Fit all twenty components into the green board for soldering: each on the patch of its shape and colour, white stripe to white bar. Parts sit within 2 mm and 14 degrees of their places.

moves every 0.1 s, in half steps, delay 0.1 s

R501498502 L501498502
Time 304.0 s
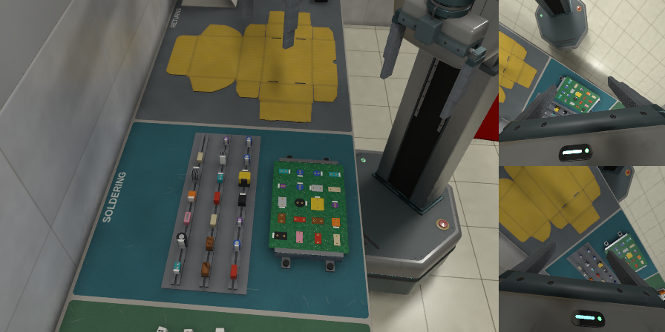C550 R511639464500600500561500421128e482585542 L578637408501600500561500421128e634581346

B500501497
B499505488
B499510475
B499516462
B498521450
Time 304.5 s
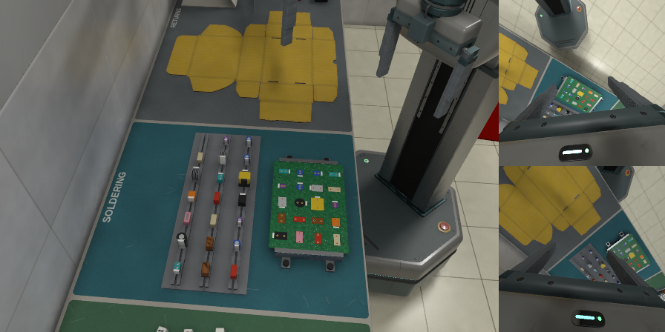C550 R511639469500600500556500417128e488585549 L574637409501600500556500417128e626581344

B498525440
R504498499 B498528432
B498530427
B498532422
B498533420
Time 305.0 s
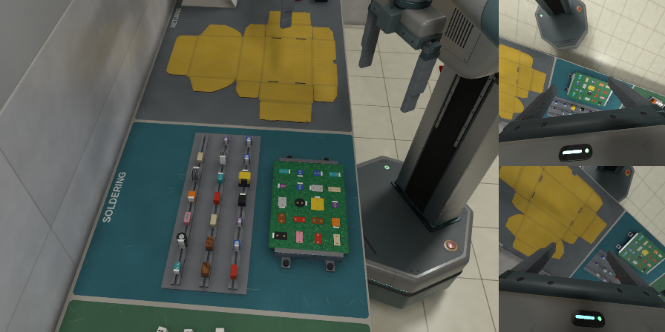C550 R516639489500600500534500406128e513585572 L563637415501600500534500406128e597581339

B498533420
B498532423
B499530427
B499527433
B498523442
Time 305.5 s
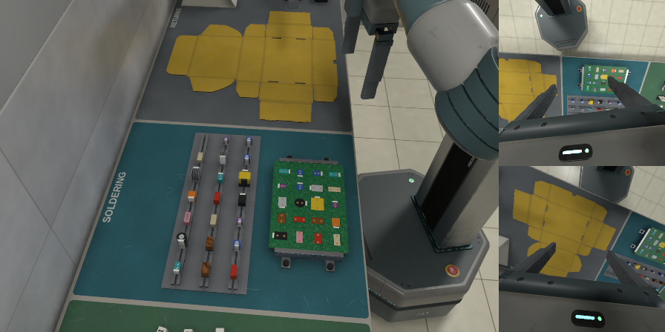C550 R526639509500600500508500400128e546586590 L552637425501600500508500400128e564581343

B498519453
B499515464
B499510476
B499504489
hold
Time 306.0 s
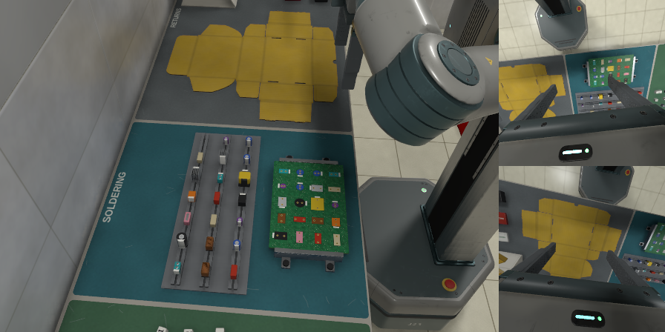C550 R532639516500600500496500400128e561586595 L548637430501600500496500400128e551581347

hold
L500498503500498500460 B500500500
L496500501501494502460
L481508503501482502460
L466520506501466502460
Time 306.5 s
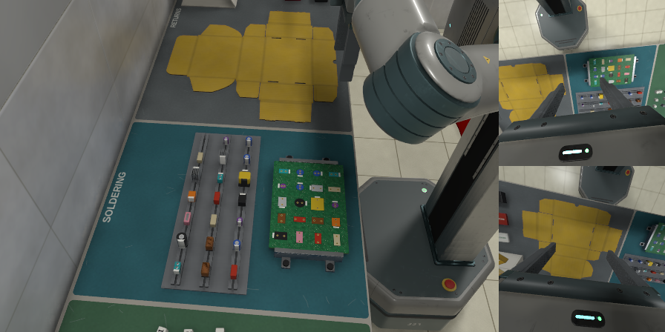C550 R532639516500600500496500400128e561585595 L547637431500600500499500400082e551582347

L442544513500446500460
L422568517500428500474
L409596521500414500500e469542525
L401616520500408500500e466550527
L399630521501406502500
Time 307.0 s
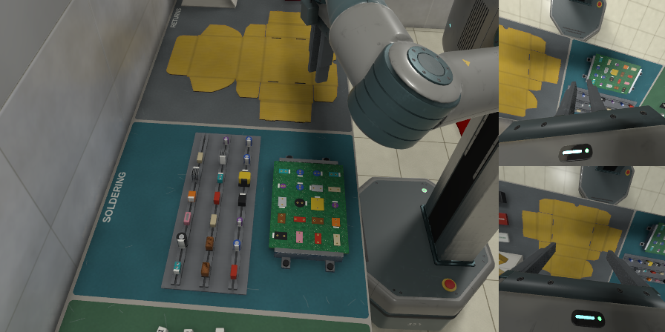C550 R532639516500600500496500400128e561586595 L533650434501600500544499410026e546588351

L398640520500404503500
L396644521500404503500
L398644520500404503500
L399636521500408503500
L408626519500412503500e465570549
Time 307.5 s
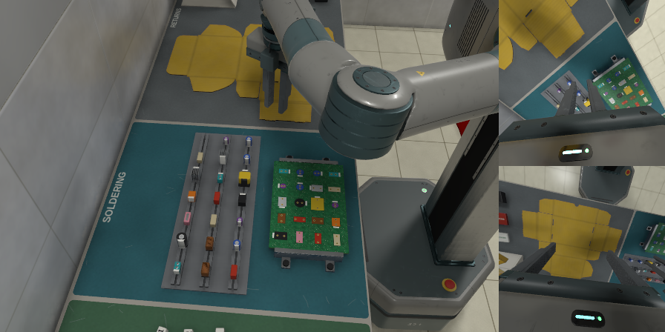C550 R532639516500600500496500400128e561585595 L512678439501600500589499454026e538602358

L424606516500426503500e473556542
L441588512500444503500
L464562507501464504500
L480540504
L493522501
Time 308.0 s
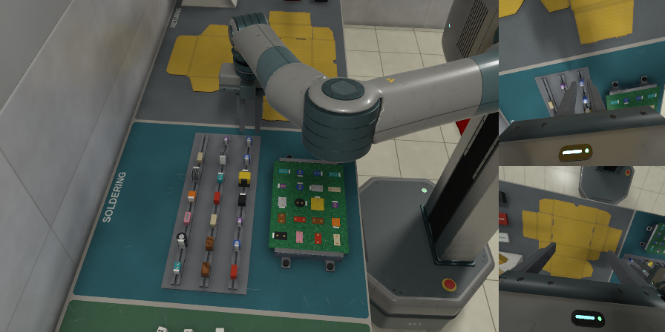C550 R532639516500600500496500400128e561585595 L501694441500600500599500489026e534610364

L500510500501498502500
L502502499
hold
hold
hold
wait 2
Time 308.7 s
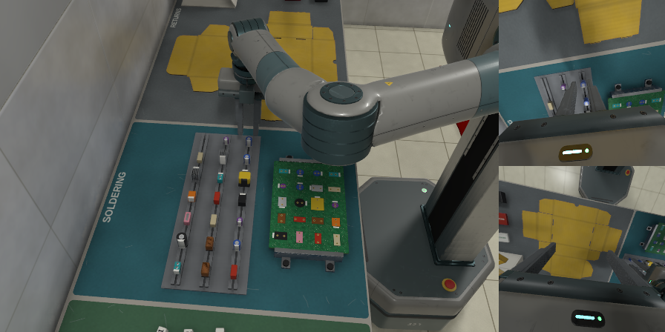C550 R532639516500600500496500400128e561585595 L501696441500600500599500490026e534611364

L503496500
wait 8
L503508492500498500500
L507518486
L505530485
L505536490
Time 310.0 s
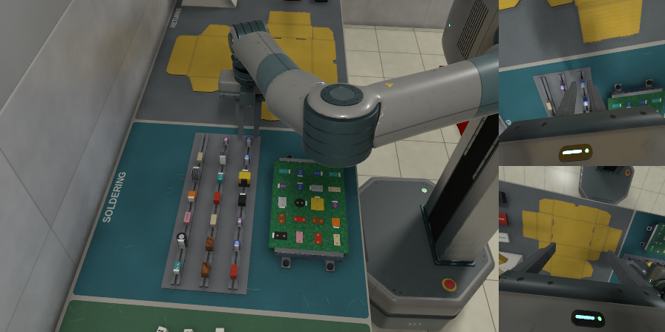C550 R532639516500600500496500400128e561585595 L501698440500600500600500491026e535613363

L503536495
L503532497
L503522500
L503512500500500500483
hold
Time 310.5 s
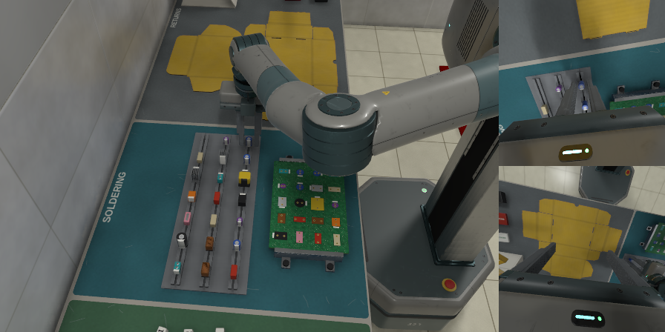C550 R532639516500600500496500400128e561585595 L501704439500600500600500491024e535616363

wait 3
L502496499
L502492499
L502482499500498500500
L506470498500496500500
L516462491500482500500
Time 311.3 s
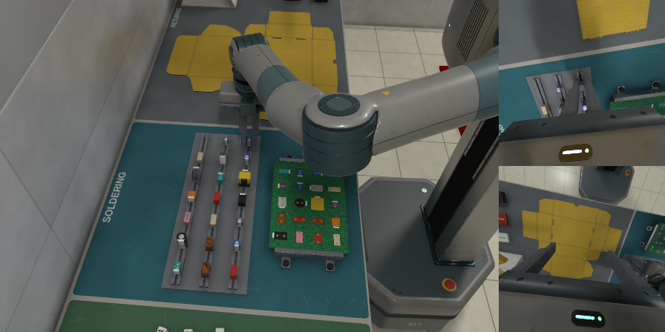C550 R532639516500600500496500400128e561585595 L501702439500600500600500491015e535615363

L534460481500464500500
L558470463500436500500
L582482447500410500500e534484436
L601492436500390500500e544490422
L613496428502378499500e551494418
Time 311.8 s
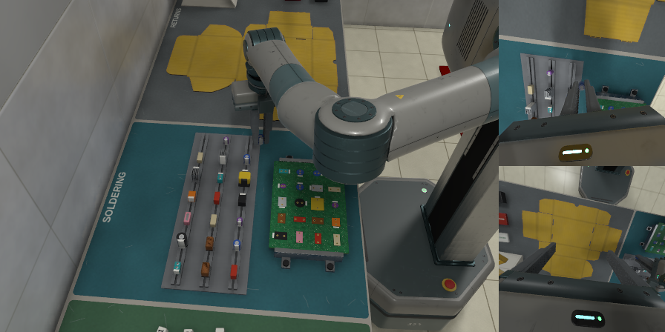C550 R532639516500600500496500400128e561585595 L512697432499600500594501533015e540612353

L618498426502370499500e557500416
L617498424500368497500e561502412
L613500428500374497500
L602502435500384497500
L581506450500408497500
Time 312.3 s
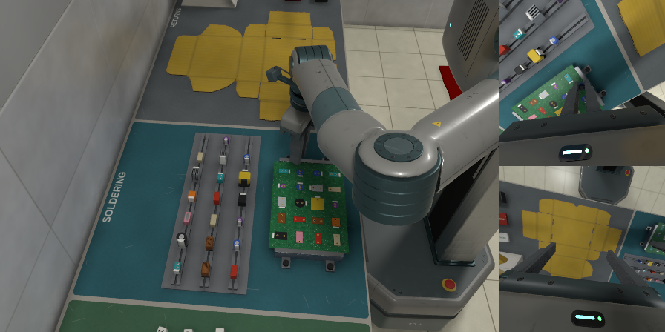C550 R532639516500600500496500400128e561585595 L534697418499600500538500593015e552612337

L559508464499434498500
L535510480499462498500
L518508490
hold
hold
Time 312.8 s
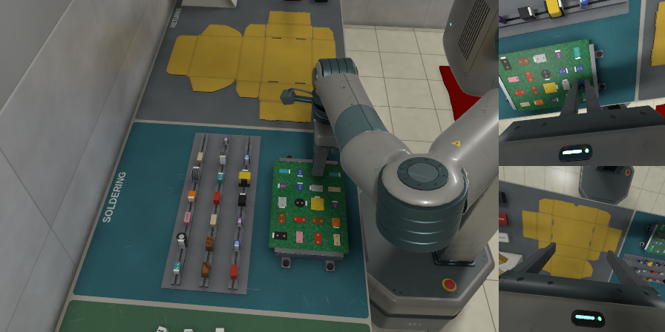C550 R532639516500600500496500400128e561585595 L541699413500600500509500600015e556614332

L503500500
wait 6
L501500502
L501504502
L501510502
L501512502
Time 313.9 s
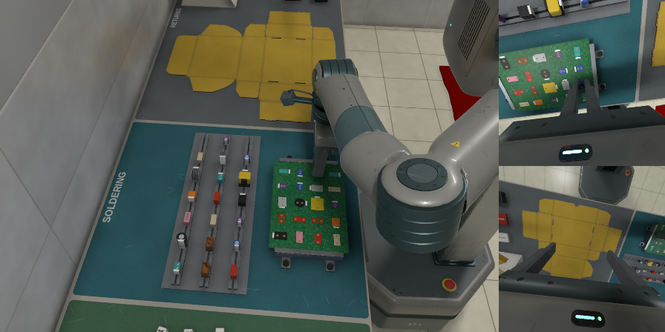C550 R532639516500600500496500400128e561585595 L541700413500600500509500600015e556615332

L503510500
L503506500
hold
hold
L503500500
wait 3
L501498502500500500510
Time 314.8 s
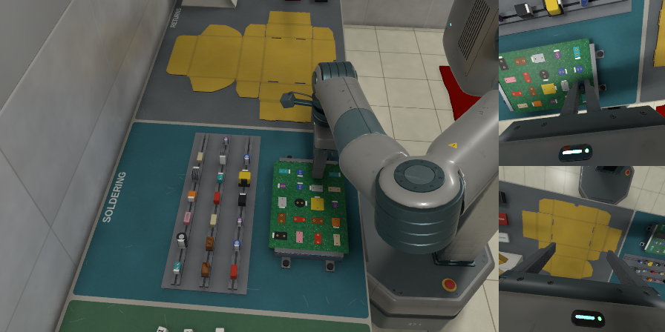C550 R532639516500600500496500400128e561585595 L541701414500600500509500600015e556616332

L501498502500500500506
hold
hold
hold
L503488500
L503476500e500480500
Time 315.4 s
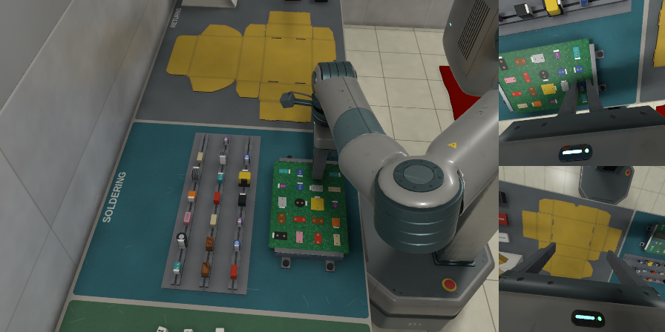C550 R532639516500600500496500400128e561585595 L541701414500600500509500600021e556616332

L502460499
L498450501500496500500
L482448510500482500500
L460454521500464500500
L425470539500436500500
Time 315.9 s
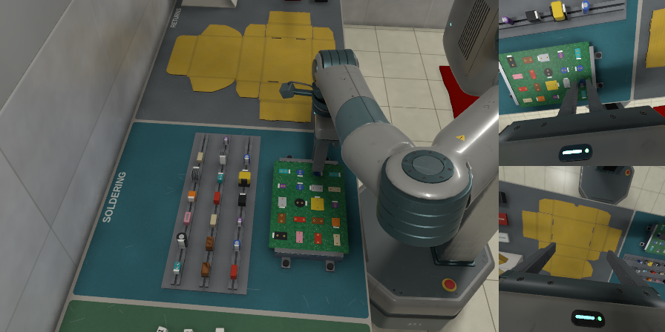C550 R532639516500600500496500400128e561585595 L539692415500600500502500600021e555610333

L393486554500410500503e443492568
L368498567500390500500e432500583
L355506574501376502500e428502597
L347508577500370503500e428508606
L347510577500368503500e430508614
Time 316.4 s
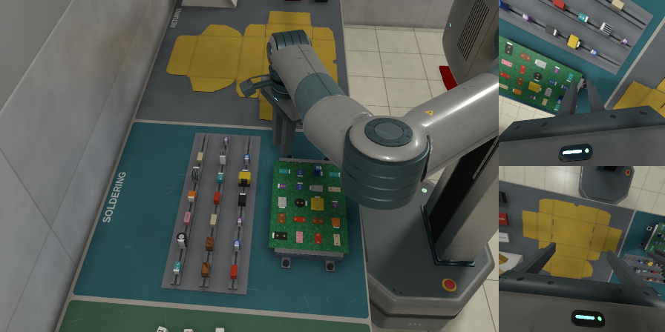C550 R532639516500600500496500400128e561585595 L514692427501600500437501577024e543609348

L352510573500374503500
L365512567500386503500
L394520552500410503500
L424526537500436503500
L457528521501462504500
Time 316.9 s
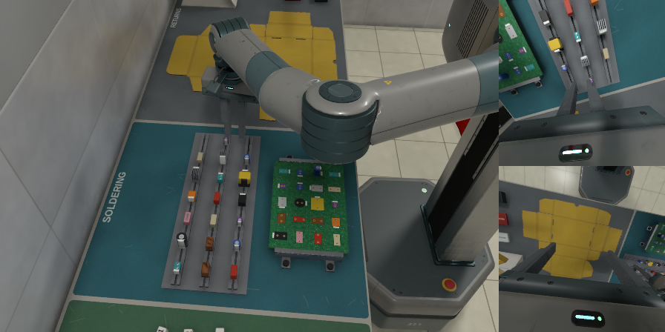C550 R532639517500600500496500400128e561585595 L490695439501600499401501517024e533612367

L479524510
L493516504
L500508500501498502500
hold
hold
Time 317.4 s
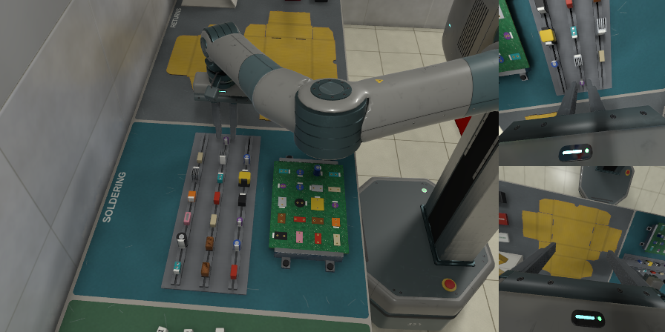C550 R532639516500600500496500400128e561585595 L487698441500600500400500508024e532614370

hold
L502514499
L502526499
L502532499
L502528499
hold
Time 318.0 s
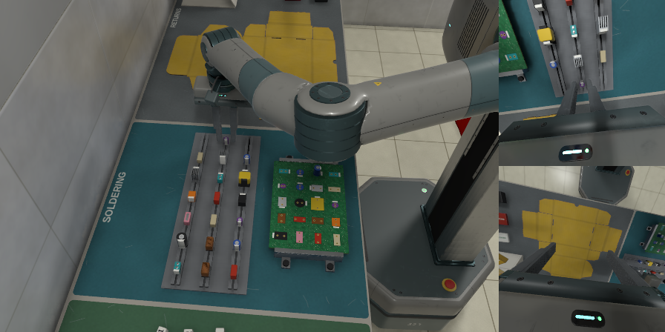C550 R532639516500600500496500400128e561585595 L487702441500600500400500508024e532617370

L502508499500500500484
hold
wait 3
L502498499
L502494499
L504478499
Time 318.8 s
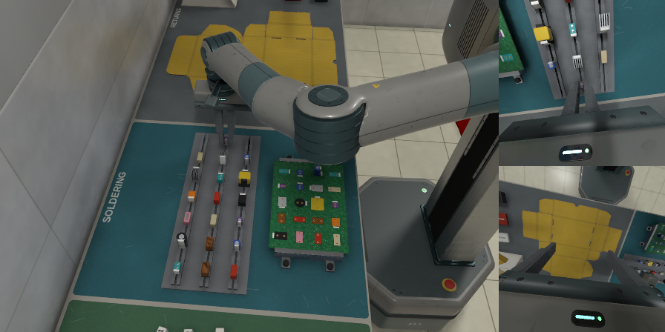C550 R532639516500600500496500400128e561585595 L487704441500600500400500509012e532618370

L506462498500504500500
L513448491500516500500
L524444482500534500500
L543456468500560500500
L560474453500584500500
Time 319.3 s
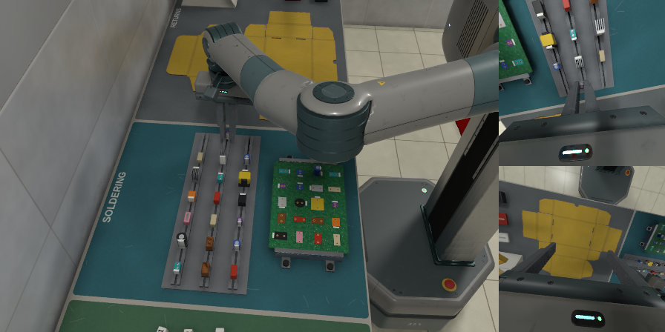C550 R532639516500600500496500400128e561585595 L490696438500600500403500523012e534613366

L573490441500602500500e535488427
L581496435500614500500
L585498434499620498500
L587498432499624498500
L587498432499624498500
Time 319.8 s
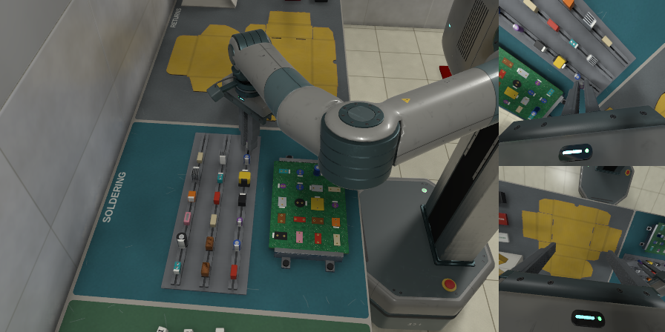C550 R532639516500600500496500400128e561585595 L504694426500600500444500583012e541611351

L588498431499624498500
L588498431500626500500e558498423
L587498432500626500500e559496427
L588498434500626500500e561496431
L588500434499624498500e564500431
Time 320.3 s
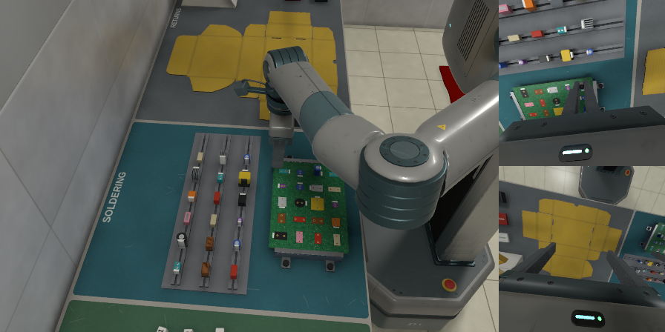C550 R532639516500600500496500400128e561585595 L521694413499600500524500597012e553611335

L588500434499624498500e567502434
L587500432499624498500e571504435
L590498432499626498500e578504432
L587498432500624500500e582502436
L581500438500618500500
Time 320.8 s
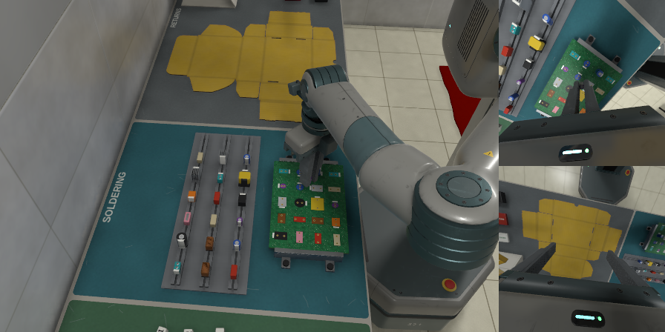C550 R532639516500600500496500400128e561586595 L538694400500600500588500547012e568612321

L573504444500606500500
L560514456499584498500
L543520470499560498500
L525522483497534500500
L513518494
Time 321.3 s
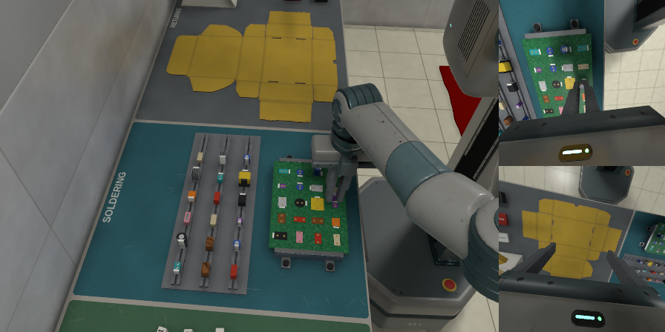C550 R532639516500600500496500400128e561585595 L548697391500600500600500494012e579614314

L506512498500506500500
hold
hold
hold
hold
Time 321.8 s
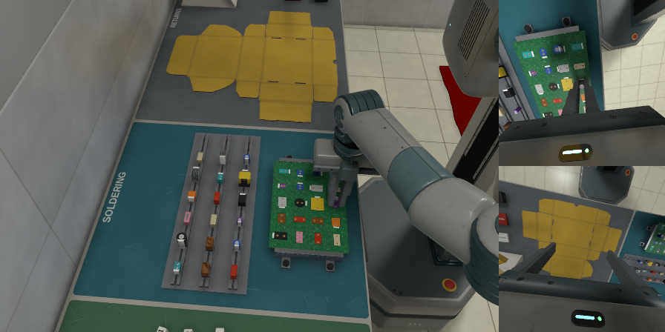C550 R532639516500600500496500400128e561585595 L549699391500600500600500492012e580615313

L501500502
L501504502
L501510502
L503514500
hold
hold
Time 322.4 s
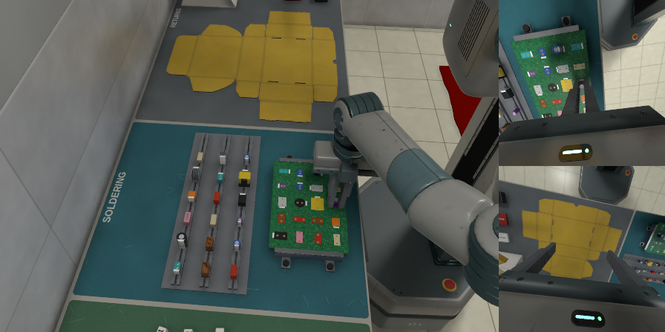C550 R532639516500600500496500400128e561585595 L549701391500600500600500492012e580615313

hold
hold
L501500502
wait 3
L501498502498500501510
L503498500498500501506
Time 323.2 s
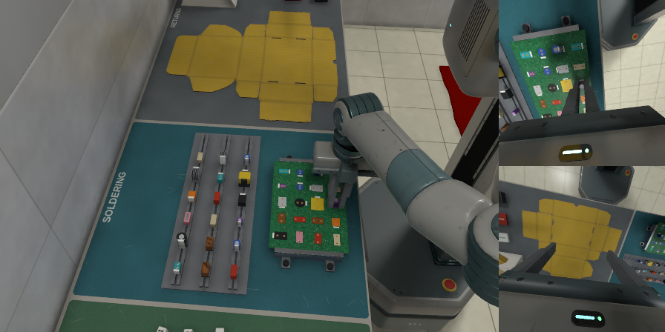C550 R532639516500600500496500400128e561585595 L549701391500600500600500492012e579615314

hold
L503498500
hold
L501490502
L501478502
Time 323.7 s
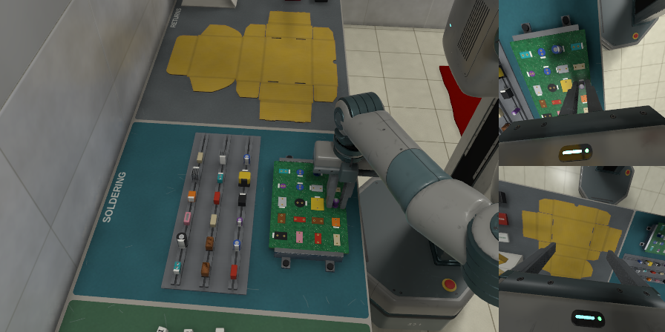C550 R532639516500600500496500400128e561585595 L549701391500600500600500492018e579615314

L500464500
L497454500
L482452497
L459460496e488476508
L424474489e475480517
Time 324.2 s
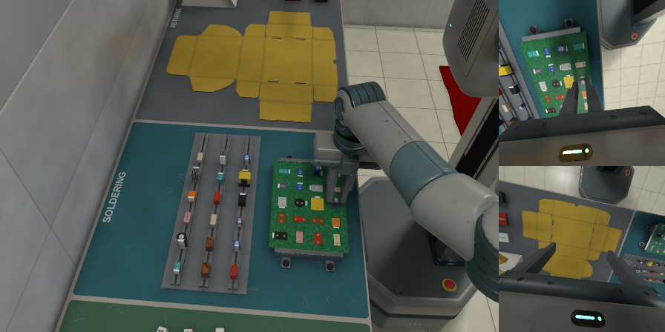C550 R532639516500600500496500400128e561585595 L546693390500600500600500492018e580612313

L393486487500500500504e463484522
L367496481e451490532
L353502480e444498536
L346506478e434498547
L343506478e431502549
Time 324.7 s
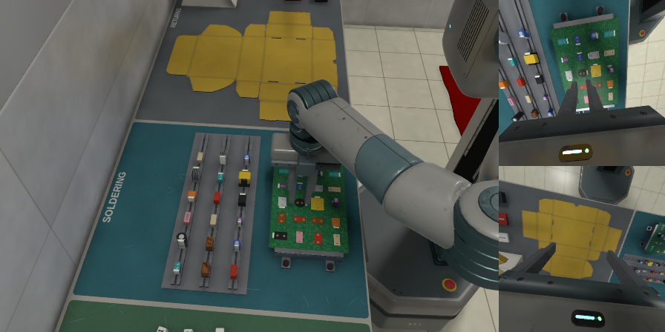C550 R532639516500600500496500400128e561586595 L522692387501600500600499492022e571610319

L341508476e428502557
L343508478e426504562
L351510478
L365510482
L395520486
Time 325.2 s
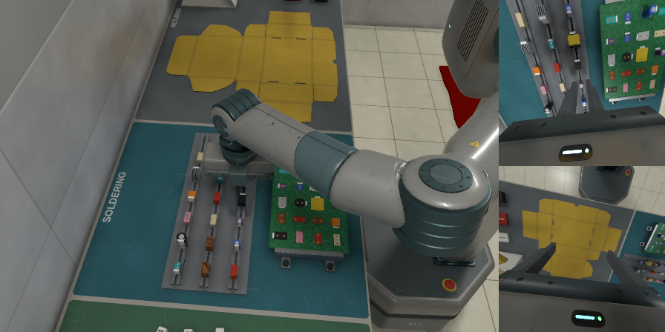C550 R532639516500600500496500400128e561585595 L492694383501600500600499492022e557611331

L426528491
L458530494
L482526497
L494516500
hold
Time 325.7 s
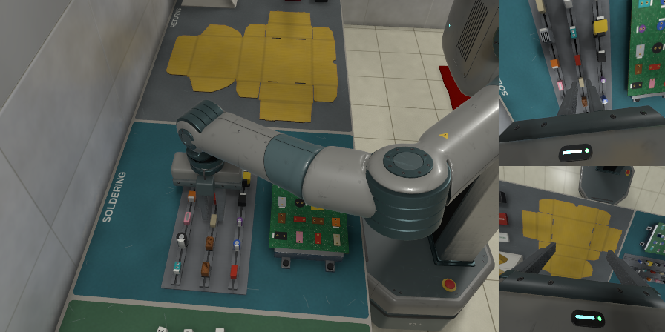C550 R532639516500600500496500400128e561585595 L482699382500600500600500492022e552614336

hold
L503500500
hold
hold
L502508499
L502518499
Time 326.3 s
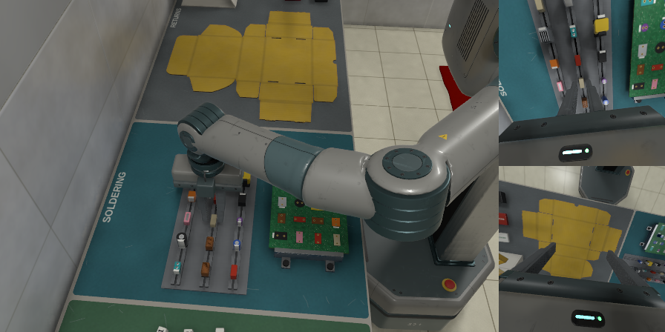C550 R532639516500600500496500400128e561585595 L482700382500600500600500492022e552614336

L500522500
L501520502
hold
hold
hold
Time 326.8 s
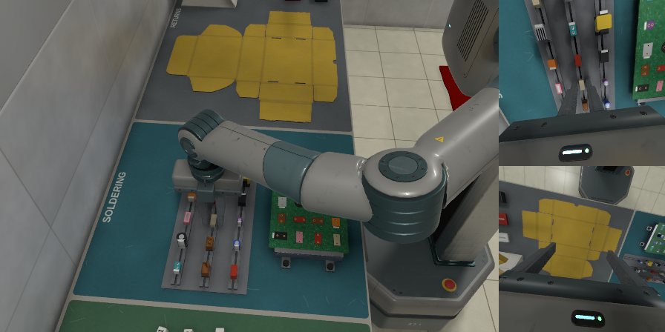C550 R532639516500600500496500400128e561585595 L482704382500600500600500492022e552616336

L503498500500500500485
hold
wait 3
L501496502
L501492502
L504478502
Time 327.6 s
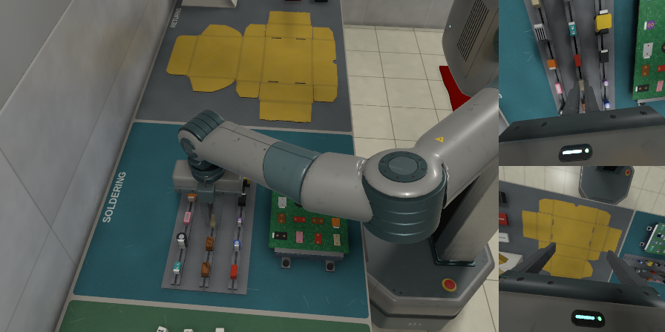C550 R532639516500600500496500400128e561585595 L482704381500600500600500492011e552616336

L507464502
L521454497
L543452492
L578462485e549476452
L608476480
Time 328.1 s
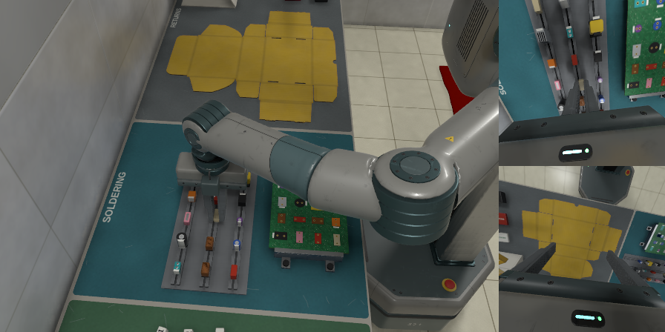C550 R532639516500600500496500400128e561586595 L487697381499600500600501492011e556613332

L635490475
L649496473
L656498472
L659498473e606504426
L659498473
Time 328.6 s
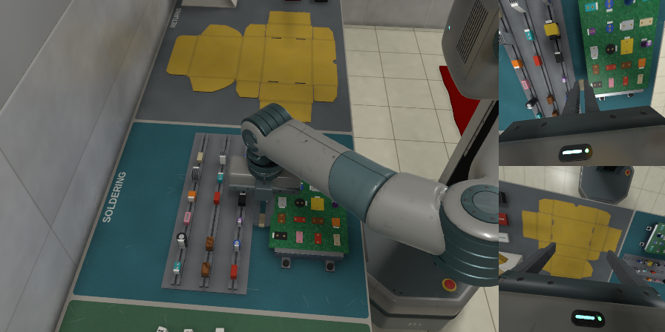C550 R532639516500600500496500400128e561586595 L514695375499600500600501492011e575612317

L659498473
L652502474
L636504477
L606508482
L576514487
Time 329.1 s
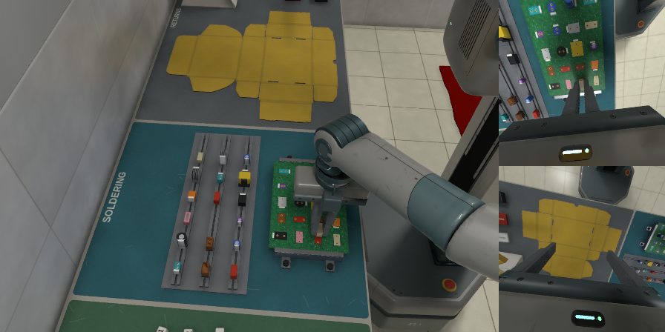C550 R532639516500600500496500400128e561585595 L542696370499600500600501492011e596615306

L544516493
L521514497
L508510501
hold
hold
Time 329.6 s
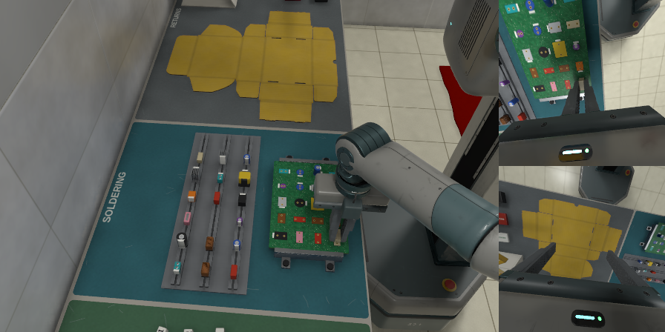C550 R532639516500600500496500400128e561585595 L547699369500600500600500492011e600616304

hold
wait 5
L503500503
L503502503
L503508503
L501512502
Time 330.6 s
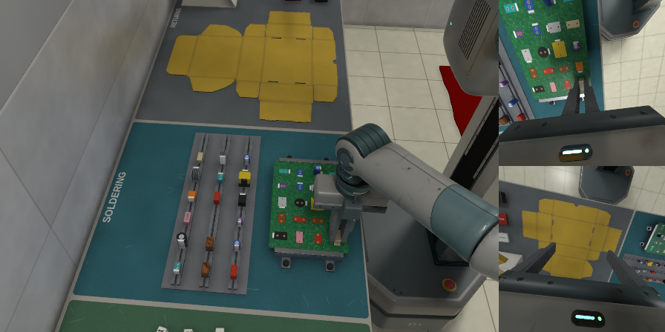C550 R532639516500600500496500400128e561585595 L547700369500600500600500492011e600616304

hold
L503510500
hold
hold
L501502502
L501494502
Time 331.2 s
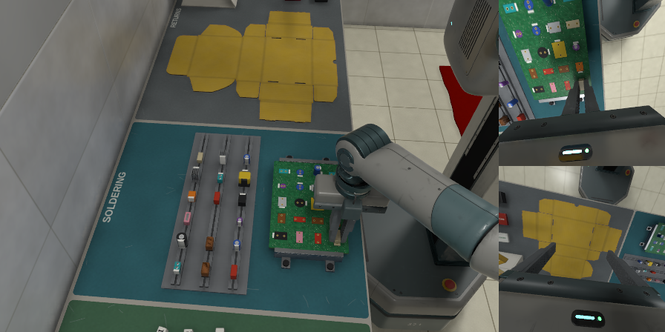C550 R532639516500600500496500400128e561585595 L547700369500600500600500492011e600616304

L501492502
L503492500
L503494500
L503500500
L503504500
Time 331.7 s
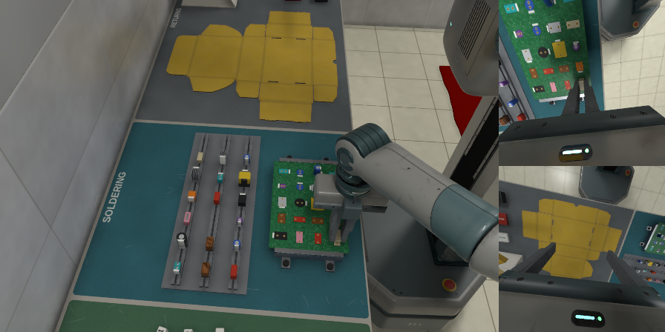C550 R532639516500600500496500400128e561585595 L547699369500600500600500492011e600616304

L501508502
L501508502
L501508502
hold
hold
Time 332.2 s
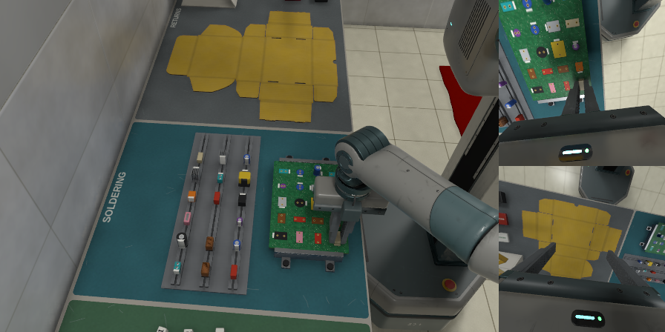C550 R532639516500600500496500400128e561585595 L547701369500600500600500492011e600617305

hold
L501500502500500500510
L501500502500500500506
hold
hold
L504496502
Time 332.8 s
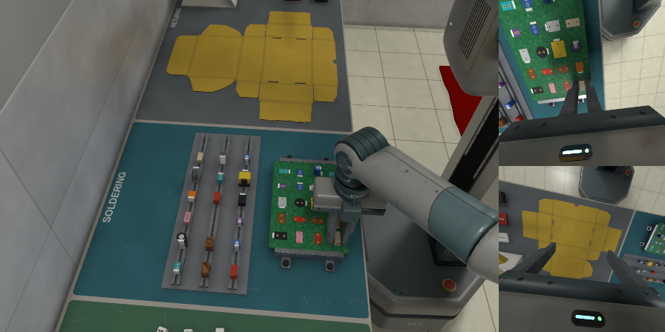C550 R532639516500600500496500400128e561585595 L547701369500600500600500492017e600617305

L504488502
L501478502
L498464501
L493454498
L474456491
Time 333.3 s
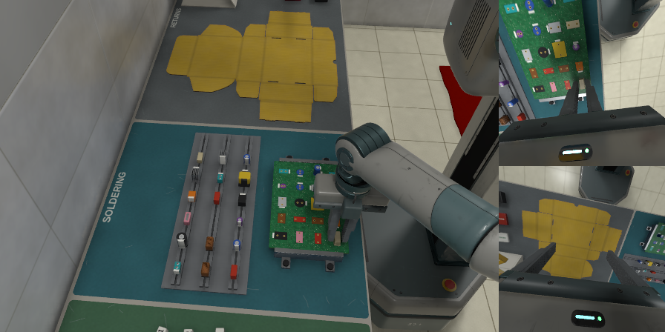C550 R532639516500600500496500400128e561585595 L547697369500600500600500492017e600616304

L451466484
L420482475
L395492464500500500505e446490520
L375502457e434490525
L367504454e424490532
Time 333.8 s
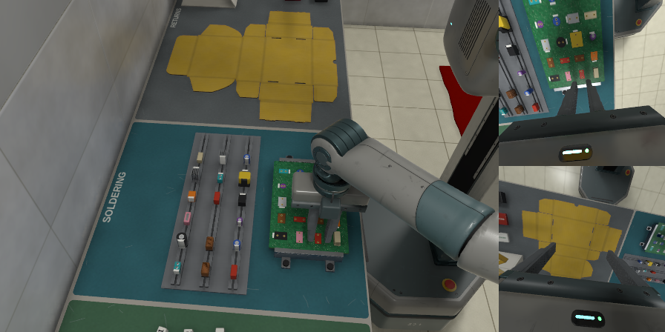C550 R532639516500600500496500400128e561585595 L531693364501600500600499492022e593614307

L361506454
L361508454
L366508455
L373510457
L395512464
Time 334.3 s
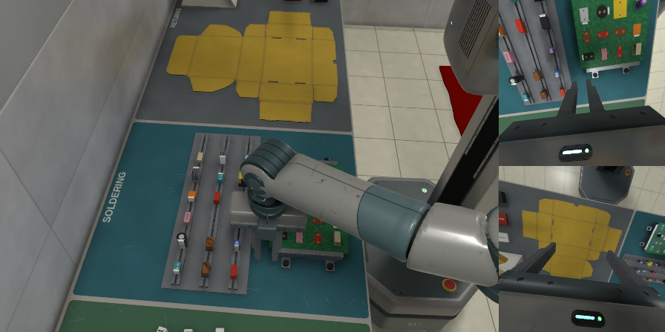C550 R532639516500600500496500400128e561585595 L505695355501600501600499492022e578614314

L420516475
L451516484
L476516491
hold
hold
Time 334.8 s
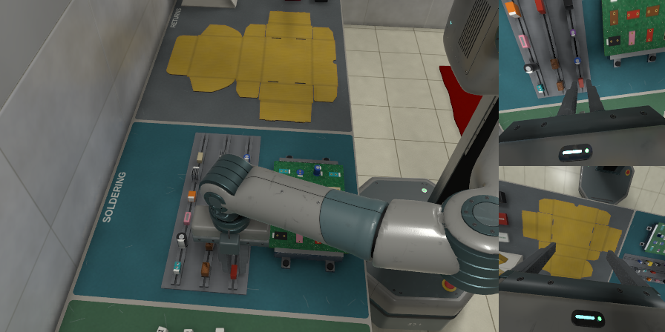C550 R532639516500600500496500400128e561584595 L494699351501600500600499492022e572615319

hold
hold
L501512502e493500504
L501524502
L501530502
L501524502
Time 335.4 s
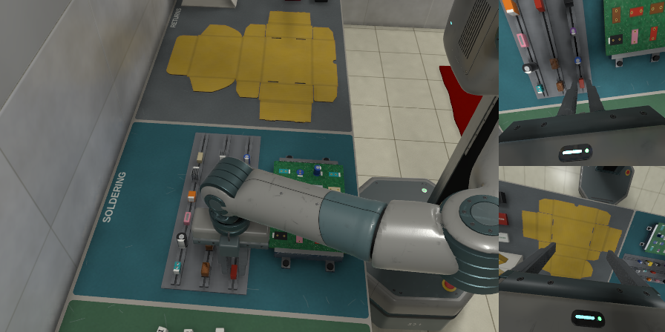C550 R532639516500600500496500400128e561585595 L494701351500600500600500492022e571616319

L501516502
L501506502500500500485
hold
hold
L503498503
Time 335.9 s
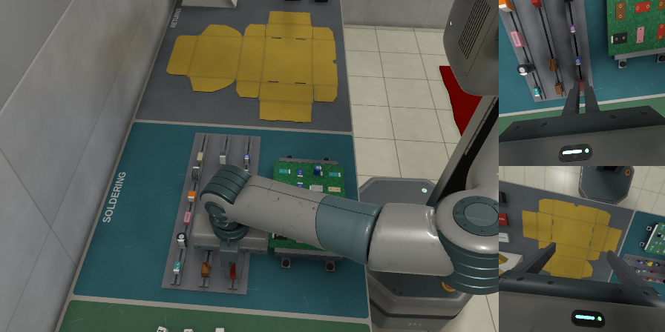C550 R532639516500600500496500400128e561585595 L494704351500600500600500492011e571617319

hold
L503496503
L503492500
L503482500
L507468502
L523460512
L545458522
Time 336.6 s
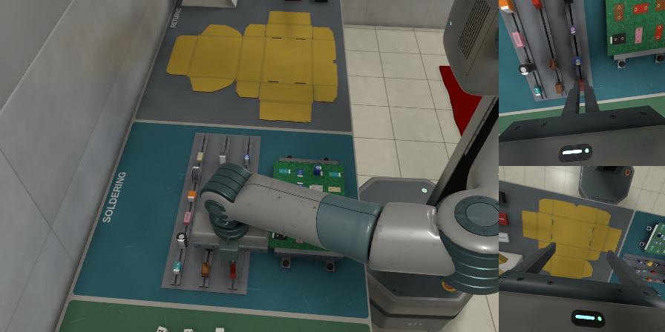C550 R532639516500600500496500400128e561585595 L494702351500600500600500492011e572616318

L581468538
L614480549500500500500
L642490562
Re499502498 L654494567e572498461
L655498569e566500466
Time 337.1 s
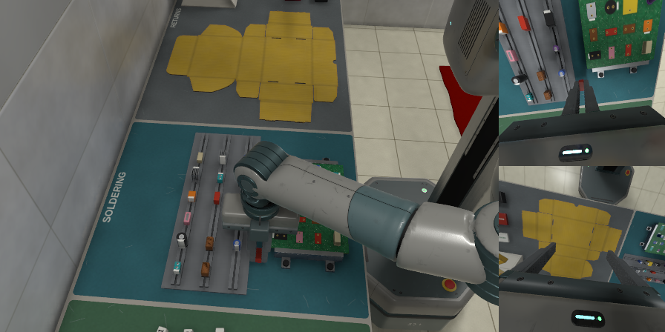C550 R532639516500600500496500400128e561585595 L512697359499600499600501492011e584615311

L643500564e557500474
L617504552
L584508538
L552510523
L527510513
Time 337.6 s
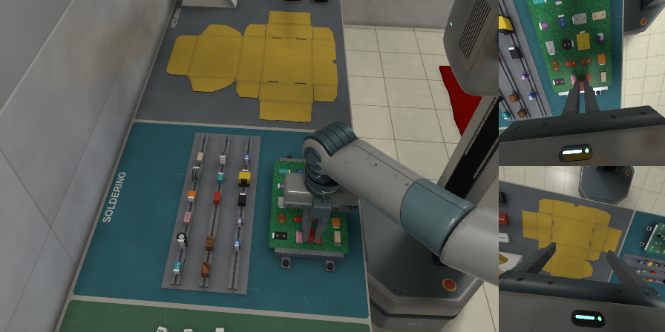C550 R532639516500600500496500400128e561585595 L535698369500600500600500492011e592615307

hold
hold
hold
L501498502
hold
hold
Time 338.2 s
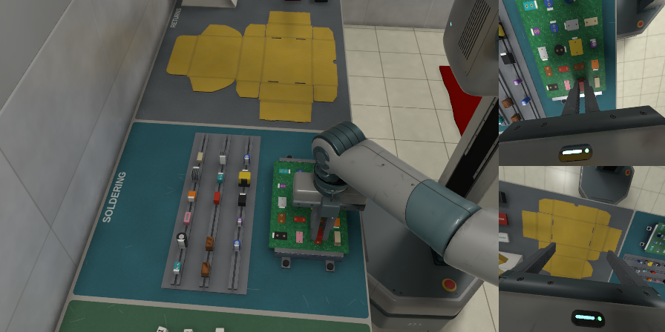C550 R532639516500600500496500400128e561585595 L537699370500600500600500492011e593615307

L501500502
L503504500
L503510500
L503512500
L501510502
hold
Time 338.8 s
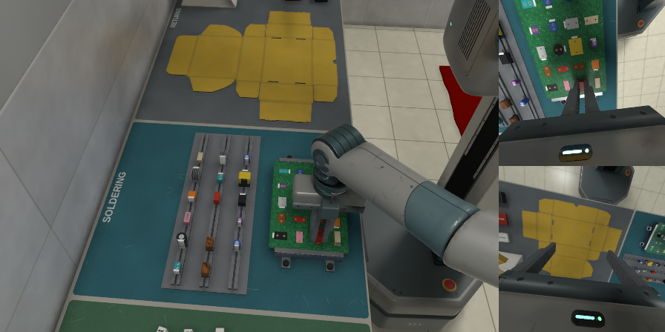C550 R532639516500600500496500400128e561585595 L537701370500600500600500492011e592616307

hold
L501500502
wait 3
L501498502
hold
hold
L501498502500500500510
L501498502500500500506
hold
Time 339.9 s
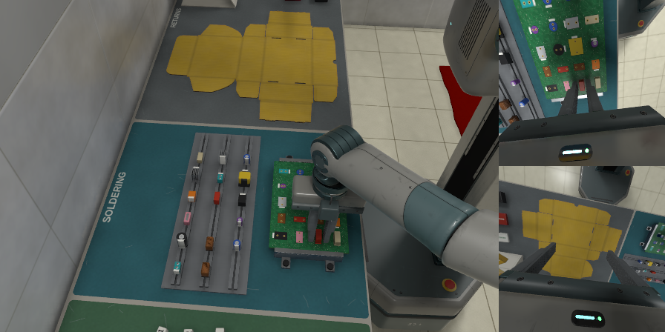C550 R532639516500600500496500400128e561585595 L537701370500600500600500492017e592616307

hold
L503492503
L503484503
L501470502
L500458500
L489452496
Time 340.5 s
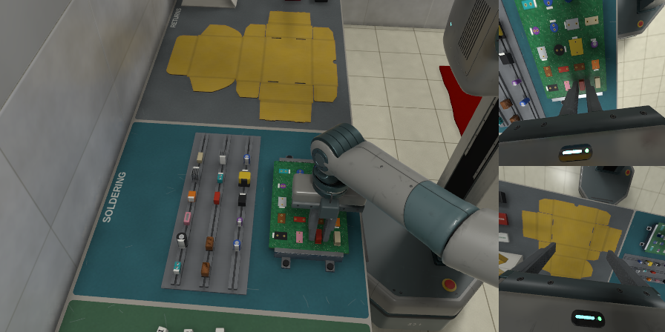C550 R532639516500600500496500400128e561585595 L537699370500600500600500492017e593615307

L471454491
L439466482
L403480471e450486522
L374494462500500500508e428488533
L350502453e419488541
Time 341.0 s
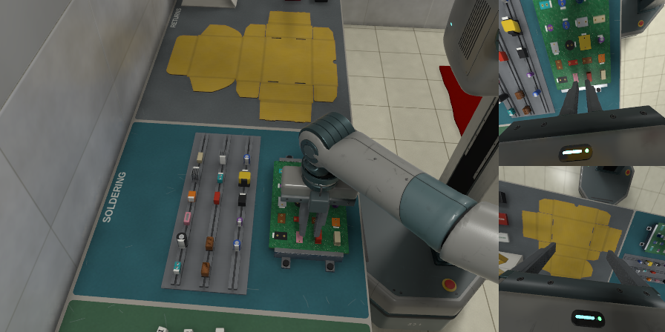C550 R532639516500600500496500400128e561585595 L527692367501600500600499492017e587613310

L338506451
L333510449
L338508451
L347510453
L372514460
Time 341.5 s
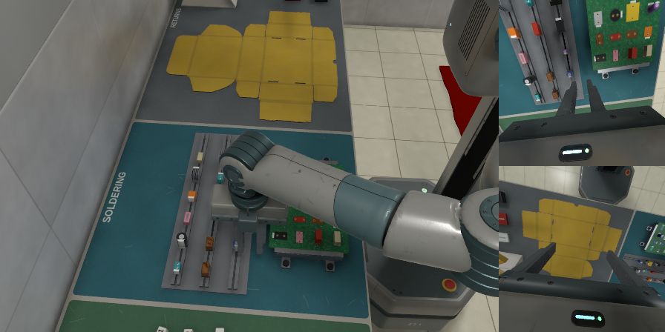C550 R532639516500600500496500400128e561585595 L496694357502600501600499492025e569613320

L404518469
L439520482
L468516491
L489512496
L497506500
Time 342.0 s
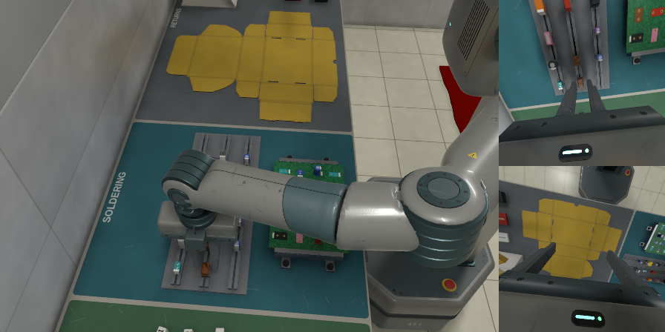C550 R532639516500600500496500400128e561585595 L480697352501600501600499492025e560615327

hold
hold
L501498502
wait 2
L503514500
L503528500
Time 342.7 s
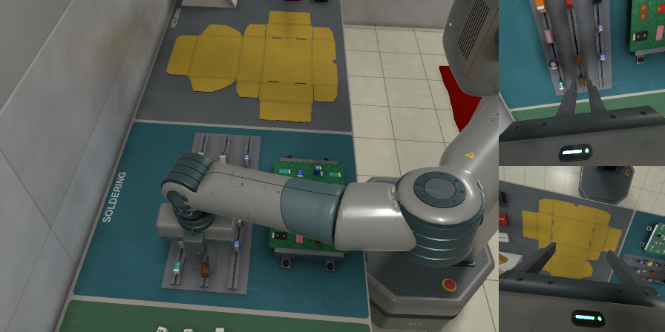C550 R532639516500600500496500400128e561585595 L480698352500600500600500492025e560616327

L504534502
L503530503
L503518503
L501508502498500501484
hold
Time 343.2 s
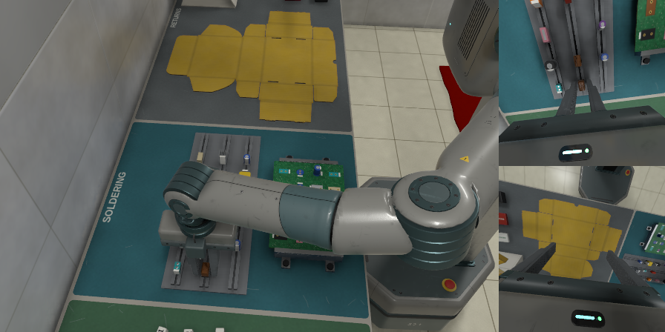C550 R532639516500600500496500400128e561585595 L480704352500600500600500492025e560618328

hold
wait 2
L503496500
L503490500
L505464503500498500500
Re497502500 L511436506500492500500e506468495
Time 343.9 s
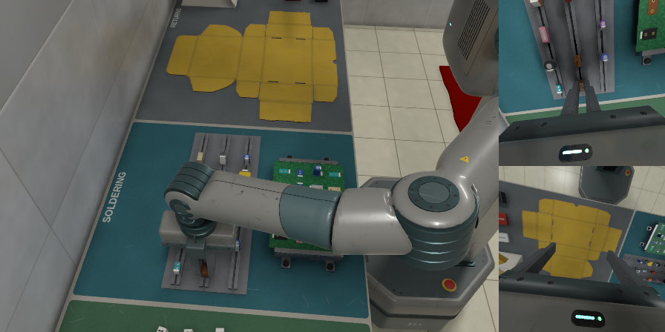C550 R532639516500600500496500400128e561585595 L480704352500600500600500492014e560618328

L531418518500476500500
L558418529500458500500
L589440544500434500500
L614468555502416499500
L632490563502402499500
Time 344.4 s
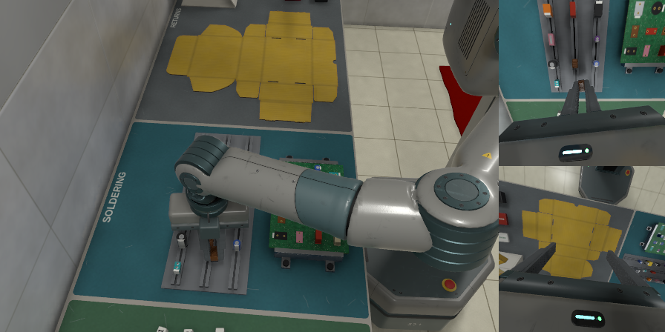C550 R532639516500600500496500400128e561585595 L488691357499600499599501516014e568611321

L639502568503396497500
L644506571502392499500e559498462
L645508572502390499500
L645510572502390499500
L645510572503390497500
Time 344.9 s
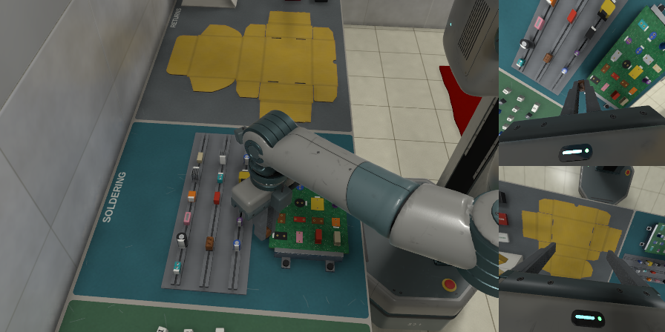C550 R532639516500600500496500400128e561585595 L515691369499600499566501576014e580611314

L633516564503400497500
L611528554503416497500
L580536539502440499500
L548538525502464499500
L525530513
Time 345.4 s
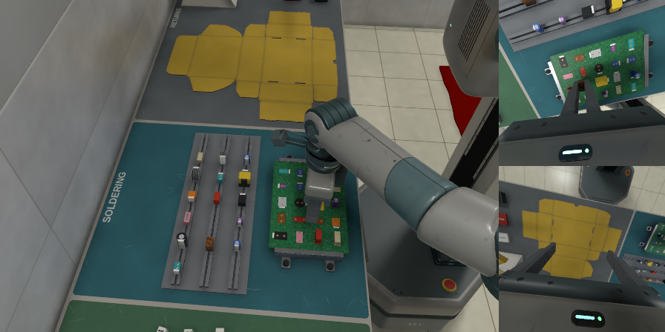C550 R532639516500600500496500400128e561585595 L536696380500600500513500599014e584615311

hold
hold
hold
hold
hold
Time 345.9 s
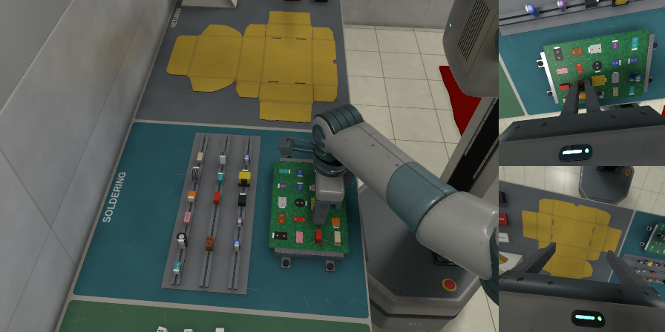C550 R532639516500600500496500400128e561585595 L538699381500600500508500600014e584616311

L501500502
L503504500
L503510500
L503514500
hold
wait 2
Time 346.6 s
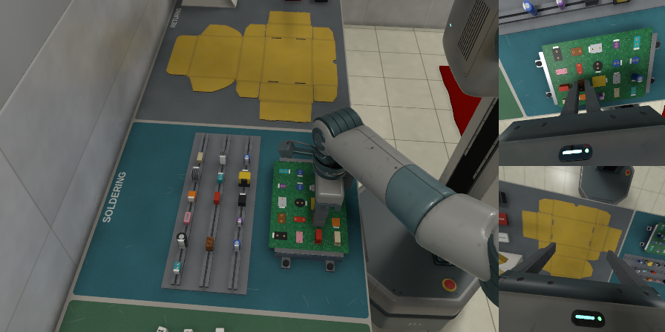C550 R532639516500600500496500400128e561585595 L538701381500600500509500600014e584616311

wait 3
L501498502
hold
hold
L501498502500500500510
L501498502500500500506
hold
hold
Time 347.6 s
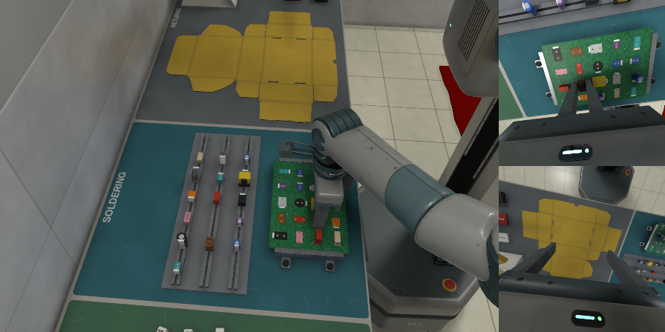C550 R532639516500600500496500400128e561585595 L538701381500600500509500600020e584616311

L503492500e497492503
L503482500e498490501
L501468502e500484500
L501456502e502482499
L490448504500492500500
L471452504500480500500
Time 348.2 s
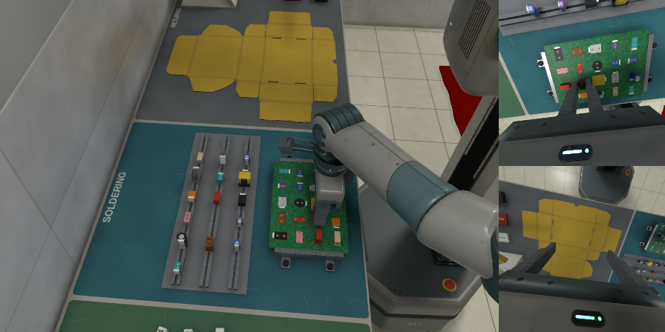C550 R532639516500600500496500400128e561585595 L538696381500600500508500600020e585614311

L439464503500458500500
L402478503500436500500
L372490505500416500503e420488548
L351500505500404500500
L340504505498396501500
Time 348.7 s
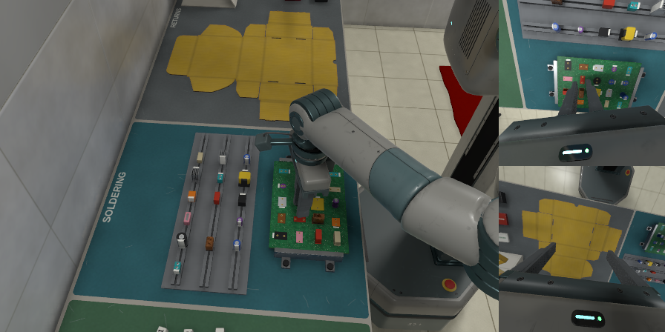C550 R532639516500600500496500400128e561585595 L523691381501600500473500596023e574611317

L334506504498394501500
L334506504498392501500
L334508504500392503500e402504591
Re497504500 L338508506500394503500
L348508505498400504500e411508599
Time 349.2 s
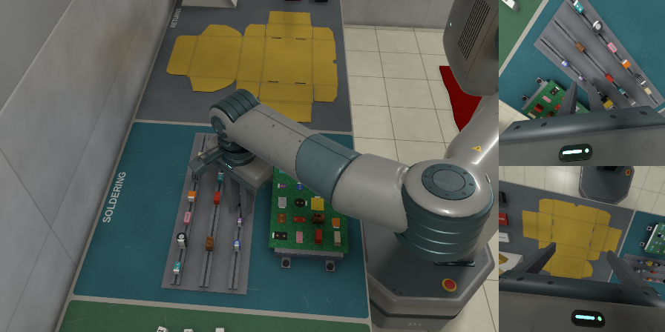C550 R532639516500600500496500400128e561586595 L491693382501600501417501555023e555612333

L371512504498416504500
L405526503497438503500
L440530502500460503500
L469530501
L489522499500490503500
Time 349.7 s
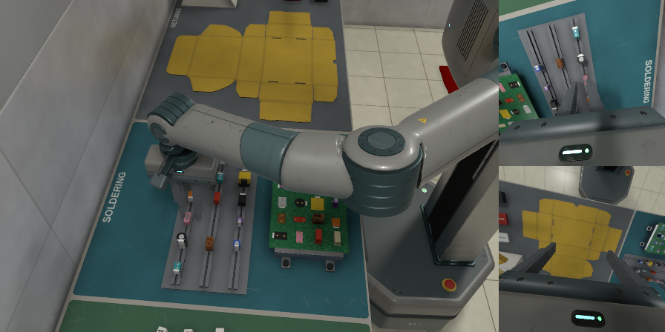C550 R532639516500600500496500400128e561586595 L469697383501600500401501511023e544615346

hold
hold
hold
hold
L502510499
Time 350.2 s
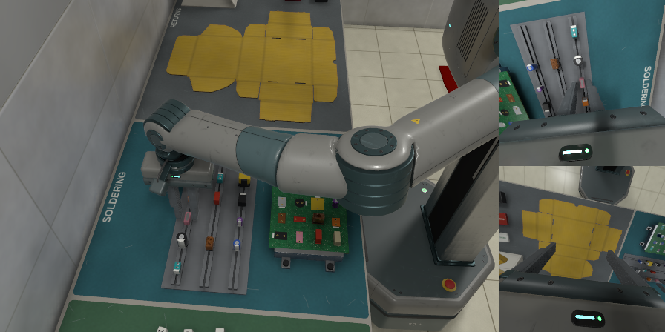C550 R532639516500600500496500400128e561586595 L468699383500600500400500508023e544616346

L502520499
L502526499
L500522500
hold
L503506500500500500484
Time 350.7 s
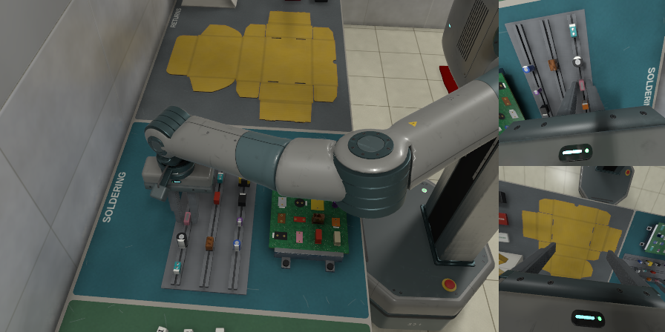C550 R532639516500600500496500400128e561586595 L468704383500600500400500508023e544618347

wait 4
L503496500
L503492500
L503480500
L507464499
L524452497
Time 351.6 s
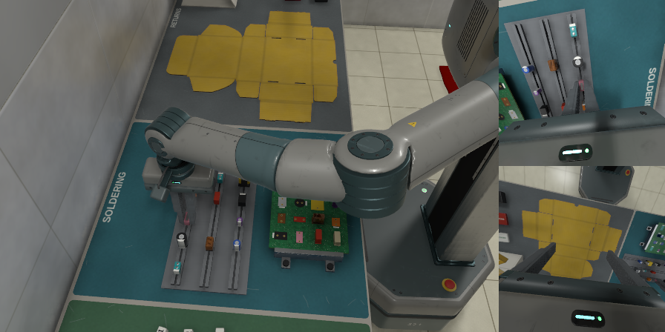C550 R532639516500600500496500400128e561586595 L468703383500600500400500508011e544617346

L549450492
L588462485
L622478476
L652490471
L668496468e605490398
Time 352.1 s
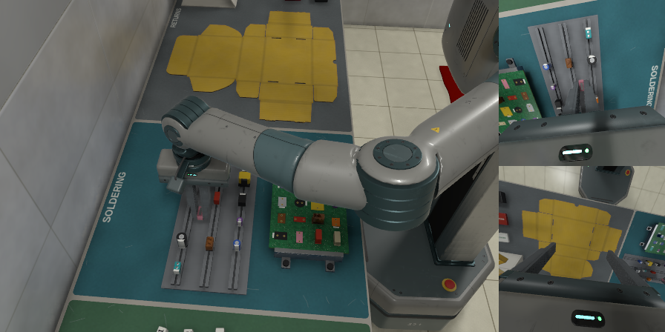C550 R532639516500600500496500400128e561586595 L481696380499600500400499508011e555613333

L677498468
L677498468
L671500471
L656502472
L623508477
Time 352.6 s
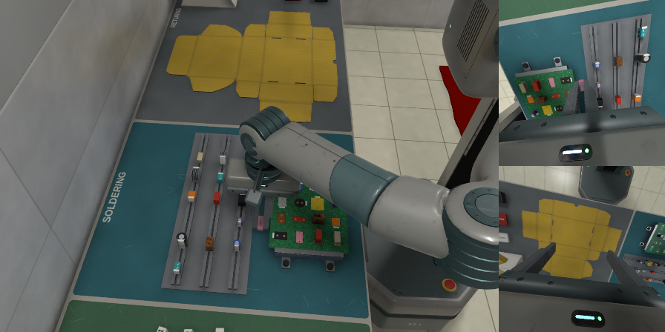C550 R532639516500600500496500400128e561586595 L514695373499600500400499508011e578613315

L588514485
L552518492
L526516499
L511510501
hold
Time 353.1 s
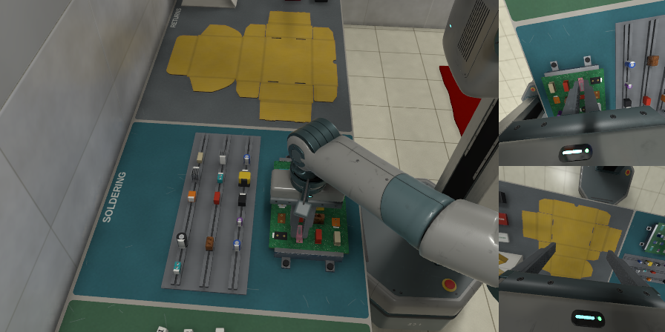C550 R532639516500600500496500400128e561586595 L528698371500600500400500508011e586615310

hold
hold
L501500502
L501504502
L501510502
L501512502
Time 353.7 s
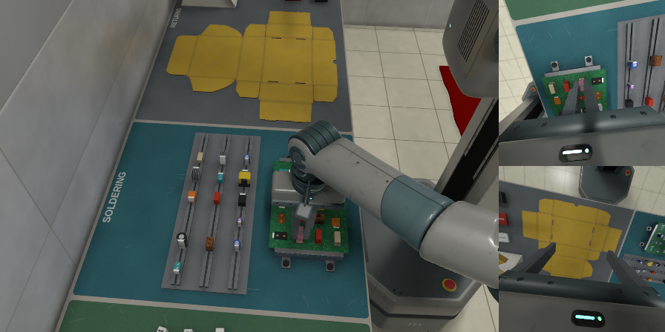C550 R532639516500600500496500400128e561586595 L528699371500600500400500508011e586616310

L501510502
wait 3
L503500500
L503498500
hold
hold
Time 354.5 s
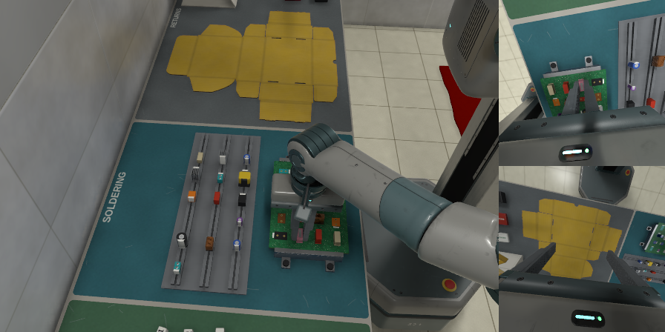C550 R532639516500600500496500400128e561586595 L528701371500600500400500508011e586616310

L501498502500500500510
L501498502500500500506
hold
hold
L501492502
L501484502
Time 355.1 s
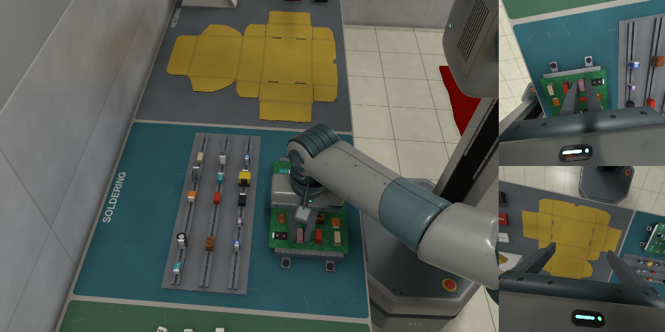C550 R532639516500600500496500400128e561586595 L528701371500600500400500508017e586616310

L501472502e498486501
L501462502e498482501
L489456499
L470460497
L437470491
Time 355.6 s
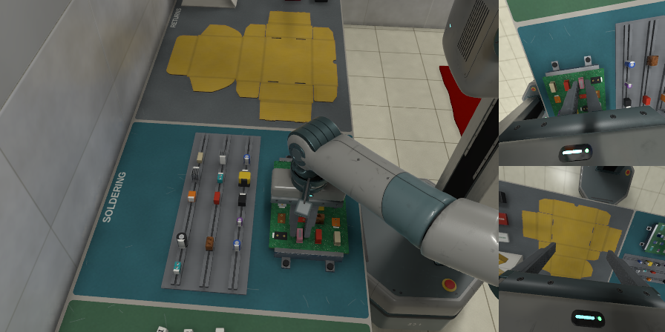C550 R532639516500600500496500400128e561586595 L527695371500600500400500508017e585613310

L399486485
L372502481500500500509
L360514479e413496555
L374518483498500501500e418500553
L402518485
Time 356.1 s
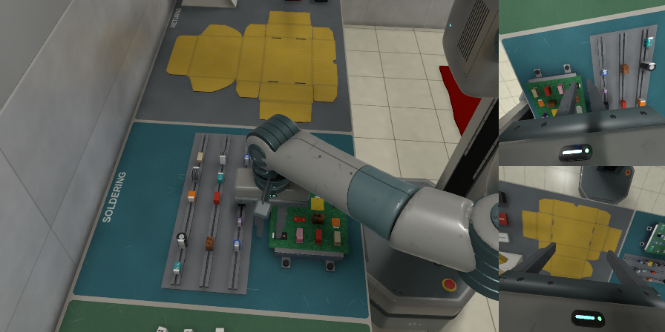C550 R532639516500600500496500400128e561586595 L506694368501600501400501508026e572613318

L437514491
L469514495
L487508498
hold
L500500500
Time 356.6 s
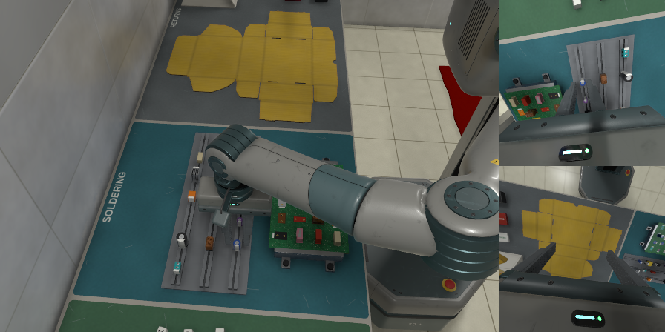C550 R532639516500600500496500400128e561585595 L495697366501600500400500508026e567613322

hold
hold
L501516502
L501532502
L503540500
L501534502
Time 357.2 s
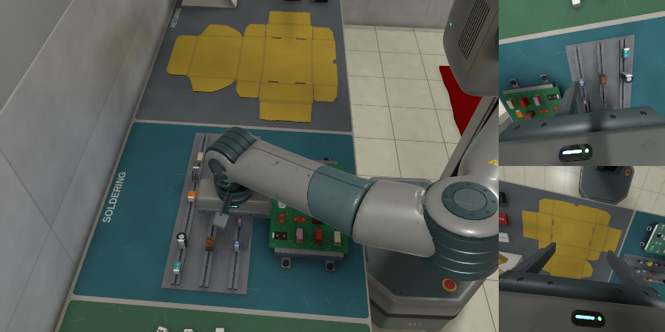C550 R532639516500600500496500400128e561585595 L495700366500600500400500508026e566615322

hold
L503508503500500500483
hold
hold
hold
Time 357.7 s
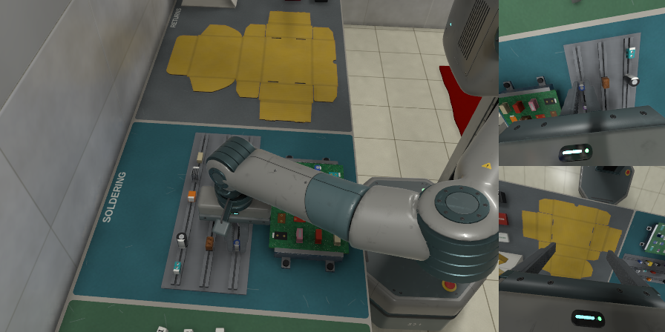C550 R532639516500600500496500400128e561585595 L495704366500600500400500508015e566616323

hold
L503496500
L503492500
L503476500500502500500
L504458505500508500500
L511450512500526500500
L521452521500548500500
L533466535500576500500
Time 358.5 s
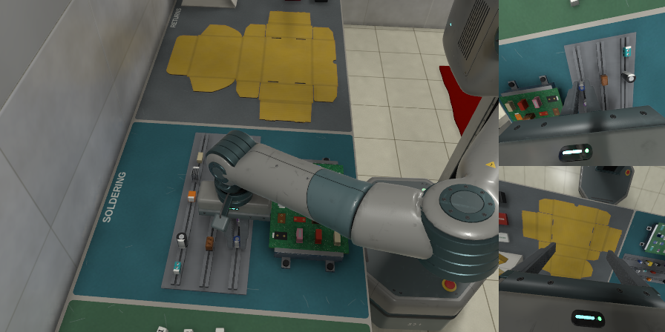C550 R532639516500600500496500400128e561585595 L496699367500600500401500515015e567614322

L542480543500600500500e502492499
Re499498498 L549492550500616500500e502494499
L552496553500626500500e498496501
L553498557500630500500e498498501
L553498557500630500500e495496504
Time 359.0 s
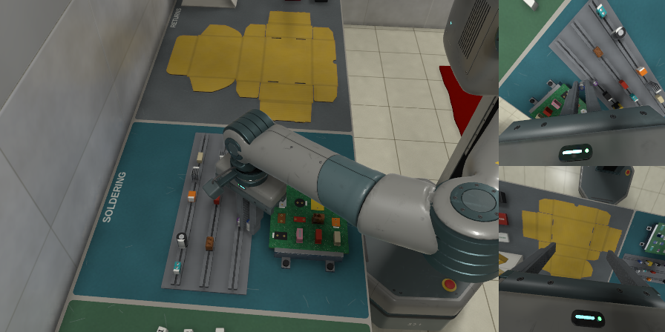C550 R532639516500600500496500400128e561585595 L504696375500600500434500575015e568613321

L553498557500632500500
L553498557500632500500
L554498556500632500500
L554498556500632500500
L554498556500632500500e485498513
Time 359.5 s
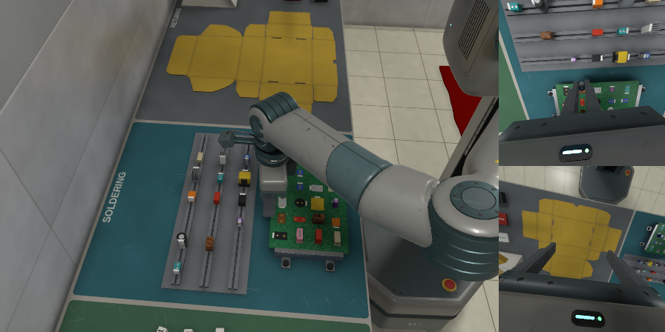C550 R532639516500600500496500400128e561585595 L514696386500600500516500599015e568613321

L553498555500632500500e482494516
L551498556499632498500
L553498555499630498500
L553500555500626497500
L550500552502620499500
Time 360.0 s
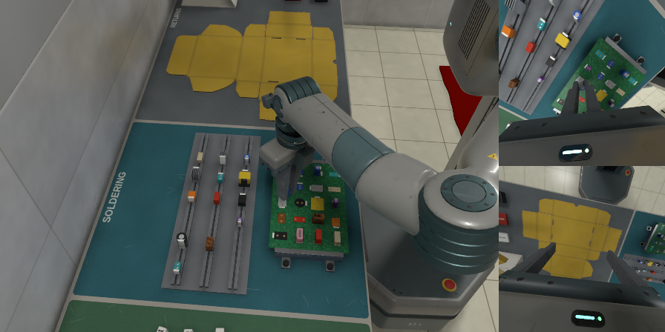C550 R532639516500600500496500400128e561585595 L524696396500600499587501550015e564612324

L542506543502600499500e480500517
L532512533500578500500
L521516521500548500500
L512514511500526500500
L507510505
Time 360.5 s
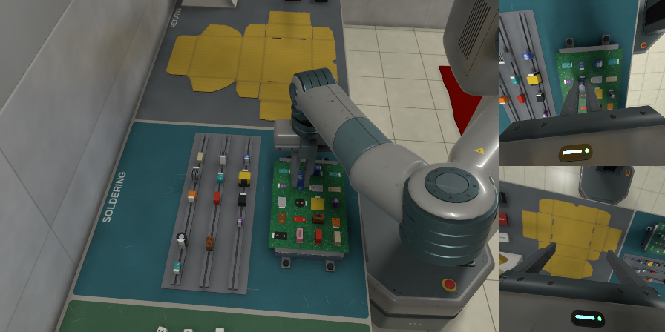C550 R532639516500600500496500400128e561585595 L530698403500600500600500494015e562613326

hold
hold
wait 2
L500502500
L500506500
L502512499
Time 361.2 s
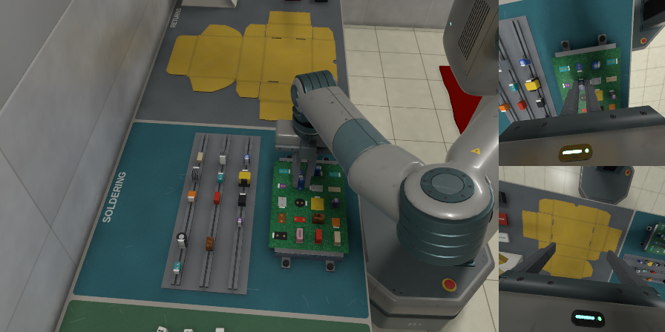C550 R532639516500600500496500400128e561585595 L530699404500600500600500492015e561613327

L503514500
hold
L503512500
hold
hold
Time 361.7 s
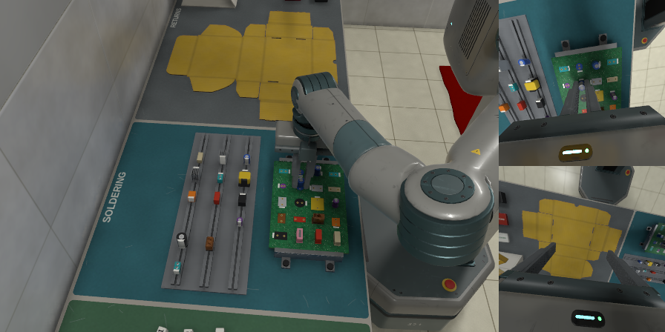C550 R532639516500600500496500400128e561585595 L530700404500600500600500492015e561614327

L503502500
L503496500
L503494500
L502492499
L502494499
L503498500
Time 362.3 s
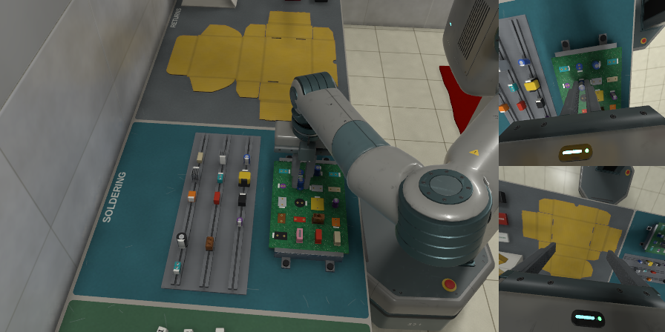C550 R532639516500600500496500400128e561585595 L530699403500600500600500492015e562613326

L503504500
L503508500
L500510500
L501510502
hold
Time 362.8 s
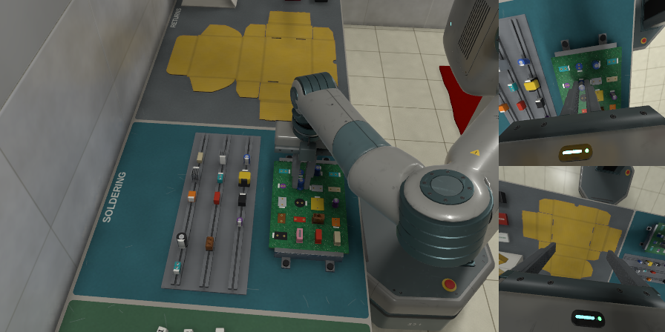C550 R532639516500600500496500400128e561585595 L530700403500600500600500492015e561614326

hold
hold
L503502500
L501494502500502500500
L501492502500516500500
L501492502500530500500
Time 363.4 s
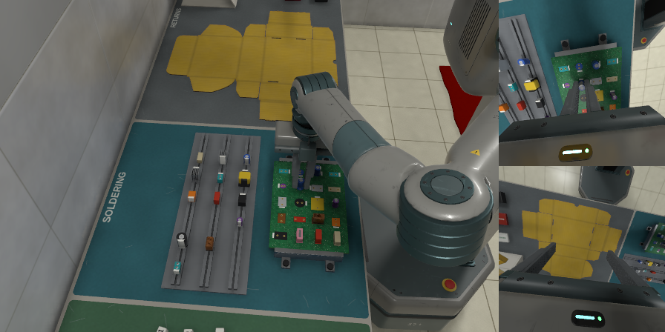C550 R532640516500600500496500400128e561585595 L530700403500600500600500491015e561614327

L503492500500542500500
L503496500500546500500e497490503
L503500500500536500500
L501504502
L501508502
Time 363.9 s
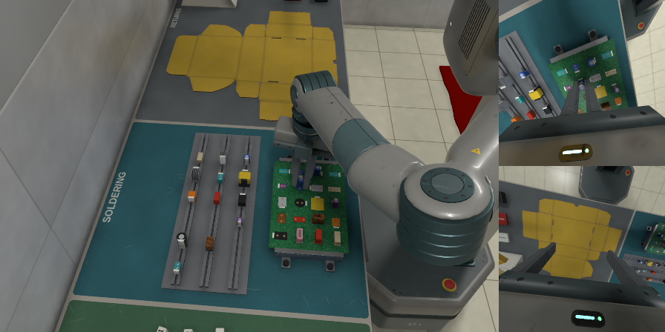C550 R532639516500600500496500400128e561585595 L530699404500600500594500467015e561613327

L501508502
L503508500
L503508500
hold
hold
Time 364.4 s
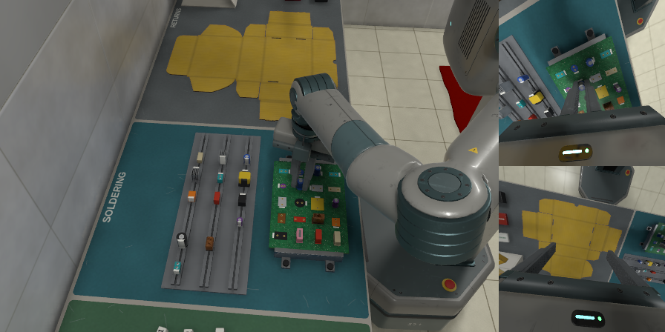C550 R532639516500600500496500400128e561585595 L530701404500600500594500465015e561613327

hold
hold
L501498502
hold
hold
L501498502500500500510
L503498500501500502506
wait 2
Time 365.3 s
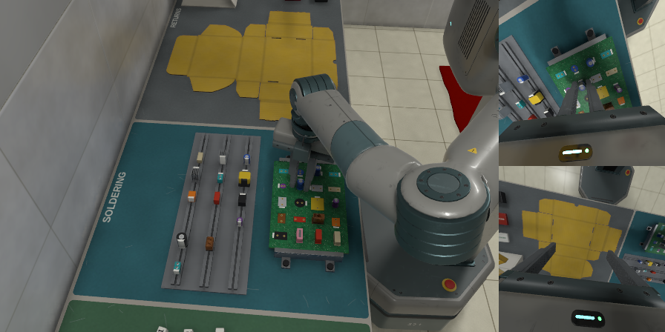C550 R532639516500600500496500400128e561585595 L530701404500600500594500465021e561613327

hold
L501490502
L501478502
L501462502
L501452502
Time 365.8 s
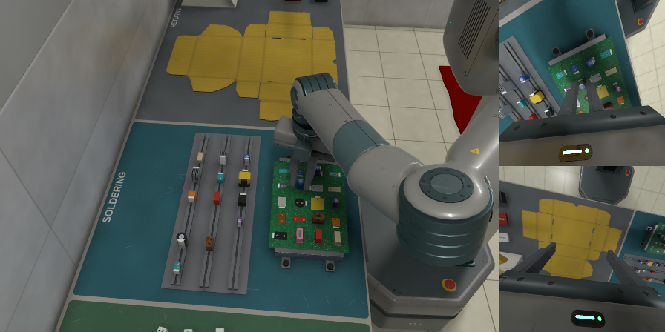C550 R532639516500600500496500400128e561585595 L530698404500600501594500465021e562612326

L492448507500498500500
L481452514500494500500
L457468530499488498500
L434482547499482498505
L412498563500476500500
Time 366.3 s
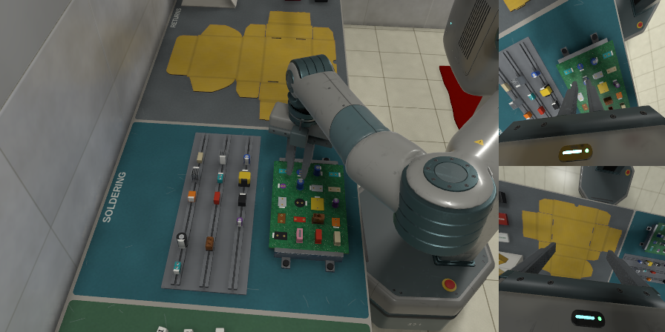C550 R532639516500600500496500400128e561585595 L525691407500600500595500469023e558609330

L399506572500474500500e422502587
L393510575500472503500e423500594
L399514572500474503500
L415520561500476503500
L434526547500482503500
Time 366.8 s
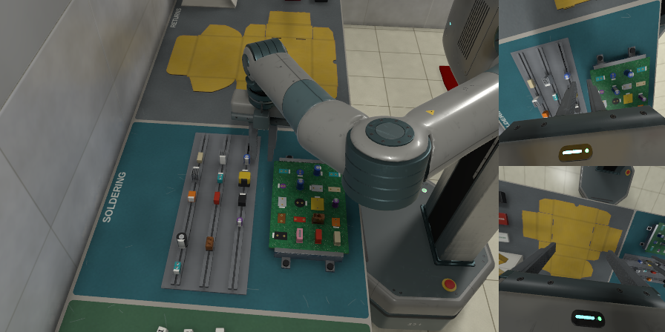C550 R532639516500600500496500400128e561585595 L505693421501600500599499487026e544609347

L458526528
L479522516
L492514507501498502500
hold
hold
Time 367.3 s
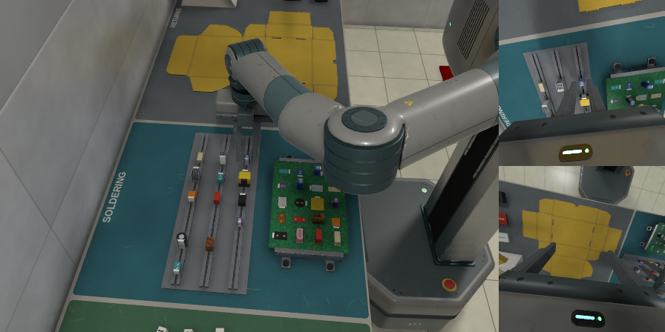C550 R532639516500600500496500400128e561585595 L500697425500600500600500492026e541612352

hold
L502498499
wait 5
L503498497
hold
hold
L503498500
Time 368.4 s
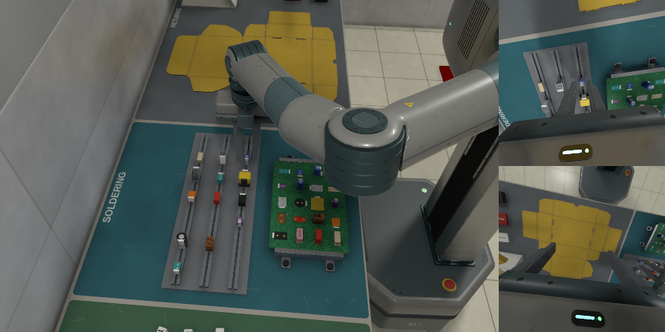C550 R532639516500600500496500400128e561585595 L500697424500600500600500492026e541612351

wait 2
L501516502
L501532502
L501540502
L500534500
L502520499
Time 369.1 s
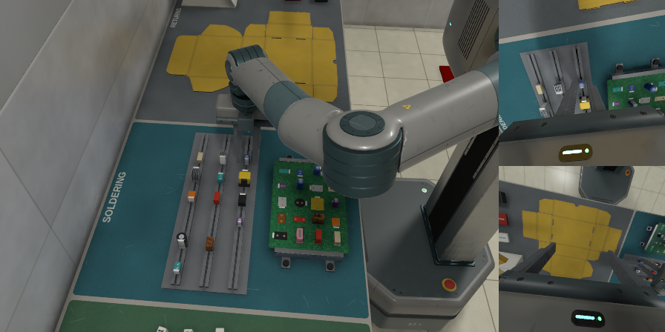C550 R532639516500600500496500400128e561585595 L500702425500600500600500492026e540615352

hold
hold
hold
L502500499500500500483
hold
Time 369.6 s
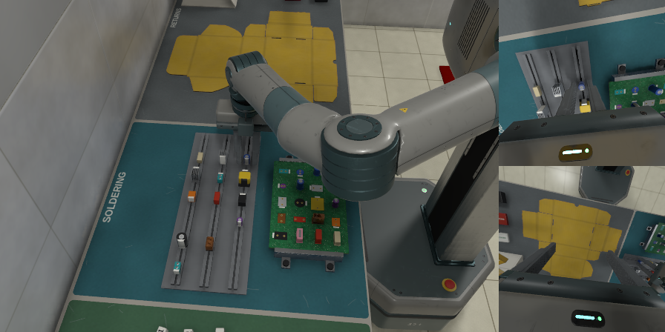C550 R532639516500600500496500400128e561585595 L500704425500600500600500492023e540616352

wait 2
L503498500
L503496500
L503488500
L503476500
L513464497
L533458490
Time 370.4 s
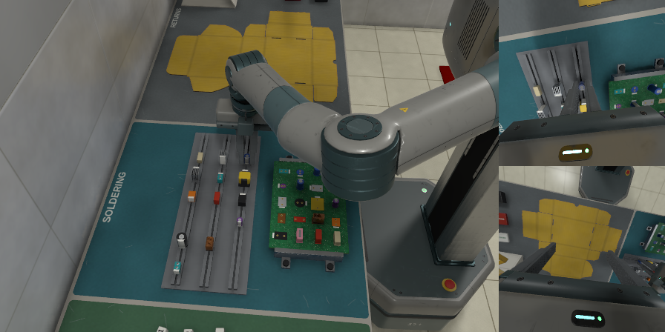C550 R532639516500600500496500400128e561585595 L500702425500600500600500492015e541614351

L567462479
L603474469e538480446
L627486461
L640496457
L627502461
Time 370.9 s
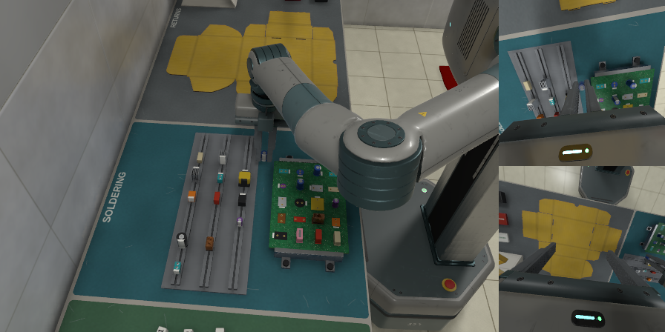C550 R532639516500600500496500400128e561585595 L515697420499600500600501492015e548611341

L600508469
L567510479
L536510490
L517508496
hold
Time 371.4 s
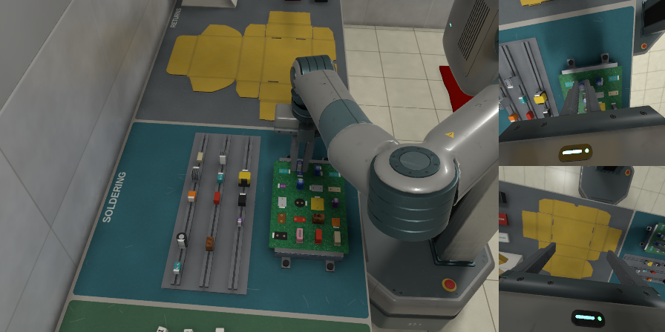C550 R532639516500600500496500400128e561585595 L531698414500600500600500492015e554613334

hold
hold
hold
L501502502
L500504500
L500510500
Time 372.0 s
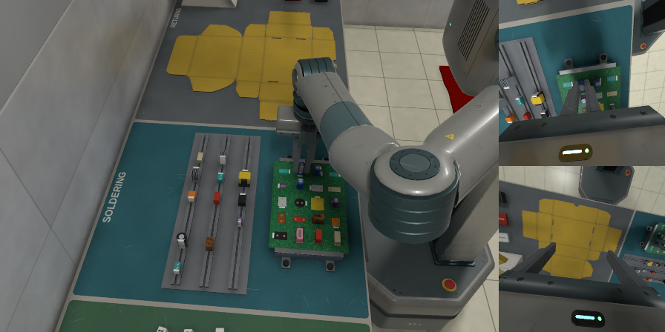C550 R532639516500600500496500400128e561585595 L531699414500600500600500492015e554613334

L500512500
L503510500
L503506500
hold
hold
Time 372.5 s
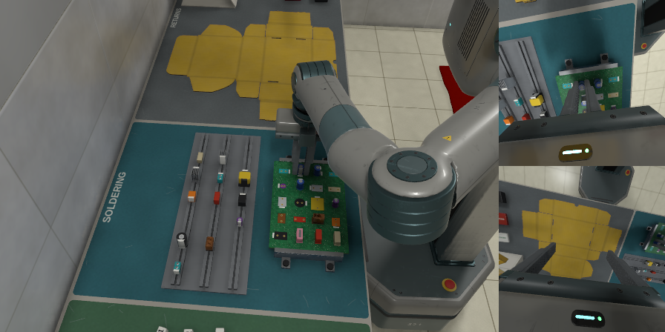C550 R532639516500600500496500400128e561585595 L531701414500600500600500492015e554614334

L503500500
hold
L503498500
hold
hold
L501498502500500500510
L500498500500500500506
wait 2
L503494500
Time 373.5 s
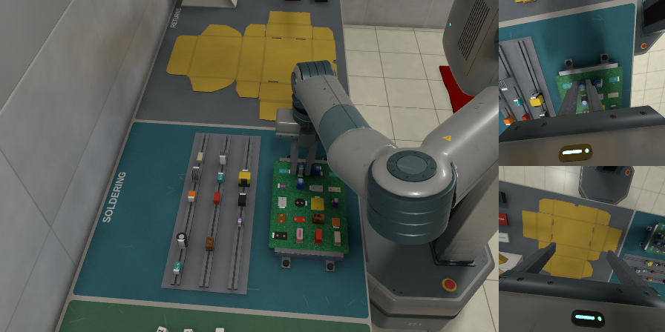C550 R532639516500600500496500400128e561585595 L531701414500600500600500492021e553614334

L503484500
L503472500e498480504
L503456500
L497450500
L487450498
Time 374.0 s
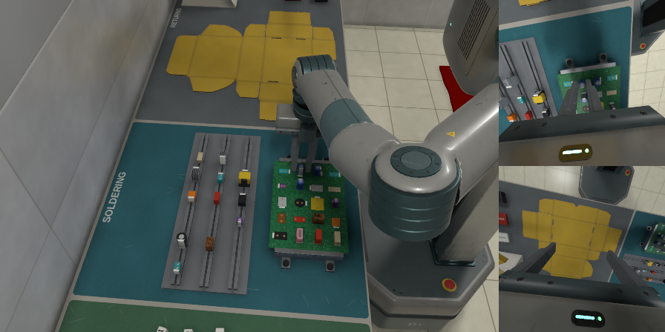C550 R532639516500600500496500400128e561585595 L531696414500600500600500492021e554611334

L466460495
L442474492
L419490489500500500516
L397502486
L388508484e474502531
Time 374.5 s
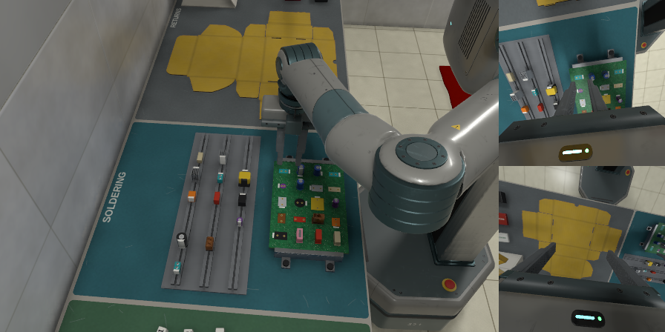C550 R532639516500600500496500400128e561585595 L520691413500600500600500492037e553609336

L385512484
L397516486
L417520487
L444524490
L469524495
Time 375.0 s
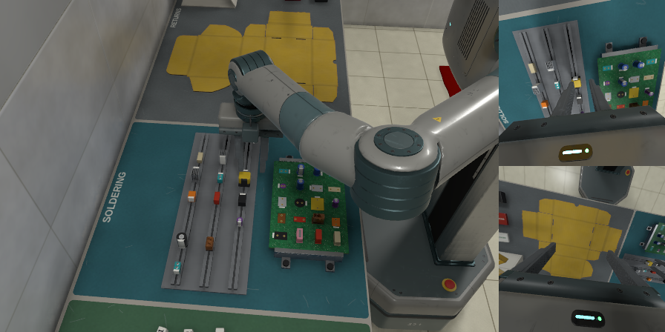C550 R532639516500600500496500400128e561585595 L501695410501600501600499492037e548610341

L487518498
hold
L500502500
hold
hold
L503518500
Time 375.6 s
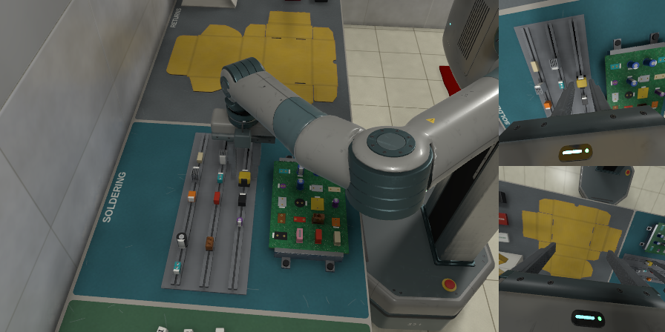C550 R532639516500600500496500400128e561585595 L499697410500600500600500492037e547612342

L503534500
L503542500
L503536500
L500522500
hold
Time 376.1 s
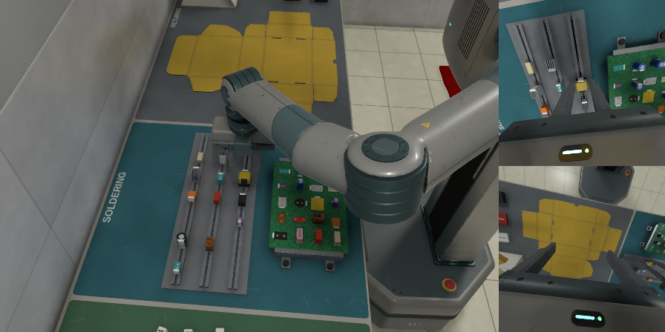C550 R532639516500600500496500400128e561585595 L499703410500600500600500492037e547615342

hold
hold
L503498500498500501482
hold
hold
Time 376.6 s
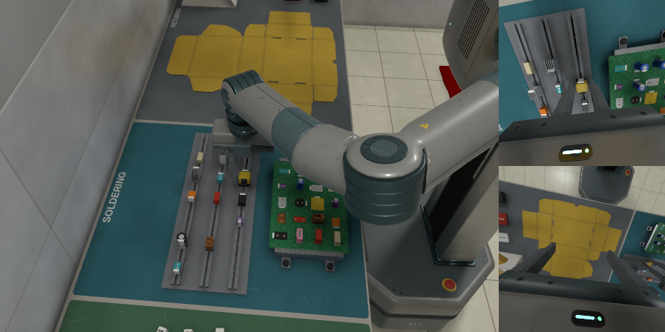C550 R532639516500600500496500400128e561585595 L499704410500600500600500492026e547615342

L503498500500500500500
hold
L501496502
L503490500500500500490
L504466499
L510440496
L528426489
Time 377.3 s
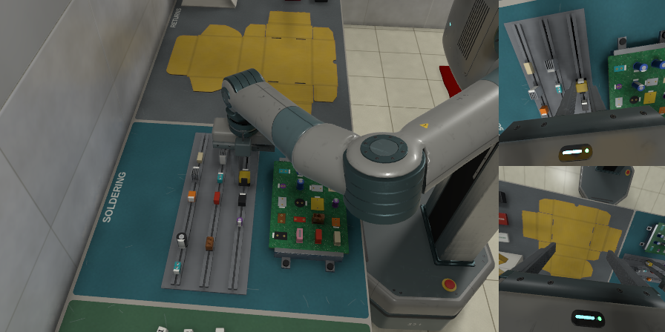C550 R532639516500600500496500400128e561585595 L499702410500600500600500492026e547614342

L551430479
L580450464e548474445
L607472455e561484433
L624488445e575492424
L633496443e582498423
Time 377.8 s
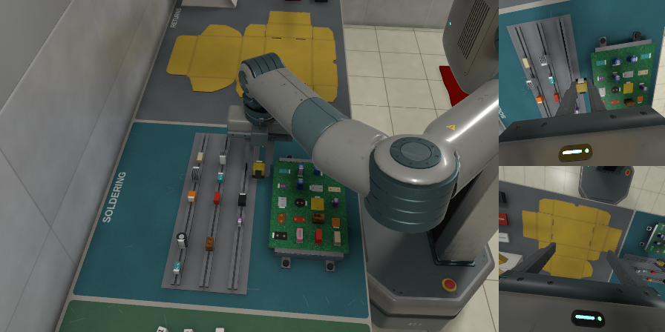C550 R532639516500600500496500400128e561585595 L511691404499600500600501492026e557609331

L633500443
L626504446
L605518456
L582532466
L551540479
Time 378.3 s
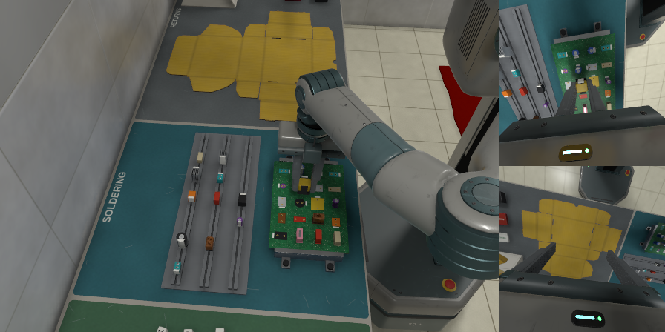C550 R532639516500600500496500400128e561585595 L534693394499600500600501492026e573611318

L529540491
L513526497
hold
hold
hold
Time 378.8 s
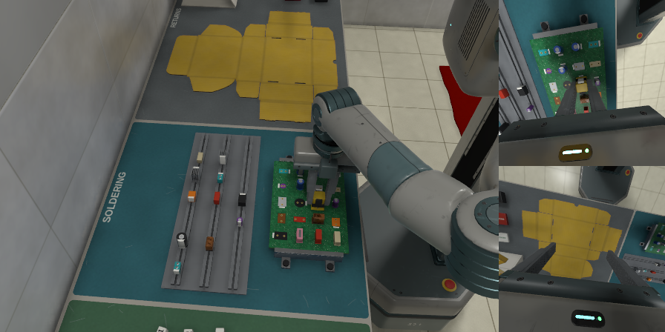C550 R532639516500600500496500400128e561585595 L539699392500600500600500492026e575614316

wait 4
L501498502
L500498503
hold
hold
hold
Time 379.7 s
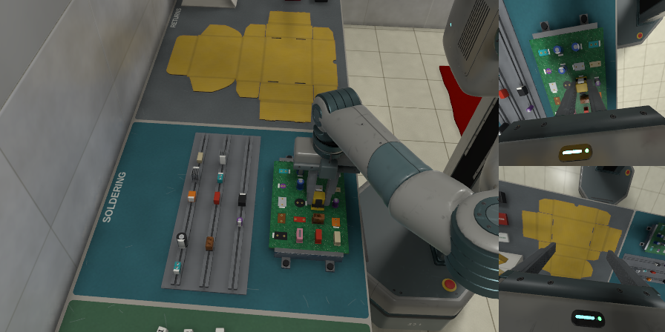C550 R532639516500600500496500400128e561585595 L539699392500600500600500492026e574614317

hold
L503500500
L503504500
L503510500
L503514500
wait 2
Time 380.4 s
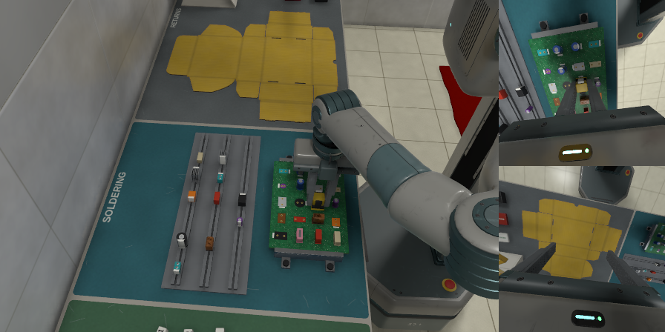C550 R532639516500600500496500400128e561585595 L539701392500600500600500492026e574615317

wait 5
L501498502
hold
hold
L501498502500500500510
L501498502500500500506
hold
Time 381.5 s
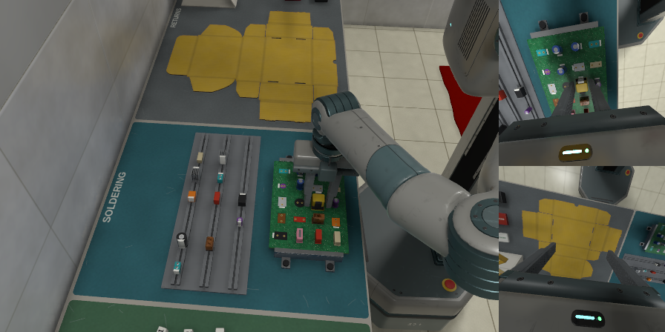C550 R532639516500600500496500400128e561585595 L539701392500600500600500492036e574615317

hold
hold
hold
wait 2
L503492500
L503482500
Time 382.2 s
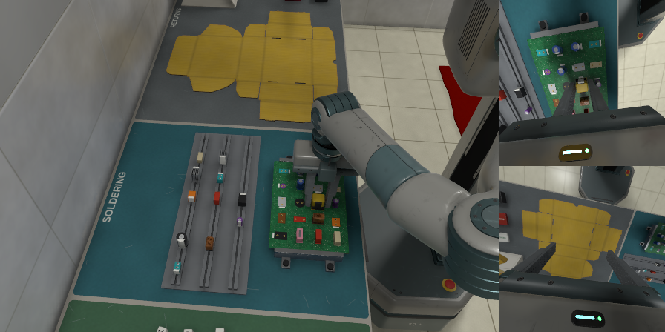C550 R532639516500600500496500400128e561585595 L539701392500600500600500492032e574615317

L501466502
L501450502e503472497
L493444501
L479446503
L456460504
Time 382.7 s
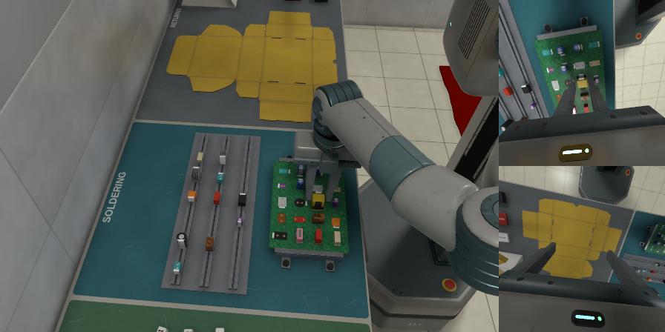C550 R532639516500600500496500400128e561585595 L538693392500600500600500492032e575611317

L429478506
L406492508500500500495
L392502510
L384506510e437498550
L382508510e435498554
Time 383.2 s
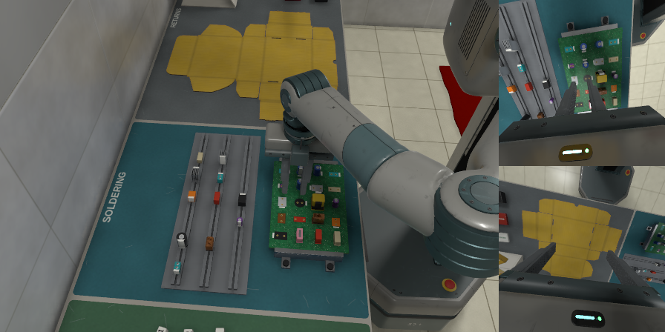C550 R532639516500600500496500400128e561585595 L521691393501600500600499492027e566609323

L383510509
L392512510
L409520508
L432528507
L456534504
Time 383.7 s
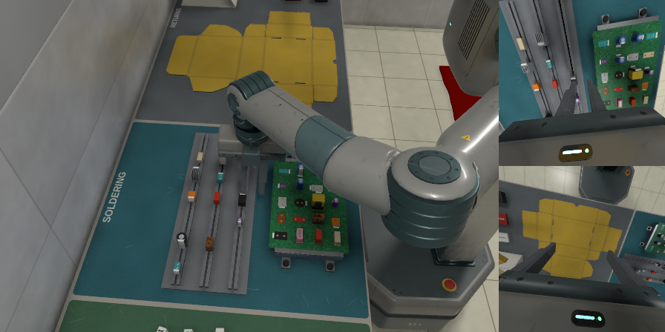C550 R532639516500600500496500400128e561585595 L500694395501600500600499492027e556611332

L477532501
L492524499
hold
hold
hold
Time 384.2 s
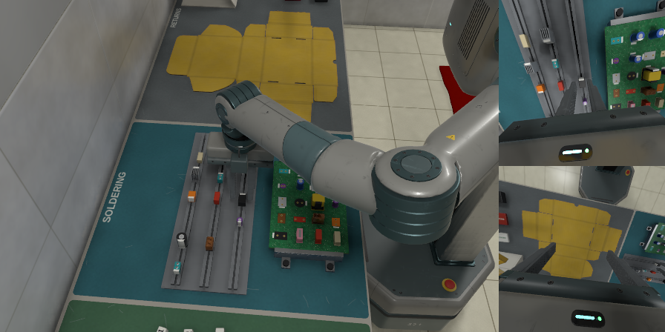C550 R532639516500600500496500400128e561585595 L497699395500600500600500492027e554613334

hold
L503512500
L503524500
L503530500
L501524502
L501514502
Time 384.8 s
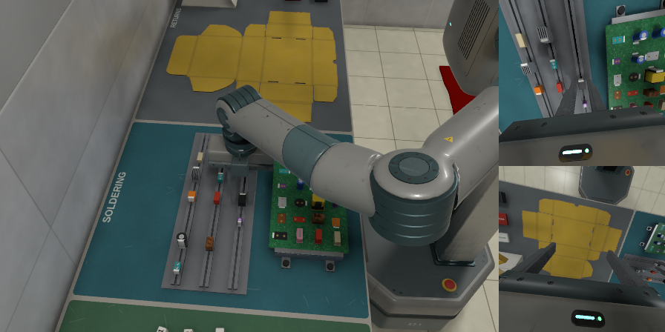C550 R532639516500600500496500400128e561585595 L498703395500600500600500492027e554615334

L501506502500500500483
hold
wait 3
L503496500
L503492500
L504476499500498500500
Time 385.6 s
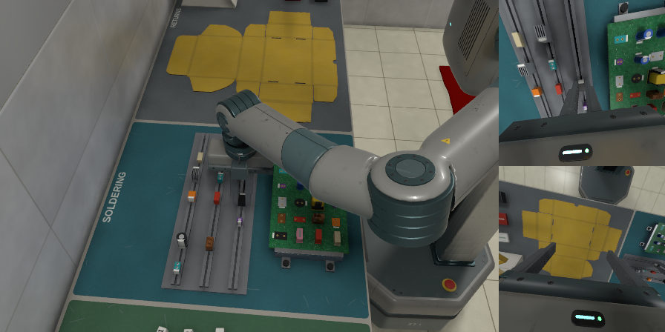C550 R532639516500600500496500400128e561585595 L497704395500600500600500492016e554615334

L506460498500492500500
L512450489500476500500e511474491
L521452479500458500500e521474479
L534466463500432500500e532478470
L545480451500410500500
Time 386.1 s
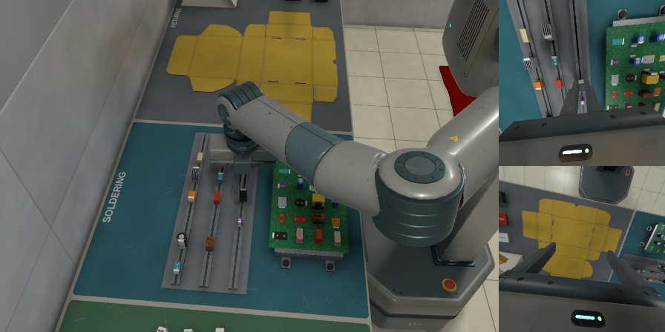C550 R532639516500600500496500400128e561585595 L499697393500600500600500505016e557611331

L551494443500392500500
L554496440500384500500
L555498439500382500500
L557498440500382500500
L557498440500384500500e561504455
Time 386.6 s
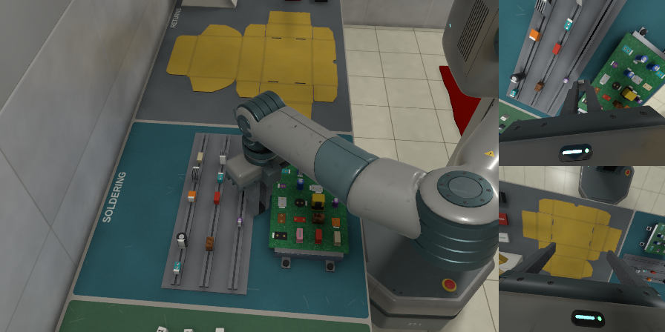C550 R532639516500600500496500400128e561585595 L508696382500600500572500570016e568612321

L552500444499390498500e558502460
L544506453500408497500e546502468
L535514464500430497500
L521516479500456500500
L512518489500476500500
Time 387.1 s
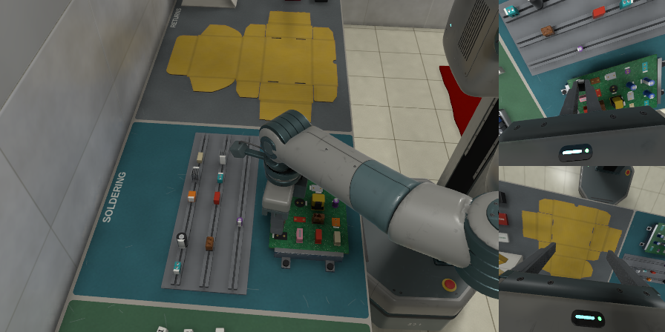C550 R532639516500600500496500400128e561584595 L517697372500600500516500599016e578612314

hold
hold
hold
hold
L503500500
L503504500
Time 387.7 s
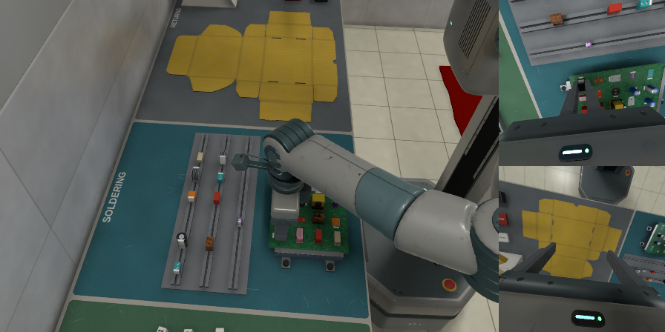C550 R532639516500600500496500400128e561584595 L518699372500600500508500600016e578613314

L503510500
L503512500
L501510502
hold
hold
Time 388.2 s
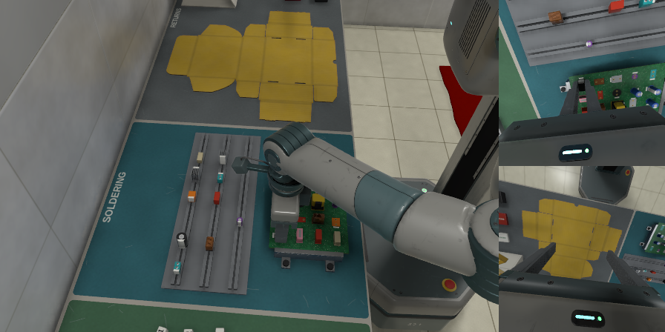C550 R532639516500600500496500400128e561584595 L518701371500600500508500600016e578614314

hold
hold
L501498502
hold
hold
L501498502500500500510
L503498500500500500506
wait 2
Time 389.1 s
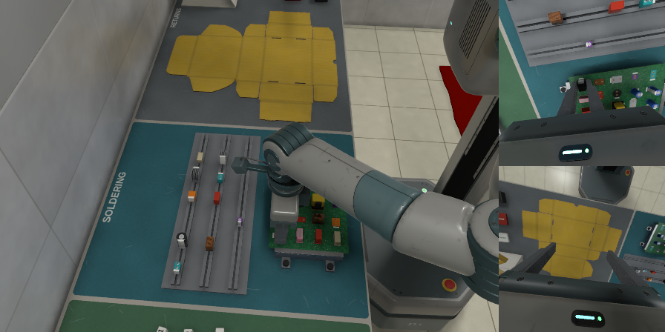C550 R532639516500600500496500400128e561584595 L518701371500600500508500600022e578614314

L501492502
L501484502
L501472502
L501458502
L490454498498510501500
L474454491498524501500
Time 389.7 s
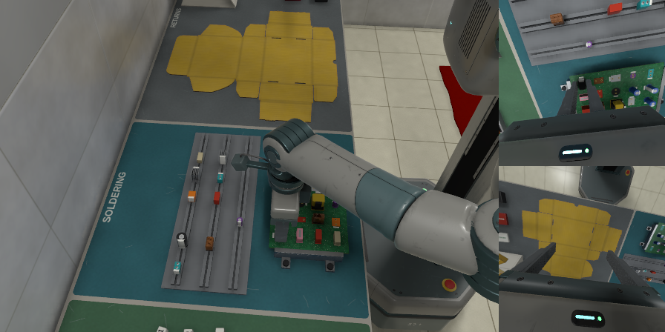C550 R532639516500600500496500400128e561584595 L518697371500600500509500600022e579613314

L445466482498550501500
L411482471500576500500e453488531
L386494461500598500500
L371502456500610500500
L368504456498616501500
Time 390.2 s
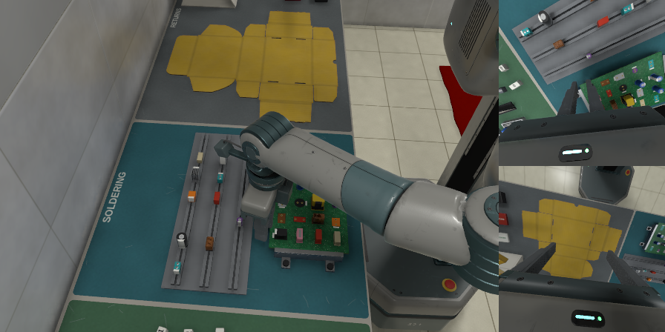C550 R532639516500600500496500400128e561585595 L504693367501600500548499588022e571611319

L371506456498616501500
L373506454500614503500
L374508456500612503500
L378510458500608503500
L398518465497592503500
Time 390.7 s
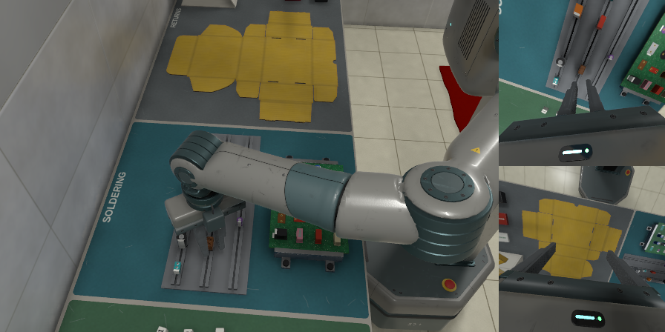C550 R532639516500600500496500400128e561585595 L478694358501600501595499530022e556614331

L424524474497570503500
L456526486497542503500
L478524493
hold
L500508500
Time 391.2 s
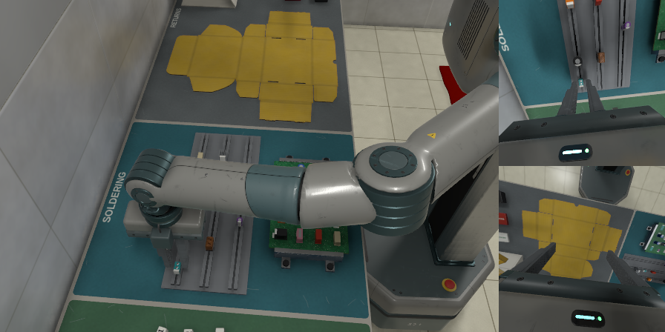C550 R532639516500600500496500400128e561585595 L466699354501600500600499493022e549618340

hold
hold
hold
L503510500
L503520500
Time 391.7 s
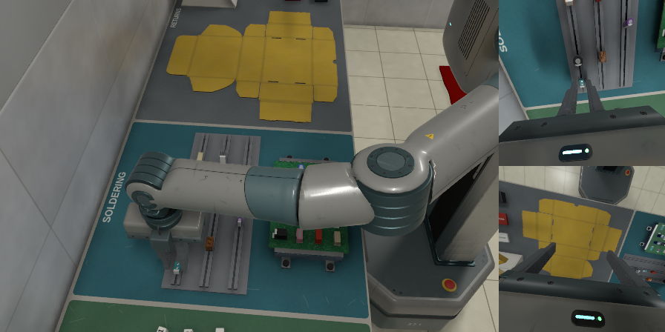C550 R532639516500600500496500400128e561585595 L465700354500600500600500492022e549618340

L503526500
L501522502500502500500
hold
L503504500500500500485
hold
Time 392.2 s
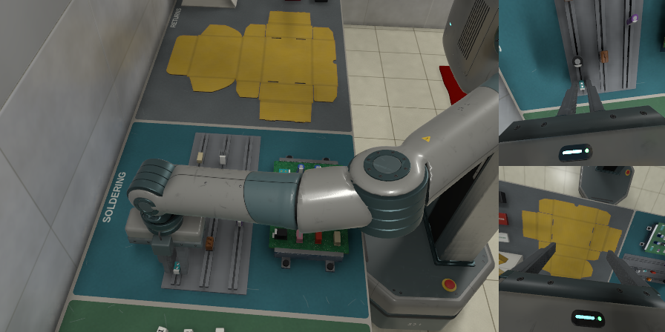C550 R532639516500600500496500400128e561585595 L465704354500600500600500492022e549620340

L503498500
hold
hold
L503496503
L503488503e495492507
L504464505e501478502
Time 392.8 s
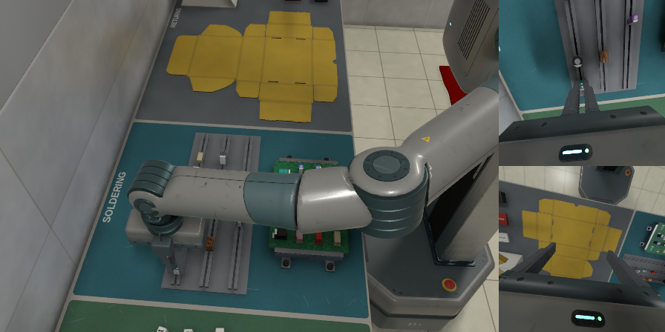C550 R532639516500600500496500400128e561585595 L465704354500600500600500492011e549620340

L509436508500496500500
L524418524500484500500
L542416543500470500500
L565440568500452500500
L583466589502436499500
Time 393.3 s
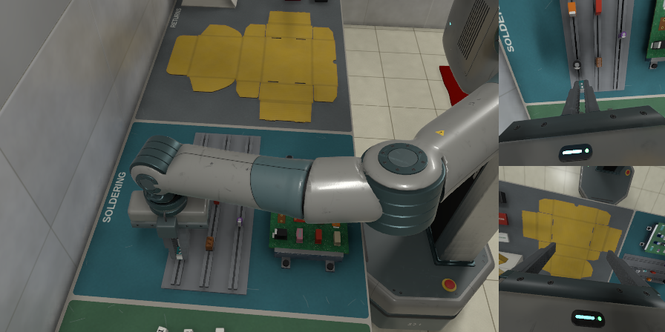C550 R532639516500600500496500400128e561585595 L470691359499600499600501505011e552612336

L598488606502424499500
L604498613503418500500
L607504616503416500500e515492484
L609506620503414500500e508488493
L609508620503414497500
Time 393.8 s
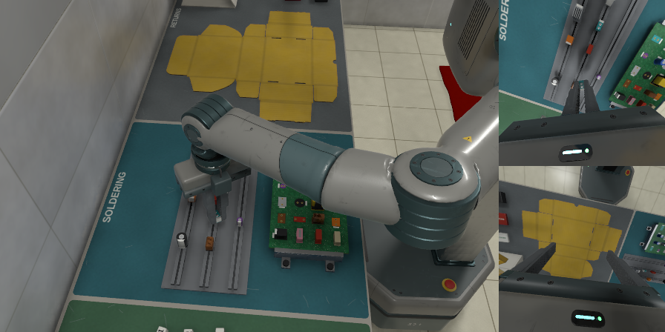C550 R532639516500600500496500400128e561584595 L489690379499600499584501555011e558609330

L609508620503414497500
L609506620503414497500
L609506620502416499500
L606506615502418499500
L599510607502422499500
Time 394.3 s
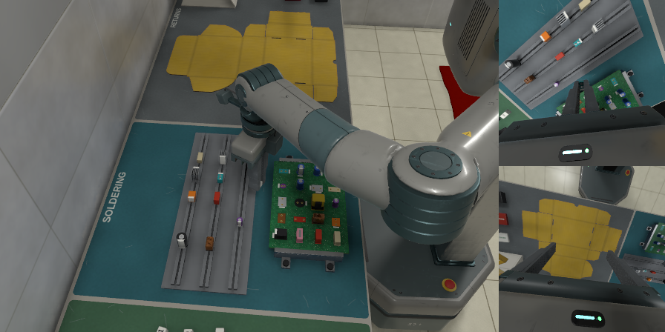C550 R532639516500600500496500400128e561585595 L510692402499600499541501591011e556608332

L582520591502434499500
L563532570502448499500e469512532
L541536544502468499500
L523532523
L512522511
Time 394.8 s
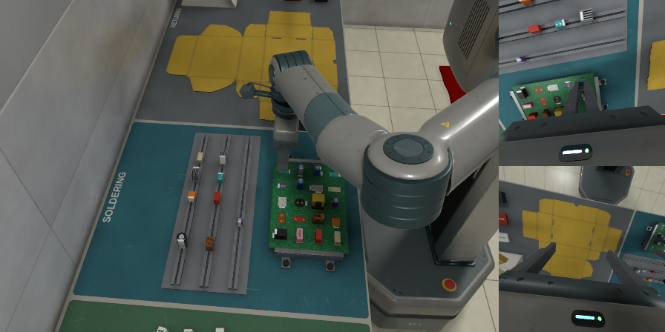C550 R532639516500600500496500400128e561584595 L521697415500600500509500600011e551610338

hold
hold
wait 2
L502502499
L502506499
L502510499
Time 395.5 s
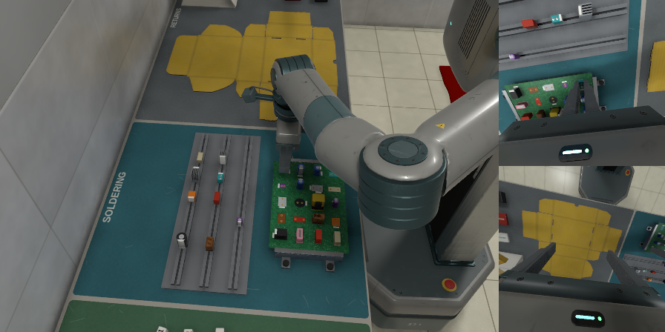C550 R532639516500600500496500400128e561584595 L522699415500600500509500600011e551611338

L502512499
L502510499
hold
hold
hold
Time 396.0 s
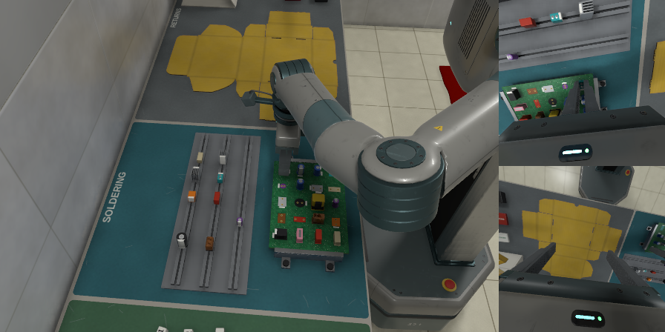C550 R532639516500600500496500400128e561584595 L522701415500600500509500600011e551613338

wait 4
L503498500500498500510
L503498500500498500506
hold
hold
L500490500
L500478500
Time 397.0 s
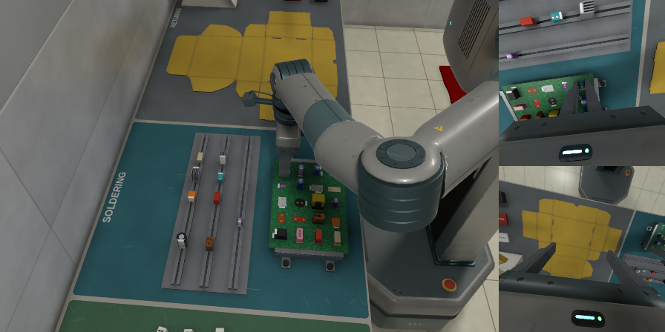C550 R532639516500600500496500400128e561584595 L522701415500600500508500600017e551613338

L497462500500504500500
L493446501500508500500
L477446498500524500500
L453456498498544501500
L425474496498568501500
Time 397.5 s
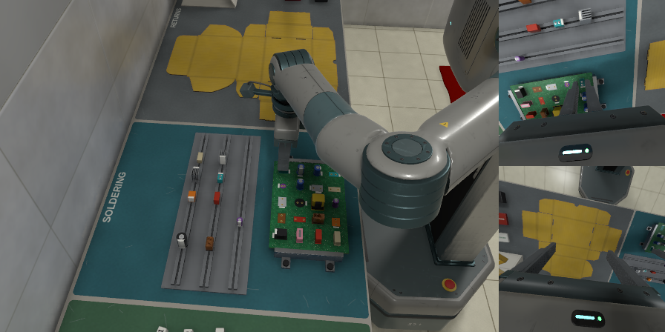C550 R532639516500600500496500400128e561584595 L519693415500600500514500599017e551609338

L398490493498590501500e474496534
L381498492500606500510e469500540
L373504491500614500500
L370506491501616502500
L373508491500616503500
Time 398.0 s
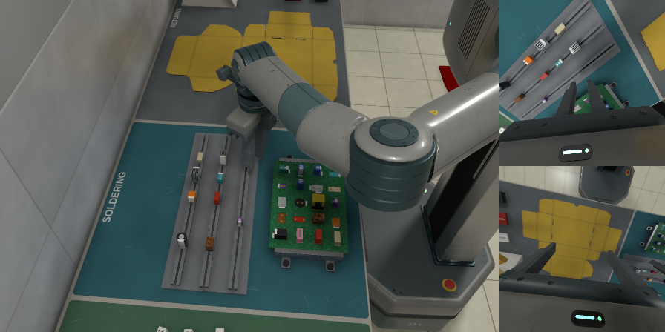C550 R532639516500600500496500400128e561585595 L499692414501600500570499572027e545609345

L376508491500612503500
L381508492500608503500
L396508493500594503500
L419512496500574503500
L446512496500550503500
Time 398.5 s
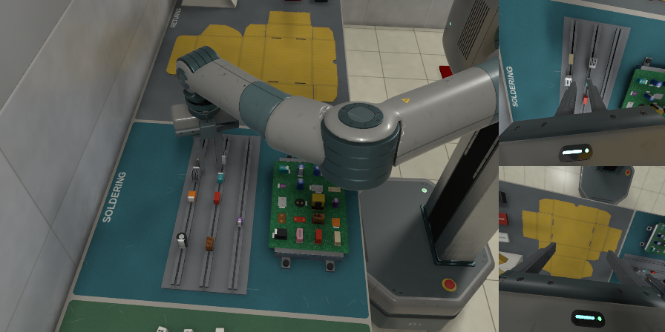C550 R532639516500600500496500400128e561585595 L476694413501600500600499509027e538613357

L472510498500528503500
L489508499
hold
L500502500498502501500
hold
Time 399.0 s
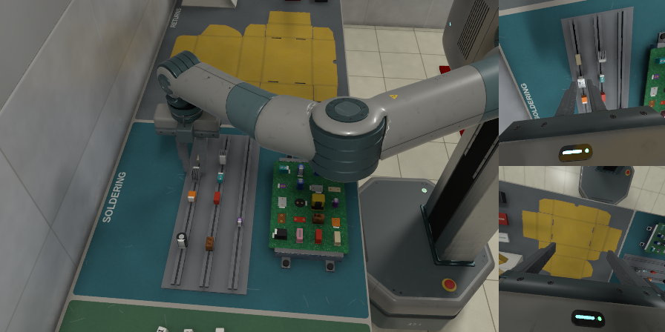C550 R532639516500600500496500400128e561585595 L470696412500600500600500492027e537614359

hold
L503498500
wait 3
L504498499
hold
hold
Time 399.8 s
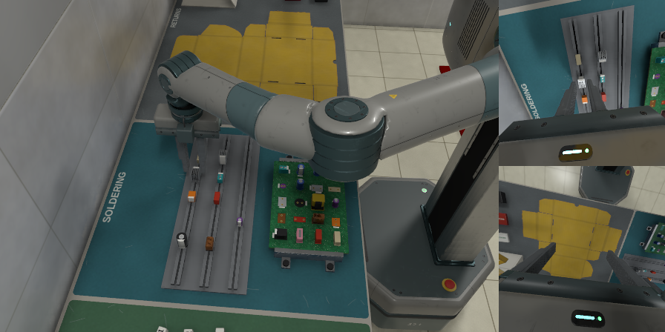C550 R532639516500600500496500400128e561585595 L470696412500600500600500492027e537614359

hold
L503518500
L503538500
L503548500
L502542499
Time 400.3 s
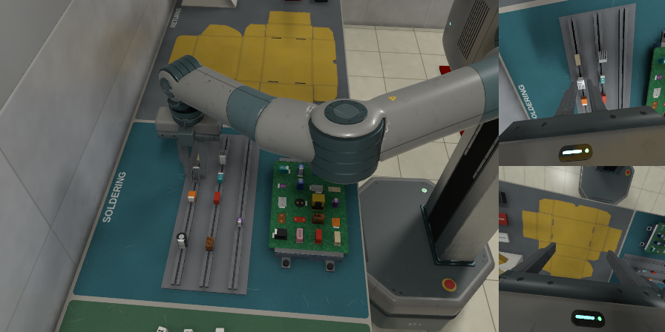C550 R532639516500600500496500400128e561585595 L471700412500600500600500492027e536617360

L502526499
L502512499500500500483
hold
hold
hold
hold
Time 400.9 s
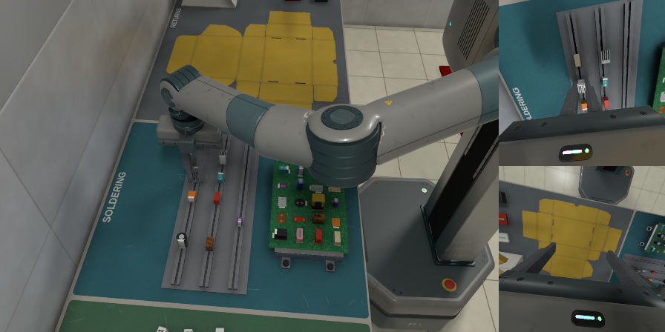C550 R532639516500600500496500400128e561585595 L471704412500600500600500492016e536619360

L503496500
L503490500e498494504
L506466500500498500500e500478500
L513438499500494500500
L536414495500478500500
L563406493500460500500
L600428487500436500500
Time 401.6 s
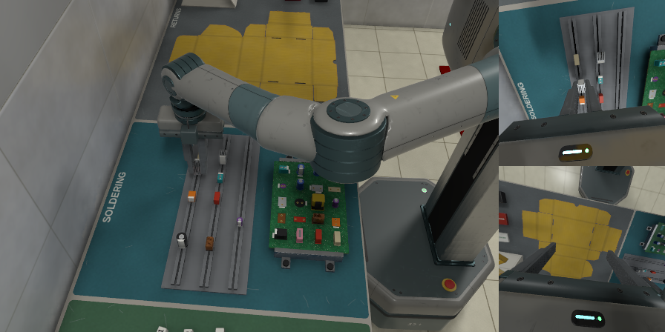C550 R532639516500600500496500400128e561585595 L474693412500600500600500501016e538612356

L630458482502418499500
L653486478502404499500
L666500477502396499500e567486410
L672506478502392499500
L672508478500390497500
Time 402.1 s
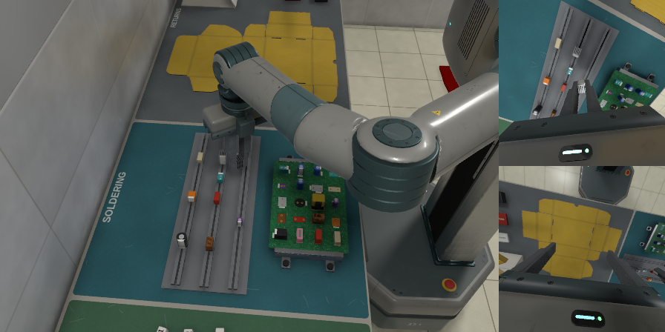C550 R532639516500600500496500400128e561585595 L501688408498600500582502558016e550607339

L673510479502390496500
L670512479502392496500
L656516481503402497500e561512442
L634522484502416499500e550514454
L599532488502438499500
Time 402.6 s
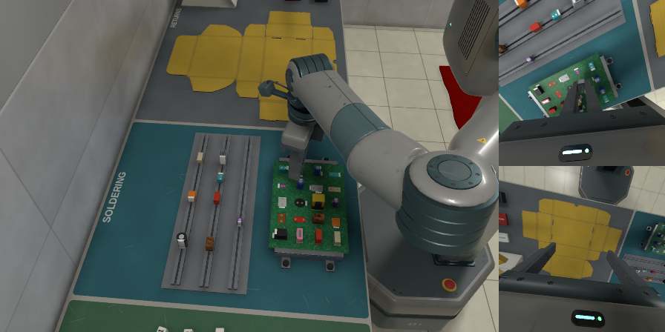C550 R532639516500600500496500400128e561585595 L532691404499600500526500596016e563608325

L564542492500458497500
L536542495
L517534498
L507520502
L504510502
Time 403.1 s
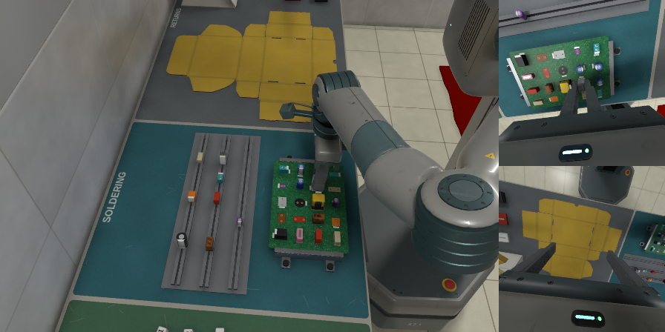C550 R532639516500600500496500400128e561585595 L540698402500600500508500600016e565612323

hold
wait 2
L503500500
L503504500
L503510500
L501512502
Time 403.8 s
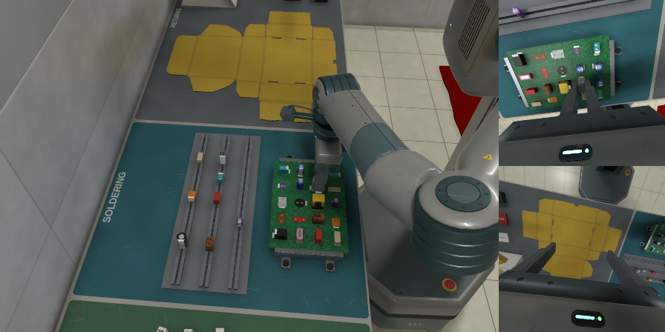C550 R532639516500600500496500400128e561585595 L540699402500600500508500600016e565613323

L501510502
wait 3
L503500500
hold
L503498500
hold
hold
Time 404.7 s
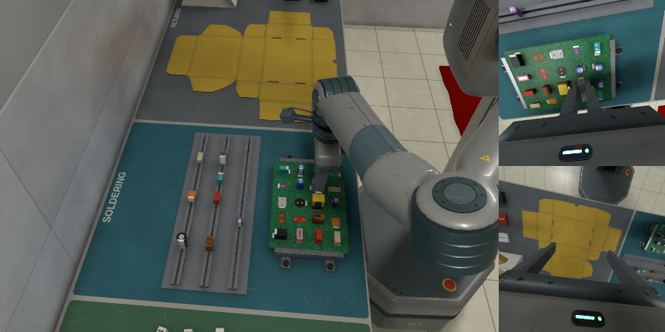C550 R532639516500600500496500400128e561585595 L540701403500600500508500600016e565614323

L503498500500500500510
L503498500500500500506
hold
hold
L500494500
L500486500
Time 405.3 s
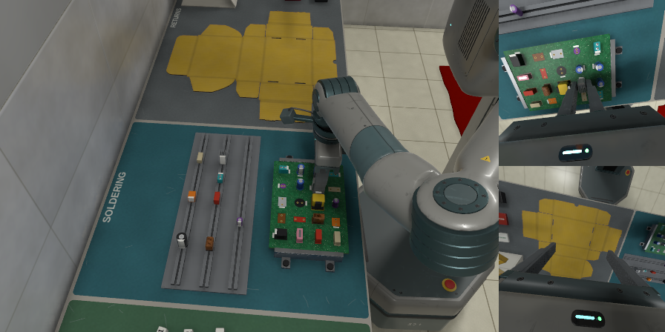C550 R532639516500600500496500400128e561585595 L541701403500600500508500600022e565614323

L500474500
L501460502
L501450502498498501500e502472499
L498444501498496501500e502468499
L484450503500486500500e495470507
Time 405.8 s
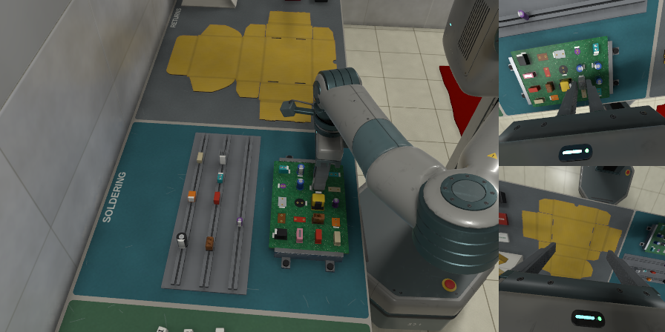C550 R532639516500600500496500400128e561585595 L540694402500600500508500600022e566610323

L463462506500468500500
L433476511500444500500
L401490517500418500500
L377498520500400500500
L362504522500388500500e435502562
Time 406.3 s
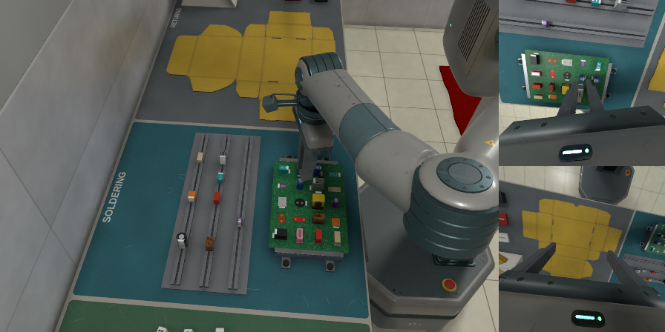C550 R532639516500600500496500400128e561585595 L527689405500600500470500595022e560608328

L357506521500384500500e436500564
L355508523500382503500e436498569
L357510521500382503500
L362510522500386503500
L378518519500398503500
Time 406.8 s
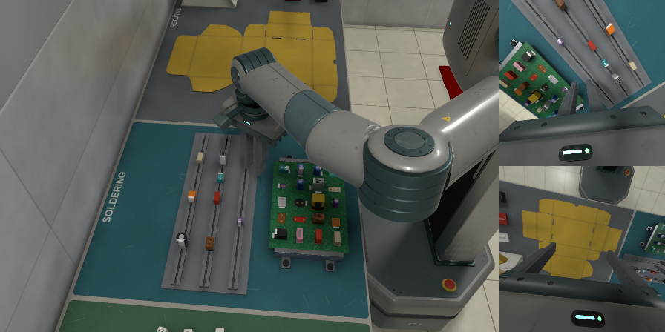C550 R532639516500600500496500400128e561585595 L499691409501600500411501546022e548608341

L401532514500418503500
L431542509500442503500
L461544504
L483534502498484501500
hold
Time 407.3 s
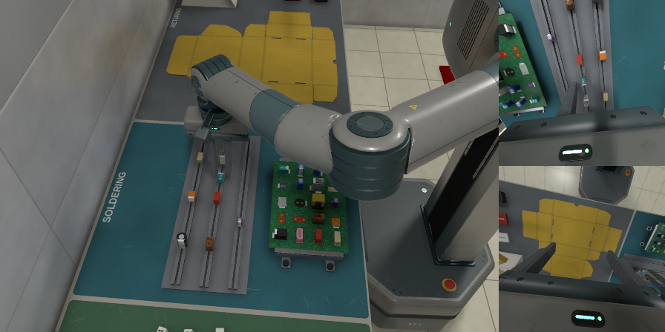C550 R532639516500600500496500400128e561585595 L485698411500600500400500509022e542612350

hold
hold
hold
L502512499
L502524499
L502528499
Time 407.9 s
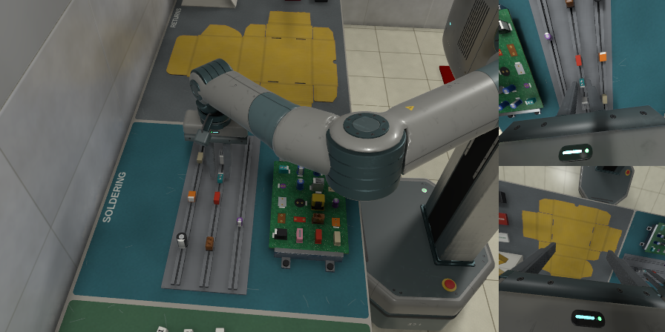C550 R532639516500600500496500400128e561585595 L485700411500600500400500508022e542614350

L503524500
hold
L503506500501500502485
L501500502
hold
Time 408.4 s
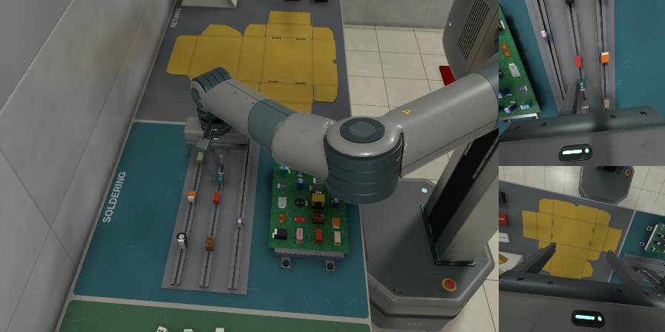C550 R532639516500600500496500400128e561585595 L485704411500600500400500508011e542616350

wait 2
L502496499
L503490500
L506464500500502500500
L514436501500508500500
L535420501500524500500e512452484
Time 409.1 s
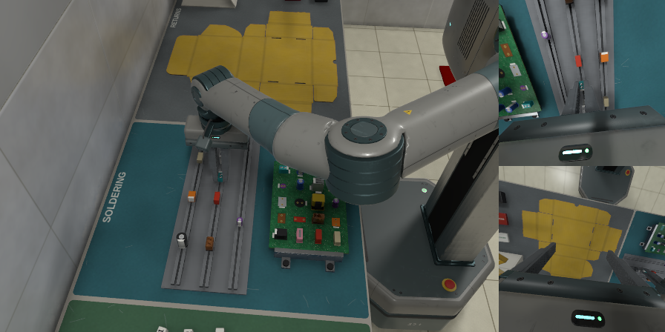C550 R532639516500600500496500400128e561585595 L485700411500600500400500509011e542614350

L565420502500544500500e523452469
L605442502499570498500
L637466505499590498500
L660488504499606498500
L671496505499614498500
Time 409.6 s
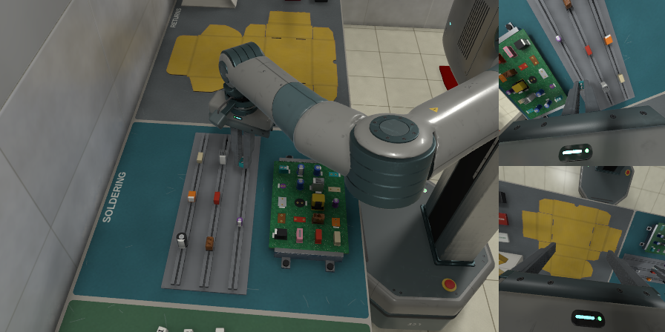C550 R532639516500600500496500400128e561585595 L504690412499600500414499551012e549607340

L677500505500620497500e545502448
L678500507500620497500e541496453
L675500506500618497500
L665506507500610497500
L639522504500592497500
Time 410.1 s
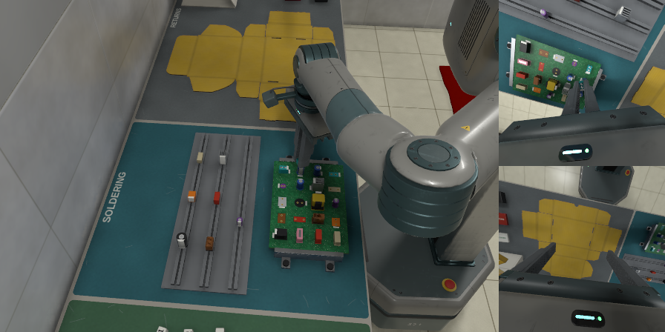C550 R532639516500600500496500400128e561585595 L537690412499600500476500597011e557607331

L606540503500570497500
L568550502500544497500
L537548503499524498500
L517532501500510500500
hold
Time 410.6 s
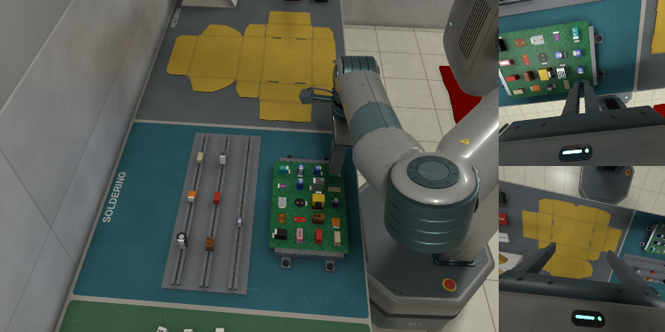C550 R532639516500600500496500400128e561585595 L550698413500600500508500600011e557613330

hold
hold
hold
L501500502
hold
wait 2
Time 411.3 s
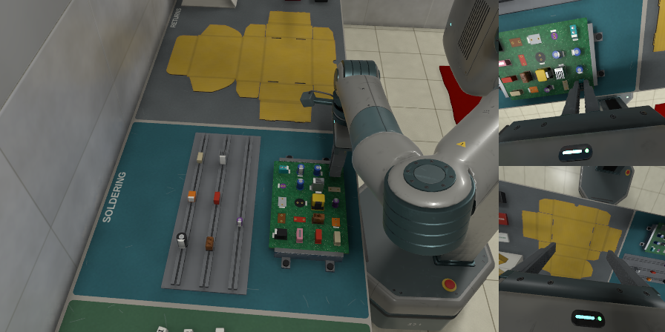C550 R532639516500600500496500400128e561585595 L551699413500600500508500600011e558613330

L501500502
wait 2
L501502502
L501504502
L501510502e495500504
L501512502
L500510500
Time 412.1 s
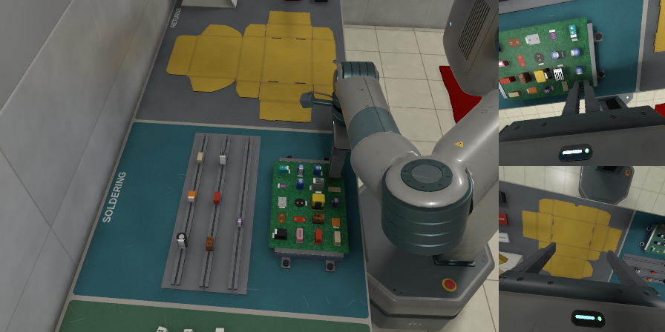C550 R532639516500600500496500400128e561585595 L551700413500600500508500600011e557614331

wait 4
L501500502
hold
hold
hold
L501500502500500500510
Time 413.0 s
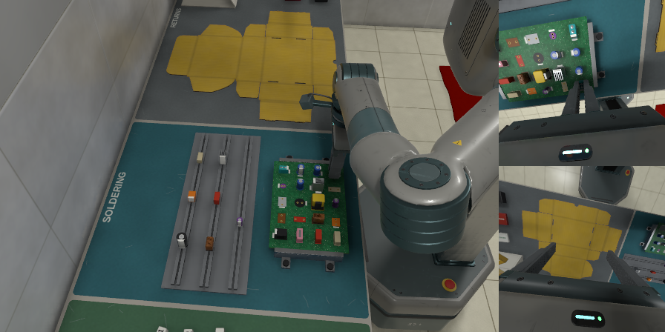C550 R532639516500600500496500400128e561585595 L551701413500600500508500600011e557614331

L501500502500500500506
hold
hold
L503496500
L503484500
L500468500500502500500
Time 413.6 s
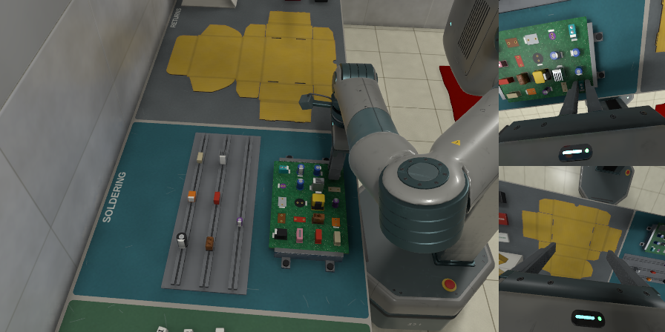C550 R532639516500600500496500400128e561585595 L551701413500600500508500600017e557614331

L493450501500506500500
L483440504500514500500
L454448511500532500500
L424462516500554500500e480470523
L388482523500578500500e466480537
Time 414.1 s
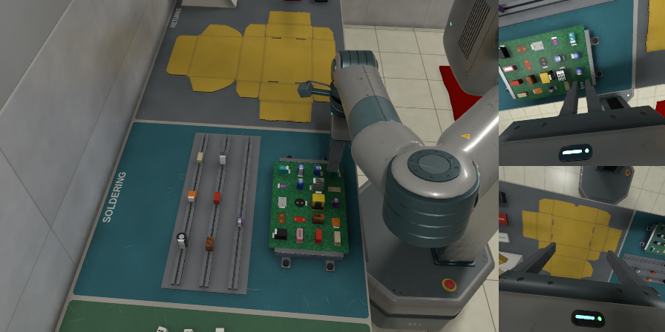C550 R532639516500600500496500400128e561585595 L546692414500600500518500598017e556608332

L364494526500596500510e457488548
L348502529500608503500e449500560
L341504530500614503500e446504566
L339508531500616503500e442510574
L339508531500614503500e442514580
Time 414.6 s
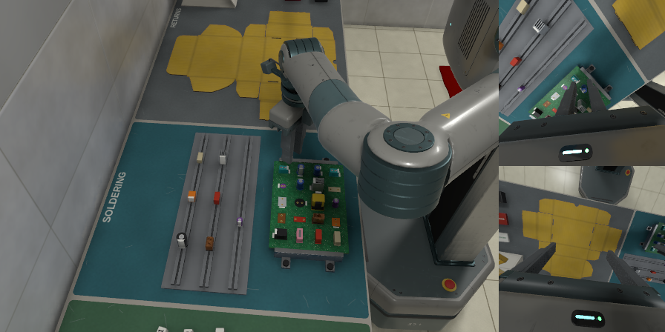C550 R532639516500600500496500400128e561585595 L519692419501600500574500567027e547607343

L343510530500610503500e443514584
L352510528500604503500
L378512524501588502500
L409514518500566503500
L445516510500542503500
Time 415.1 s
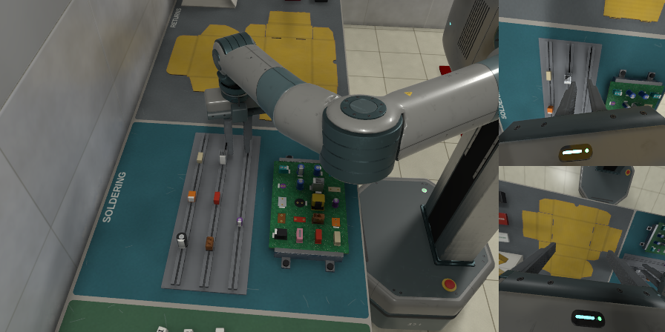C550 R532639516500600500496500400128e561585595 L491694425501600500600499505027e538610357

L474514504
hold
L500504500501502502500
hold
hold
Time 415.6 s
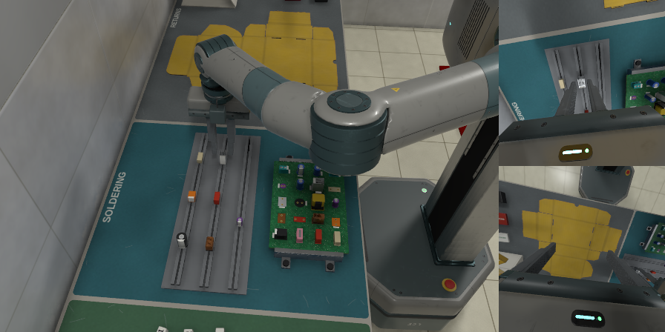C550 R532639516500600500496500400128e561585595 L486696426500600500600500492027e537611359

hold
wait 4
L503518497
L503538497
L503548497
L502540499
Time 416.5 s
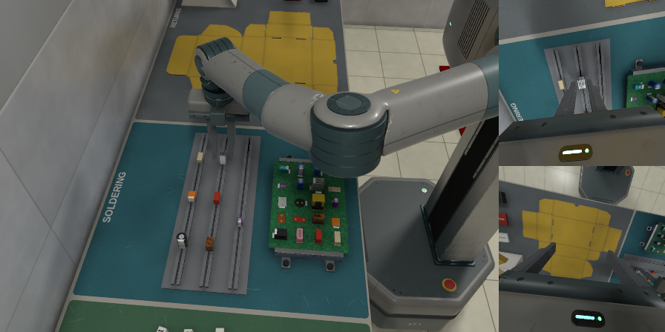C550 R532639516500600500496500400128e561585595 L486700426500600500600500492027e537614359

L501524502
L503512500500500500482
hold
hold
hold
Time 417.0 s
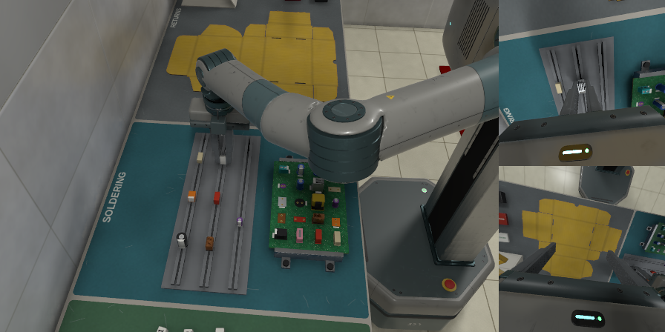C550 R532639516500600500496500400128e561585595 L486704426500600500600500492016e536616360

hold
L502498499
L502494499
L502482499
L506470498
L519460486
L538458467
L565468441
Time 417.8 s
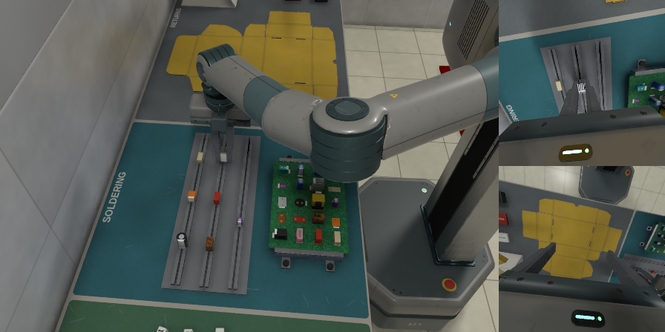C550 R532639516500600500496500400128e561585595 L488699424500600500600500492016e538613357

L591480416
L611492396e579490386
L623498385e592494380
L623500388e597498386
L615500397e598500396
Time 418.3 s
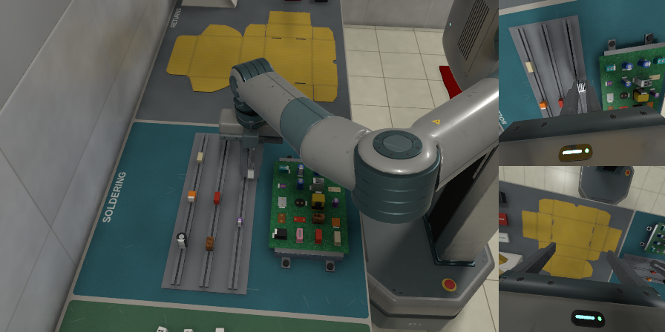C550 R532639516500600500496500400128e561585595 L507697405499600500600501492016e553610335

L592504417
L566508442
L539510466
hold
L509506495
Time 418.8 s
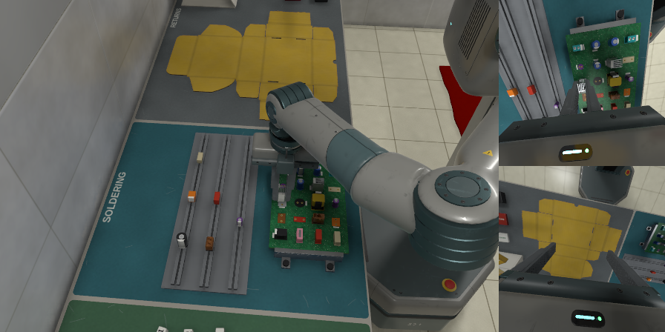C550 R532639516500600500496500400128e561585595 L520698393500600500600500492016e565611324

hold
hold
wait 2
L501500502
L501504502
L501510502
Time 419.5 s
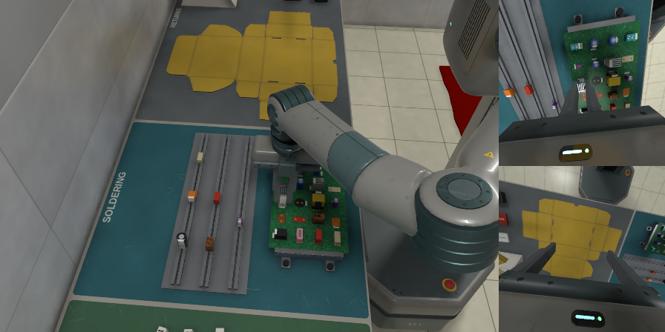C550 R532639516500600500496500400128e561585595 L520699393500600500600500492016e565612324

L502512499
L502510499
hold
hold
L503500500
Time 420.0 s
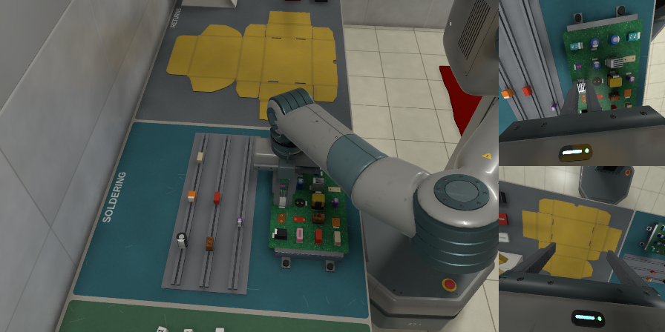C550 R532639516500600500496500400128e561585595 L520701393500600500600500492016e565613324

L503498500
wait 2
L503498500500500500510
L503498500500500500506
hold
L500498500
L500496500
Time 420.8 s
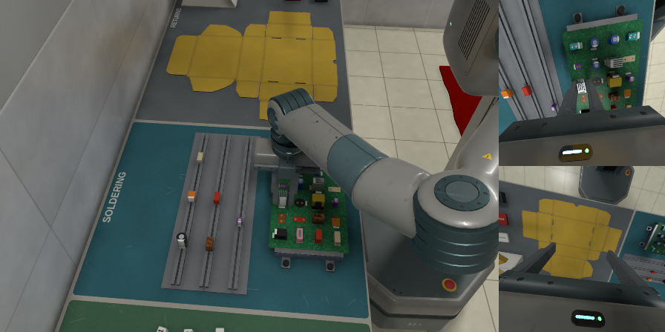C550 R532639516500600500496500400128e561585595 L520701393500600500600500492022e565613324

L501488502
L501476502
L501458502
L501446502
L494442502
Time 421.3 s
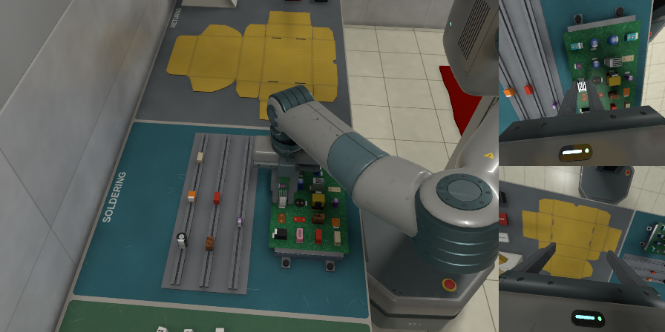C550 R532639516500600500496500400128e561585595 L520697393500600500600500492022e566611323

L483446502
L461462504e480480517
L439478506e468484528
L420492509
L406500508
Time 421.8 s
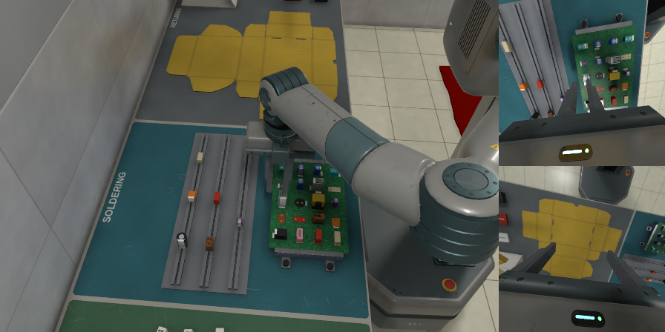C550 R532639516500600500496500400128e561585595 L513689394500600500600500492022e562607326

L399506509
L397510510
L397510510
L404514509
L422524507
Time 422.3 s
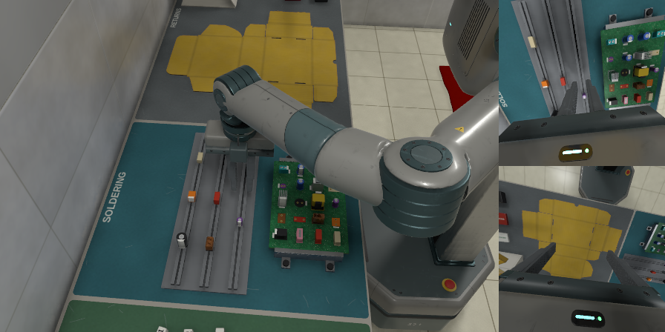C550 R532639516500600500496500400128e561585595 L494691395501600500600499492022e552609337

L440536504
L463540503e477520528
L480536501e486516517
Re496506498 L494522500
hold
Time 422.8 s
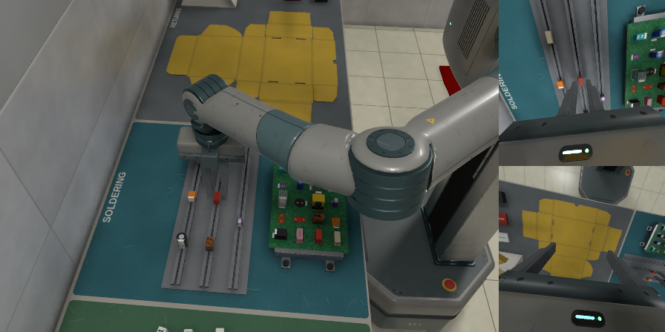C550 R532639516500600500496500400128e561584595 L484697396501600500600499492022e547612342

hold
L500498500
hold
hold
L501512502
L501526502
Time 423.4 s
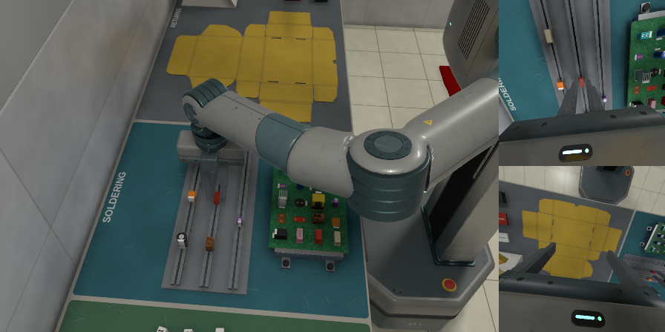C550 R532639516500600500496500400128e561585595 L483699396500600500600500492022e547613342

L504532502
L503528500
hold
L503508500498500501485
hold
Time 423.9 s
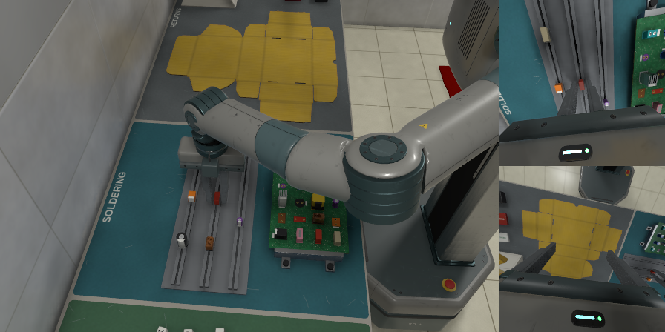C550 R532639516500600500496500400128e561585595 L483704396501600500600499492022e547616342

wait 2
L501498502
hold
L501490502
L504464499501502502500e500478500
L509436498501508502500
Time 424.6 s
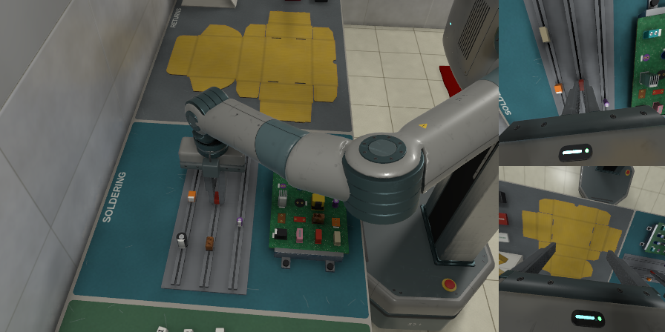C550 R532639516500600500496500400128e561585595 L483703396500600500600500492011e547615343

L526418493500524500500
L548420488500544500500
L572442477499568498500
L593468470500590500500
L610488465499606498500
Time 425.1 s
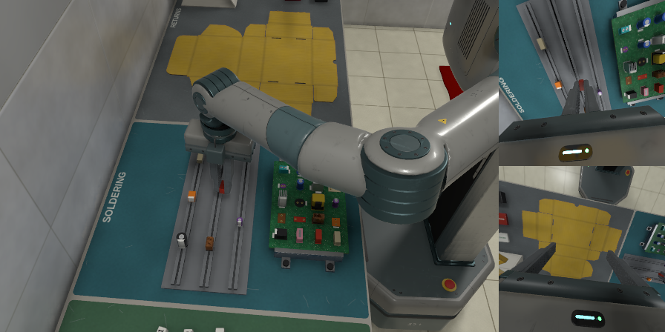C550 R532639516500600500496500400128e561585595 L490691394499600500595501467011e554608335

L619494463500614497500
L622496463500618497500e576502431
L622498463499620498500e578502434
L619500463499616498500e576504441
L613506465499610498500e576510444
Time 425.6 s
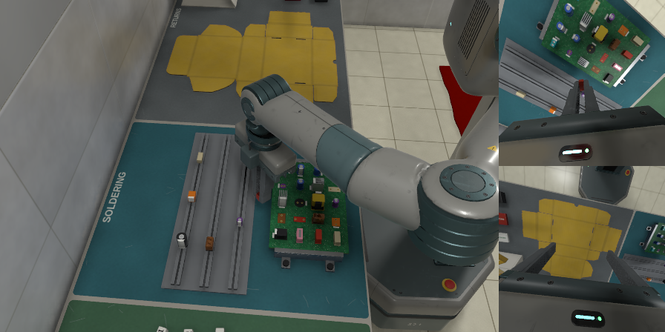C550 R532639516500600500496500400128e561585595 L513690387499600500545501411011e569609321

L594522471499592498500e561516457
L572540479499570498500e545518469
L546550489499544498500
L524546495
L510530499500510500500
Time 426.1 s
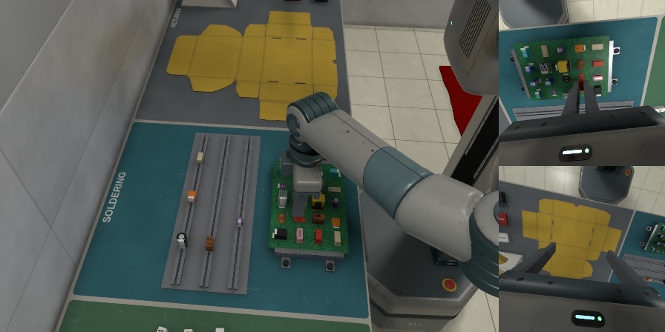C550 R532639516500600500496500400128e561585595 L528696382500600500494500400011e578612315

hold
L504504502
L504500502
hold
hold
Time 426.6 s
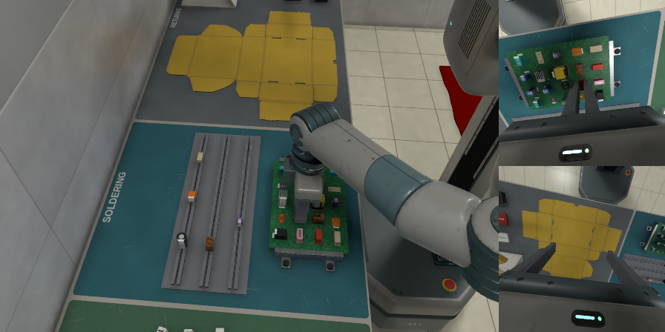C550 R532639516500600500496500400128e561585595 L529699382500600500492500400011e578613314

hold
hold
hold
L500498503
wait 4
L501500502
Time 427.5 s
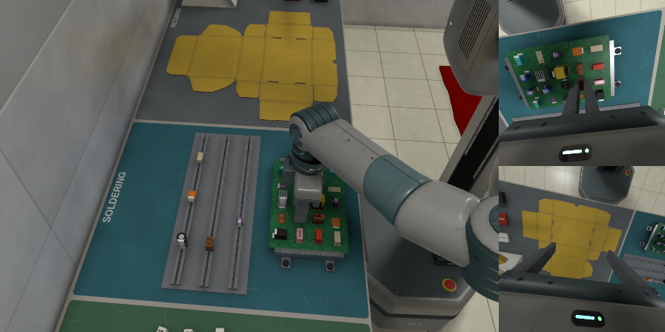C550 R532639516500600500496500400128e561585595 L528699382500600500492500400011e578613315

L501502502
L500508500
L502512499
L503510500
L503506500
hold
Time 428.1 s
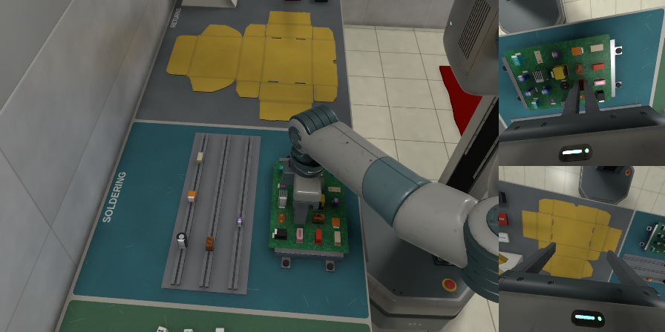C550 R532639516500600500496500400128e561585595 L528701382500600500492500400011e578614315

hold
L501500502
L501498502
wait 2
L501498502500500500510
L501498502500500500506
hold
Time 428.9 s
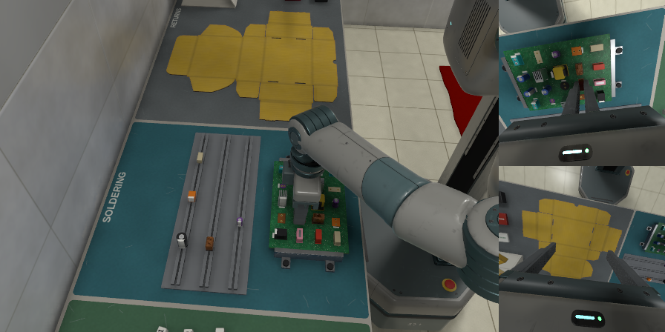C550 R532639516500600500496500400128e561585595 L528701382500600500492500400021e577614315

hold
L503492500
L503482500
L503468500
L500452500
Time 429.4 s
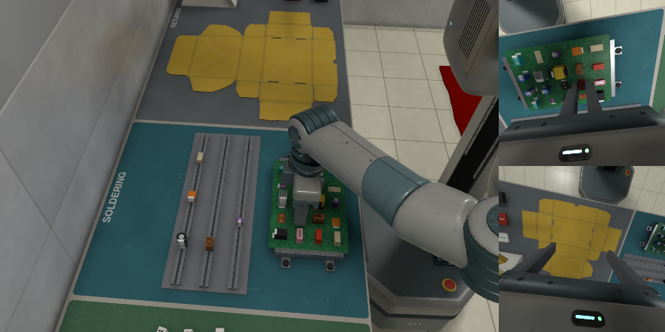C550 R532639516500600500496500400128e561585595 L528699382500600500492500400017e578613315

L489446499500490500500
L469450495500476500500
L437464486500452500500e470480521
L399478479500426500500
L367492470500402500515
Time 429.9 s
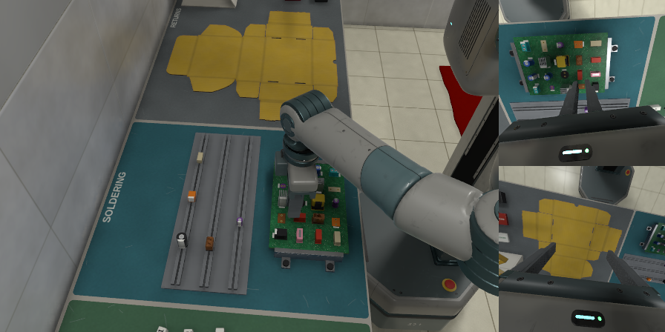C550 R532639516500600500496500400128e561585595 L520691380500600500512500401017e575610316

L345500465500386500500
L334506464500376500500
L330508463498372501500e405506577
L332510463498374501500e405508586
L338510463500380503500e409506590
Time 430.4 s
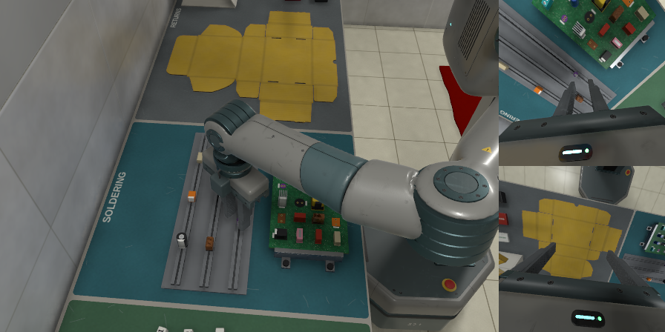C550 R532639516500600500496500400128e561585595 L489692373501600500580499440032e560610328

L359512469498394504500e416514589
L388512475498416504500
L425510483498442504500
L460510490
L482508495
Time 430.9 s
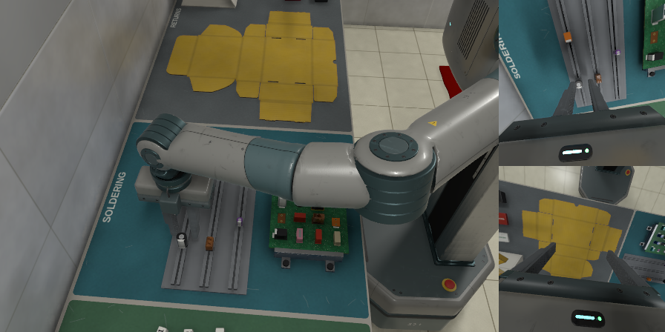C550 R532639516500600500496500400128e561585595 L467694369501600501599499490032e548612341

hold
L500502500498498501500
hold
hold
hold
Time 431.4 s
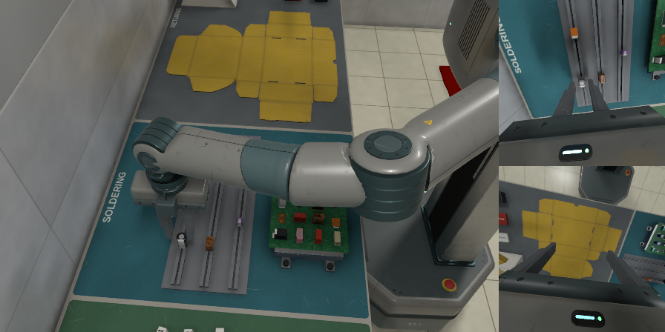C550 R532639516500600500496500400128e561585595 L467696368500600500600500492032e547613342

hold
L503520500
L503540500
L503550500
L501544502
L501526502
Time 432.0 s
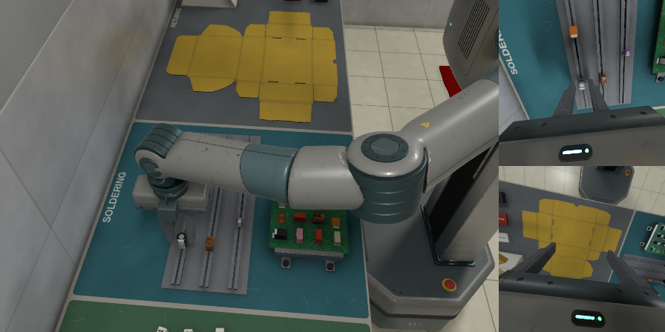C550 R532639516500600500496500400128e561585595 L467701368500600500600500492032e547616343

L503512500500500500482
L503502500
hold
hold
hold
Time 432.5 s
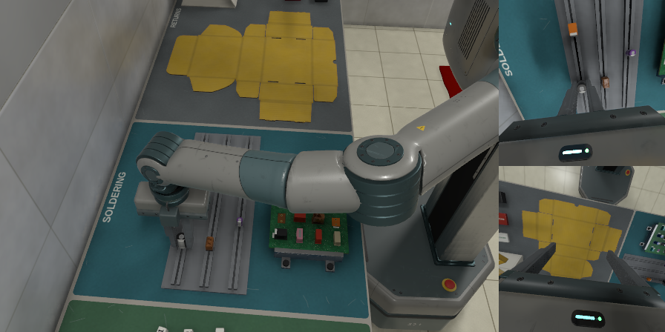C550 R532639516500600500496500400128e561585595 L467704368500600500600500492020e546617343

L503498500500500500490
L503492500
L503468500
L507438502500498500500
L522410510500486500500
L547398520500468500500
L581418533500444500500
L612450543500422500500e555462441
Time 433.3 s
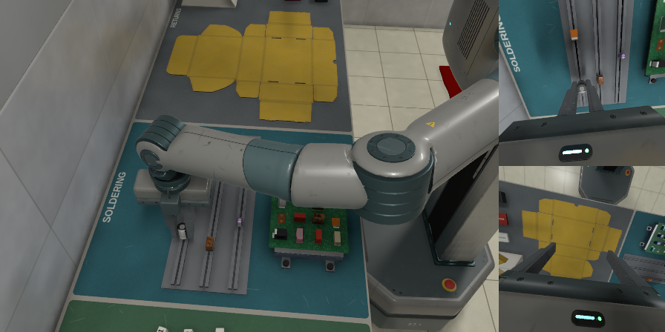C550 R532639516500600500496500400128e561585595 L470691370500600500600500501020e551610338

L633480552502408499500e561472439
L644498555502400499500
L649504558503396497500
L653508560503392497500
L653508560503392497500
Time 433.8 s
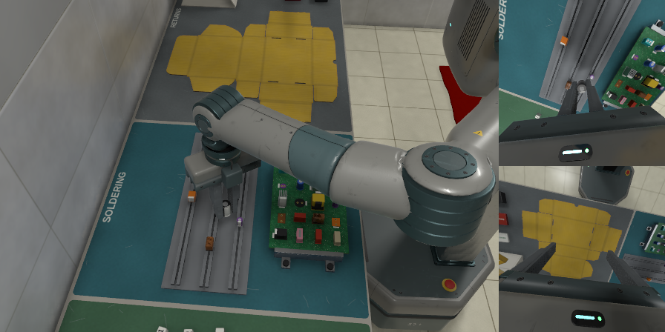C550 R532639516500600500496500400128e561585595 L495687379499600499581501559020e563606326

L655510562503392497500
L646512558502396499500e531500475
L630520551502408499500
L605530541502426499500
L573540529502450499500
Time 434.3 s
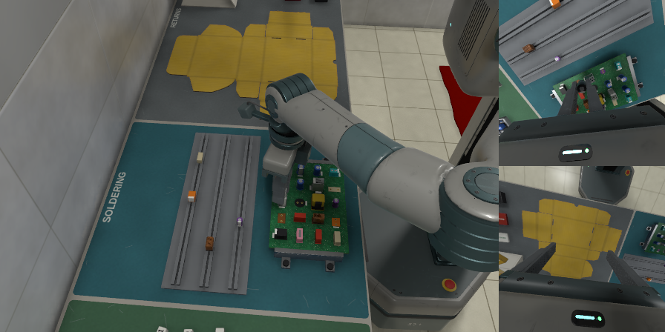C550 R532639516500600500496500400128e561585595 L522690390499600500526501597020e570606320

L543546519502470499500
L521542509
L510532505
hold
hold
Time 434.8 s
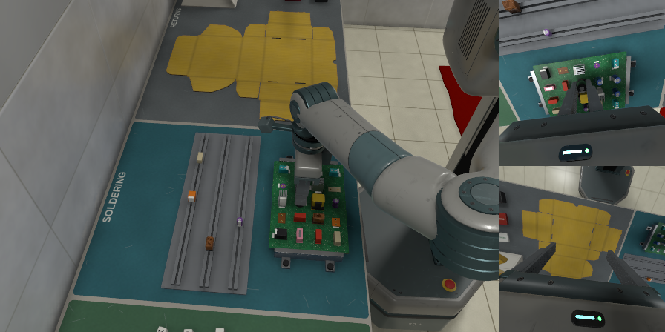C550 R532639516500600500496500400128e561585595 L529698393500600500508500600020e570610320

hold
hold
L503502500
L503506500
L503512500
L503514500
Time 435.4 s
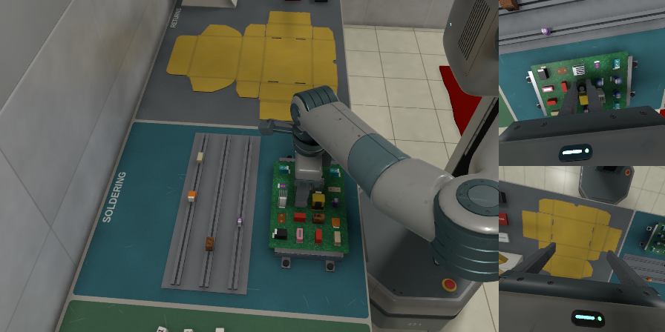C550 R532639516500600500496500400128e561585595 L530699393500600500508500600020e569611320

hold
L503508500
hold
hold
hold
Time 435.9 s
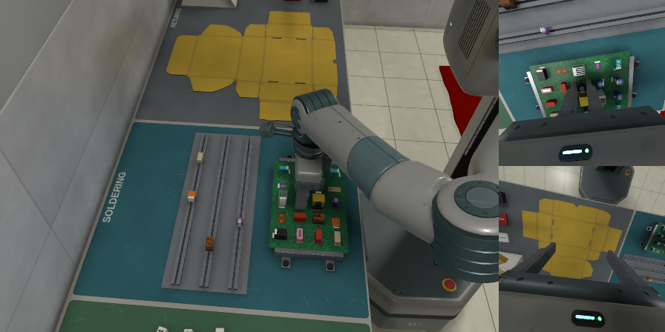C550 R532639516500600500496500400128e561585595 L530701393500600500508500600020e569611320

L503506500
L503508500
L503510500
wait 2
L503504500
L501500502
L501498502
L501498502500500500510
L501498502500500500506
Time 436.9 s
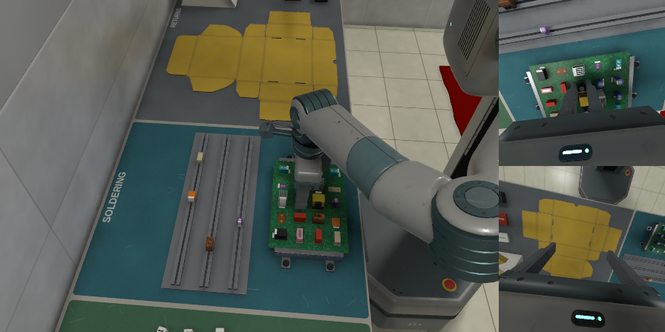C550 R532639516500600500496500400128e561585595 L530701393500600500508500600029e569611320

hold
L503498500
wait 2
L503496500
L501490502
L501480502
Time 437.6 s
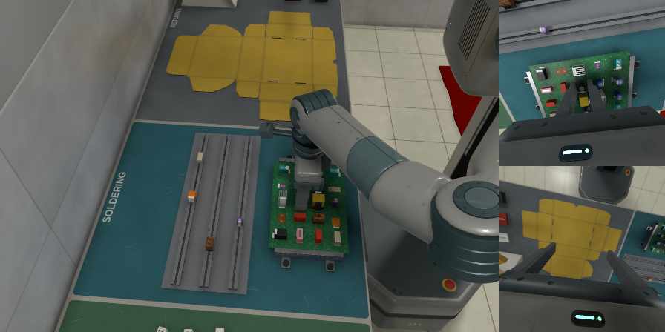C550 R532639516500600500496500400128e561585595 L530701393500600500508500600026e569611320

L501466502
L501454502e501472502
L500446500500498500500e503472500
L493444501500494500500
L471454504500478500500
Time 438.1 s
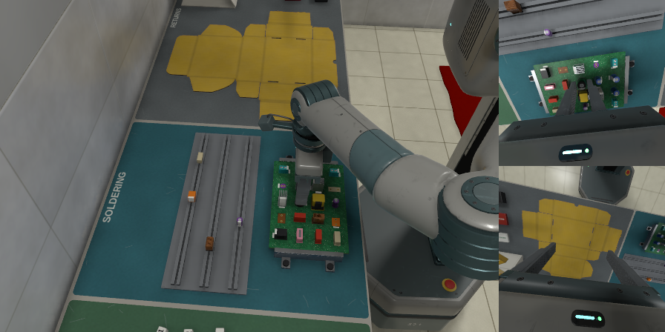C550 R532639516500600500496500400128e561585595 L529694393500600500508500600026e570607320

L444468506500458500500
L409482508500430500500
L379494510500408500500e435494554
L359502512500392500500e425496566
L347506514500386500500e420498575
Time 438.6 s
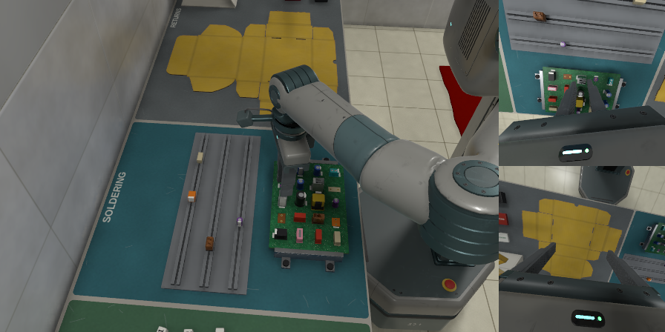C550 R532639516500600500496500400128e561585595 L515689394500600500470500595026e562605327

L343506512500382500500e418504582
L342508513498382501500e417508591
L346508512500384503500e418508598
L356512511500390503500e424512598
L379524510498408504500e436524588
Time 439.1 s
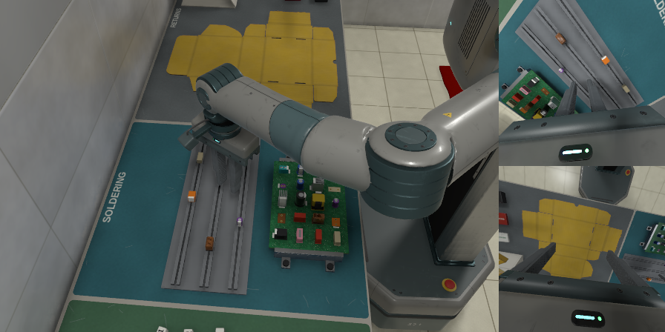C550 R532639516500600500496500400128e561585595 L485691396501600501412501547026e546606344

L407536506498430504500e448528574
L443544505498456504500e462532554
L472540501500476503500
L490526501
hold
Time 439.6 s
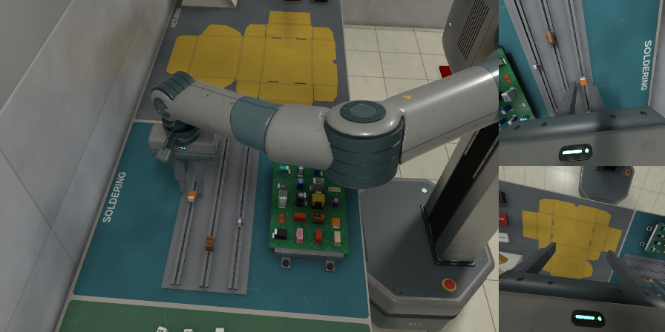C550 R532639516500600500496500400128e561585595 L469698398500600500400500509026e540611353

L500504500
hold
hold
hold
L503512500
L503524500
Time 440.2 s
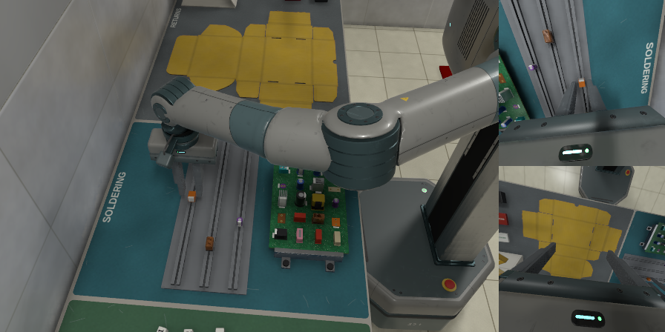C550 R532639516500600500496500400128e561585595 L469699398500600500400500508026e540611353

L503530500
L503526500
hold
L503506500500500500483
hold
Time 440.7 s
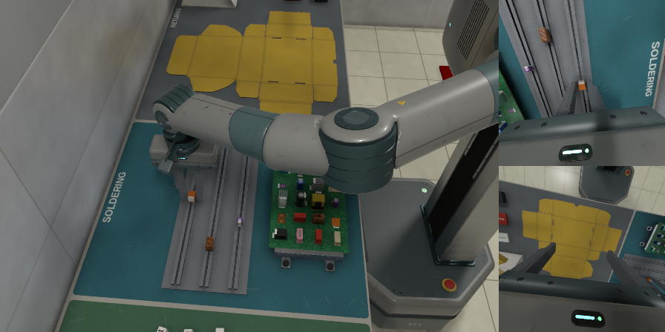C550 R532639516500600500496500400128e561585595 L469704398500600500400500509025e540614353

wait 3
L501496502
L503490500
L504464499
L513436497
L536418493
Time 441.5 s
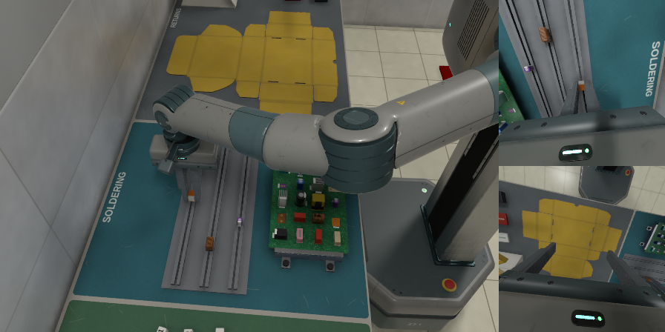C550 R532639516500600500496500400128e561585595 L469702398500600500400500509015e540612353

L566418488
L604438479
L635464472
L660486464
L671496462e594492397
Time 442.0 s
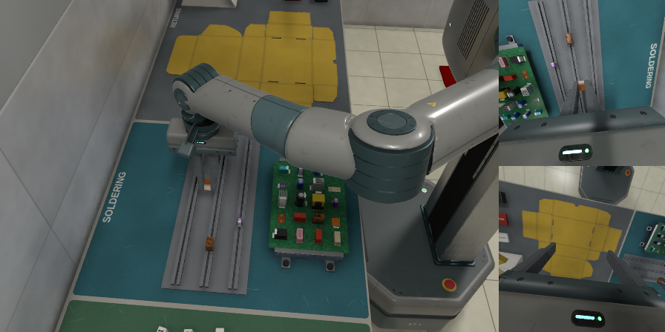C550 R532639516500600500496500400128e561585595 L485689394499600500400499509015e552605337

L677500463e596494406
L678498464
L680500463
L677500463
L673502464
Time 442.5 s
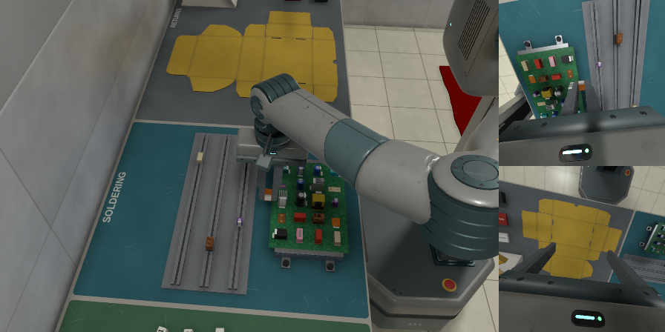C550 R532639516500600500496500400128e561585595 L518689387499600500400499509015e572605319

L662504467e606518436
L635514472
L606526479
L567540489
L537544494
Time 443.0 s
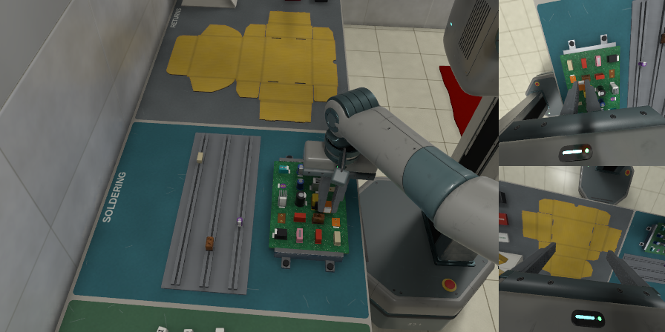C550 R532639516500600500496500400128e561585595 L545692380499600500400499509015e590609309

L516540500
L507532499
hold
hold
hold
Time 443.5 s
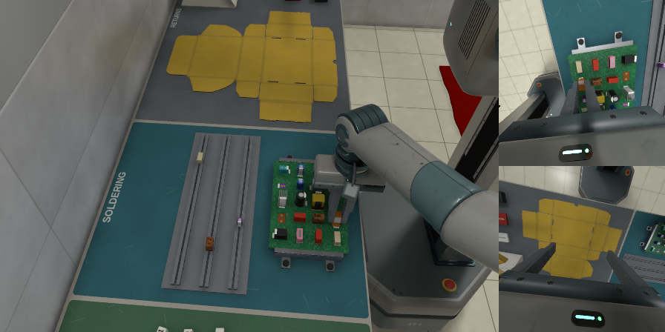C550 R532639516500600500496500400128e561585595 L548699380500600500400500509015e590612308

hold
hold
L501502502
L501506502
L501510502
L503512503
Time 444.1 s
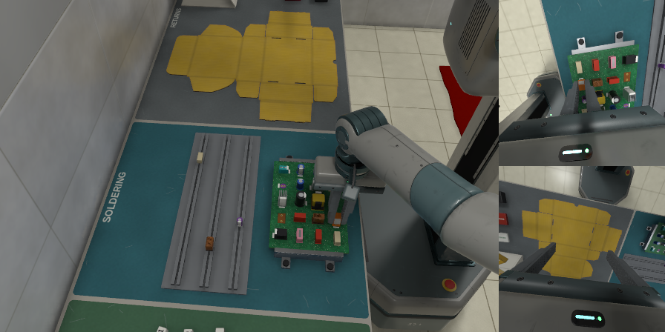C550 R532639516500600500496500400128e561585595 L548700380500600500400500509015e590612308

L503510503
hold
L501502502
hold
hold
L501500502
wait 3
L501498502500500500510
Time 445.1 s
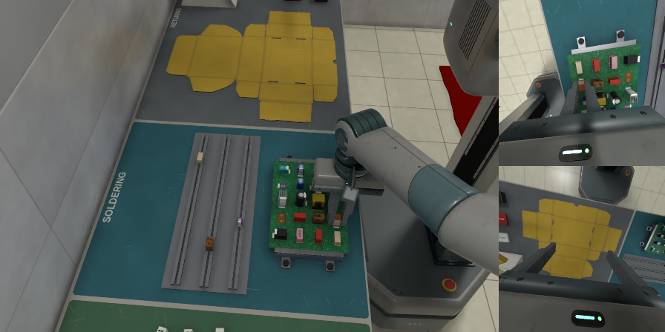C550 R532639516500600500496500400128e561585595 L548701380500600500400500508015e589613309

L501498502500500500506
hold
hold
L503496500
L503486500
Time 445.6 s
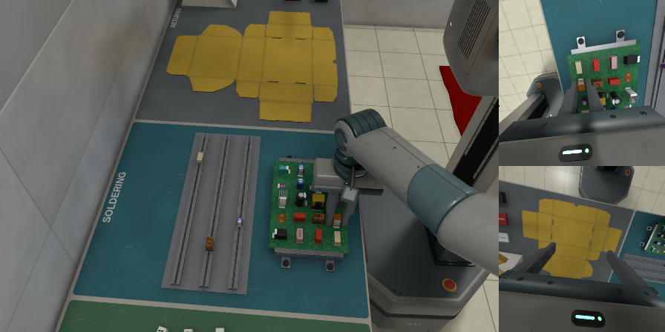C550 R532639516500600500496500400128e561585595 L548701380500600500400500508021e589613309

L503474500
L498458501
L493448501
L472450495e493476504
L450460491
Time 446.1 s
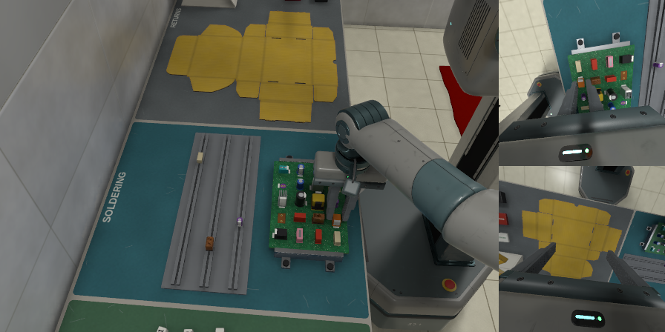C550 R532639516500600500496500400128e561585595 L547694380500600500400500508021e590610308

L416476483
L388488478500500500504
L369498474e437486534
L360502473
L356504472
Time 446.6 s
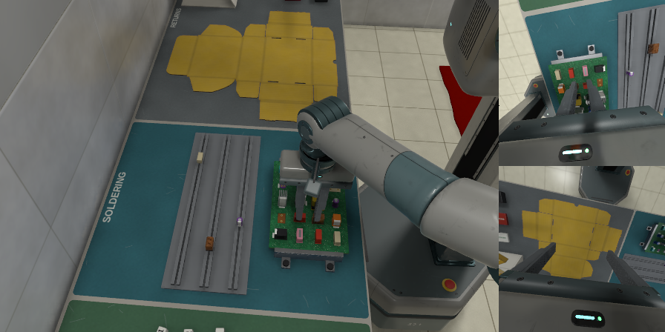C550 R532639516500600500496500400128e561585595 L526692376501600501400501509025e581607313

L356504472
L353506471
L354508473e417500559
L359508472
L369508474
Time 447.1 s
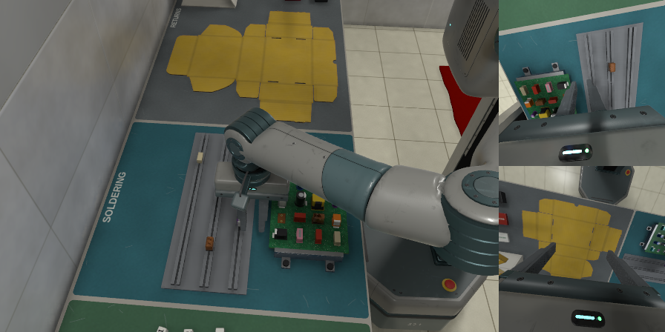C550 R532639516500600500496500400128e561585595 L497693370501600501400501509025e566607323

L391514478
L416520483
L448524489
L473522494
hold
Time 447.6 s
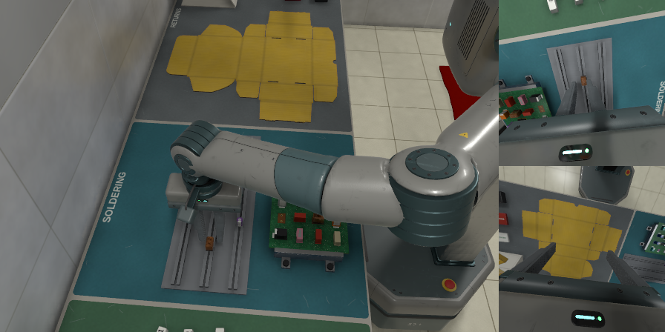C550 R532639516500600500496500400128e561585595 L481697367501600501400501508025e557610331

hold
L501500502498500501500
hold
hold
hold
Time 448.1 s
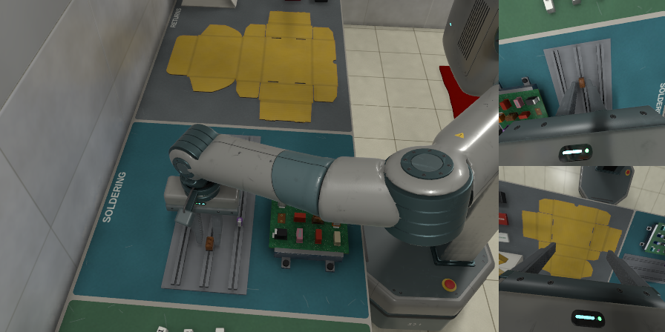C550 R532639516500600500496500400128e561585595 L481698367500600500400500508025e556610332

L503514500
L503528500
L503536500
L501530502
L501518502
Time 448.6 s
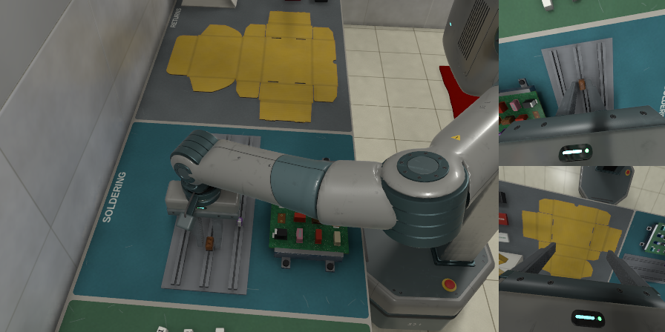C550 R532639516500600500496500400128e561585595 L481703367500600500400500508025e556612332

hold
hold
hold
L503498500500500500483
hold
hold
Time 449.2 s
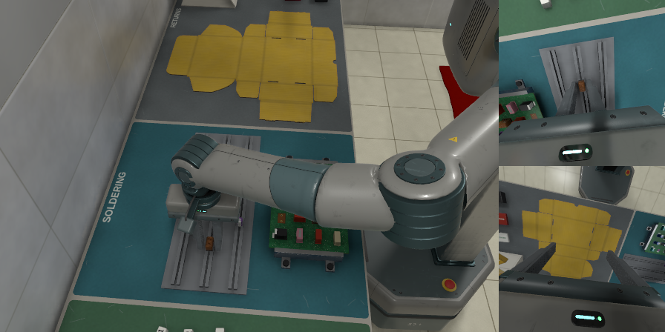C550 R532639516500600500496500400128e561585595 L481704367500600500400500508014e556613332

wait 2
L501496502
L504478502
L505450503
L518424508
L536414517e522454483
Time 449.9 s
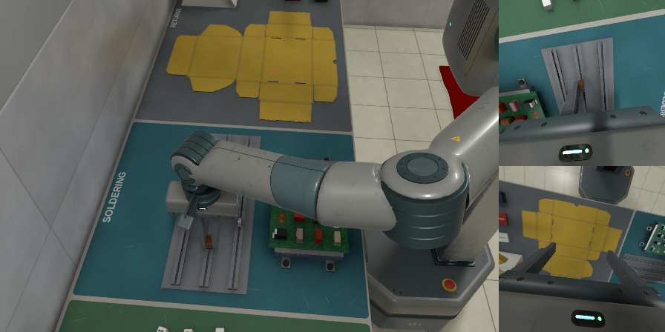C550 R532639516500600500496500400128e561585595 L481699367500600500400500508014e557611331

L563430527
L590456536
L610484544
L621502548
L624510551
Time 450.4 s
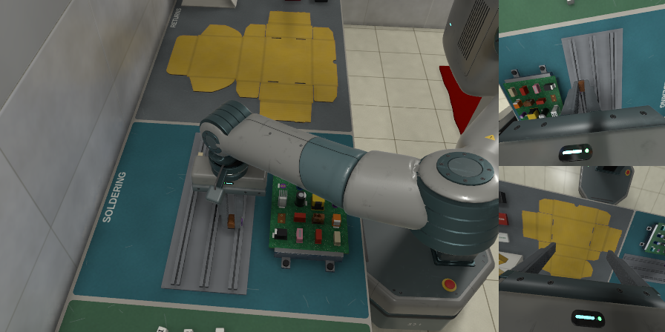C550 R532639516500600500496500400128e561585595 L497690374499600500400499508014e565605324

L621512551
L609518546e528506478
L588530537e520510483
L563536527e506510495
L537538515
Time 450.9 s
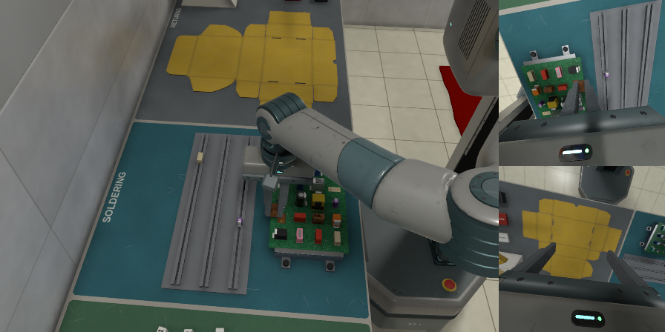C550 R532639516500600500496500400128e561585595 L517695382500600500400500508014e571607319

L518528508
L508516503
hold
hold
hold
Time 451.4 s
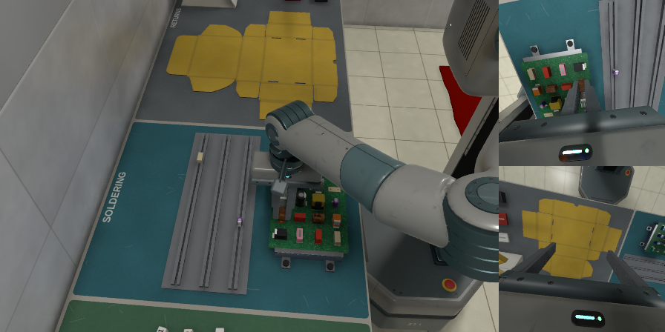C550 R532639516500600500496500400128e561585595 L519699382500600500400500508014e571608319

hold
L501500502
L501504502
L501508502
L503512500
L503510500
hold
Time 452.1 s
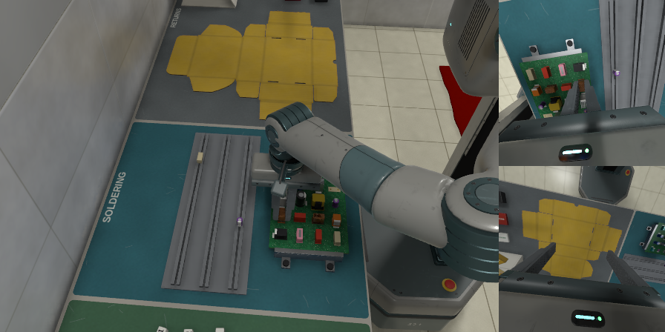C550 R532639516500600500496500400128e561585595 L519700382500600500400500508014e571609319

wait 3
L501498502
hold
hold
L501498502500500500510
L501498502500500500506
hold
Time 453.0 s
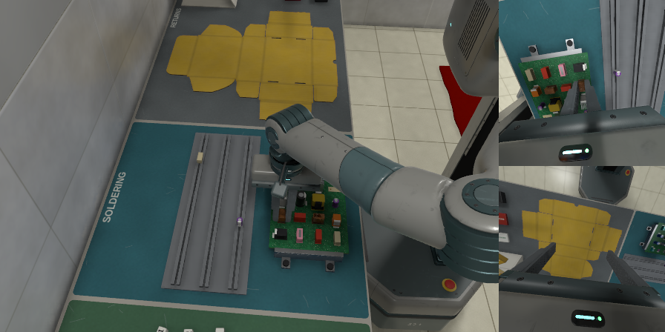C550 R532639516500600500496500400128e561585595 L519701382500600500400500508021e571609319

hold
L503492500
L503484500
L503468500
L501454502
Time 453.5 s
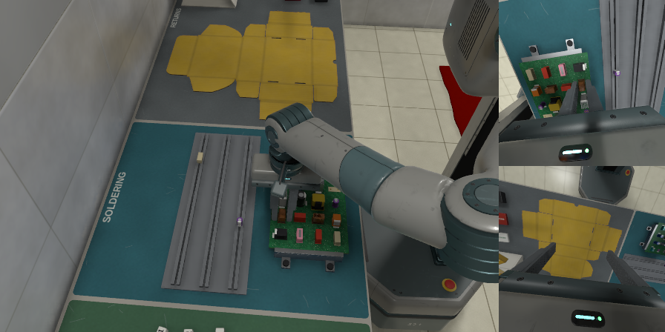C550 R532639516500600500496500400128e561585595 L519699382500600500400500508020e571609319

L493448501
L479452500
L455466497
L429484495
L411500492500500500503e451496538
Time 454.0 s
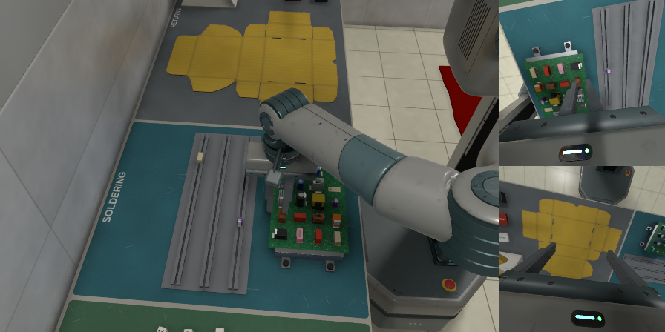C550 R532639516500600500496500400128e561585595 L513692382500600500400500508020e569606321

L404514491e445502543
L414522493
L434530494
L458530497
L477524498
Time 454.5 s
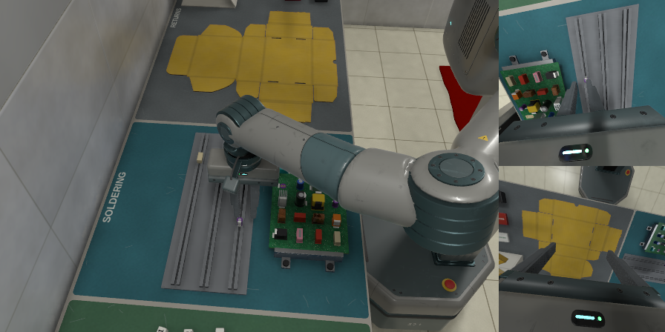C550 R532639516500600500496500400128e561585595 L498696381501600500400501508023e561607327

L492518499
hold
hold
hold
hold
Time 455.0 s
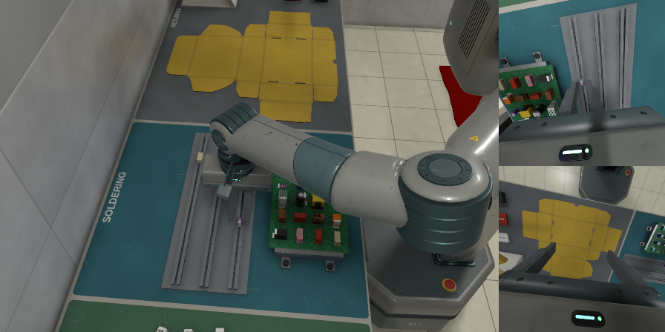C550 R532639516500600500496500400128e561585595 L496698380500600500400500509023e560608328

L503512500
L503526500
L503532500
L503528500
L501516502
L503508503498500501485
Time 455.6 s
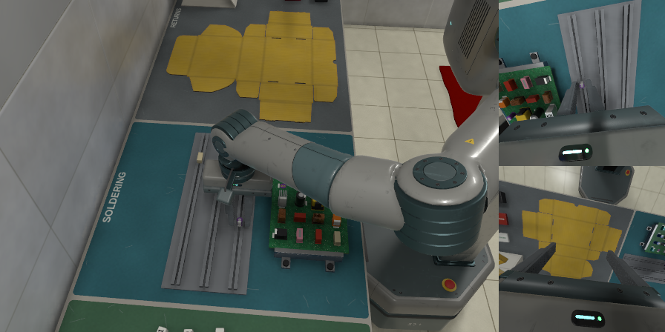C550 R532639516500600500496500400128e561585595 L496703380501600500400501509023e559611328

hold
hold
L503498500
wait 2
L503490500
L504464502500502500500
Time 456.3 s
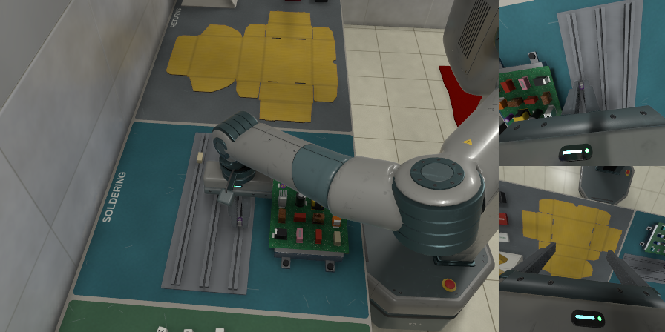C550 R532639516500600500496500400128e561585595 L496704381500600500400500509012e559611328

L507436505501508502500
L515418514500522500500
L525420523500542500500e507460499
L538442538500568500500
L549468550500592500500
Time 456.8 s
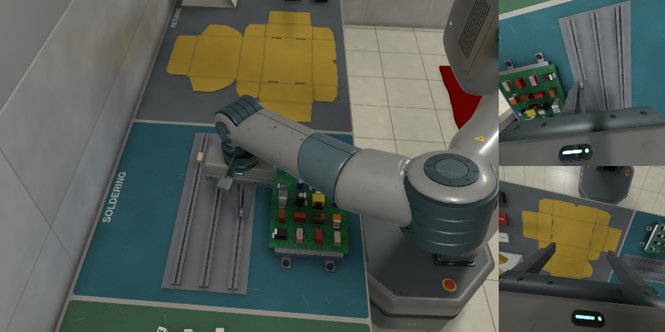C550 R532639516500600500496500400128e561585595 L499692382500600500402500522012e561605327

L560486559499608498500
L565494563499616498500
L566496564500618500500e491498508
L566498564500618500500e489496509
L565500563502616499500e486498512
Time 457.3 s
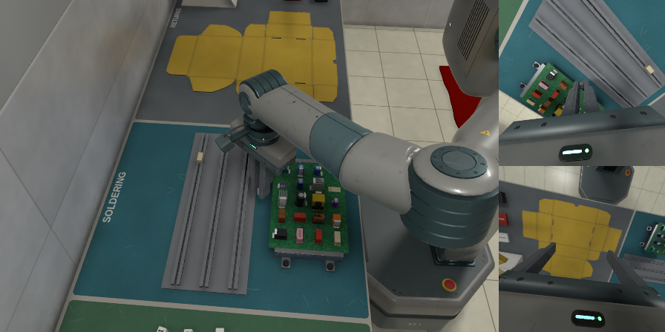C550 R532639516500600500496500400128e561585595 L510690394499600500441500581012e561604328

L561504558502608499500e482502519
L551522549502590499500
L538540538500570500500
L527550525500544500500
L515546514500524500500
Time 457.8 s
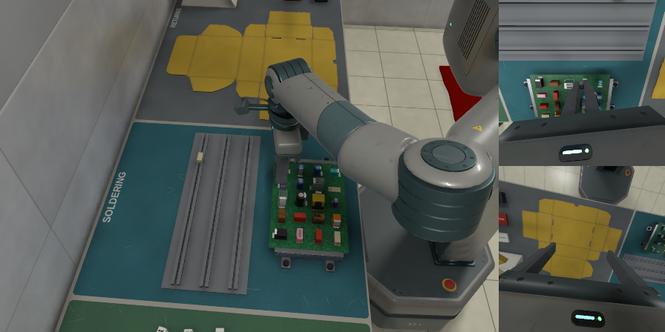C550 R532639516500600500496500400128e561585595 L520694403500600500501500600012e558606330

L507530505
L504516502
hold
hold
hold
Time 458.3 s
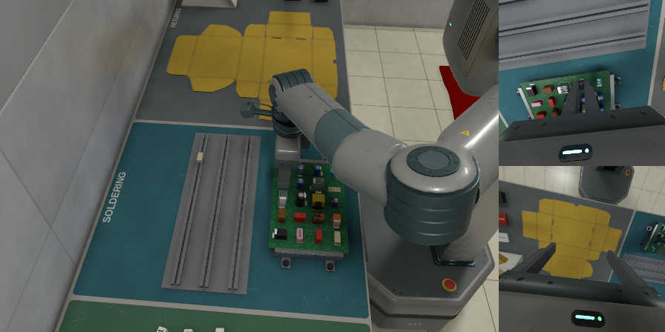C550 R532639516500600500496500400128e561585595 L521699404500600500508500600012e557608331

L503500500
L502504499
L502510499
L503512500
L503510500
hold
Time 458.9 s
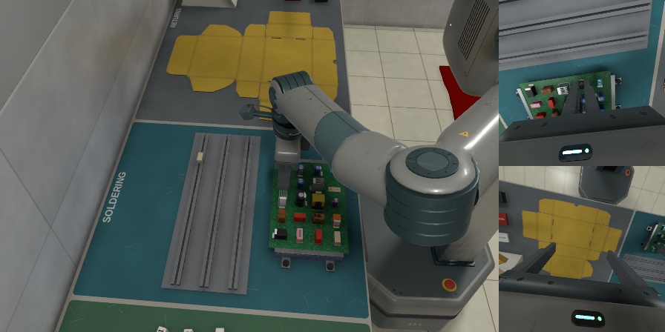C550 R532639516500600500496500400128e561585595 L521700404500600500508500600012e557609331

L503502500
hold
hold
L503500500500500500510
L503500500500500500506
hold
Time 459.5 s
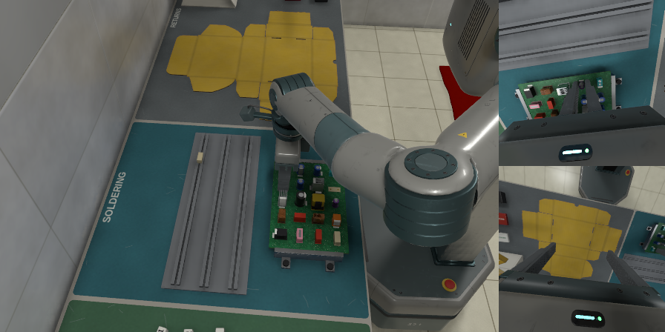C550 R532639516500600500496500400128e561585595 L521701404500600500508500600022e557610331

hold
L501492502
L501484502
L501470502
L501456502
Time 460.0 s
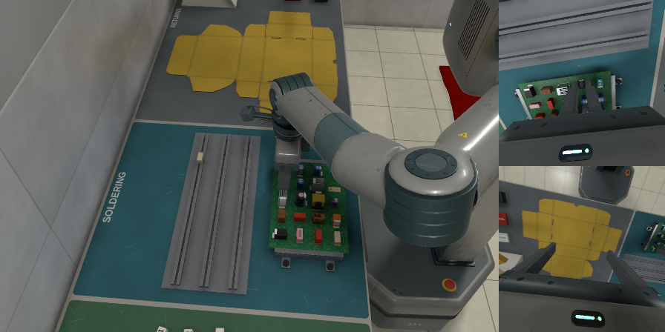C550 R532639516500600500496500400128e561585595 L521700404500600500508500600018e557609331

L491450505500490500500
L474452512500476500500e486470517
L447464525500450500500
L418480540500422500500
L392494552500398500504
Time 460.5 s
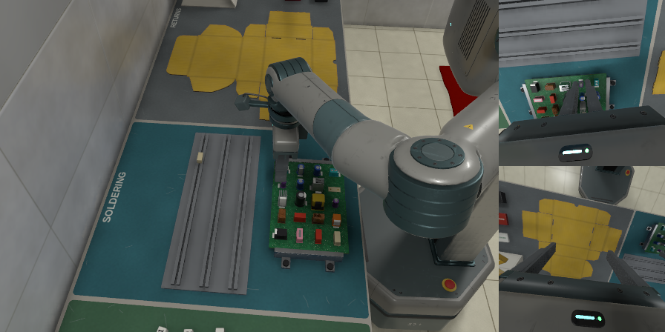C550 R532639516500600500496500400128e561585595 L516692406500600500493500600018e554604335

L373502561500382500500
L362506564500374500500e419506611
L359508567501368502500
L362510564500372503500
L370512561500378503500
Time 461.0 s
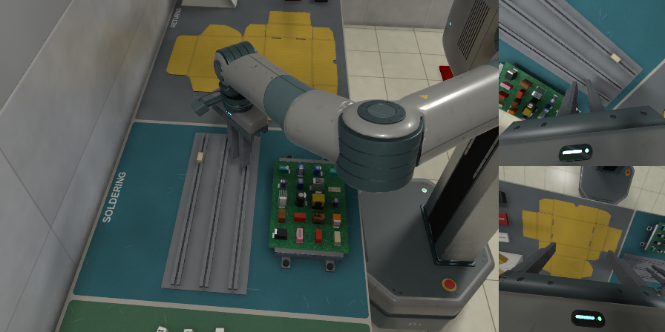C550 R532639516500600500496500400128e561585595 L491693418501600500424501565022e540605354

L390518551500398503500
L419528538500422503500
L449532523500450503500
L474530512
L490522504
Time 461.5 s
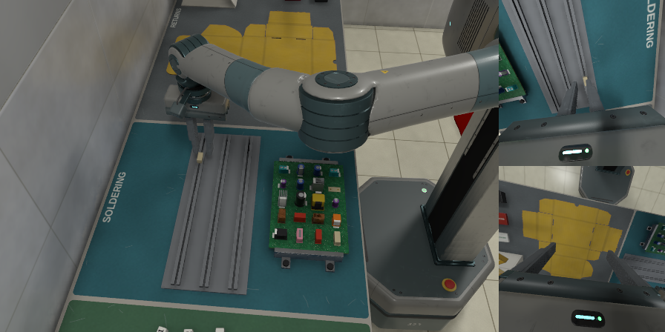C550 R532639516500600500496500400128e561585595 L473698427501600500401501511022e532610369

hold
hold
hold
hold
hold
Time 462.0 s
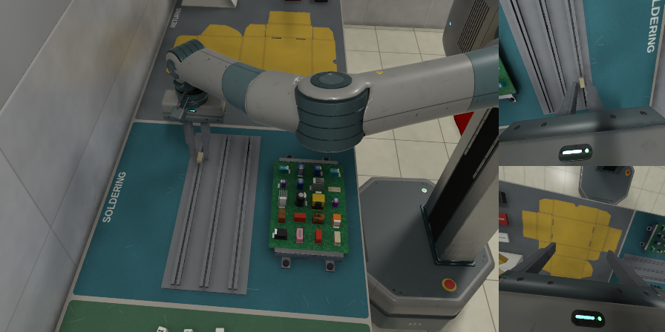C550 R532639516500600500496500400128e561585595 L472700427500600500400500509022e532611370

hold
L502498499500498500500
L503498497
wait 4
L503508500
L502518499
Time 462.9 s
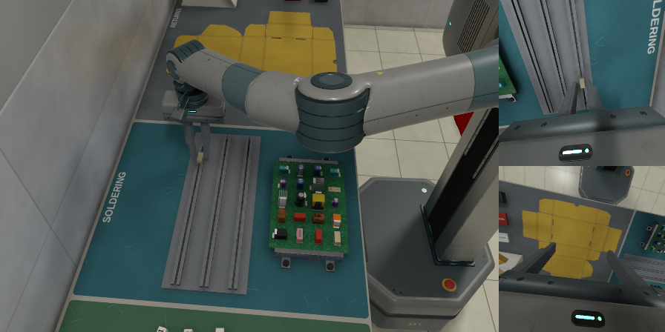C550 R532639516500600500496500400128e561585595 L472700427500600500400500508022e532611370

L502524499
L502520499
L502512499
L503504500500500500485
hold
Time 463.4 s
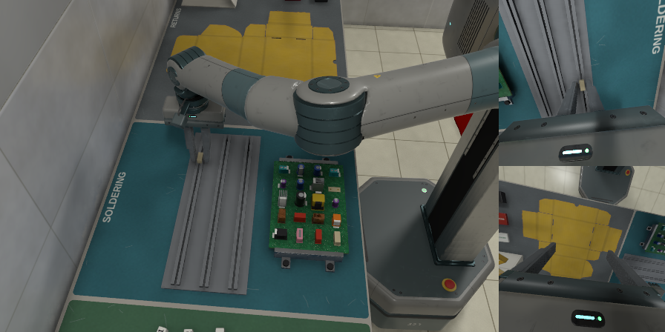C550 R532639516500600500496500400128e561585595 L472704427500600500400500508013e532613370

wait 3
L502496499
L502490499
L506464498500502500500
L511436498500506500500
L532420491500518500500
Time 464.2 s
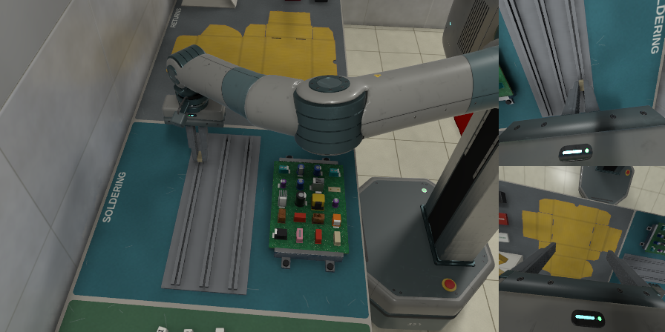C550 R532639516500600500496500400128e561585595 L472700427500600500400500509011e532611369

L556420483500530500500e525448452
L590444472500548500500e535460430
L614468464500564500500e546472412
L635488457500576497500e550484408
L643496455500582497500
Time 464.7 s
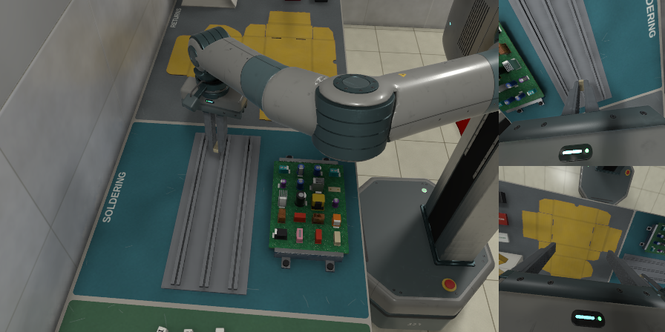C550 R532639516500600500496500400128e561585595 L488690422499600500408499540011e539603355

L648498453500584497500
L651498454500586497500
L651498454499586498500
L652500455499586498500e567502418
L652500455499586498500e566500427
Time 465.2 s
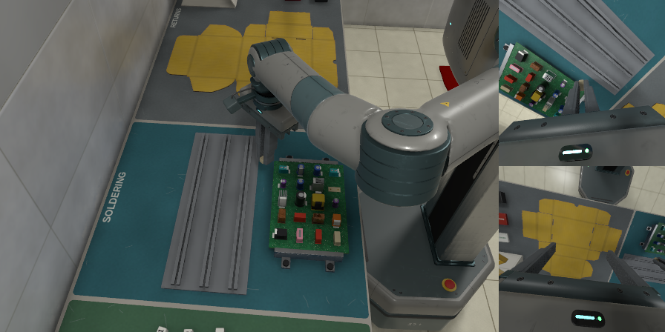C550 R532639516500600500496500400128e561585595 L516690413499600500444500583011e552603337

L651500454500584497500e570500428
L646500455500582497500
L638502457500578497500
L616508465499566498500
L590516475499550498500
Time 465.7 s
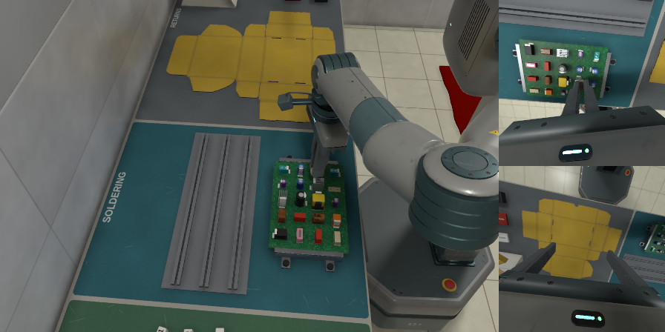C550 R532639516500600500496500400128e561585595 L543690404499600500494500600011e566604324

L556526485499532498500
L530532492
L513536497
L506534498
L503528500
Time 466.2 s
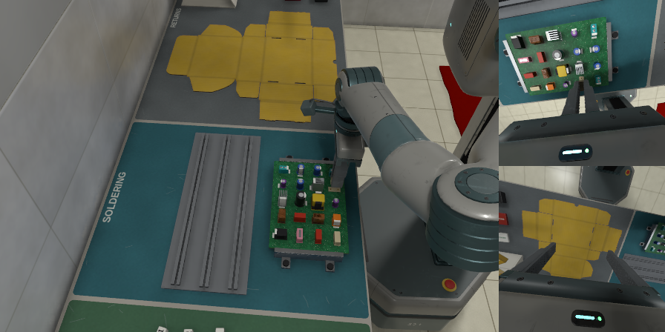C550 R532639516500600500496500400128e561585595 L550696402500600500508500600011e568608322

L503518500
L501510502
hold
hold
hold
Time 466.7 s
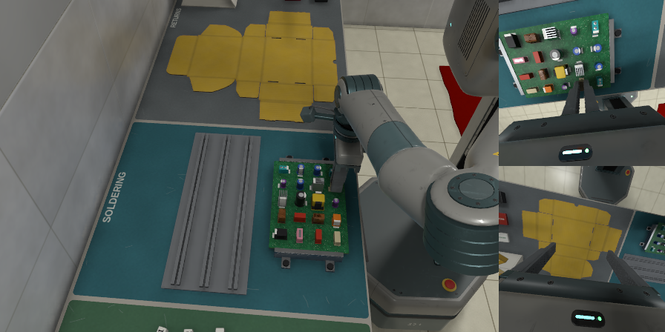C550 R532639516500600500496500400128e561585595 L550699402500600500508500600011e568610322

hold
L501500502e497494500
L501504502
L501510502
L501512502
L501510502
hold
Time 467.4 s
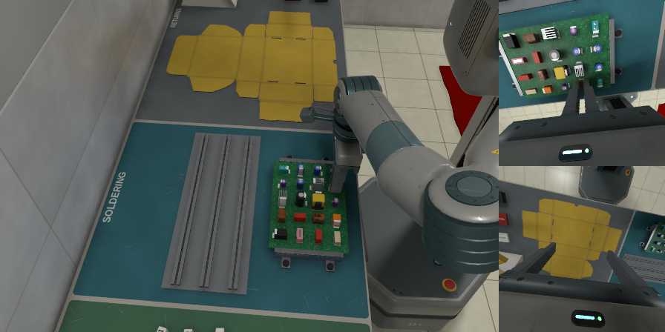C550 R532639516500600500496500400128e561585595 L550700402500600500508500600011e567609322

hold
hold
hold
hold
hold
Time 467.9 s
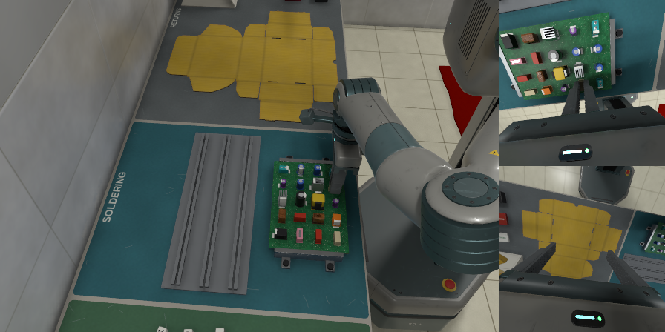C550 R532639516500600500496500400128e561585595 L550701402500600500508500600011e567610322

hold
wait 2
L503500500500500500510
L503500500500500500506
L503496500
L503482500
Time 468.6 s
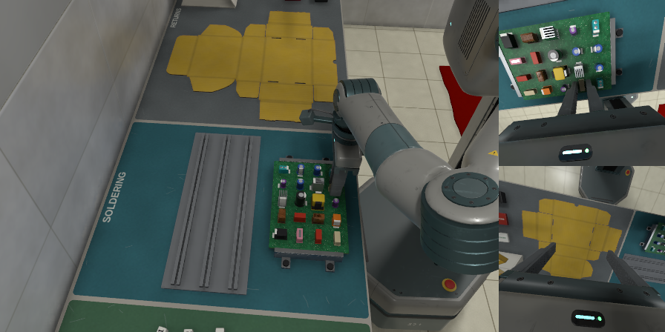C550 R532639516500600500496500400128e561585595 L550701402500600500508500600021e567610322

L501464502
L501438502
L501414502e513452494
L503398500e518444493
L503392500500500500540e519442494
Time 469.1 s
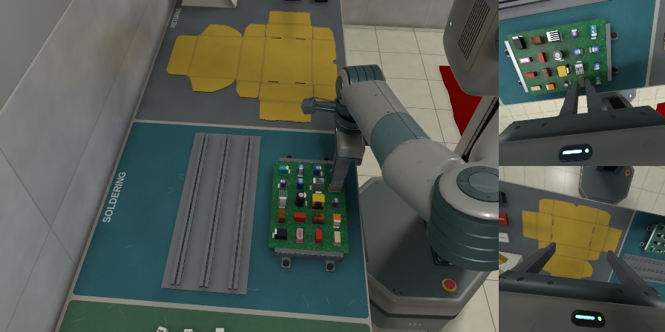C550 R532639516500600500496500400128e561585595 L550690402500600500508500600017e569604321

L504406502500500500540e514450498
L504426502500500500528
L503454500
hold
hold
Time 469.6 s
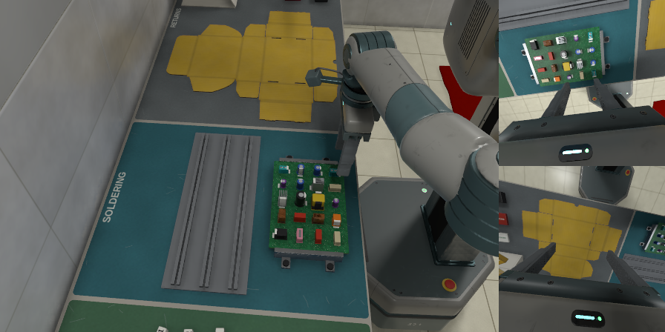C550 R532639516500600500496500400128e561585595 L550676402500600500508500600060e572597320

hold
hold
hold
hold
hold
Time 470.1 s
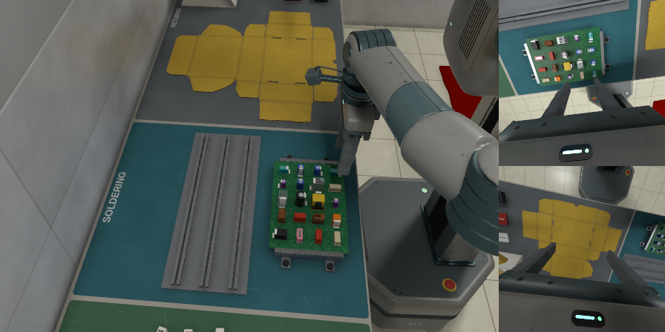C550 R532639516500600500496500400128e561585595 L550676402500600500508500600060e572597320

hold
hold
hold
hold
hold
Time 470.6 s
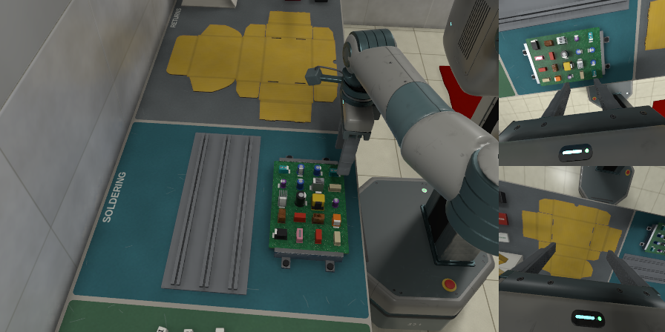C550 R532639516500600500496500400128e561585595 L550676402500600500508500600060e572597320

done
